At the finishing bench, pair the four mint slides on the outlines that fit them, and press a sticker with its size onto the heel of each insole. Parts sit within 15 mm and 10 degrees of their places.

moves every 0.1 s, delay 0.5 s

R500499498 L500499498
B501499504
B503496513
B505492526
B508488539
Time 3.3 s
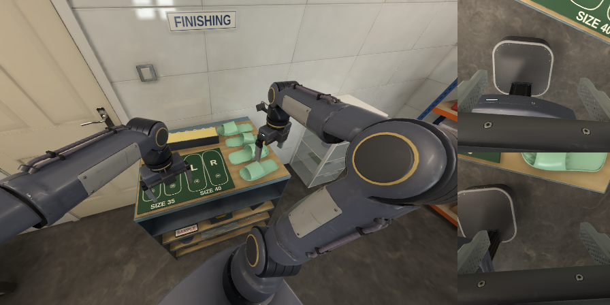C545 R540609356500600500582500558110e554536280 L455615319500600500582500558110e434538246 E465545

L500500500 B511485552
B514482561
B516480571
B518478577
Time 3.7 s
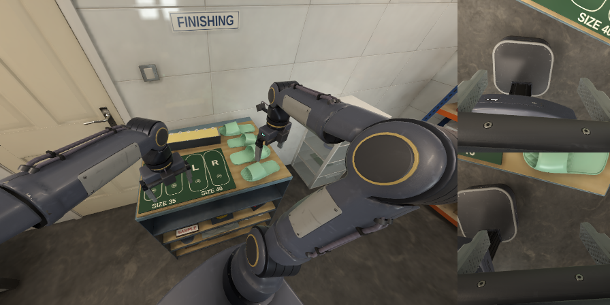C545 R540609356500600500582500558110e555536280 L455615319500600500582500558110e434538247 E465545

B518477579
B518476582
B517477579
B517478577
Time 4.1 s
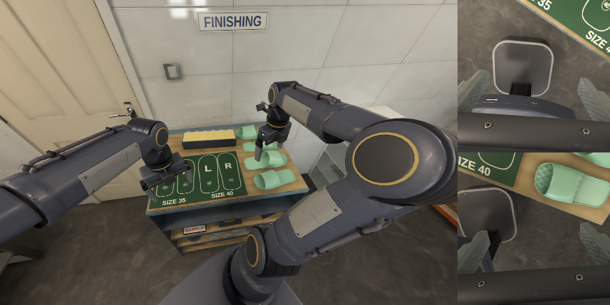C545 R540609356500600500582500558110e555536278 L455615320500600500582500558110e434538247 E465545

B516480570
B514483561
B512485551
B509488540
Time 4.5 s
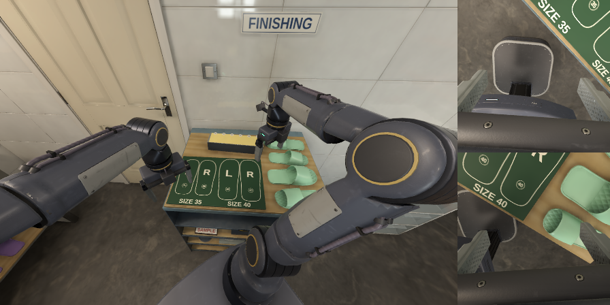C545 R540609356500600500582500558110e555536277 L455615319500600500582500558110e434538247 E465545

B505492526
B502496514
hold
hold
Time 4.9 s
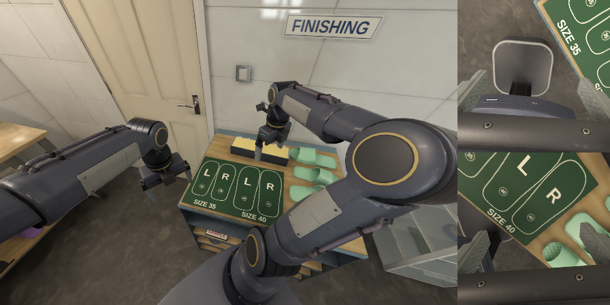C545 R540609356500600500582500558110e555536278 L455615319500600500582500558110e434538246 E465545

hold
hold
E494501
E473507
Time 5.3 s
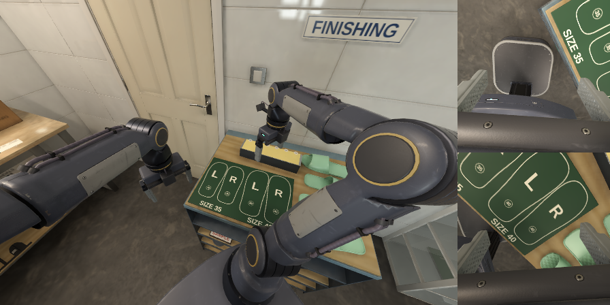C545 R540609356500600500582500558110e554536279 L455615319500600500582500558110e434538246 E465545

E443514
L500499498 E417521
R500499498 E407523
E421520
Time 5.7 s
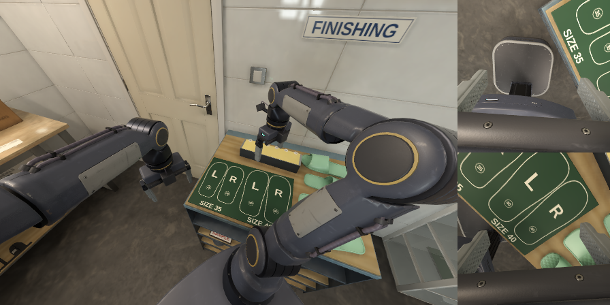C545 R540609356500600500582500558110e554536280 L455615319500600500582500558110e434538246 E465545

hold
hold
hold
hold
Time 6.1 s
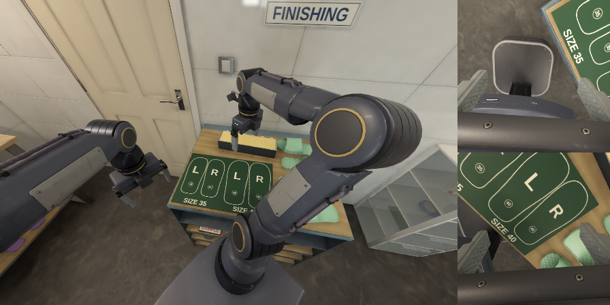C548 R511608362500600500567500574110e542535291 L436614308500600500567500574110e432537232 E452548

hold
hold
hold
R509503502500503500479 L496499492500498500500
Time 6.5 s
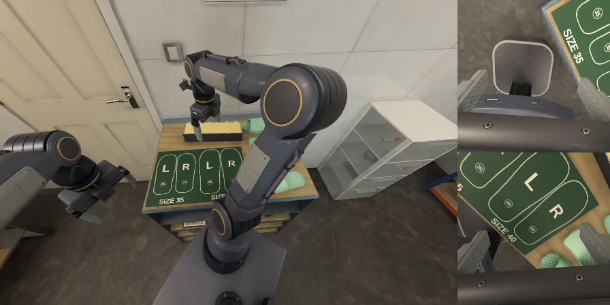C552 R482607361500600500549500587110e527534299 L421613292500600500549500587110e433536217 E439552

R519508507500506500500 L491499483500495500500
R533515513500511500500 L484499472500491500500
R543520517500514500500 L479499464501489500500
R552524522500517500500 L475500458501487500500
R556526524501519500500 L474499456500486500500
R560528527501521500500 L475499457500486500500
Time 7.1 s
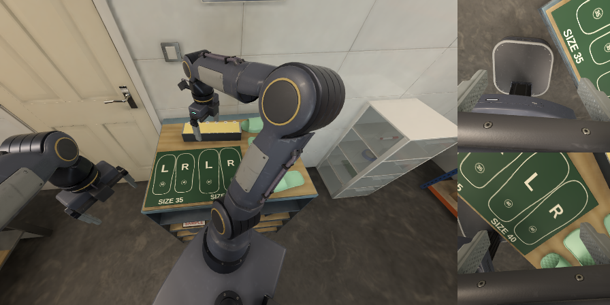C552 R482607362500600500550500587110e527534299 L420613291500600500548500588110e433536216 E439552

R560528526501520499500 L478499463500489500500
R560528526500520499500 L484500472499492500500
R561529527500521500500 L488500481499494500500
R559529527501520500500 L495500490
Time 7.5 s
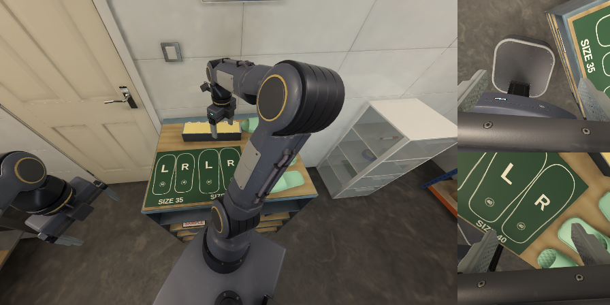C552 R498615369500600499565501576089e525534300 L412613278500600501535499594110e433534205 E439552

R560529527501520499500
R560528527501520499500
R558527526500520500500
R553526524500518500500
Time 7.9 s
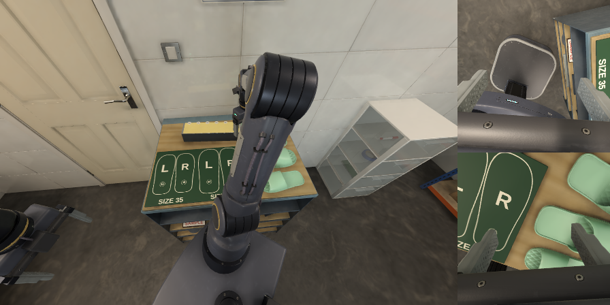C552 R523627380500600499584500554089e520535310 L403613264500600501519499598110e434534195 E439552

R545522520501515500500 L500499499
R533515515501511500500
R521509509501508500500
R509504505
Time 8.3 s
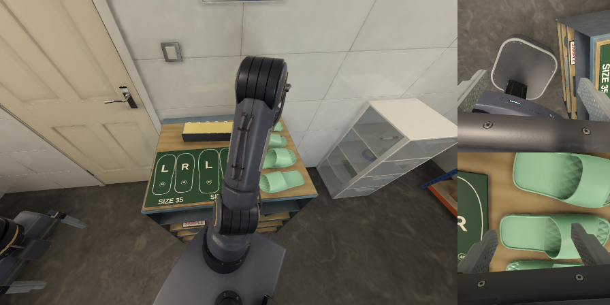C552 R547639392500600500596500529089e518543329 L402613261500600500516500599110e434534193 E439552

R503502501
hold
hold
hold
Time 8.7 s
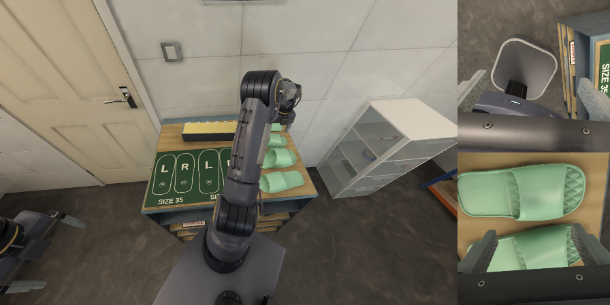C552 R566648400500600499600500507089e523556344 L401613261500600500516500599110e434534193 E439552

hold
R500498498 L501499498
R500497498
hold
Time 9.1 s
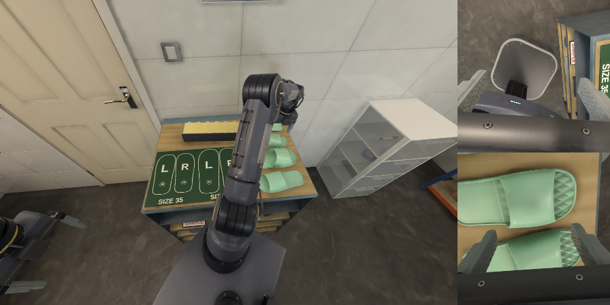C552 R568650401500600500600500504089e524559345 L401613261500600500516500599110e434534193 E439552

L500500498
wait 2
R500506501500501500500
R500515503
R499526506
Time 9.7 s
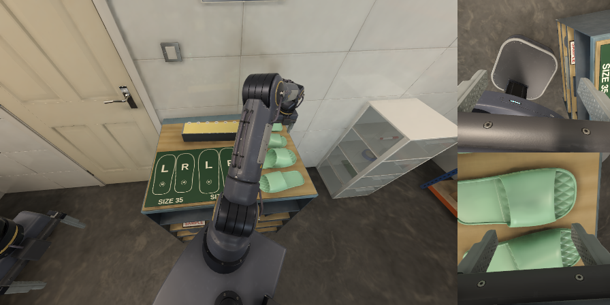C552 R568649401500600500600500504089e524558345 L401613261500600500516500599110e434534193 E439552

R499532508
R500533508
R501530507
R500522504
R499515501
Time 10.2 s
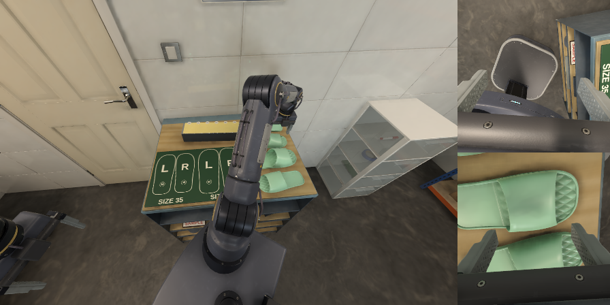C552 R568653403500600500600500503089e524560347 L401613261500600500516500599110e434534193 E439552

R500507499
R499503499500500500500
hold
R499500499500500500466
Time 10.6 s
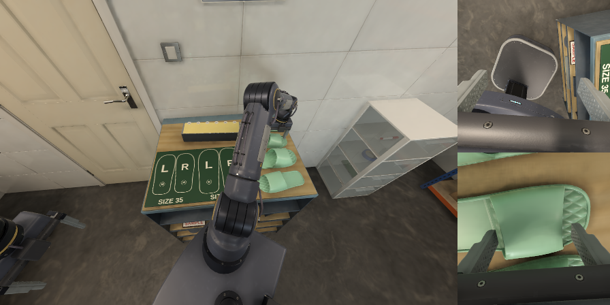C552 R568667406500600500600500503089e526568352 L401613261500600500516500599110e434534193 E439552

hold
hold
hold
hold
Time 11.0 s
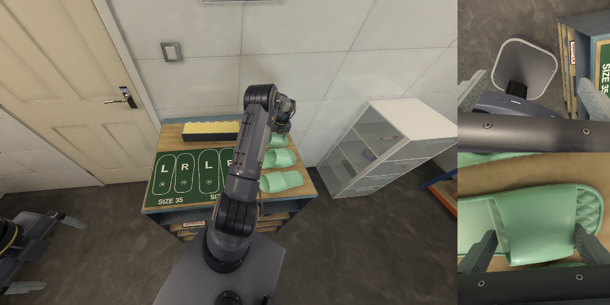C552 R568669406500600500600500503090e526570354 L401613261500600500516500599110e434534193 E439552

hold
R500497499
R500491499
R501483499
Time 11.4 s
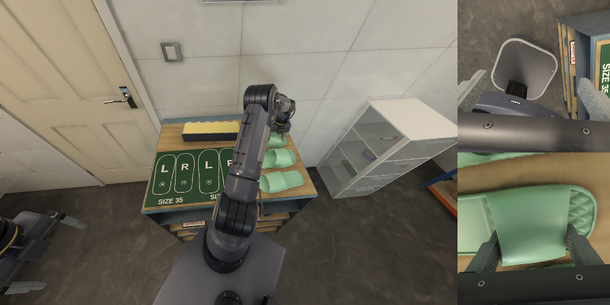C552 R568670406501600500600499503070e526570354 L401613261500600500516500599110e434534193 E439552

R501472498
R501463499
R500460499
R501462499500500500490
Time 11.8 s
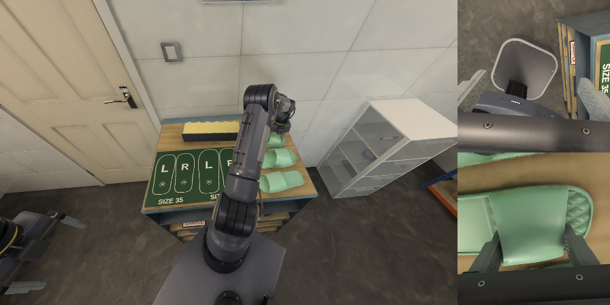C552 R568669406500600500600500503066e526570354 L401613261500600500516500599110e434534193 E439552

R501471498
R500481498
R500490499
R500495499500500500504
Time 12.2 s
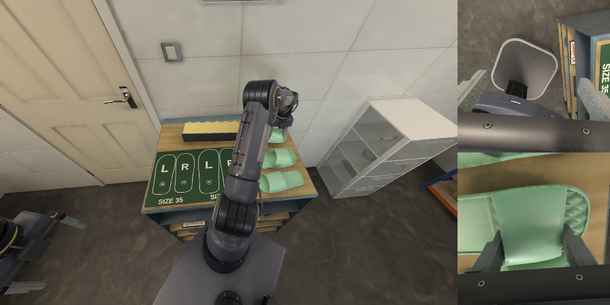C552 R568658406500600500600500503063e525566351 L401613261500600500516500599110e434534193 E439552

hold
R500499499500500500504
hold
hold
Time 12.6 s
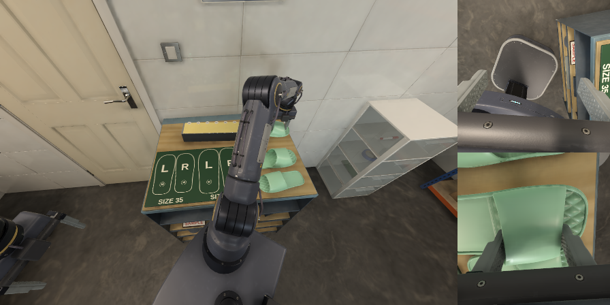C552 R568647406500600500600500503061e524561347 L401613261500600500516500599110e434534193 E439552

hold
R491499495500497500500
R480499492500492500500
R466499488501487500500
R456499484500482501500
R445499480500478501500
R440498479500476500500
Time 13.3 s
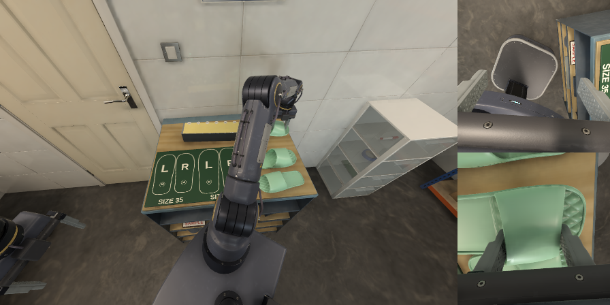C552 R568647406501600500600499503059e524561347 L401613261500600500516500599110e434534193 E439552

R436498477500475500500
R436499477499475500500
R437499477499475501500
R437499478500475501500
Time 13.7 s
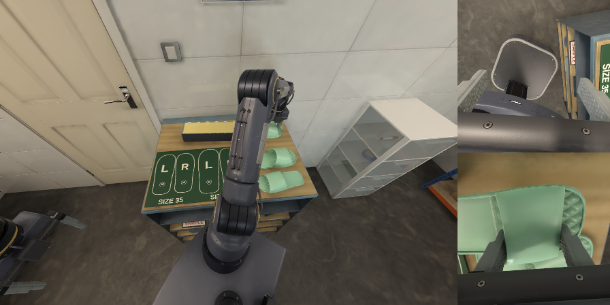C552 R555647402500600500598500520058e520554341 L401613261500600500516500599110e434534193 E439552

R436498477500474501500
R437499477500475500500
R437499478500475500500
R436499477500475500500
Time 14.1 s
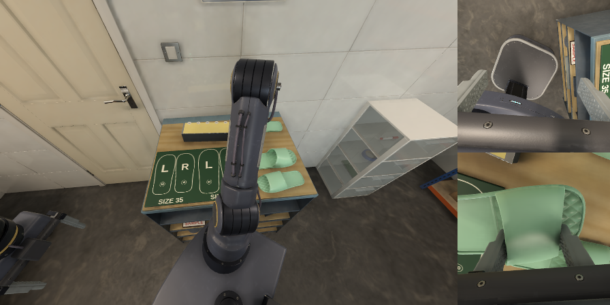C552 R530647394501600500585499552058e515544331 L401613261500600500516500599110e434534193 E439552

R438498478500475501500
R438499478500475501500
R437499477500474501500
R437499477500475500500
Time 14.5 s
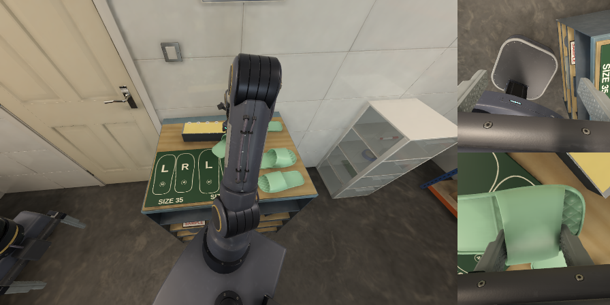C552 R504647385501600500562500579058e513540324 L402613261500600500516500599110e434534193 E439552

R437500478500475500500
R441506479499477500500
R457522485500483501500
R475538491500490501500
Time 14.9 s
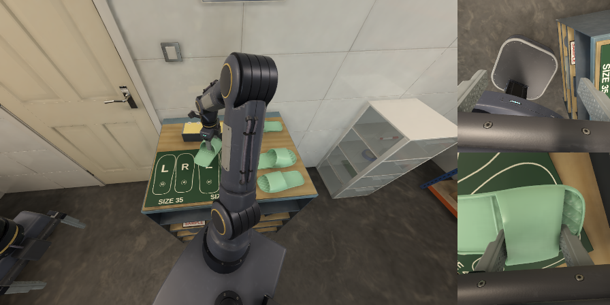C552 R478647377500600501529499596058e510540324 L402613261500600500516500599110e434534193 E439552

R491541496
R498534498
R501523499500500500500
R502516499500500500528
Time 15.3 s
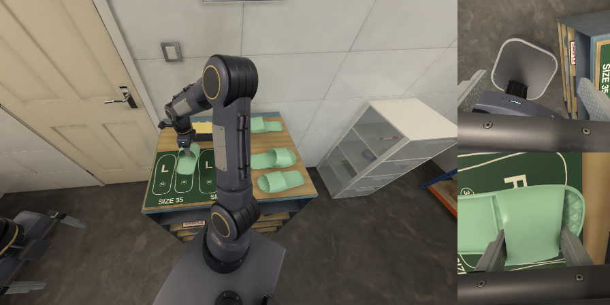C552 R452648368501600500494500600058e501542328 L402613261500600500516500599110e435534193 E439552

R501508499
R501502499
hold
hold
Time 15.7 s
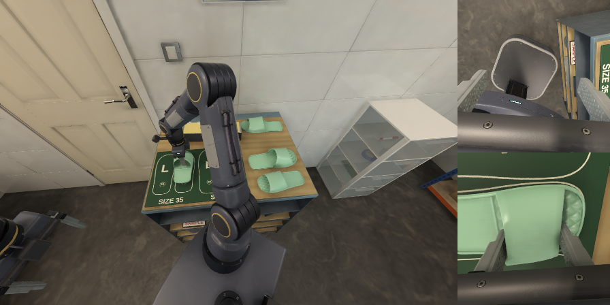C552 R446663366500600500485500599058e491548335 L402613261500600500516500599110e435534193 E439552

hold
hold
hold
hold
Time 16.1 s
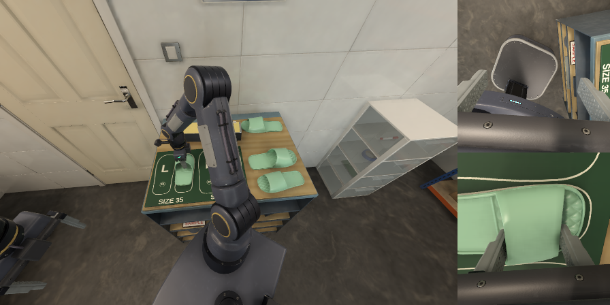C552 R446668365500600500485500599058e489550337 L402613261500600500516500599110e435534193 E439552

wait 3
R501500499
hold
hold
R501499499
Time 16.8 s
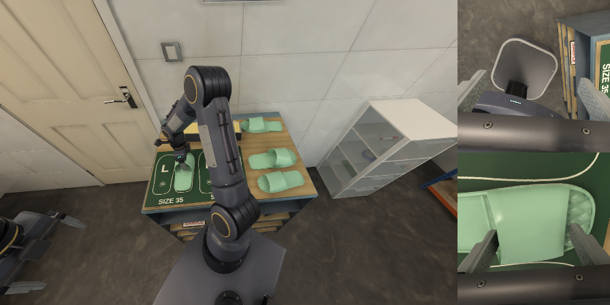C552 R446668366500600500485500599086e489550337 L402613261500600500516500599110e435534193 E439552

hold
R501497499
R501489499
R501478499500500500513
R503462502501501500500
R510453506501505500500
R527462516501514500500
R546477527502523500500 L501499499
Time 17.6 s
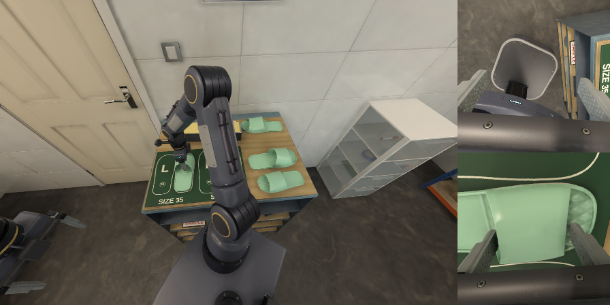C552 R446667365500600500485500599086e489550336 L402613261500600500516500599110e435534193 E439552

R558490536503528501500
R561496538503530501500
R560500538503530501500
R561500539503530501500
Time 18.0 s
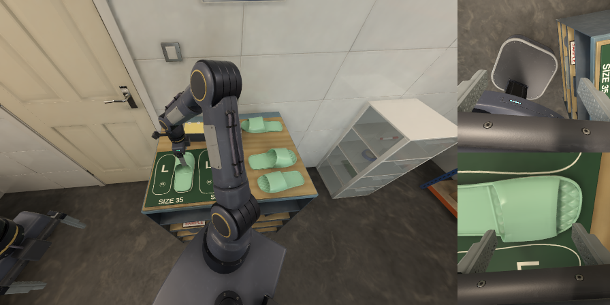C552 R448654367500600501488499599098e496545331 L402613261500600500516500599110e435534193 E439552

R560499537503529502500
R560499537504529502500
R561499538504530502500
R561499538503531502500
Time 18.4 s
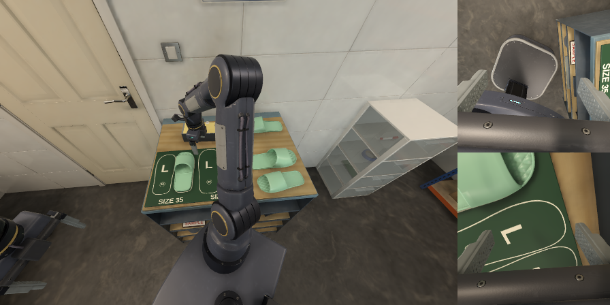C552 R468648380500600504523496597099e505542327 L402613261500600500516500599110e434533193 E439552

R559499536503530503500
R560499537504530503500
R560499537504529504500
R557499535503528504500
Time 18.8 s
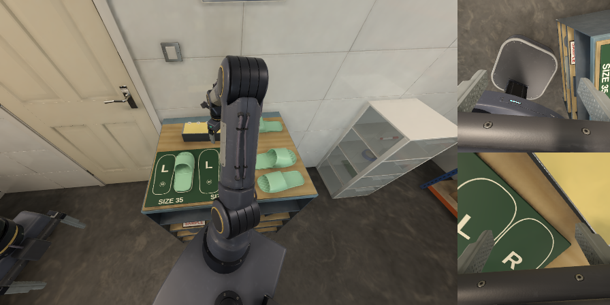C552 R493648396500600508561494579099e509543330 L402613261500600500516500599110e434534193 E439552

R552499532503525504500
R543499526503521503500
R533499519503516502500
R521499512502511501500
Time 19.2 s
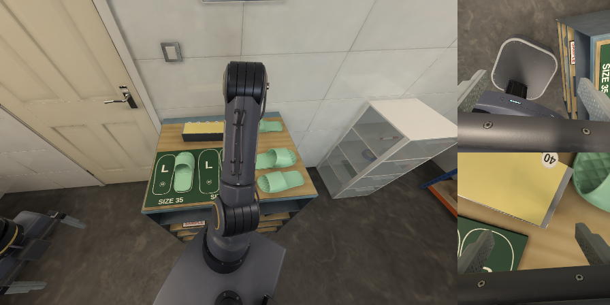C552 R517648411500599512589494545099e511549338 L402613261500600500516500599110e434534193 E439552

R510499505
hold
hold
R500499499500500500500
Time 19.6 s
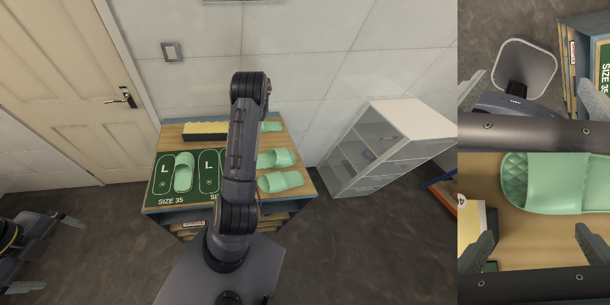C552 R538648425500599516599499511099e515559347 L402613261500600500516500599110e434534192 E439552

hold
R500499499
R500500499
R499505504
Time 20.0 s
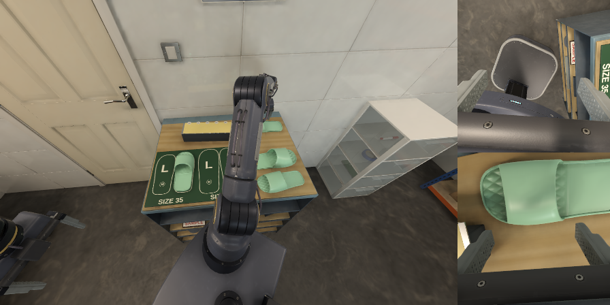C552 R544648428500599517600500501099e517562350 L401613261500600500516500599110e434534192 E439552

R499513509
R499523516
R499530521501500501500
R499531521
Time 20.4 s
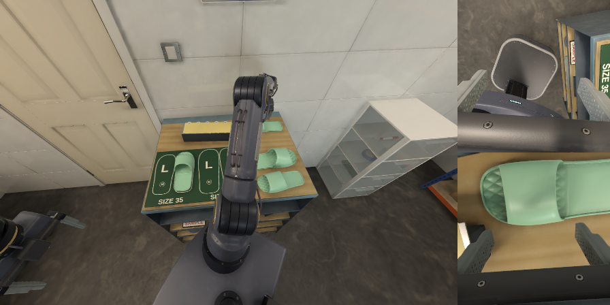C552 R544648429500599517600500501099e517563350 L402613261500600500516500599110e434534193 E439552

R499529518
R500522511
R500516504
R501507500
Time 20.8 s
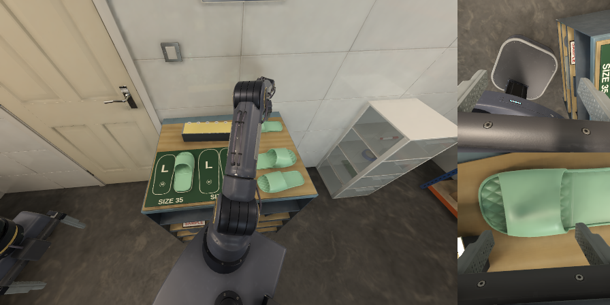C552 R544655434500599517600500501099e518568354 L402613261500600500516500599110e434534193 E439552

hold
hold
R500498499500500500466
hold
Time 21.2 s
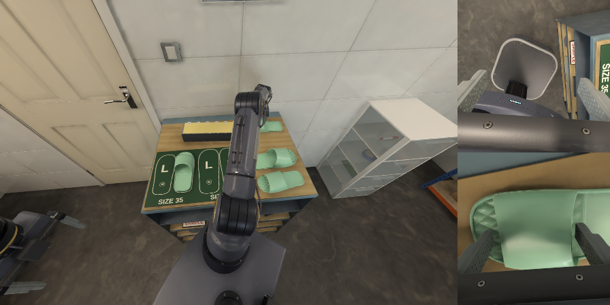C552 R543667440499598517600501501099e519580361 L402613261500600500516500599110e434534192 E439552

hold
hold
hold
hold
hold
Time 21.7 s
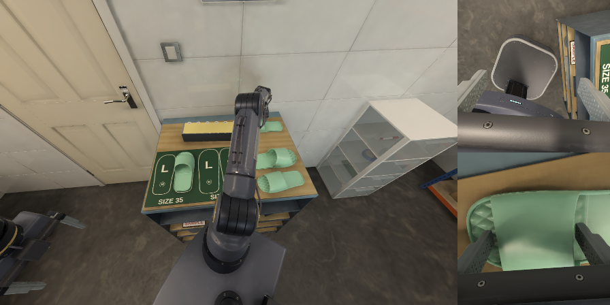C552 R543668440499598518600501501099e519582361 L402613261500600500516500599110e434534192 E439552

hold
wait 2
R501498499
R500492499
R500483499
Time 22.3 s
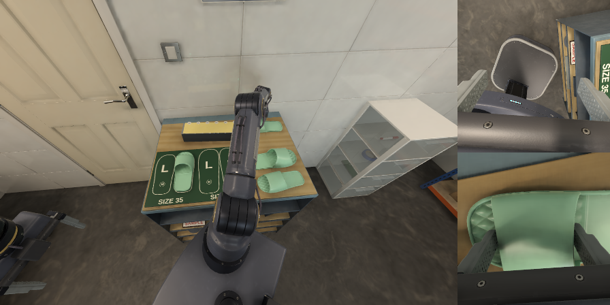C552 R543668441499598517600501501081e519582361 L402613261500600500516500599110e434534192 E439552

R500471499
R501463498
R501459499
R500462499
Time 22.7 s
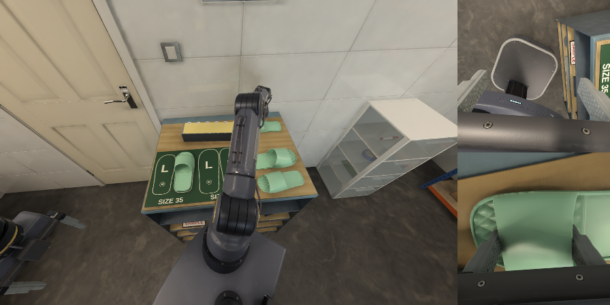C552 R543668441499598517600501501074e519582361 L402613261500600500516500599110e434534192 E439552

R500472499
R500479499
R500490498500500500504
hold
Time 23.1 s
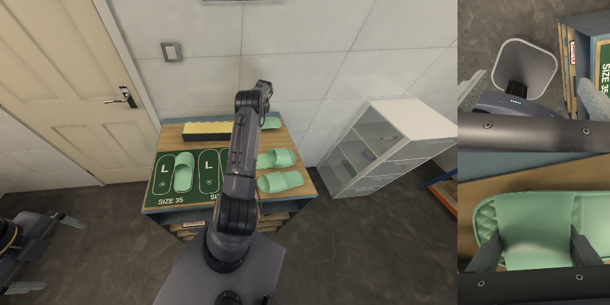C552 R543658440499598518600501501071e519577359 L402613261500600500516500599110e434533192 E439552

hold
R501498499
hold
hold
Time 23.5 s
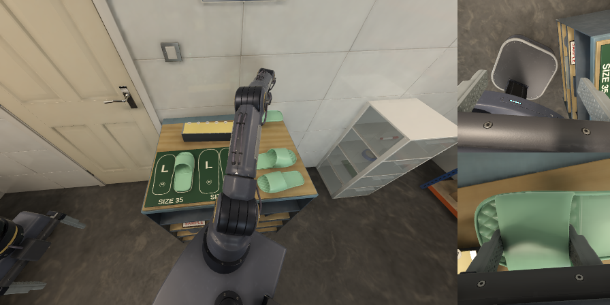C552 R543646441499598517600501501069e519574357 L402613261500600500516500599110e434534192 E439552

hold
R494499492500504500500
R486499484499508500500
R476498473499514500500
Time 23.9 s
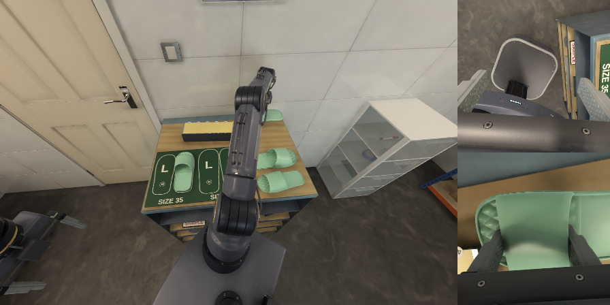C552 R543646441499598517600501501068e519573357 L402613261500600500516500599110e434534192 E439552

R470498466498519500500
R462498458498524501500
R457498453498527501500
R455498450498529500500
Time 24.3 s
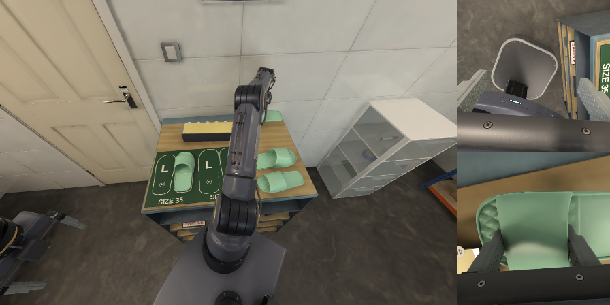C552 R542646439500598517600501497067e518572356 L401613261500600500516500599110e434534192 E439552

R455499450498529500500
R455499451498529500500
R456499451499529500500
R455499451499529499500
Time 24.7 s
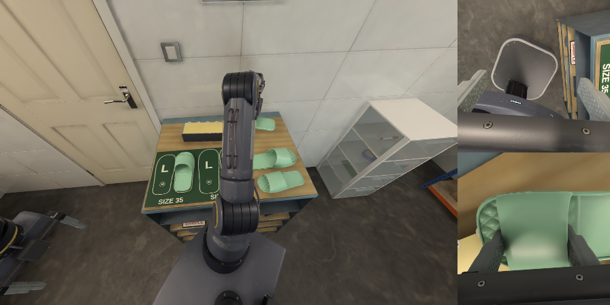C552 R528646425504599515595501469067e510559348 L402613261500600500516500599110e434534192 E439552

R454499450500529499500
R454498450500529499500
R455499451500529498500
R455501451501529498500
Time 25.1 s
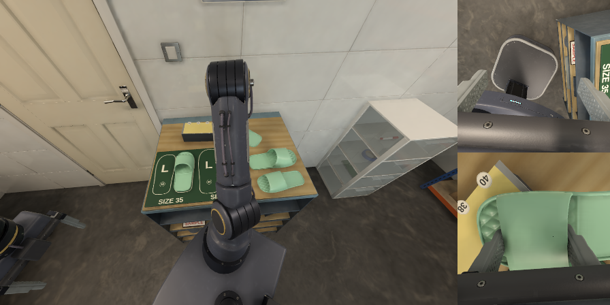C552 R510645406509599510575500434067e501547335 L402613261500600500516500599110e434534193 E439552

R457506453501527498500
R470522467501519499500
R483538481500512499500e468512510
R494542493
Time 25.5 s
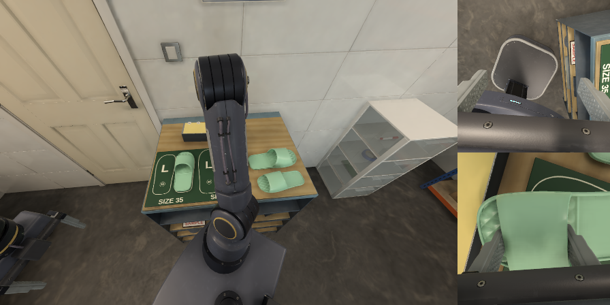C552 R492646386513599506543500410066e498540323 L402613261500600500516500599110e435534193 E439552

R499533498
R500523499
R501515498500500501529
R501507499
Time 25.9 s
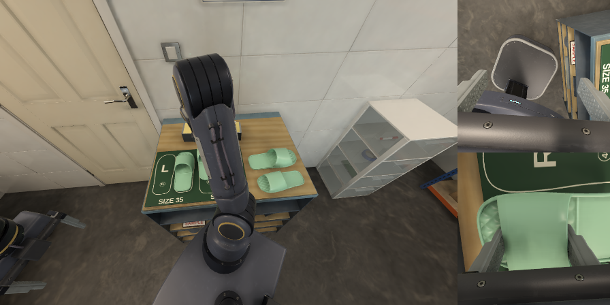C552 R477652370518598502512500401066e490538317 L402613261500600500516500599110e435534193 E439552

hold
hold
hold
R500499499
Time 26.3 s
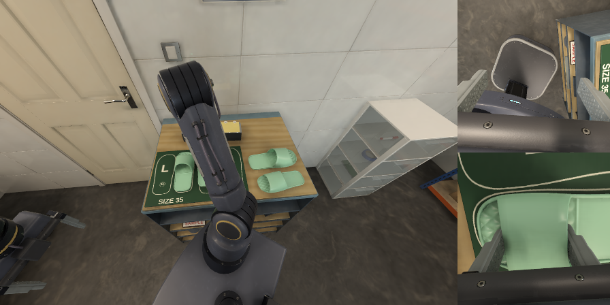C552 R476665369518598502510500400066e480544323 L402613261500600500516500599110e435533193 E439552

hold
hold
R500490499
R501479499500500500503
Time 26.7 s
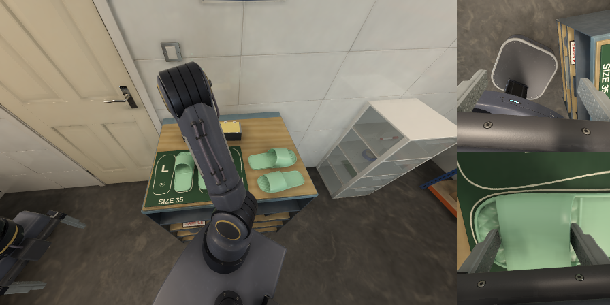C552 R476666369517598502509500400090e480545324 L402613261500600500516500599110e435533193 E439552

R505465500500498500500
R512458499500494500500
R532464499498485501500
R553477499496475502500
R565491500495470503500
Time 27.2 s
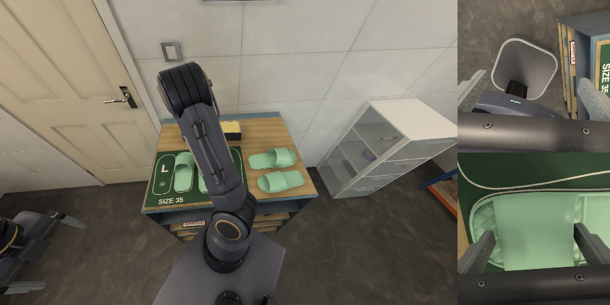C552 R476665369517598501510500400095e480544323 L402613261500600500516500599110e435534193 E439552

R567497500495468503500
R568500500495467502500
R566500500496467502500
R564499499496468503500
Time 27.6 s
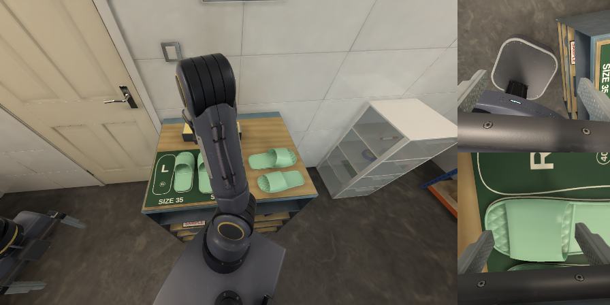C552 R482650369516599502520499402098e495537317 L402613261501600500516500599110e435534193 E439552

R564499499497469503500
R561499500498470503500
R559500500498470502500e493504516
R560499500498470502500e493508524
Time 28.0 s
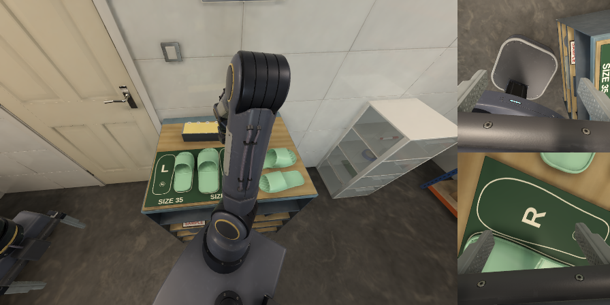C552 R508648370511599502560494420098e514536313 L402613261500600500516500599110e434534193 E439552

R561500500498470502500
R559500500499471503500
R552500499499474503500
R544499498500478502500
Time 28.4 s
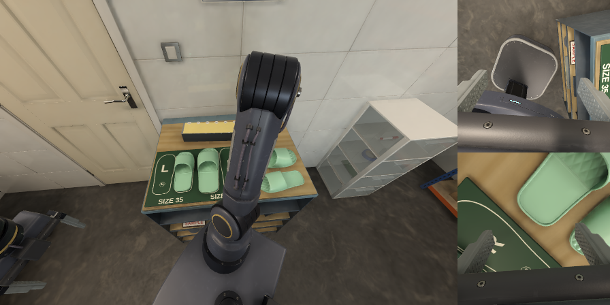C552 R533648370506600501588495452098e517536313 L402613261500600500516500599110e434534193 E439552

R531499499500484501500
R519499499501490500500
R508499499
hold
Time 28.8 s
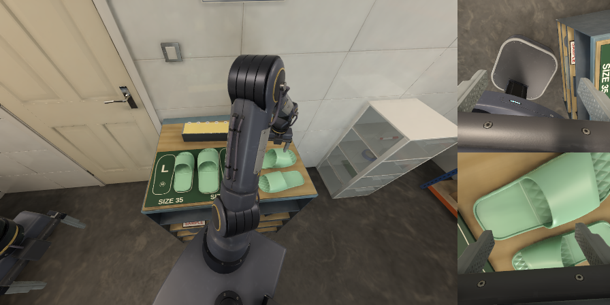C552 R557648370502600500600498491098e515541325 L402613261500600500516500599110e434534193 E439552

R501499499500500500500
hold
hold
R499506500
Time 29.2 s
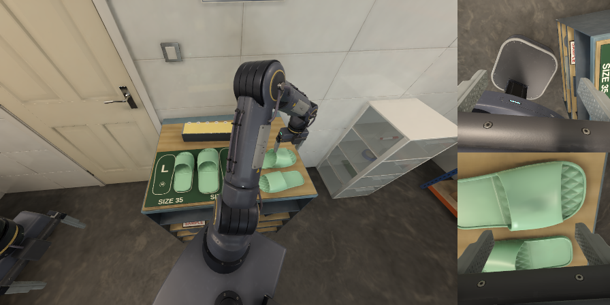C552 R571648370499600500599501515098e518546332 L402613261500600500516500599110e434534193 E439552

R499514503
R499525507499499500500
R499531509
R499533509
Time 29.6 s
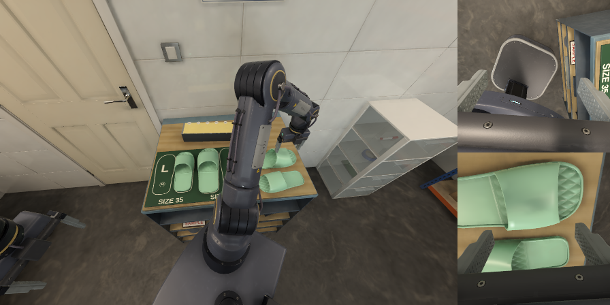C552 R572648370499600500599500516098e519546333 L402613261500600500516500599110e434534193 E439552

R499529507
R499523504
R500515501
R500508499
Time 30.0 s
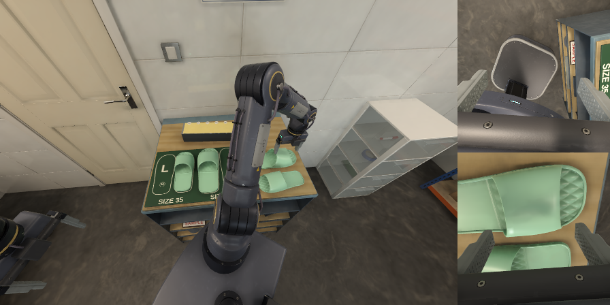C552 R572654372500600500599501517098e519549337 L402613261500600500516500599110e434534193 E439552

hold
hold
R500498499500500499467
hold
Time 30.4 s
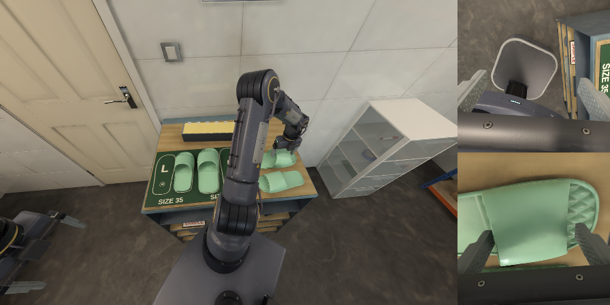C552 R571666375500600499599501517098e521557344 L402613261500600500516500599110e434534193 E439552

hold
hold
hold
hold
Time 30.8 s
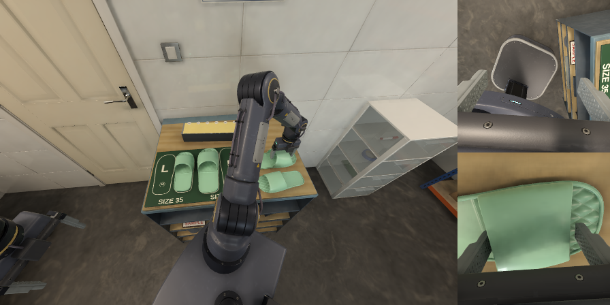C552 R571669375500600499599501517098e521558345 L401613261500600500516500599110e434534193 E439552

R501498498
R501492499
R500483499
R500472499
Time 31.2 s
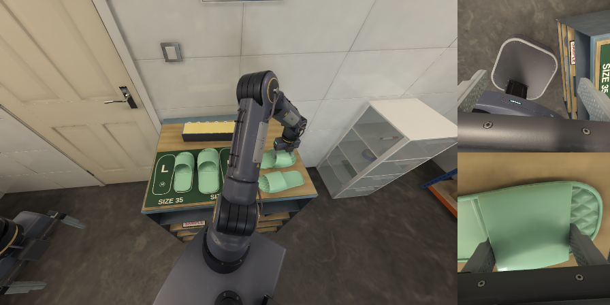C552 R571668375500600499599500517077e521558345 L402613261500600500516500599110e434534193 E439552

R500464499
R500461499501500501492
R500463499
R500472499500500500504
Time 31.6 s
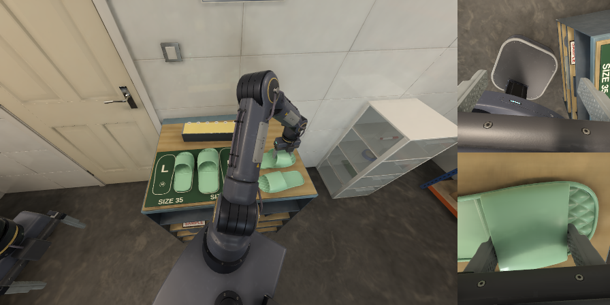C552 R571667375500600499599500517073e521557345 L401613261500600500516500599110e434534193 E439552

R500481499
R500490499500500500504
hold
hold
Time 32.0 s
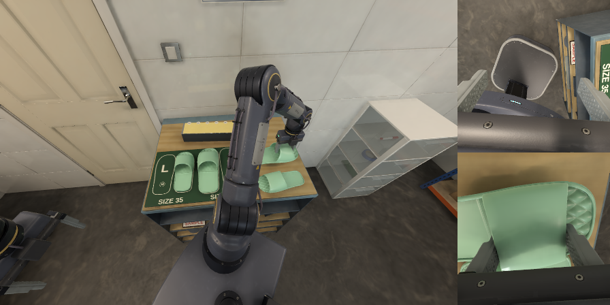C552 R571654375500600500599500517071e519550338 L401613261500600500516500599110e434534193 E439552

hold
hold
hold
hold
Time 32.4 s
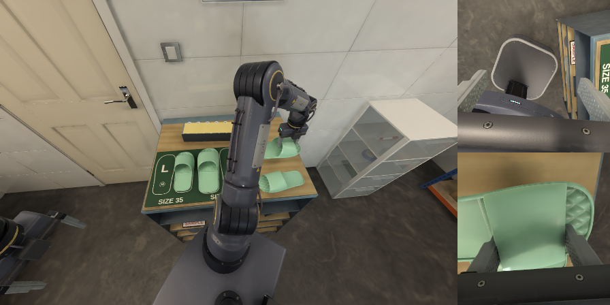C552 R571646375500600500599500517069e518547334 L402613261500600500516500599110e434534193 E439552

R491498498500494500500
R480498498500487500500
R465498497500478500507
R455499497500472500500
R446499496500466500500
R442499496500463501500
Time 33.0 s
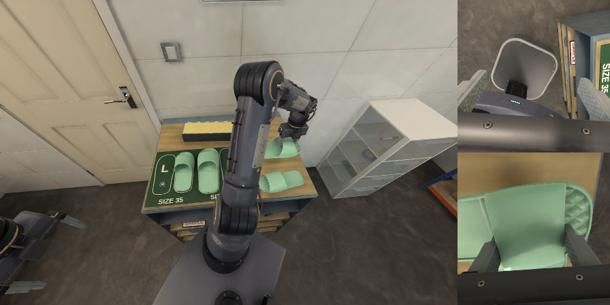C552 R571646375500600500598500517067e518547334 L402613261500600500516500599110e434534193 E439552

R441499495500462501500
R442499496500463501500
R442499496500464500500
R441499495499463500500
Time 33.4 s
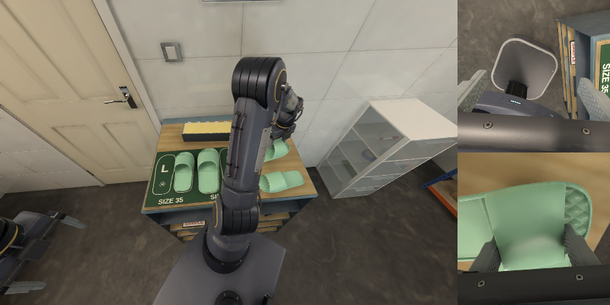C552 R556646375501600500588499548067e517542326 L402613261500600500516500599110e434534193 E439552

R440499495500462500500
R443503496500464501500
R456520497500472501500
R472537497499482501500
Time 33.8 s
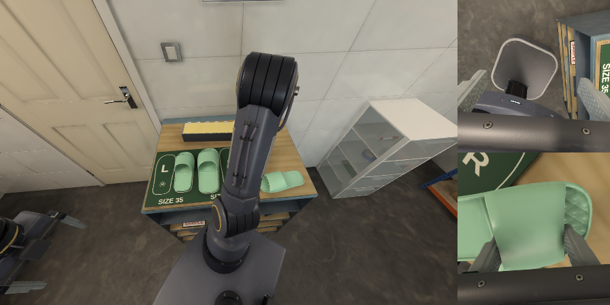C552 R532646373500600500551500586066e518537316 L402613261500600500516500599110e434534193 E439552

R486542498500491500500
R496535499
R501525499
R502516498500500500529
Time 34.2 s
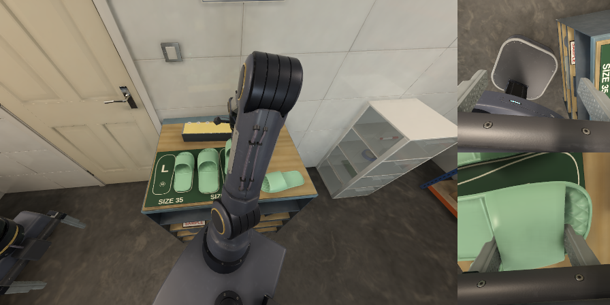C552 R509647372500600500502500600066e518536314 L402613261500600500516500599110e434534193 E439552

R501508498
hold
hold
hold
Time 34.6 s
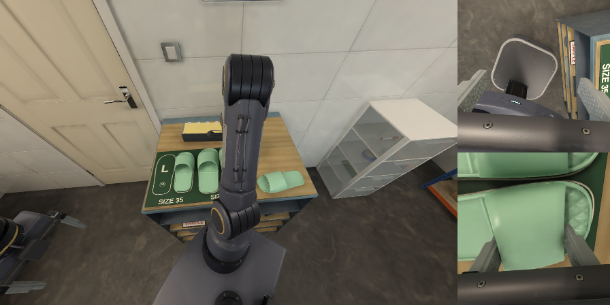C552 R503663372501600500490500599066e510540325 L402613261500600500516500599110e434534193 E439552

hold
hold
hold
R500490499
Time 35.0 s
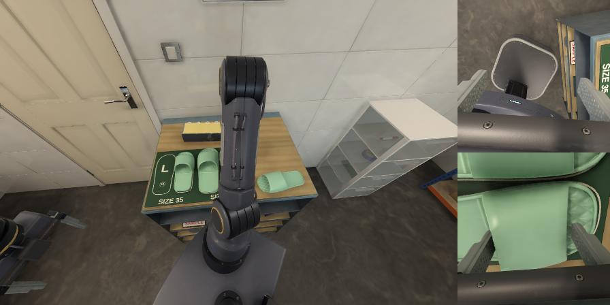C552 R503666372501600500490500599095e509542329 L402613261500600500516500599110e434534193 E439552

R501480499500501501500
R503465497500503501500
R509459493500507500493
R524464482501518500500
R541477471500531500500
R551490463500538500500
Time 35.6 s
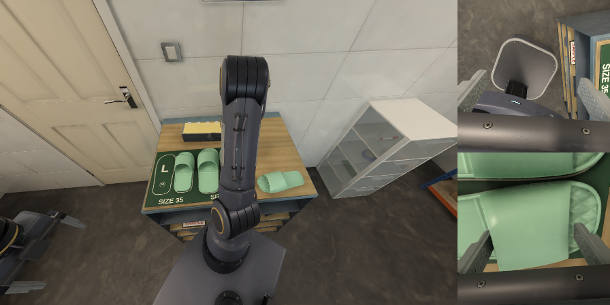C552 R503664372501600500490500599095e509542328 L402613261500600500516500599110e434534193 E439552

R554497461499541500500
R554501460499542500500
R554501461500542499500
R553501462500542499500
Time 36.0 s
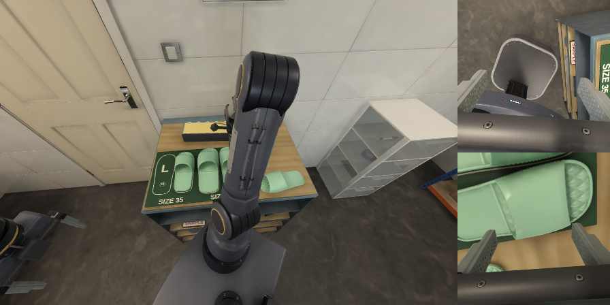C552 R510650367500600501507499600088e517536315 L402613261500600500516500599110e434533193 E439552

R550500464500539500500
R545501468499534500500
R537501474499528499500e498500497
R526500482500520499500e499500500
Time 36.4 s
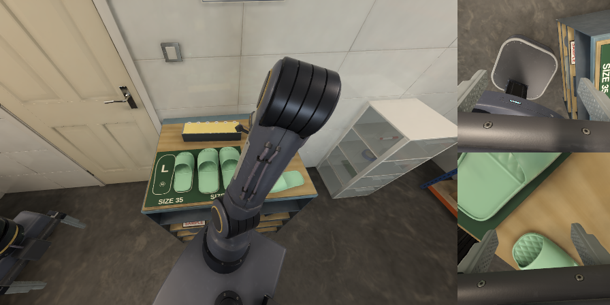C552 R531649352499600500561500579088e525534300 L402613261500600500516500599110e434534193 E439552

R517499488500513499500e499500501
R510499493
R503500498500502500500
hold
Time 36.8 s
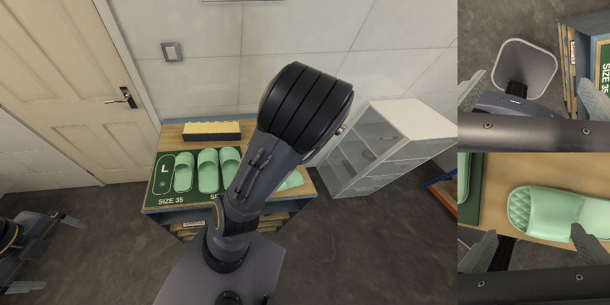C552 R551649338499600500593501538088e525533293 L402613261500600500516500599110e434534193 E439552

hold
hold
hold
hold
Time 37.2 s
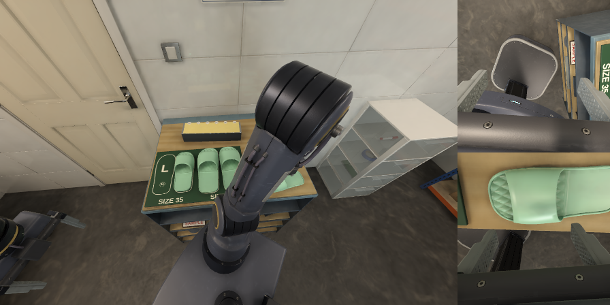C552 R557649334500600500598500522088e524533293 L402613261500600500516500599110e434534193 E439552

R500500500
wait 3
R500507501
R499515504
R498525508
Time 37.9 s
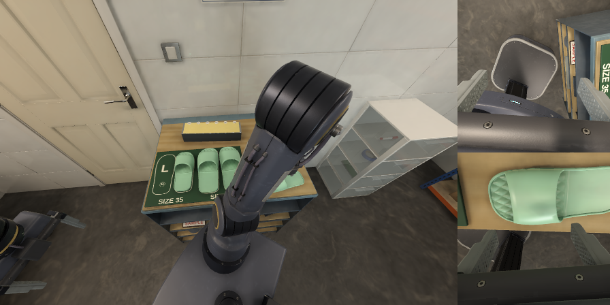C552 R557650334500600500598500522088e525533293 L402613261500600500516500599110e434534193 E439552

R498531510e477515571
R499532510e477521570
R500531507
R500523504
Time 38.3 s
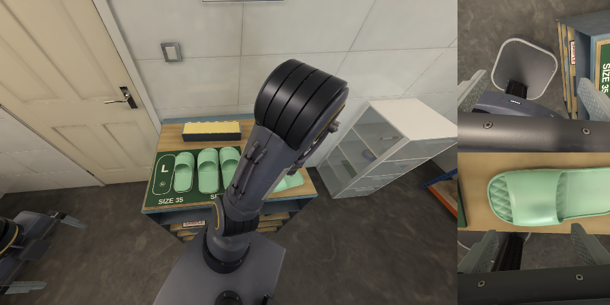C552 R557651335500600500598500522088e524533295 L402613261500600500516500599110e434534193 E439552

R500515501
R499507500
R500502499
hold
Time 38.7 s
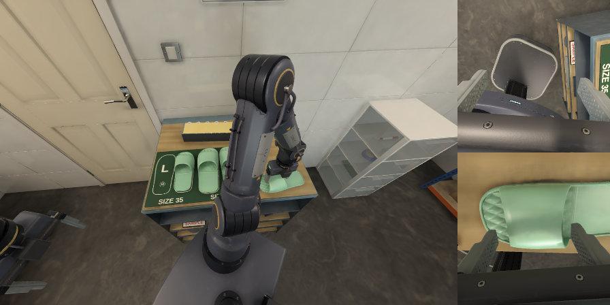C552 R556664339500600499598500522088e517538319 L402613261500600500516500599110e434533193 E439552

R500499499500500500467
hold
hold
hold
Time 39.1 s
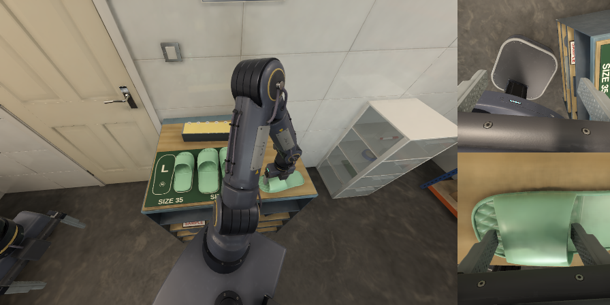C552 R556670340500600500598500522088e517544330 L402613261500600500516500599110e434534193 E439552

hold
hold
R500498499
R500492499
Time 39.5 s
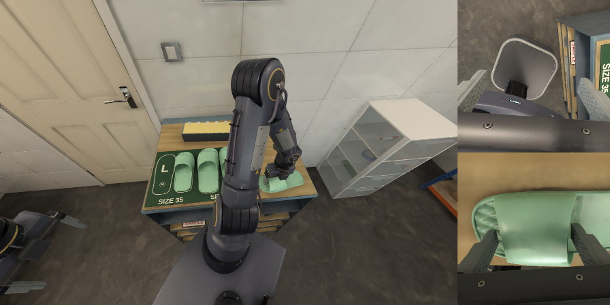C552 R556670340500600500598500522085e517544330 L402613261500600500516500599110e434534193 E439552

R500484499
R500472499
R500464499
R500461499
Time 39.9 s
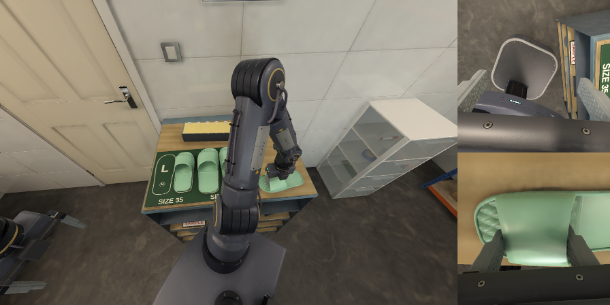C552 R556670340500600500598500522065e517544330 L402613261500600500516500599110e434534193 E439552

R501464498
R502471498
R502479498499500499504
R500490500
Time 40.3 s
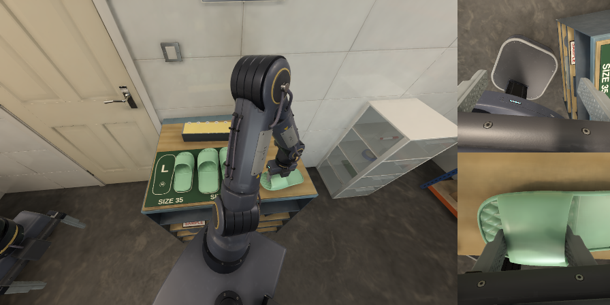C552 R556662340500600500598500522062e517540322 L402613261500600500516500599110e434534193 E439552

R500497500500500500500
hold
hold
R500499499
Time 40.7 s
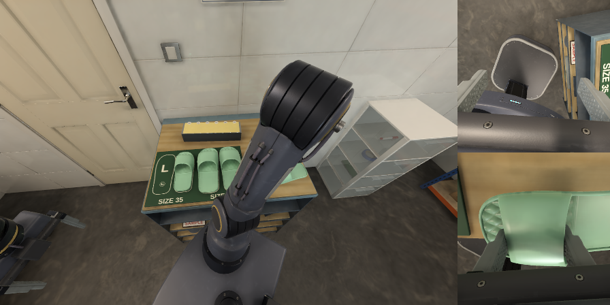C552 R556648340500600500598500522060e526533296 L401613261500600500516500599110e434534193 E439552

hold
hold
hold
R490500501500503500500
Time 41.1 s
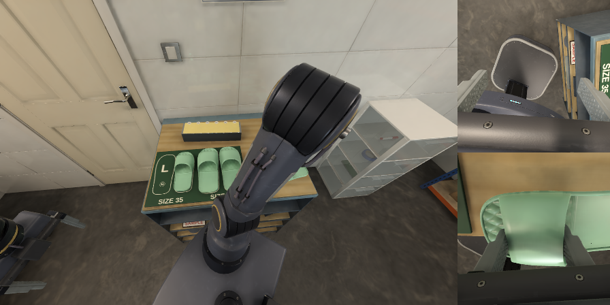C552 R556647340500600500598500522058e527533293 L402613261500600500516500599110e434534193 E439552

R478500503500508500500
R462499505500514500500
R449499508500518500500
R438499509500521500500
R432499510500524500500
R429499511501526501500
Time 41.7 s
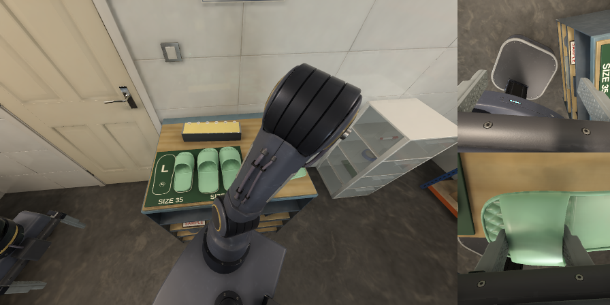C552 R553647340500600500598500519058e527533292 L402613261500600500516500599110e434534193 E439552

R429500511501525501500
R429500511500525501500
R428500511500526501500
R429499512500526501500
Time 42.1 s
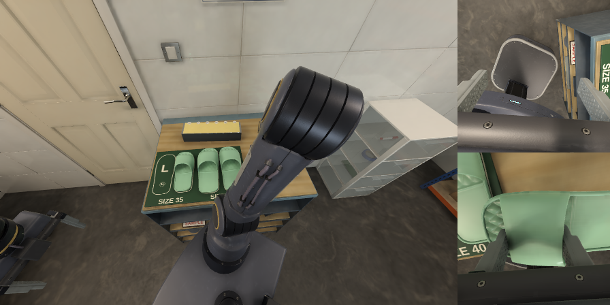C552 R532647344501600499600499493057e526533290 L402613261500600500516500599110e434534193 E439552

R428499511501525501500
R428499511501525501500
R428499511500525501500
R429499512500526501500
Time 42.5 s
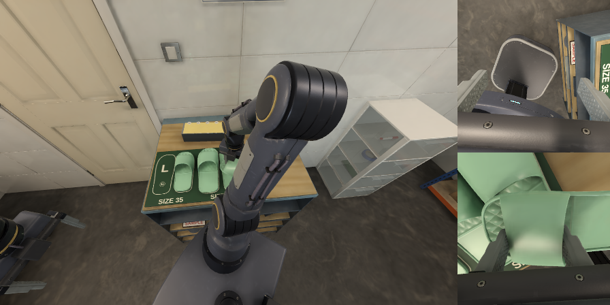C552 R504647348501600499591499459057e524533296 L402613261500600500516500599110e434534193 E439552

R429499512500526501500
R429499511501526501500
R430499510501525500500
R430500511501525500500
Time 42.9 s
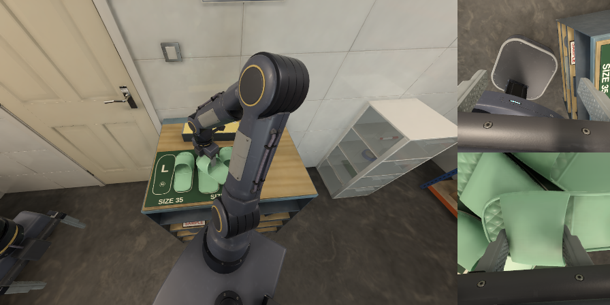C552 R475647353501600500571500430057e520536312 L402613261500600500516500599110e434534193 E439552

R433503511500524500500
R448519508500519501500
R465536505501513501500e463526517
R485542502501506501500
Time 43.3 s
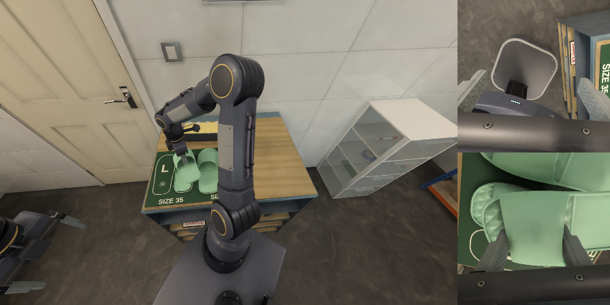C552 R446647358500600500542500409057e506542328 L402613261500600500516500599110e435534193 E439552

R496536501
R502527500
R502518499500500500529
R501509499
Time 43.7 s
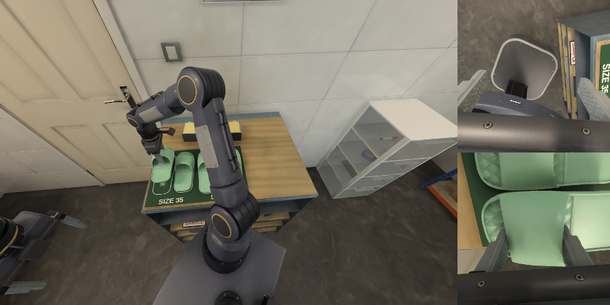C552 R421652362500600499513499401057e486551337 L402613261500600500516500599110e435533193 E439552

hold
hold
hold
hold
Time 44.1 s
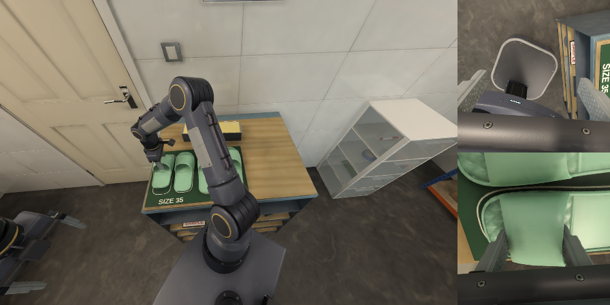C552 R419666362500600500510500401057e478559341 L402613261500600500516500599110e435533193 E439552

hold
hold
hold
hold
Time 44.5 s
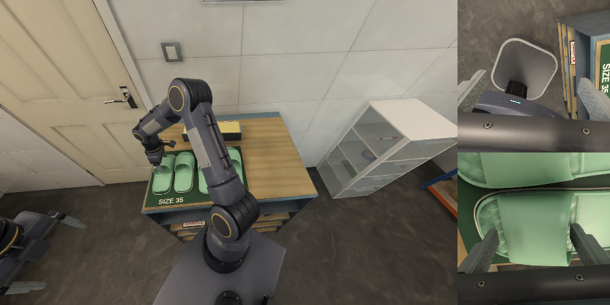C552 R419668362500600500510500401086e477560342 L402613261500600500516500599110e435534193 E439552

R501499499
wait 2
R501488499
R501476499500500500460
R502460504500497500460
R505453512501492500460
R512460534501480500500e521496504
R519477554502467500500e518509516
R523491567502460499460e514518523
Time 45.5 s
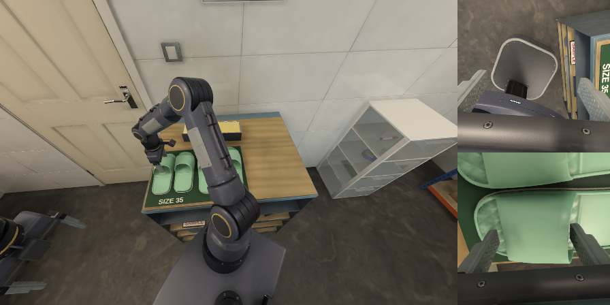C552 R419665362500600500510500401086e477559341 L402613261500600500516500599110e435534193 E439552

R524496570503457499469e510522525
R524498569502457499500e507526526
R524498568503457498500e504530525
R524498569503457498500e500535525
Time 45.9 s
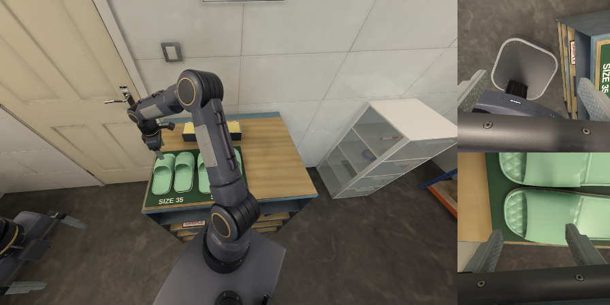C552 R422649372500600501529501404068e484554340 L402613261500600500516500599110e435533193 E439552

R522498566503458498500e496540524
R520498560503462498500
R517500550503468498500
R511505533502478498500
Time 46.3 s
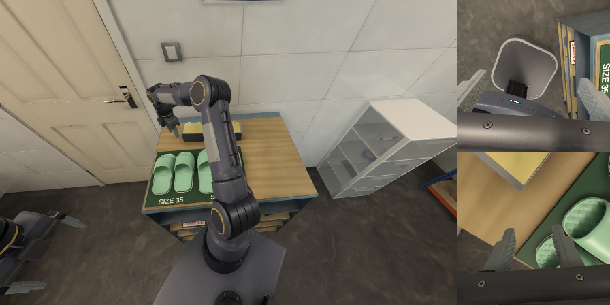C552 R431647400499600504578503437037e489562349 L402613261500600500516500599110e435534193 E439552

R506509519502487499500
R502506507
hold
hold
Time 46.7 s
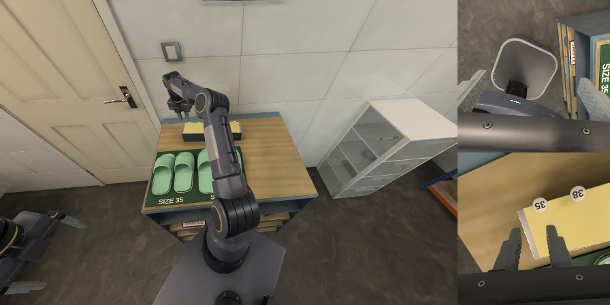C552 R440647426499600507599502488030e488578358 L402613261500600500516500599110e435533192 E439552

hold
hold
hold
hold
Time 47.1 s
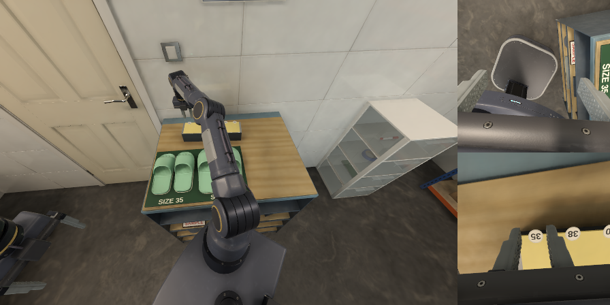C552 R443650433499600508600500504030e484588362 L402613261500600500516500599110e435533192 E439552

R499498498
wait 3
R502509498
R504517497
R504520497
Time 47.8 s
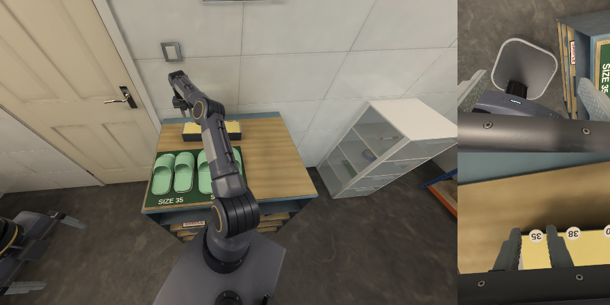C552 R442650433499600508600500504030e484588362 L402613261500600500516500599110e435533192 E439552

R501514498
R500508498
hold
R501500496
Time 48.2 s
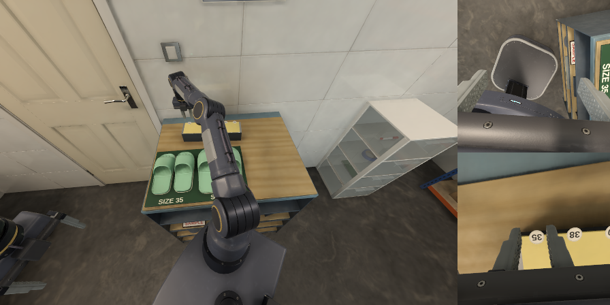C552 R442652433499600508600500504030e484588362 L402613261500600500516500599110e435533192 E439552

R501499494
R501499495500501500497
hold
R500498496500500499496
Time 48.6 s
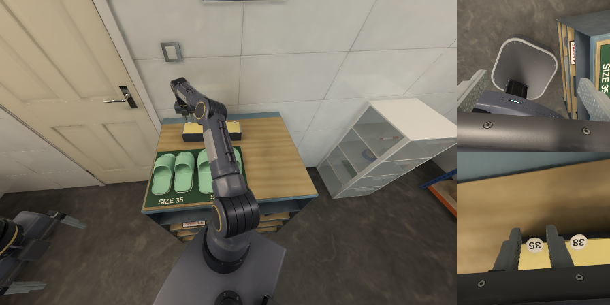C552 R443658433499600508600500504030e486589362 L402613261500600500516500599110e435533192 E439552

hold
R499498496499499500497
hold
R499498496499500500497
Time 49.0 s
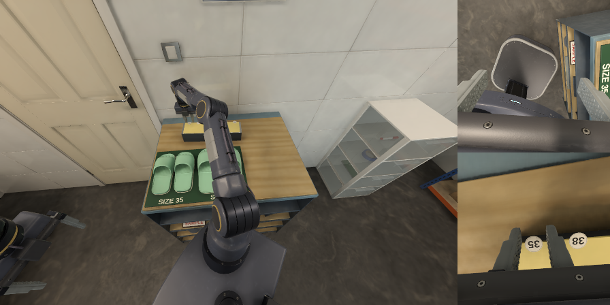C552 R443658432499600509600500503030e487587362 L402613261500600500516500599110e435533192 E439552

hold
R499498496500500500497
hold
R499496496
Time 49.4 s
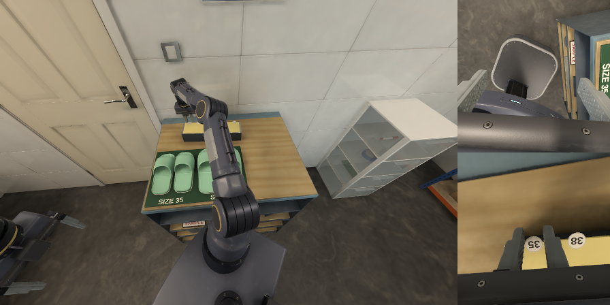C552 R443658432500600509600500503023e487587362 L402613261500600500516500599110e435533192 E439552

R499493496499500500496
R499485496499500501508
R500476497
R501476499500500500500
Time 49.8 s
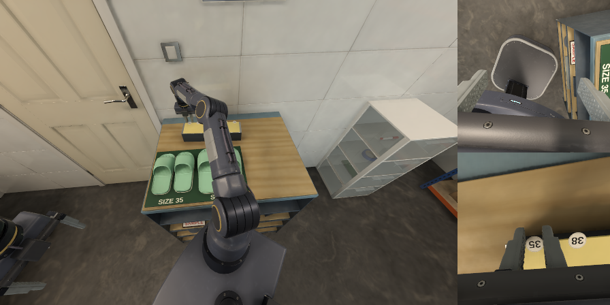C552 R443658432500600510600499503020e487587362 L402613261500600500516500599110e435533192 E439552

R501486499
hold
hold
hold
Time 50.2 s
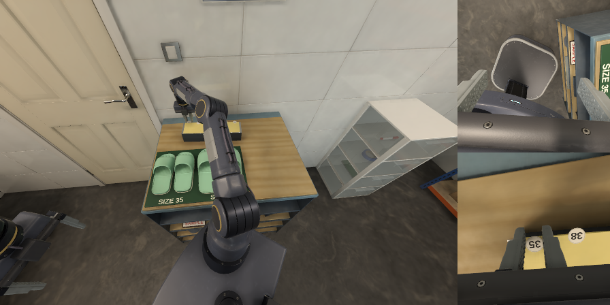C552 R443654431500600509600500503020e487586362 L402613261500600500516500599110e435533192 E439552

hold
hold
R500499491499492499500
R501499481497483499500
R502498468495471498500
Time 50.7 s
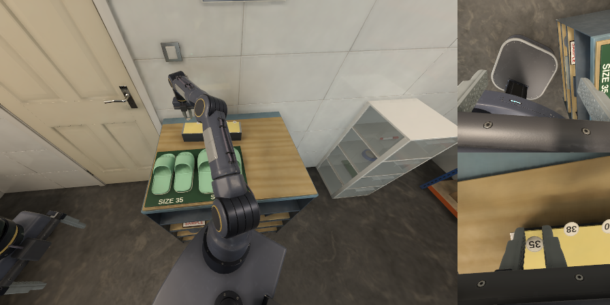C552 R443650431500600509600500503020e486584361 L402613261500600500516500599110e435534192 E439552

R503497459493462498500e522480495
R502497451492454499500
R502498447491450500500
R503498446490450502500
R503498445490449503500
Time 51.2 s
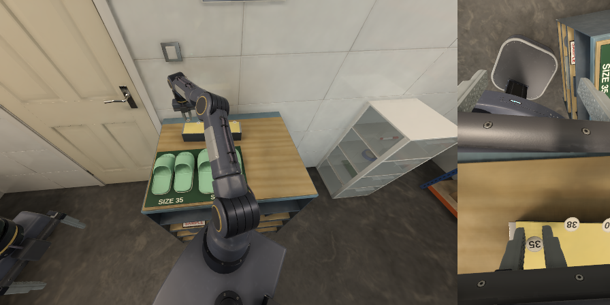C552 R443650427500600506598499518020e488582360 L402613261500600500516500599110e435533192 E439552

R503498445490448505500e519491496
R502498446490449506500e518495497
R503498446489449508500
R503497445489449509500
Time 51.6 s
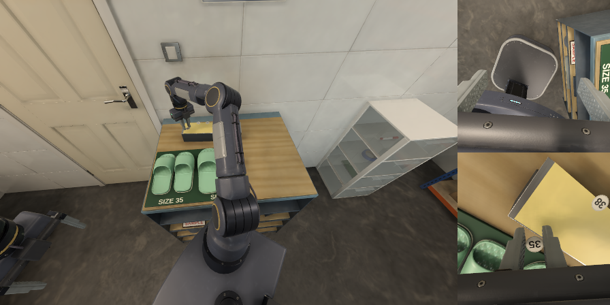C552 R444650408501600496567503574020e497573358 L402613261500600500516500599110e435533192 E439552

R503497445489449511500
R502497446490451513500
R502498446489451515500e515504502
R502498446489451516500e514508505
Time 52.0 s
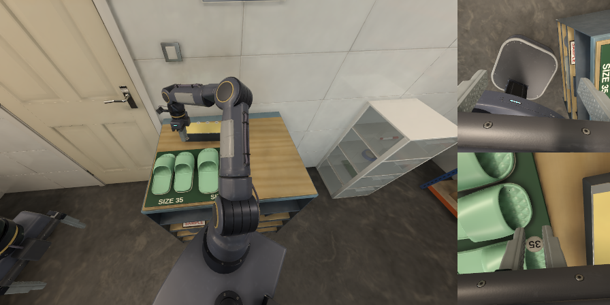C552 R445649386502598483501517598020e505568355 L402613261500600500516500599110e435533193 E439552

R503500446489451517500e513512507
R503502448489454518500
R502514456490461517500
R502525467493472513500
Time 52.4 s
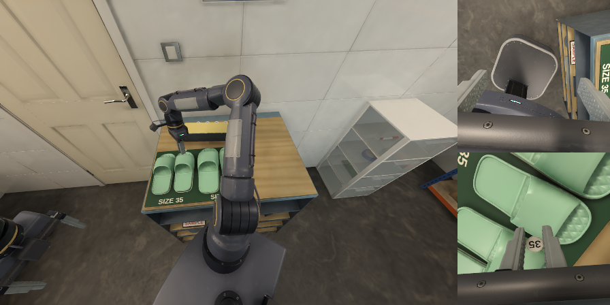C552 R446648364503595470434524571020e511566354 L402613261500600500516500599110e435533193 E439552

R501528481496484508500
R501523491498493503500
R500512498
hold
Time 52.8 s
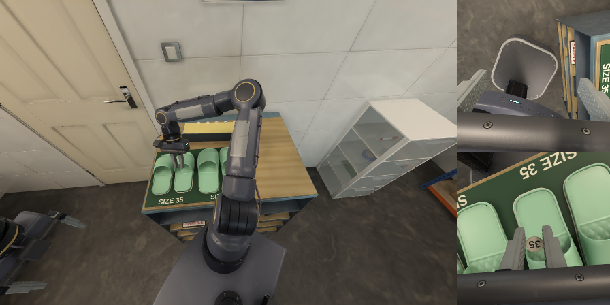C552 R447649343505591459401510510020e517570356 L402613261500600500516500599110e435534193 E439552

hold
hold
hold
hold
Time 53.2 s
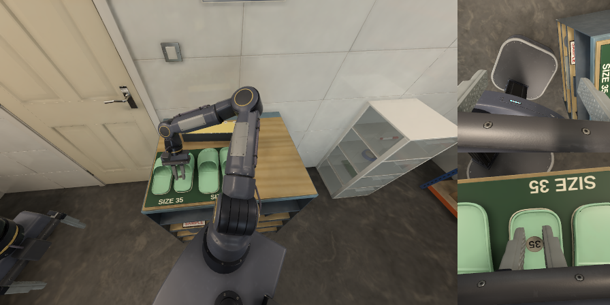C552 R447660336505589454401500489020e517578360 L402613261500600500516500599110e435534193 E439552

R501500500
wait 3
R500506499501501501500
R500512498501502501500
R500517498500502500500
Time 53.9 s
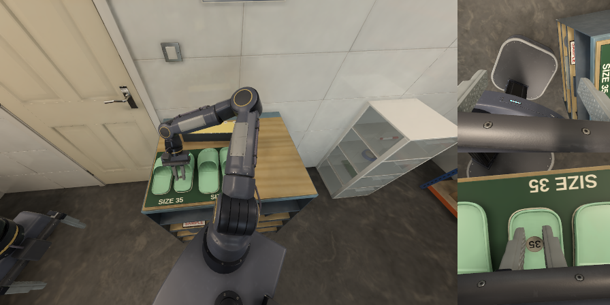C552 R447660337505589454401500489020e517579361 L402613261500600500516500599110e435534193 E439552

R499516498500502500500
R500514499
R500510499501501500510
R501505498500500500500
hold
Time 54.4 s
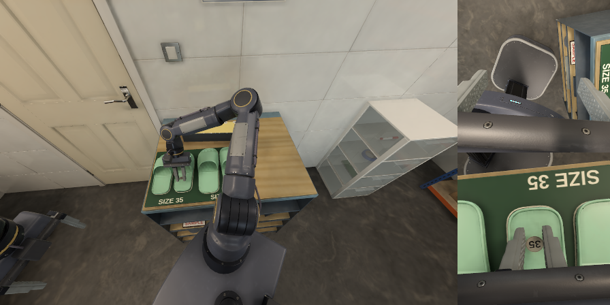C552 R447664337504589455400500491020e517580361 L402613261500600500516500599110e435534193 E439552

hold
R500499499
hold
R500499500501500500500
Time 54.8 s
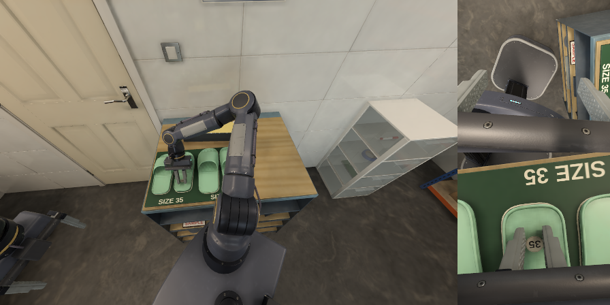C552 R447669336503589455400500493020e516583363 L402613261500600500516500599110e435534193 E439552

R500496501507500501500e501492496
R500493502513500501500
R500494503521500502500
R500497504526500502500
R500499504526500502500
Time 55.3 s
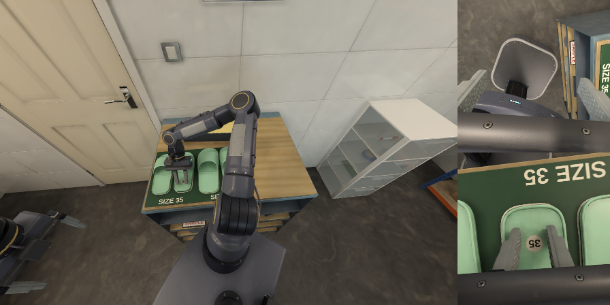C552 R447669336503589455400500492030e515584363 L402613261500600500516500599110e435534193 E439552

R500498504522500502500
R500498502513500502500
R500499500505500501500
hold
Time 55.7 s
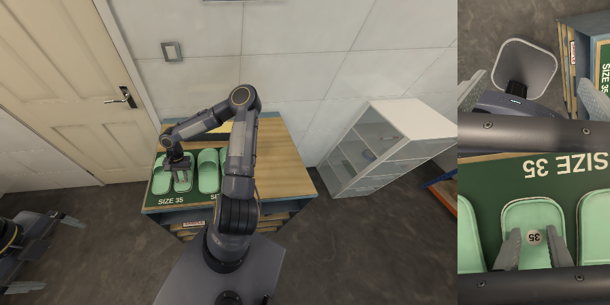C552 R446667338502597475400500492030e515576359 L402613261500600500516500599110e435534193 E439552

hold
R501499499
hold
R501499499500500500470
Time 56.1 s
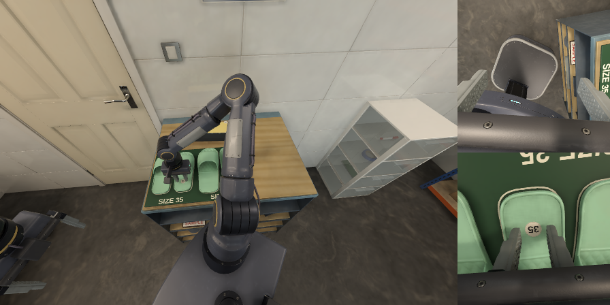C552 R446667340499600500400499492030e510565353 L402613261500600500516500599110e435534193 E439552

hold
hold
hold
hold
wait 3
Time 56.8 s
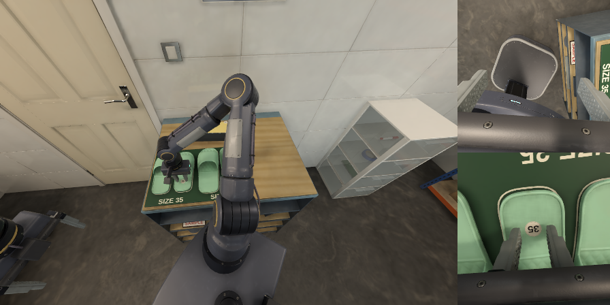C552 R446667339499600500400499492030e510565353 L402613261500600500516500599110e435533193 E439552

R501502499
R501507499
R501509499
R501509499
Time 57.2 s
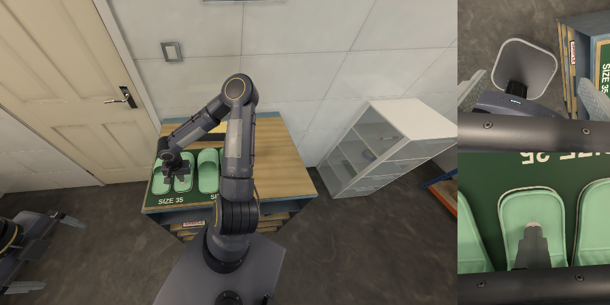C552 R446667339499600500400499492000e510565353 L402613261500600500516500599110e435533193 E439552

R500505499
hold
R500502499
hold
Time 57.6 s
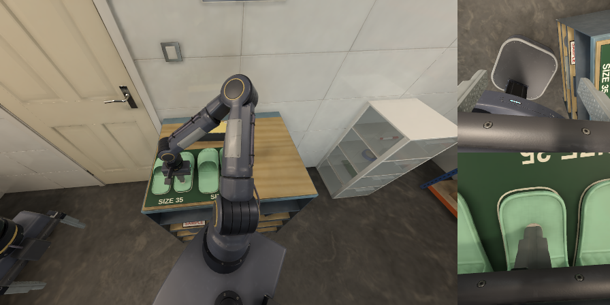C552 R446669339499600500400499492000e510565354 L402613261500600500516500599110e435533193 E439552

hold
R500492499e503498499
R500480499500500500500e508491494
R501463500500501500500
R502452503500504500530
R505454517500517500500
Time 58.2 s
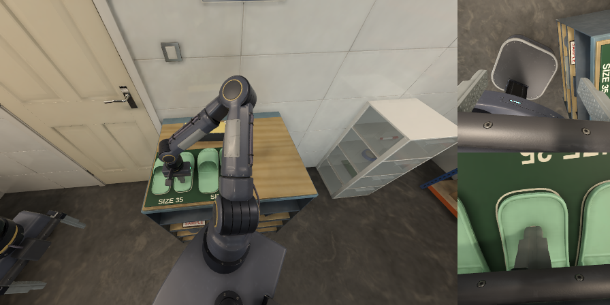C552 R446671340499600500400499492000e509567355 L402613261500600500516500599110e434534193 E439552

R509462533500532500500
R512477546500545500500
R513490551500550500500e507497495
R513498551500551500500e503504504
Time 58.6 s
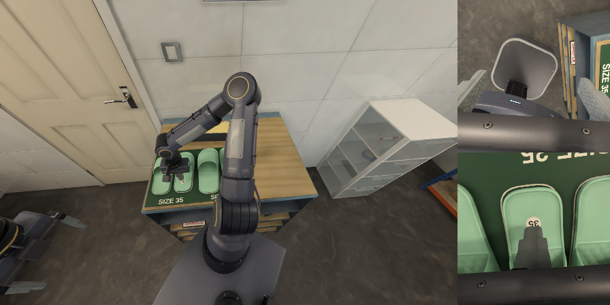C552 R447661340499600500400499493000e512563351 L402613261500600500516500599110e435534193 E439552

R514499552500551499500e500506506
R514499551500550499500e497506507
R513499551501550500500e496508509
R514499552501552500500e495510511
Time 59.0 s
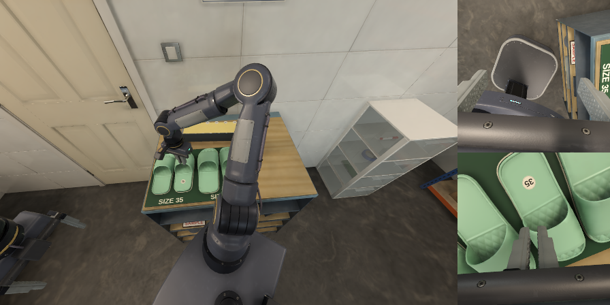C552 R450648354499600500408499540016e518553342 L402613261500600500516500599110e434534193 E439552

R514498552501552500500e493512512
R513498551500551500500e491514514
R513498552501552500500e489516516
R513499551501551499500e488519517
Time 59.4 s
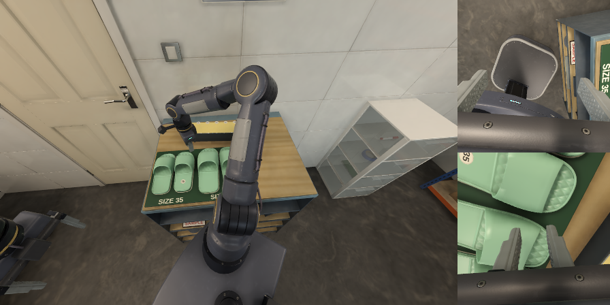C552 R455648375500600499457501590030e519555343 L402613261500600500516500599110e435534193 E439552

R514498551501551499500
R513498551500551500500
R513498551501551500500
R512499545501545500500
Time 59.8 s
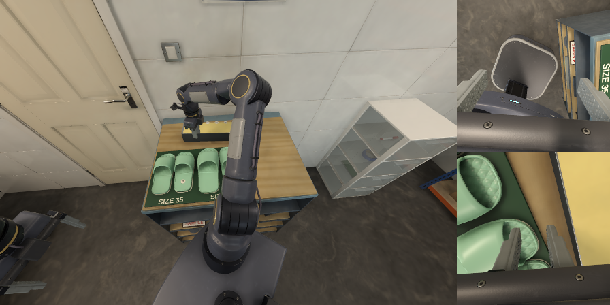C552 R461647397500600499529501596030e516560348 L402613261500600500516500599110e435534193 E439552

R510500539501539500500
R507505527501527500500
R504509515501516500500
R502506505501507500500
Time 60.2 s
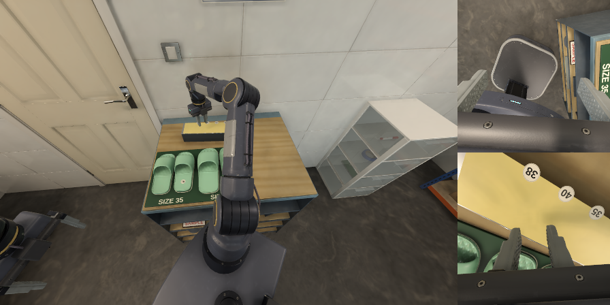C552 R466647418500600499585500552030e511569355 L402613261500600500516500599110e435534193 E439552

R501501501
hold
hold
R500508499
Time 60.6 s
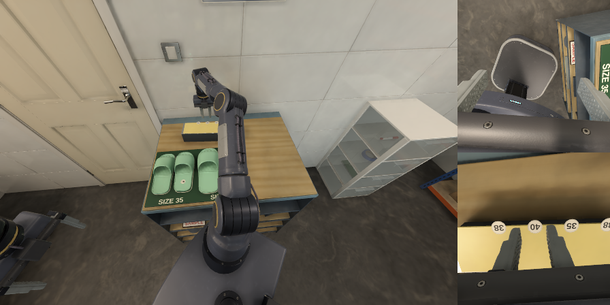C552 R470649433500600499600500507030e503580362 L402613261500600500516500599110e435533192 E439552

R500516499501499500500
R501519499
R501514499
R501508498
R500503497
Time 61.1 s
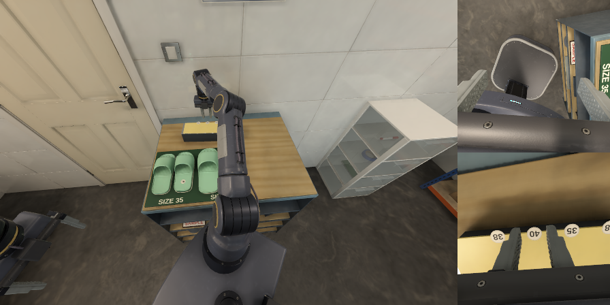C552 R470650434500600500600500503030e502583363 L402613261500600500516500599110e435533192 E439552

R500500495
R501498494
hold
hold
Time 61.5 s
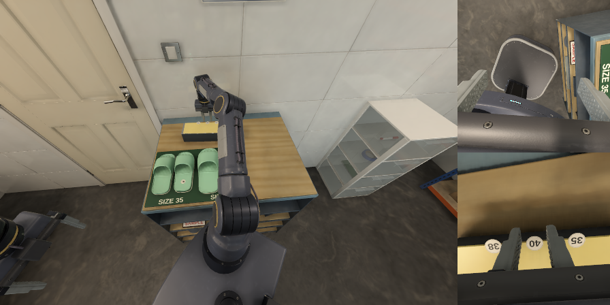C552 R470657434500600500600500504030e502584363 L402613261500600500516500599110e435533192 E439552

hold
R500498497499500500497
hold
R500499497500499500496
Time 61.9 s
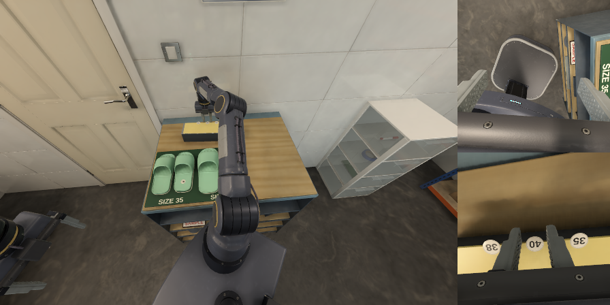C552 R470658433500600501600500503030e503583363 L402613261500600500516500599110e435533192 E439552

hold
R500499497499500500497
hold
R501499497499500500497
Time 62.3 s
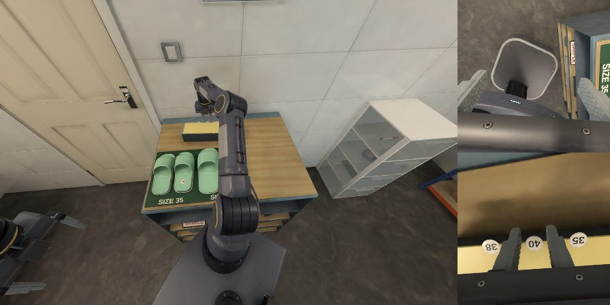C552 R470658433500600500600500503030e503583363 L402613261500600500516500599110e435533192 E439552

hold
R501499497500499500497
hold
R501498497
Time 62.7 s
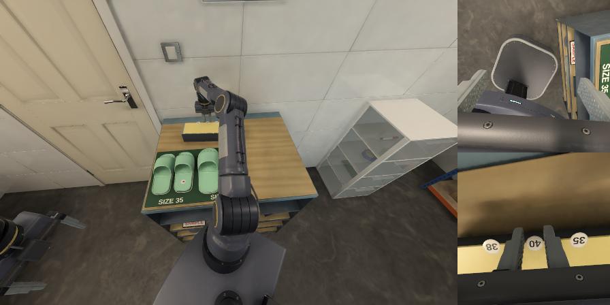C552 R470658433500600500600500503023e503583363 L402613261500600500516500599110e435533192 E439552

R501495497
R501490497
R500480497e501498499
R499474497
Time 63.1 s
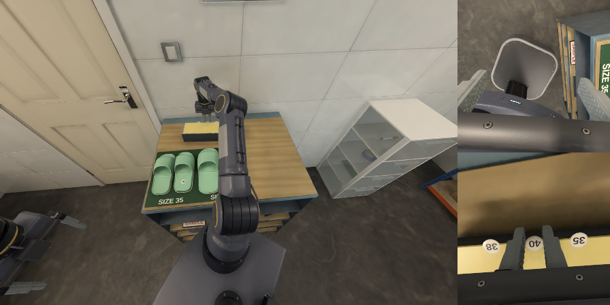C552 R470658433500600501600500504020e503583363 L402613261500600500516500599110e435533192 E439552

R501481499
R500492499
hold
hold
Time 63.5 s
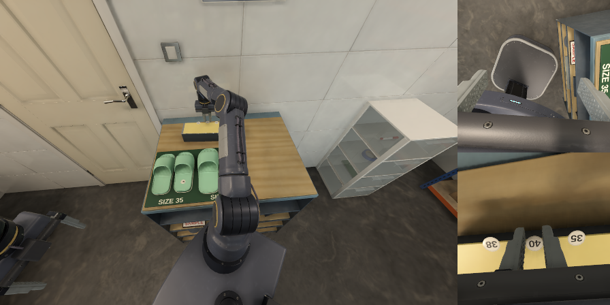C552 R470656432500600500600500504020e503582362 L402613261500600500516500599110e435533192 E439552

R501498490499493500500
R502498481498484500500
R504498469497472500500
R504498459495462501500
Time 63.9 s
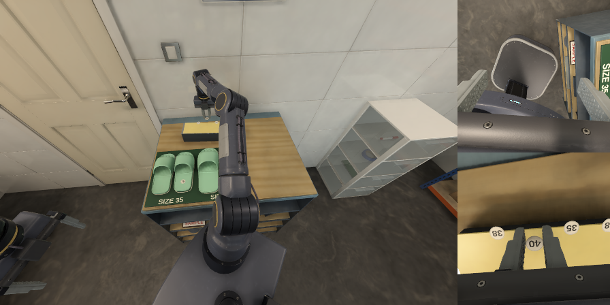C552 R470650432500600500600500504020e504581362 L402613261500600500516500599110e435533192 E439552

R504497452494455502500
R505497446493450503500
R505497445493449504500e524480483
R505498445493448505500e524483484
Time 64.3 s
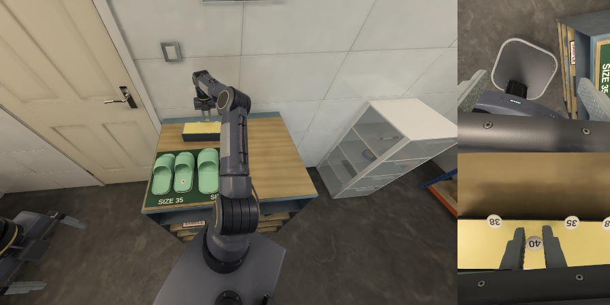C552 R470650428500600498598500519020e506578361 L402613261500600500516500599110e435533192 E439552

R505498446493449506500e521485484
R505497445493449508500e519485484
R505497446493450509500
R505497445492448510500
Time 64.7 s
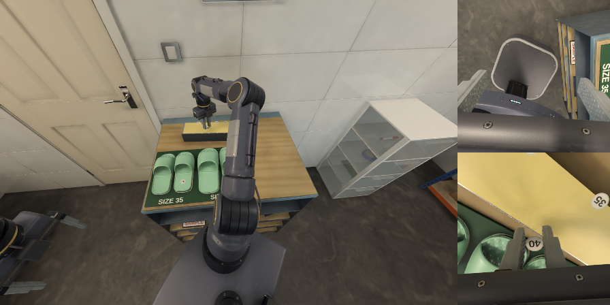C552 R472650408501600491567506574020e514568355 L402613261500600500516500599110e435534192 E439552

R505498445492449510500
R505497446492450511500e514491485
R505497446492451513500e515493485
R505498445492450515500e515494486
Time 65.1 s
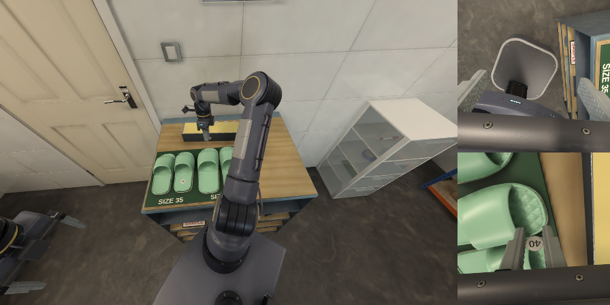C552 R474649387502598482501518598020e523561348 L402613261500600500516500599110e434534193 E439552

R505499446492451515500e514495488
R504503447492452516500e514500493
R504514456493460514500e514510504
R503525467495470511500
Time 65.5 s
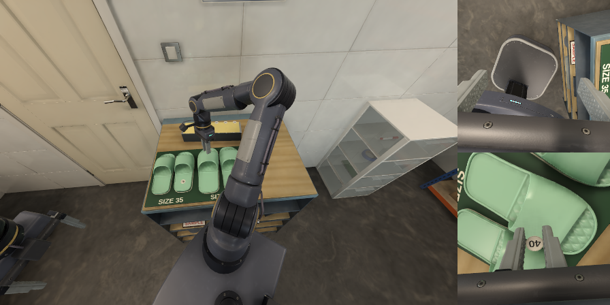C552 R475648365503596474433522571020e529555341 L402613261500600500516500599110e434533193 E439552

R502528481497483506500
R501523491
R500512498500499501500
hold
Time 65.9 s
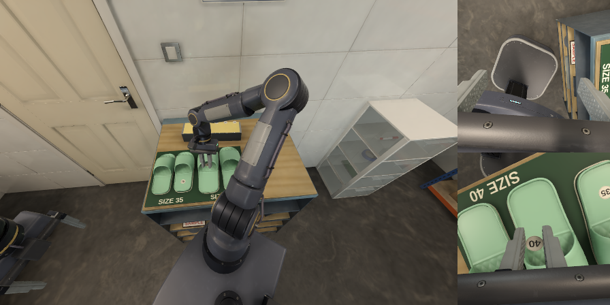C552 R477649344504594466401508511020e535553336 L402613261500600500516500599110e434533193 E439552

hold
R501499499
R501500499
R500506498
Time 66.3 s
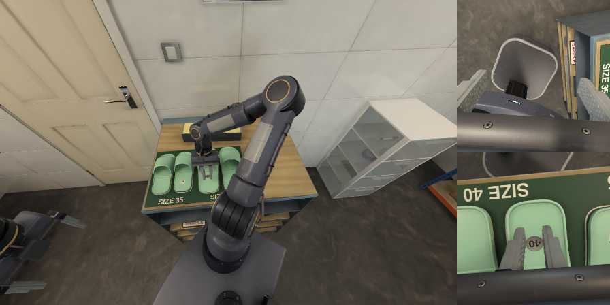C552 R478660337504593463401500490020e538561342 L402613261500600500516500599110e434534193 E439552

R499512498
R499516497
R500517497
R500514497
R500510498500501500510
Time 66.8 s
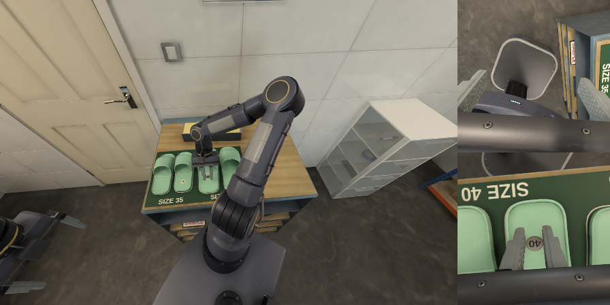C552 R478660337504593463400500490020e538561342 L402613261500600500516500599110e434534193 E439552

R500505499
R501501499500500500500
R501499499
hold
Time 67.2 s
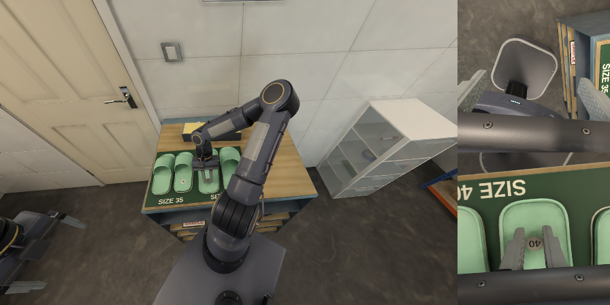C552 R477667336504593463400500490020e537566346 L402613261500600500516500599110e434534193 E439552

hold
R500499499501500500500
R500496500505500501500
R500493502510500501500
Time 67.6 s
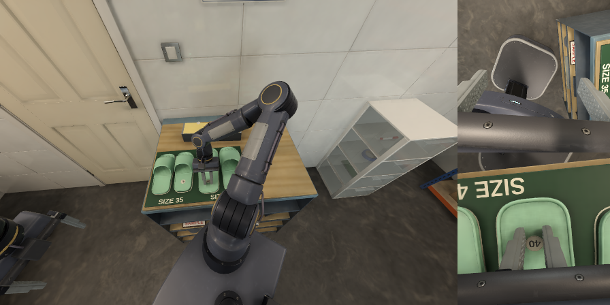C552 R477669336504593463400500490025e537568348 L402613261500600500516500599110e434534193 E439552

R501493503517500502500
R500497505522500502500
R500499505521500502500
R499499504518500502500
R500498502510500501500
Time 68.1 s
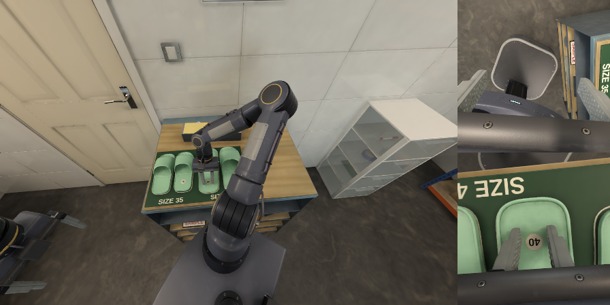C552 R477669336503594465400500490030e537566347 L402613261500600500516500599110e434534193 E439552

R500498500504500501500
R501499499
hold
R501500499500500500470
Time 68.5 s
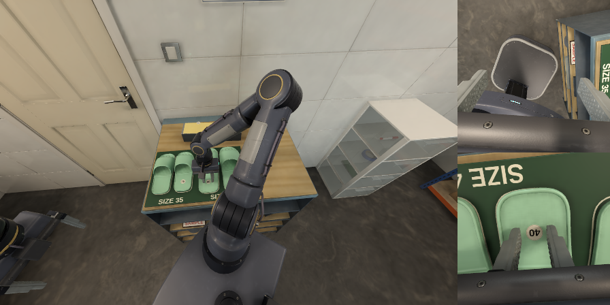C552 R477668339501600491400500490030e532555338 L402613261500600500516500599110e434534193 E439552

hold
hold
hold
hold
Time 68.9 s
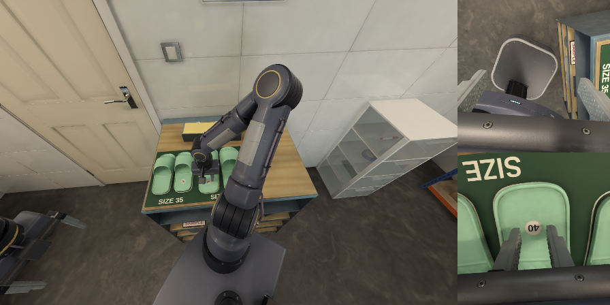C552 R477667339500600500400500491030e530551335 L402613261500600500516500599110e434534193 E439552

hold
hold
hold
hold
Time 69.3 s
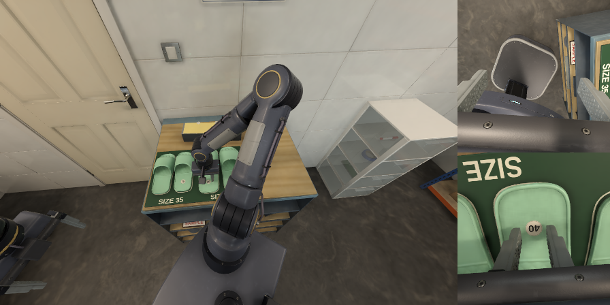C552 R477667339500600500400500490022e530551335 L402613261500600500516500599110e434534193 E439552

R500504499
R500508499
R501509499e501511512
R501508498e501509510
Re500506505
hold
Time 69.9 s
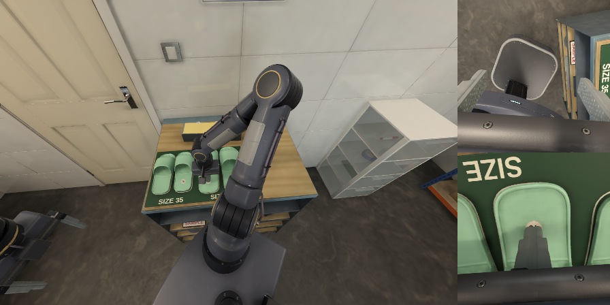C552 R477667339500600500400500491000e530551335 L402613261500600500516500599110e434534193 E439552

hold
hold
R501492499
R501481499
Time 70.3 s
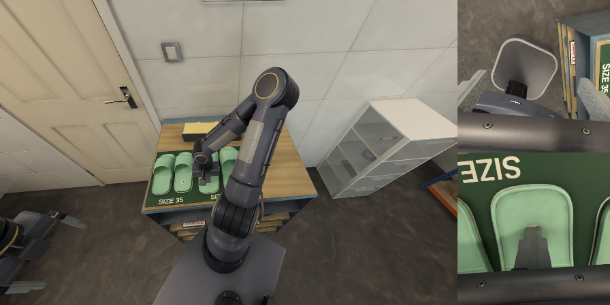C552 R477671339500600500400500490000e530555339 L402613261500600500516500599110e434534193 E439552

R500467500
R501459500500501500500
R501458509500510500530
R502462525500526500500
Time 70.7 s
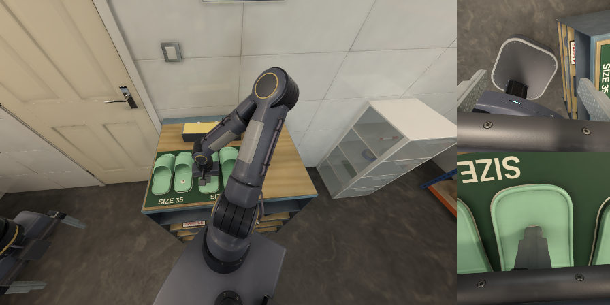C552 R477670339500600500400500491000e530555339 L402613261500600500516500599110e434534193 E439552

R502473540500540500500e489492486
R503486547500546500500e512512521
R504496549500548500500
R505499551500550500500
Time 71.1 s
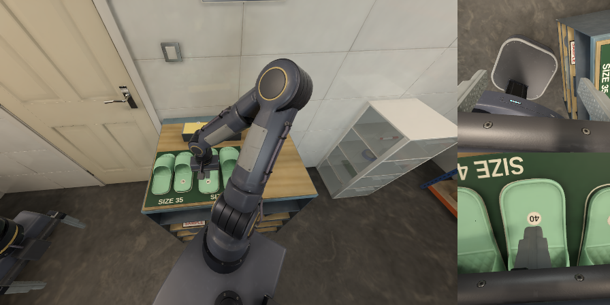C552 R477657340500600500400500492000e529544325 L402613261500600500516500599110e434534193 E439552

R504499551500551500500
R504499552500552500500
R504499552501551499500
R504498553501552499500e497521529
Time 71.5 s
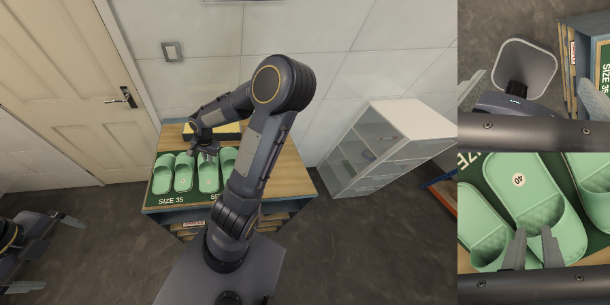C552 R478648357500600500411500546025e526539317 L402613261500600500516500599110e435534193 E439552

R504498552501552500500e495522528
R504498552501553500500e492522527
R503498551501552500500
R503498551501551500500
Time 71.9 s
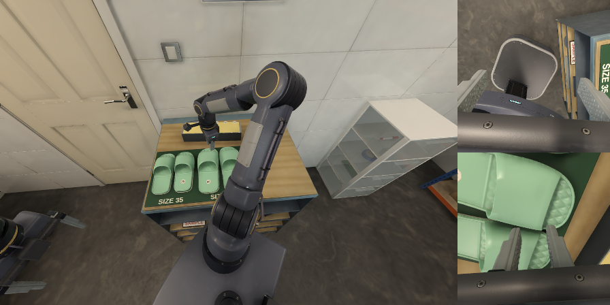C552 R480648378500600499463500593030e530548331 L402613261500600500516500599110e434534193 E439552

R504498551501551500500
R504498552500552500500
R503499549500549500500
R503500545501544500500e478534524
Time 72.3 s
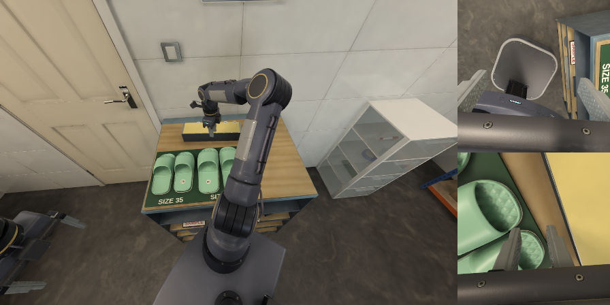C552 R481647400500600500536500593030e527557342 L402613261500600500516500599110e434534193 E439552

R503502535501536499500e480531519
R502506521501523500500e487523513
R501507511501512500500e493515508
R502505504
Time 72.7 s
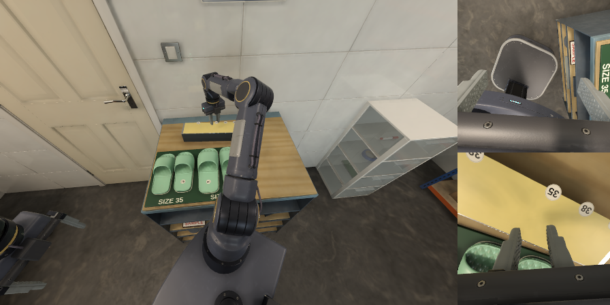C552 R482647421500600499588501547030e520567353 L402613261500600500516500599110e434534193 E439552

hold
R501499499
hold
R500502499
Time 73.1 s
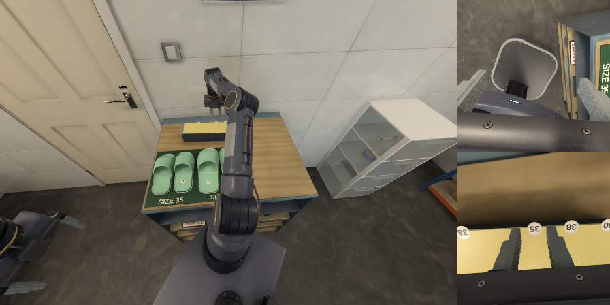C552 R483649433500600499600500504030e512579361 L402613261500600500516500599110e435533192 E439552

R500510498501500500500
R500516498
R500517498
R500512498
R500506498
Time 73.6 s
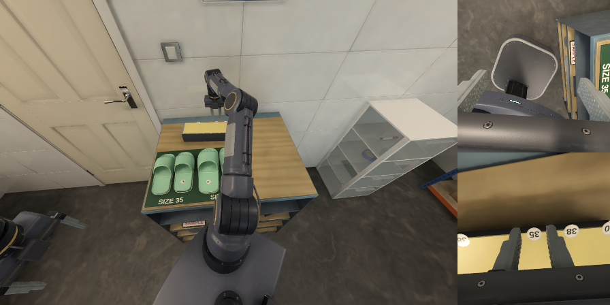C552 R483650434500600500600500503030e512581362 L402613261500600500516500599110e435534192 E439552

R500501497
R500500495
R500499495
hold
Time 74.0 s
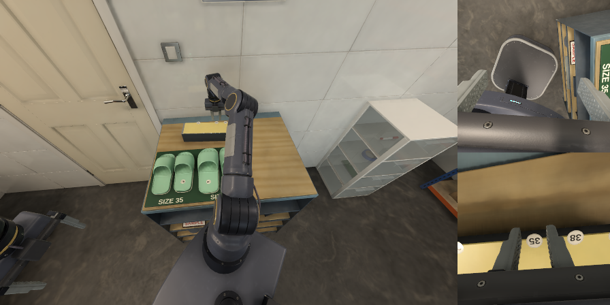C552 R483656434500600500600500503030e512582362 L402613261500600500516500599110e434533192 E439552

hold
R500498497500500500497
hold
hold
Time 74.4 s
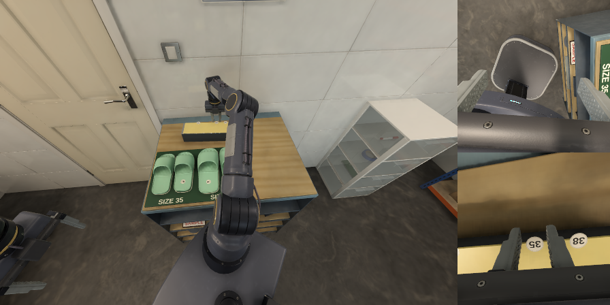C552 R483658433500600500600500503030e513582362 L402613261500600500516500599110e435534192 E439552

hold
R500499497499500500497
hold
R499499497500500500497
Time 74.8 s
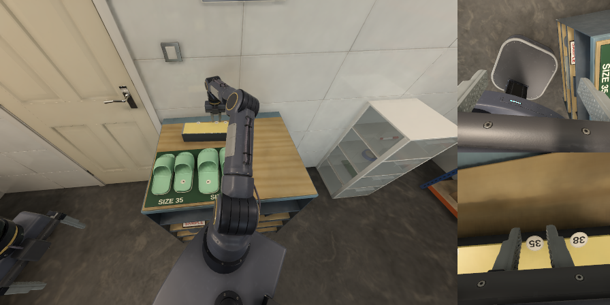C552 R483658433500600501600500503030e513581362 L402613261500600500516500599110e435533192 E439552

hold
R500498497499500500497
hold
hold
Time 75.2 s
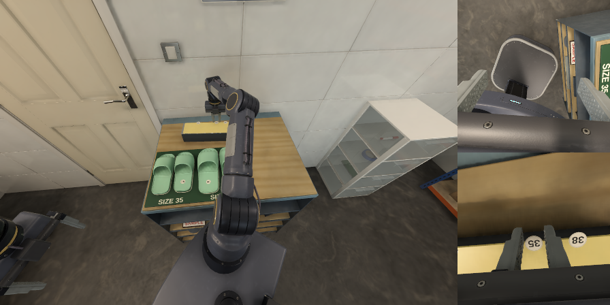C552 R483658433500600501600500503025e513581362 L402613261500600500516500599110e434533192 E439552

R499498497500500501500
hold
R499495497
R499490497
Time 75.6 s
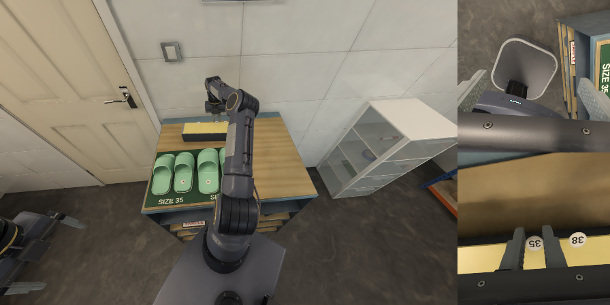C552 R483658433501600501600499503020e513581362 L402613261500600500516500599110e434533192 E439552

R499481497
R500474497
R501480498
R501491499
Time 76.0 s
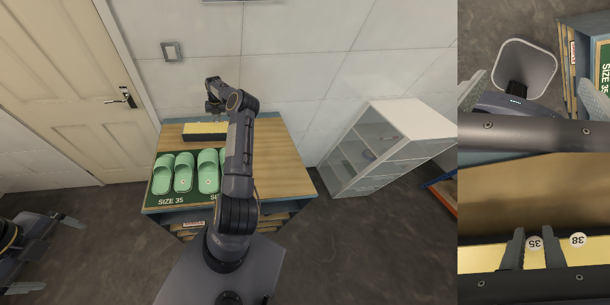C552 R483658433500600501600500503020e513581362 L402613261500600500516500599110e434533192 E439552

hold
R500499499
R500499497500499500500
R496498491499494500500
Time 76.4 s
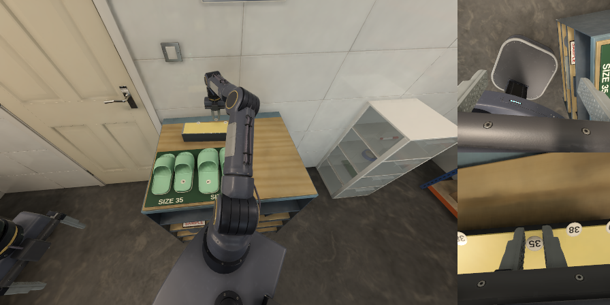C552 R483651433500600501600500503020e513579361 L402613261500600500516500599110e435533192 E439552

R491498484498486500500
R483498473497475500500
R477499462496465500500
R472498452495457501500e507484490
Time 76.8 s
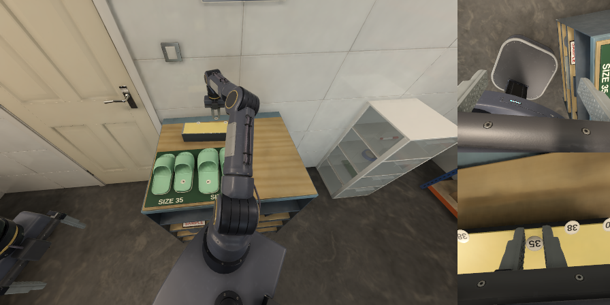C552 R483650433500600500600500503020e513578361 L402613261500600500516500599110e434533192 E439552

R468497445494451503500e507485490
R466497443493448504500e504488492
R465498442493448505500e500492494
R465498442493448506500e499496497
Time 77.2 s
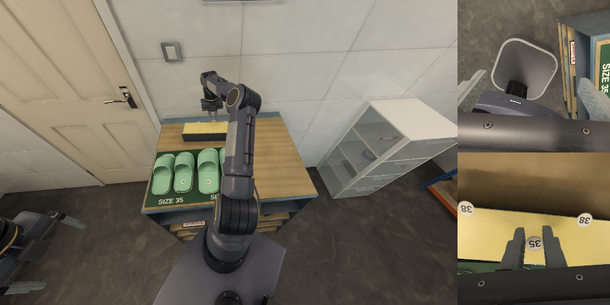C552 R478650425500600497596501528020e513575359 L402613261500600500516500599110e434533192 E439552

R466498443493449507500e498499500
R466497443493448508500e495502502
R465498442492447510500
R465498442492448511500
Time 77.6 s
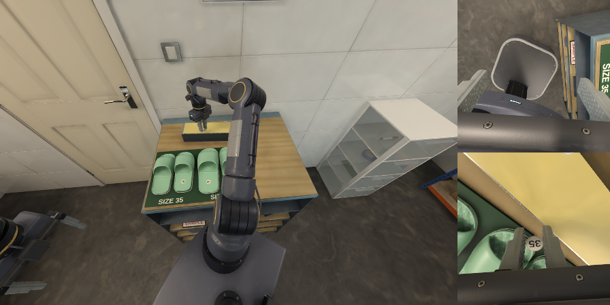C552 R465649403501599489555508583020e515569355 L402613261500600500516500599110e434534193 E439552

R465498442492448512500
R465498441492449513500e484517512
R465498442491449514500
R465499442491450516500
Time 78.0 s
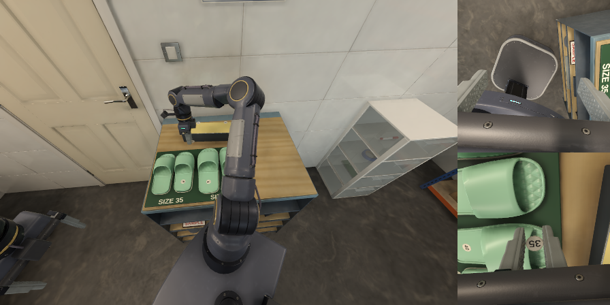C552 R451649381502598481485519597020e515567354 L402613261500600500516500599110e435533193 E439552

R466501445492452516500
R473512454494460514500
R479525465495470511500e477531511
R490529481497484506500e486528509
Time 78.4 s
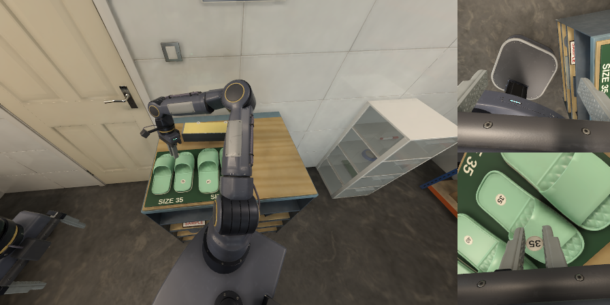C552 R436648357503596472421520559020e510571357 L402613261500600500516500599110e435534193 E439552

R496525491498493503500
R500513498
hold
hold
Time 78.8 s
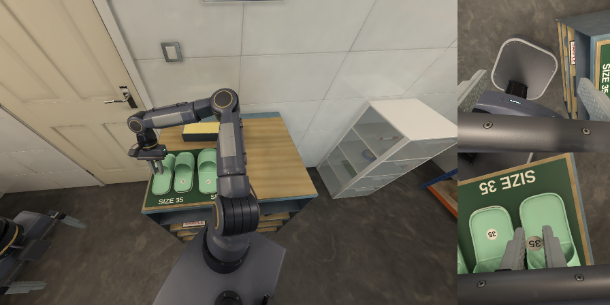C552 R424652337504593464400504499020e499581362 L402613261500600500516500599110e435533193 E439552

hold
R500506499
R500513498
R500517497500501500500
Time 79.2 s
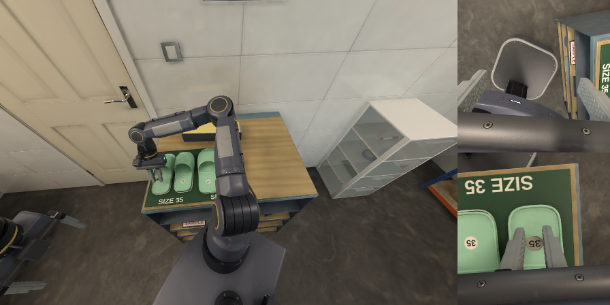C552 R422660334504593462401500489020e495589365 L402613261500600500516500599110e435533192 E439552

R500516497
R501515498501501500500
R500511499501500500510
hold
R500501499
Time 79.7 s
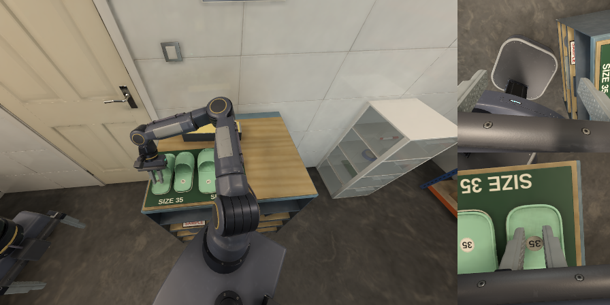C552 R422664334504593462401500489020e495590365 L402613261500600500516500599110e435533193 E439552

hold
hold
hold
hold
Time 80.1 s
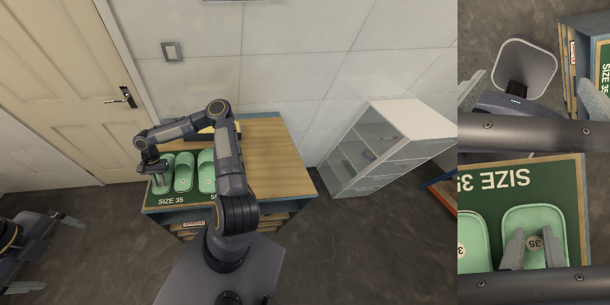C552 R421669333504593463400500490020e494593366 L402613261500600500516500599110e435533193 E439552

R501495501505500501500
R500492502510500502500
R500493503517500502500
R500497504521500502500e492475490
R500498505521500502500e490478490
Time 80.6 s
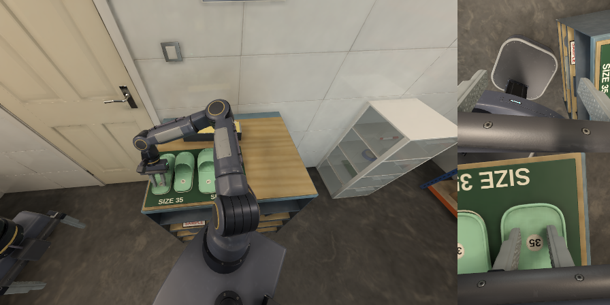C552 R421669333504593463400500490030e494593366 L402613261500600500516500599110e435533193 E439552

R500499504518500502500
R500499503511500501500
hold
hold
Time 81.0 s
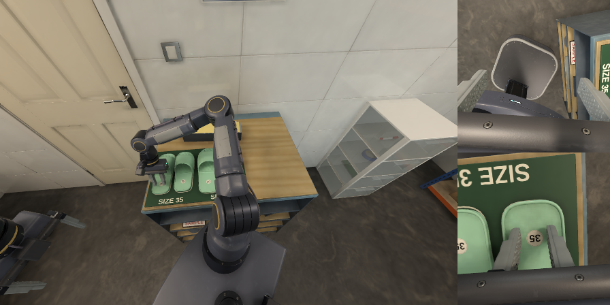C552 R421668334502597475400500490030e493587364 L402613261500600500516500599110e435533192 E439552

hold
hold
hold
R501500499
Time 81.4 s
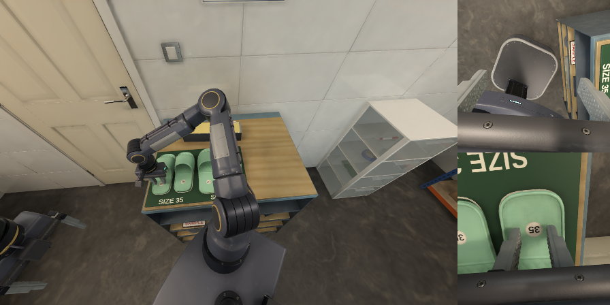C552 R421668336500600500400500490030e490580360 L402613261500600500516500599110e435534193 E439552

R501500498
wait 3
R501499500500500500470
hold
hold
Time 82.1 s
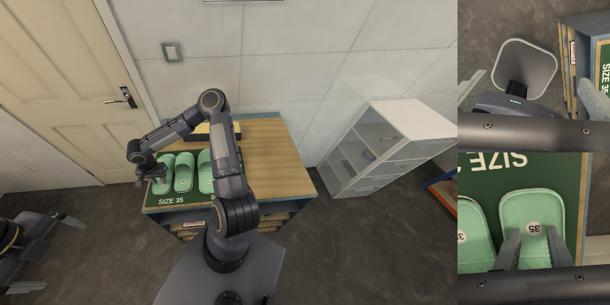C552 R421668336500600500400500490030e490580360 L402613261500600500516500599110e435534193 E439552

hold
hold
hold
R500502498
R500507498
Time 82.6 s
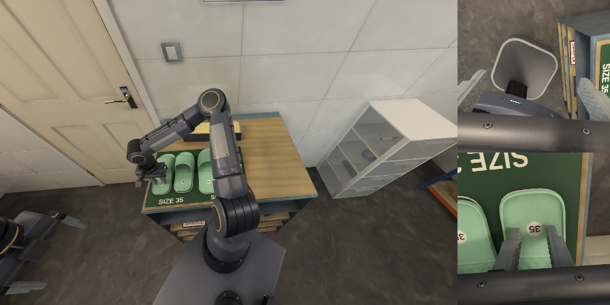C552 R421668336500600500400500490030e490580360 L402613261500600500516500599110e435534193 E439552

R500510499
R500509499
R500505499
hold
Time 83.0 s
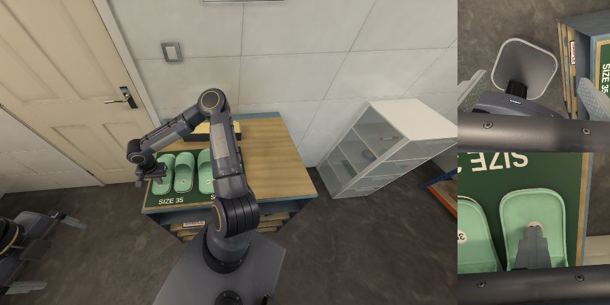C552 R421668336500600500400500490000e490580360 L402613261500600500516500599110e435534193 E439552

hold
R500493499
R500482499
R501465499e510482493
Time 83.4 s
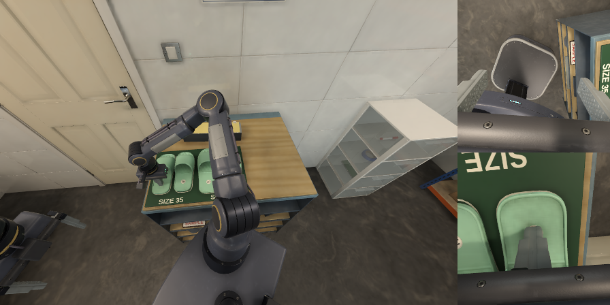C552 R421671336500600500400500490000e489581360 L402613261500600500516500599110e435534193 E439552

R504453502501503500530e515477491
R514452514501514500500
R526461528500527500500
R538476541500539500500
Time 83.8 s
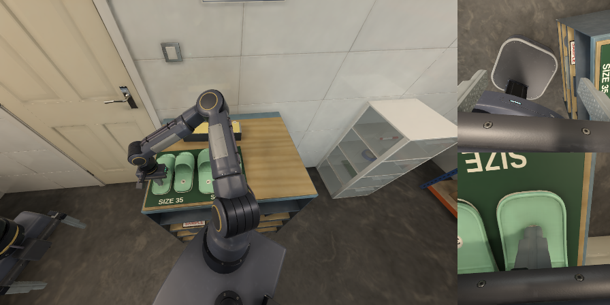C552 R421669336500600500400500490000e489581360 L402613261500600500516500599110e435534193 E439552

R544490547500544500500e543479486
R547498551500548500500e540484486
R546499550500547500500e533486485
R547499550500548500500e527487485
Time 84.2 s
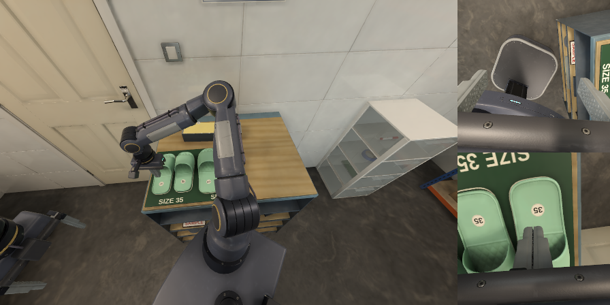C552 R425652340500600501400500503007e495572357 L402613261500600500516500599110e435534193 E439552

R547499549500547500500e521490487
R546498550500547500500e517494490
R546498549500547499500e513498494
R547498550500548499500e510501498
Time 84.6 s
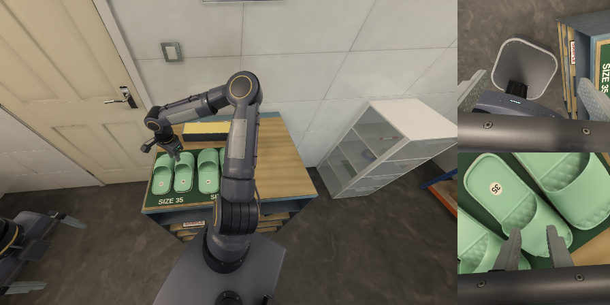C552 R442648360500600500421500561030e513562351 L402613261500600500516500599110e435533193 E439552

R546499549500547499500e508504502
R547499551501548500500e506508505
R546499550501547500500e505511509
R547498550501548499500e503515512
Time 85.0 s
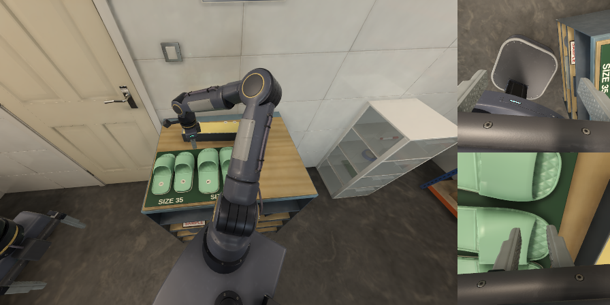C552 R461648381500600500477500597030e523558345 L402613261500600500516500599110e434533193 E439552

R545498549500547499500e501519516
R545499548500546500500e499524518
R542499546501544500500e498526519
R537499540501538499500
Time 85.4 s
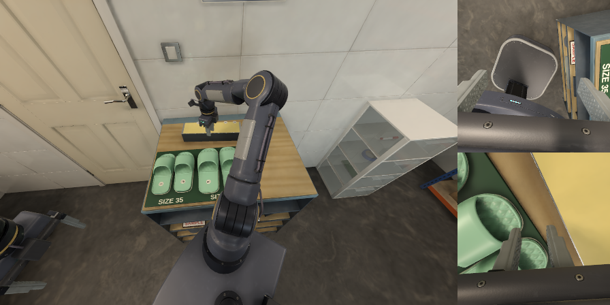C552 R480647401500600500544500590030e526559345 L402613261500600500516500599110e434533193 E439552

R531500533501532499500
R521505521501521500500
R512509511501512500500
R505507504
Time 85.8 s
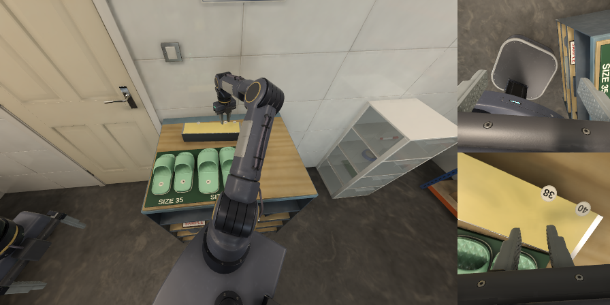C552 R499647422500600499590501544030e527567351 L402613261500600500516500599110e434533193 E439552

hold
R500499499500500500500
hold
hold
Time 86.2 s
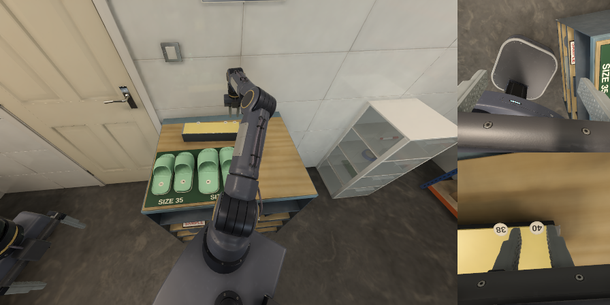C552 R509649434500600499600500506030e525577358 L402613261500600500516500599110e434534192 E439552

hold
hold
R500498499
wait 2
R500499498
hold
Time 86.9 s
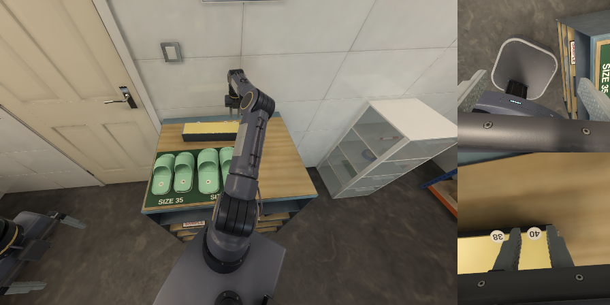C552 R510651435500600499600500503030e525579359 L402613261500600500516500599110e434534192 E439552

hold
R500507499501500500500
R501515499
R501518499
R501514499
R500508498
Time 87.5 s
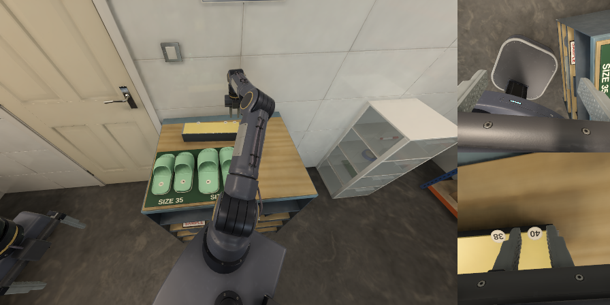C552 R510650435500600499600500503030e525579359 L402613261500600500516500599110e434534192 E439552

R500504497
R500500496
R501498495
R501498495
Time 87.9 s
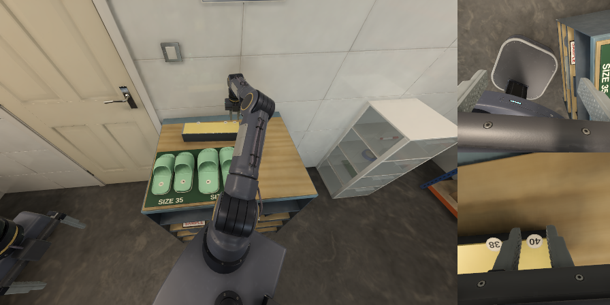C552 R510656435500600500600500503030e525581360 L402613261500600500516500599110e434533192 E439552

hold
hold
R500498497500500500497
hold
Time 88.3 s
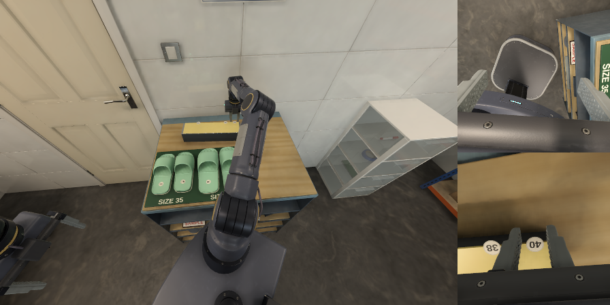C552 R510658434500600500600500503030e526581360 L402613261500600500516500599110e434534192 E439552

hold
R500498496499500500497
hold
R499499496499500500497
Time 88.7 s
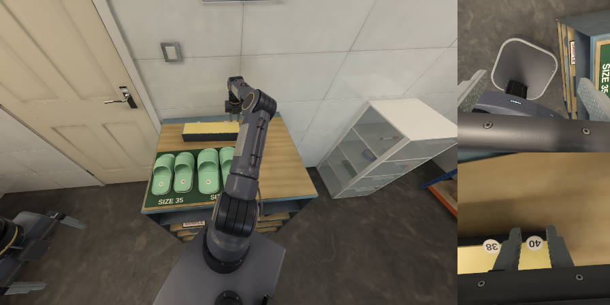C552 R510658434500600501600500503030e526580359 L402613261500600500516500599110e434533192 E439552

hold
R499499496499500500497
hold
hold
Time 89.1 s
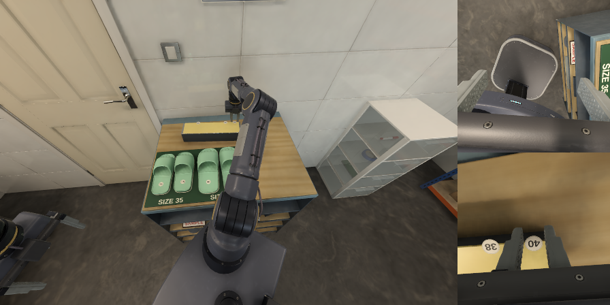C552 R510658434500600501600500503025e526580358 L402613260500600500516500599110e434533192 E439552

R499498496
R499495496499500501497
R499490496499500501496
R499480496499500500508
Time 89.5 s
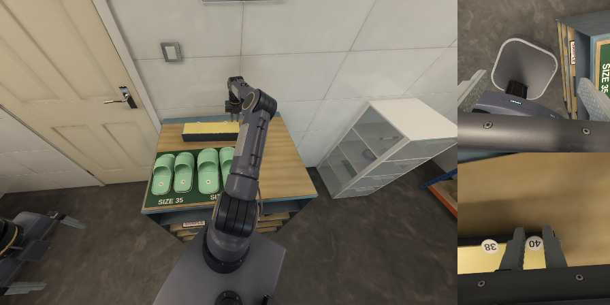C552 R510658434501600501600499503021e526579358 L402613260500600500516500599110e434533192 E439552

R499474498
R500481499
hold
R501499499
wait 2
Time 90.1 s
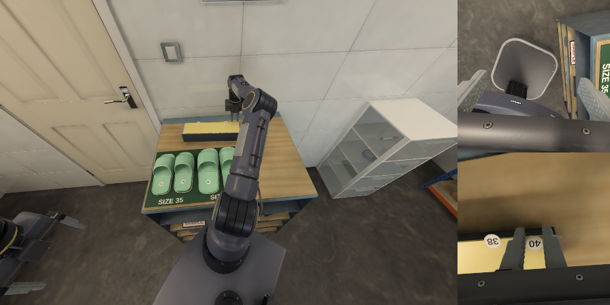C552 R510655433500600500600500503020e526578358 L402613261500600500516500599110e434534192 E439552

hold
R500499491499492500500
R499498481498483500500e510490491
R499497468497471501500e516483485
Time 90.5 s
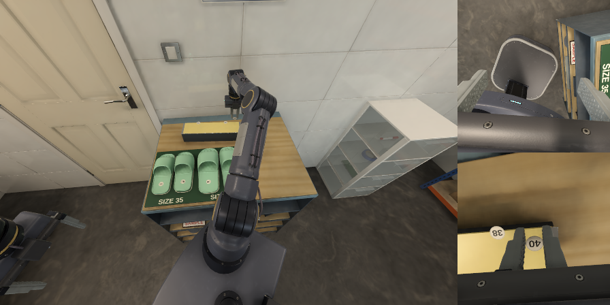C552 R510650433500600500600500503020e525577358 L402613261500600500516500599110e434534192 E439552

R499497460496462501500e517479481
R499498452494454502500
R498498449493451503500
R498498446493449504500
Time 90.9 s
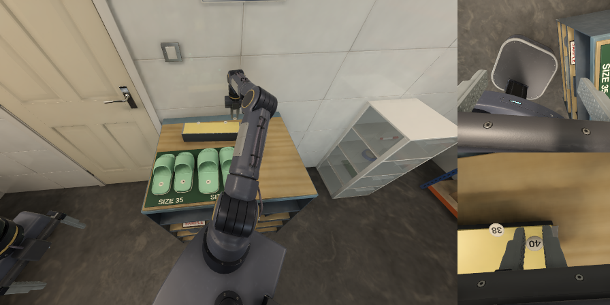C552 R510650432500600499599500510020e526576357 L402613261500600500516500599110e434533192 E439552

R498497446493449505500
R499497446493449506500e513483477
R499497446492448508500
R499498447492449509500
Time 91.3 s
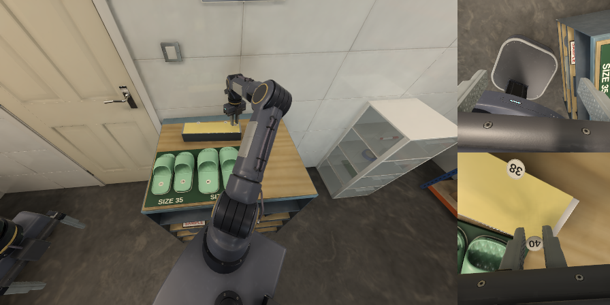C552 R509650415501600493579504561020e532568350 L402613261500600500516500599110e434534193 E439552

R498498447492450510500
R498497447492450511500e506485477
R499497447492450512500e505486477
R499497446492449513500e503486476
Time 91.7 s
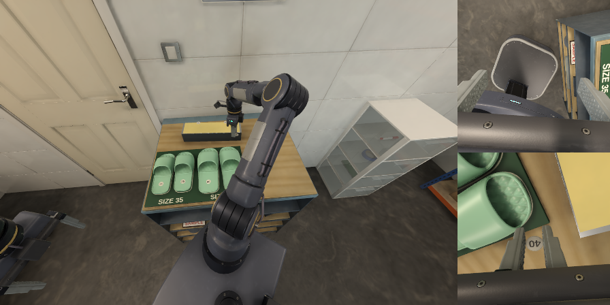C552 R508649394502599485518515597020e537558340 L402613261500600500516500599110e434533193 E439552

R498498447493451514500e490480475
R498499445492450515500e472472473
R498503448492453516500e462473476
R498514458493460514500e481489491
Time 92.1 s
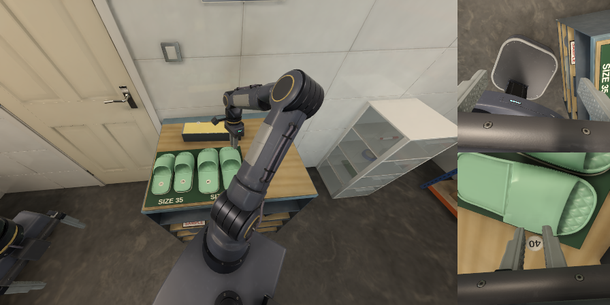C552 R508648372502597475448522582020e540552330 L402613261500600500516500599110e434534193 E439552

R499525469495470511500e508507508
R500528482497483507500
R501522492499493503500
R500512498
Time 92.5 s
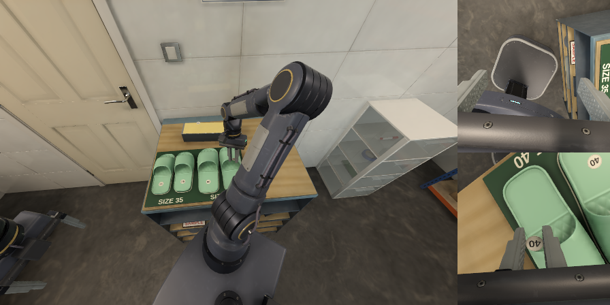C552 R507649351504594467404513526020e535544320 L402613261500600500516500599110e434534193 E439552

R500504499
hold
hold
hold
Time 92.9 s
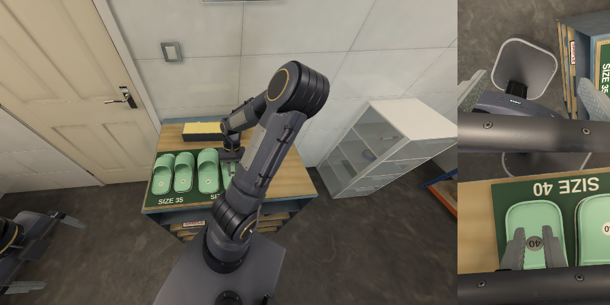C552 R506658340504593462401500490020e534544321 L402613261500600500516500599110e434534193 E439552

hold
R501499500
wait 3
R501506499
R501513498500500501500
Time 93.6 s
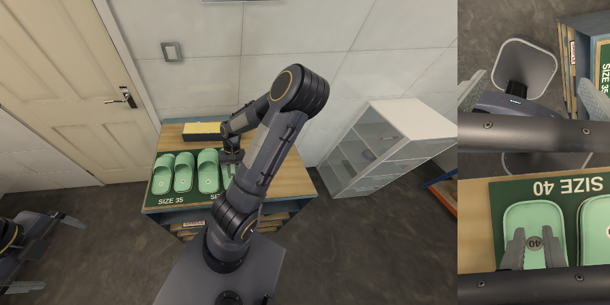C552 R506660340505593463401501489020e537546323 L402613261500600500516500599110e434534193 E439552

R501518497
R501517497
R500514498
R500510498501499500510
R500505499
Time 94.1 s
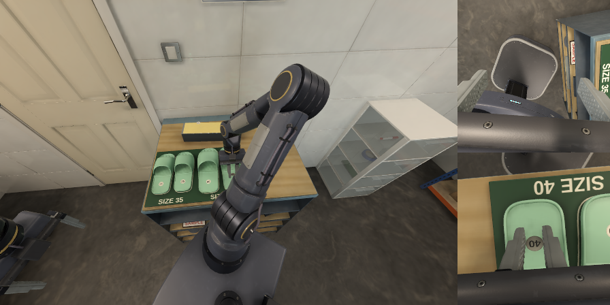C552 R507661340505593463401501489020e537547324 L402613261500600500516500599110e434534193 E439552

hold
hold
hold
hold
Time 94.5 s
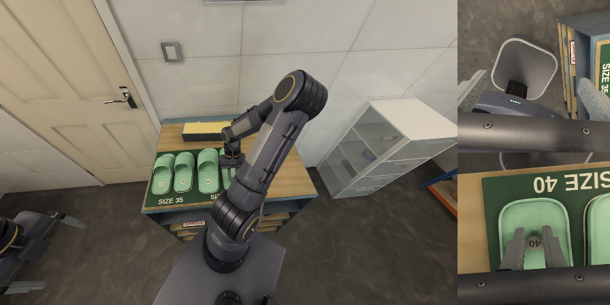C552 R507668339504593462401500489020e541552329 L402613261500600500516500599110e434534193 E439552

hold
R500496500504500501500
R500493501510500501500
R500494503517500502500
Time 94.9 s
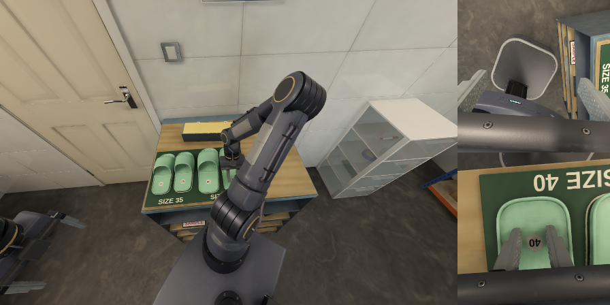C552 R507669340504593463401500489030e542553331 L402613261500600500516500599110e434534193 E439552

R500497504522500503500
R499499505521500503500
R499498504518500502500
R500499503511500501500
hold
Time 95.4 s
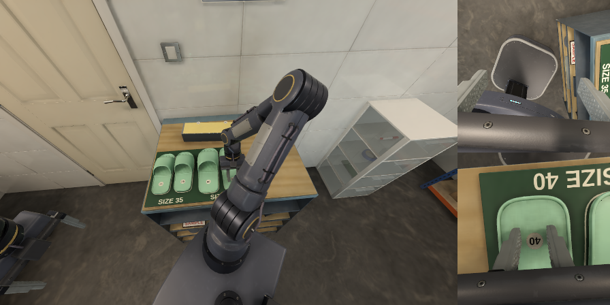C552 R507668340503595469401500489030e539549327 L402613261500600500516500599110e434534193 E439552

hold
R500499499
hold
hold
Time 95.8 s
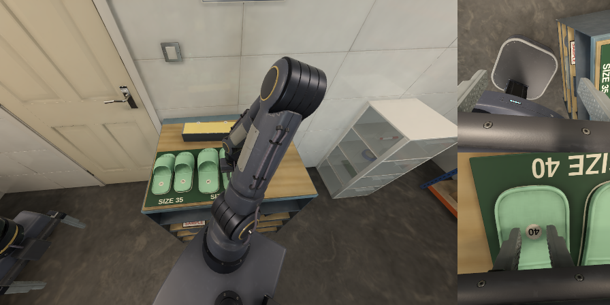C552 R506667342500600496401500488030e529539316 L402613261500600500516500599110e434534193 E439552

R501499499500500500470
hold
hold
R500500499
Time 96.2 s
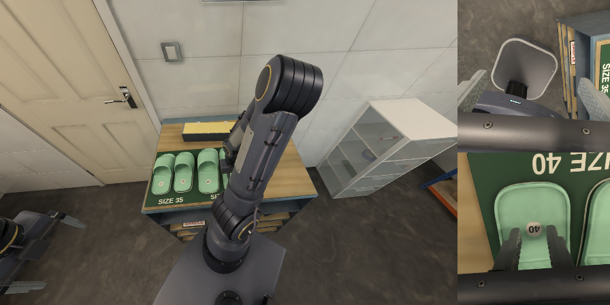C552 R506667343500600500401500488030e527538314 L402613261500600500516500599110e434534193 E439552

hold
hold
hold
R501504499
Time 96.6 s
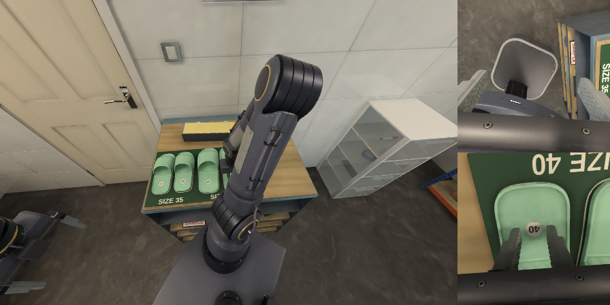C552 R506667342500600500401500488030e527538314 L402613261500600500516500599110e434534193 E439552

R500509500
R500510500
R500508500
R500504499
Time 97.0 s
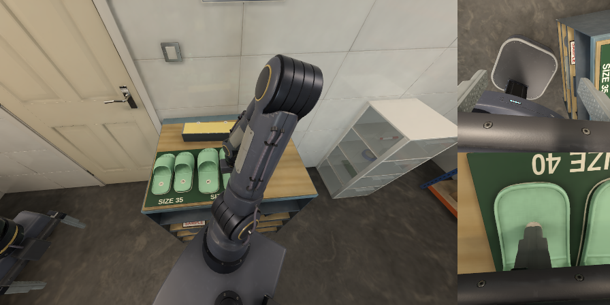C552 R506667342500600500401500488000e527538315 L402613261500600500516500599110e434534193 E439552

hold
hold
hold
R500495499
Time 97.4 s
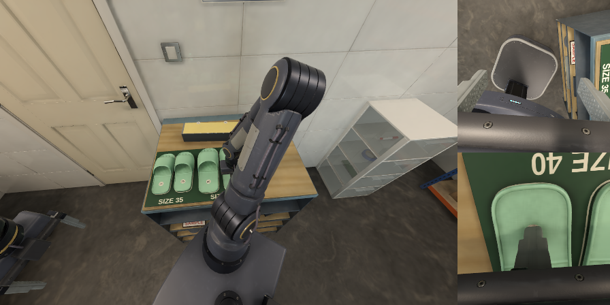C552 R506670343500600500401500488000e531541318 L402613261500600500516500599110e434534193 E439552

R500490499e485489487
R501494499
R500502499
R501507499
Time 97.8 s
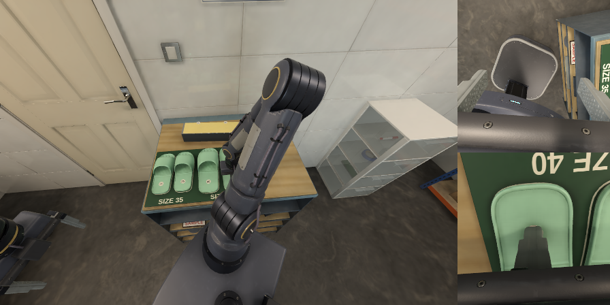C552 R506671343500600500401500488000e531542320 L402613261500600500516500599110e434534193 E439552

R500507499
R500504499
hold
hold
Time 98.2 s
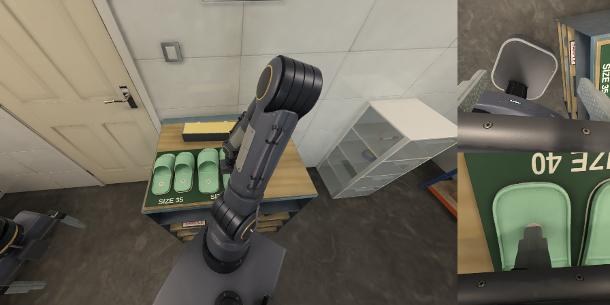C552 R507669343500600500401500488000e528539317 L402613261500600500516500599110e435534193 E439552

R501492499
R501482499
R500479499
R499483498
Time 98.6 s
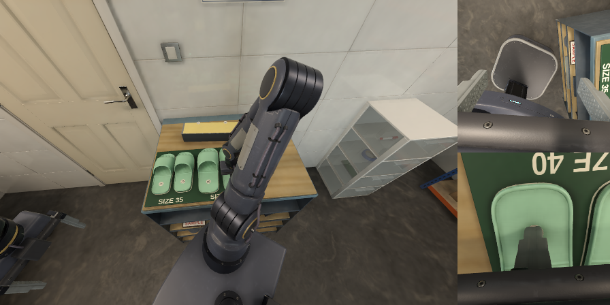C552 R506671343500600500401500488000e530541320 L402613261500600500516500599110e434534193 E439552

R500487499e481491484
R500487500e490494485
R499486500e496495484
R500486499e499496484
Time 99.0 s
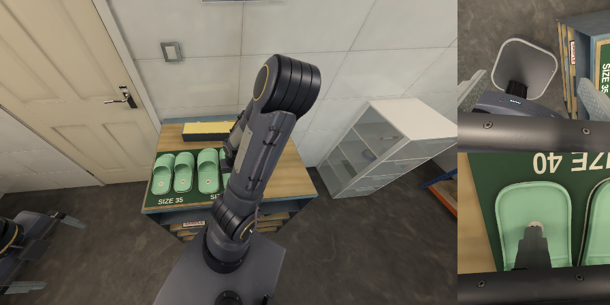C552 R507666343500600500401500489000e526538315 L402613261500600500516500599110e434534193 E439552

R500487499e501497485
R500487500e502497485
R499485500500500500540e502497484
R488472501500500500540
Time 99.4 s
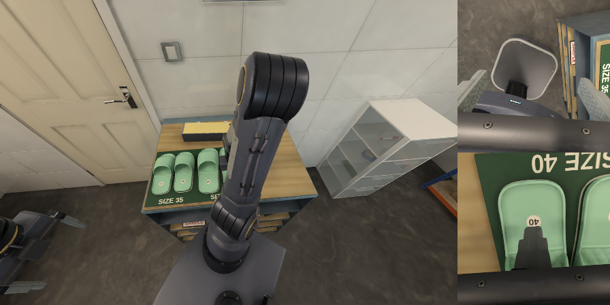C552 R506661343500600500401500488000e518534307 L402613261500600500516500599110e434534193 E439552

R476457504500500500540
R465453506500500500540
R461459507500500500540
R466471506500500500540
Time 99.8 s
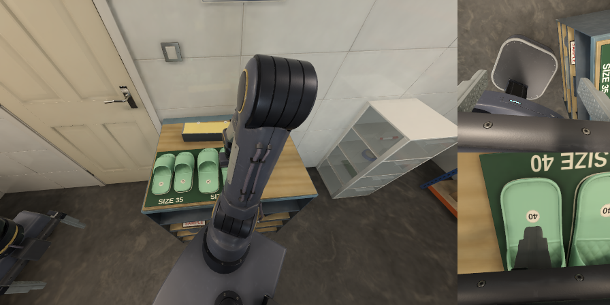C552 R506655343500600500401500488000e517532301 L402613261500600500516500599110e434534193 E439552

R478482504500500500540
R489490501500500501528
R496496500
hold
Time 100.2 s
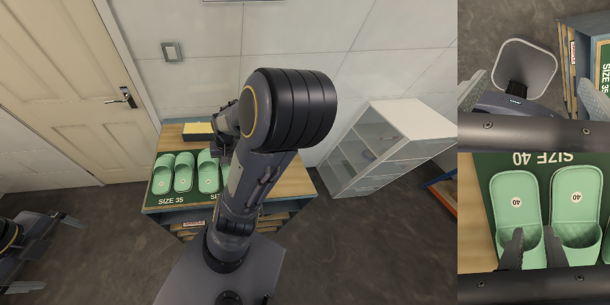C552 R495639345500600500401500488030e518531289 L402613261500600500516500599110e434534193 E439552

hold
R501500499
hold
R501500499
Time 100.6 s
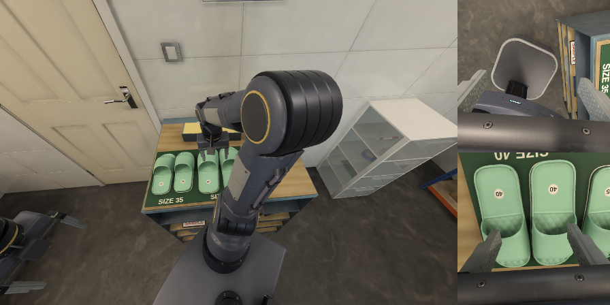C552 R487633346500600500401500488080e519531289 L402613261500600500516500599110e434534193 E439552

R501501499
hold
hold
hold
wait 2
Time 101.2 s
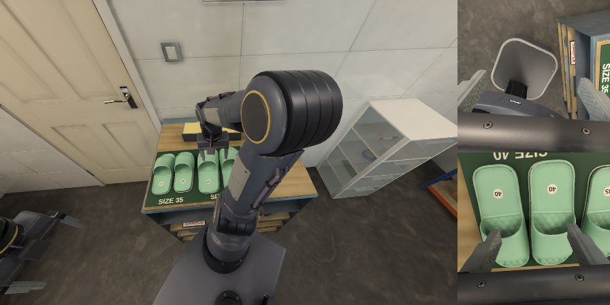C552 R487633346499600500401499488080e519531289 L402613261500600500516500599110e434534193 E439552

hold
hold
hold
hold
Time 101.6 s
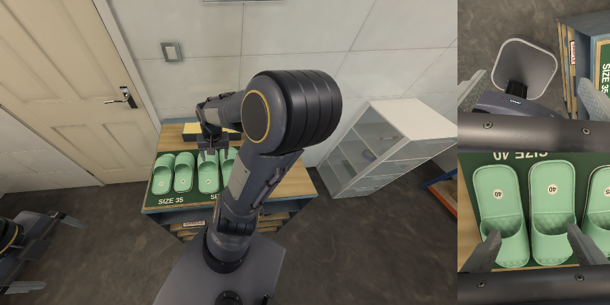C552 R487633346499600500401499488080e519531289 L402613261500600500516500599110e434534193 E439552

hold
hold
hold
hold
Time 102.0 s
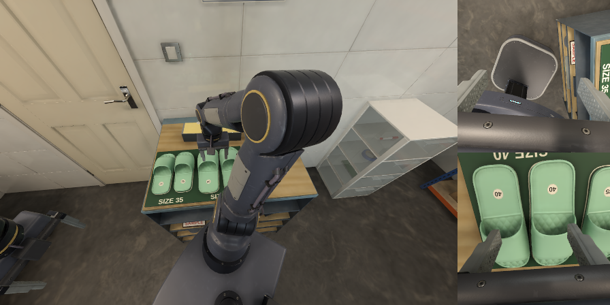C552 R487633346499600500401499488080e519531289 L402613261500600500516500599110e434534193 E439552

hold
hold
hold
hold
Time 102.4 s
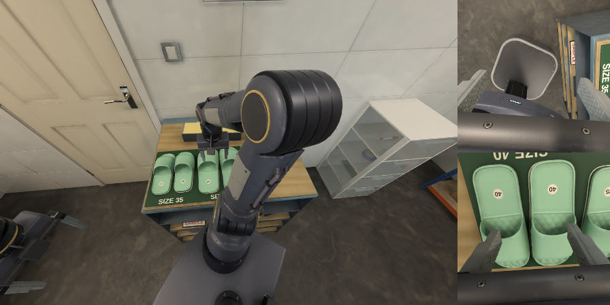C552 R487633346499600500401499488080e519531289 L402613261500600500516500599110e434534193 E439552

done
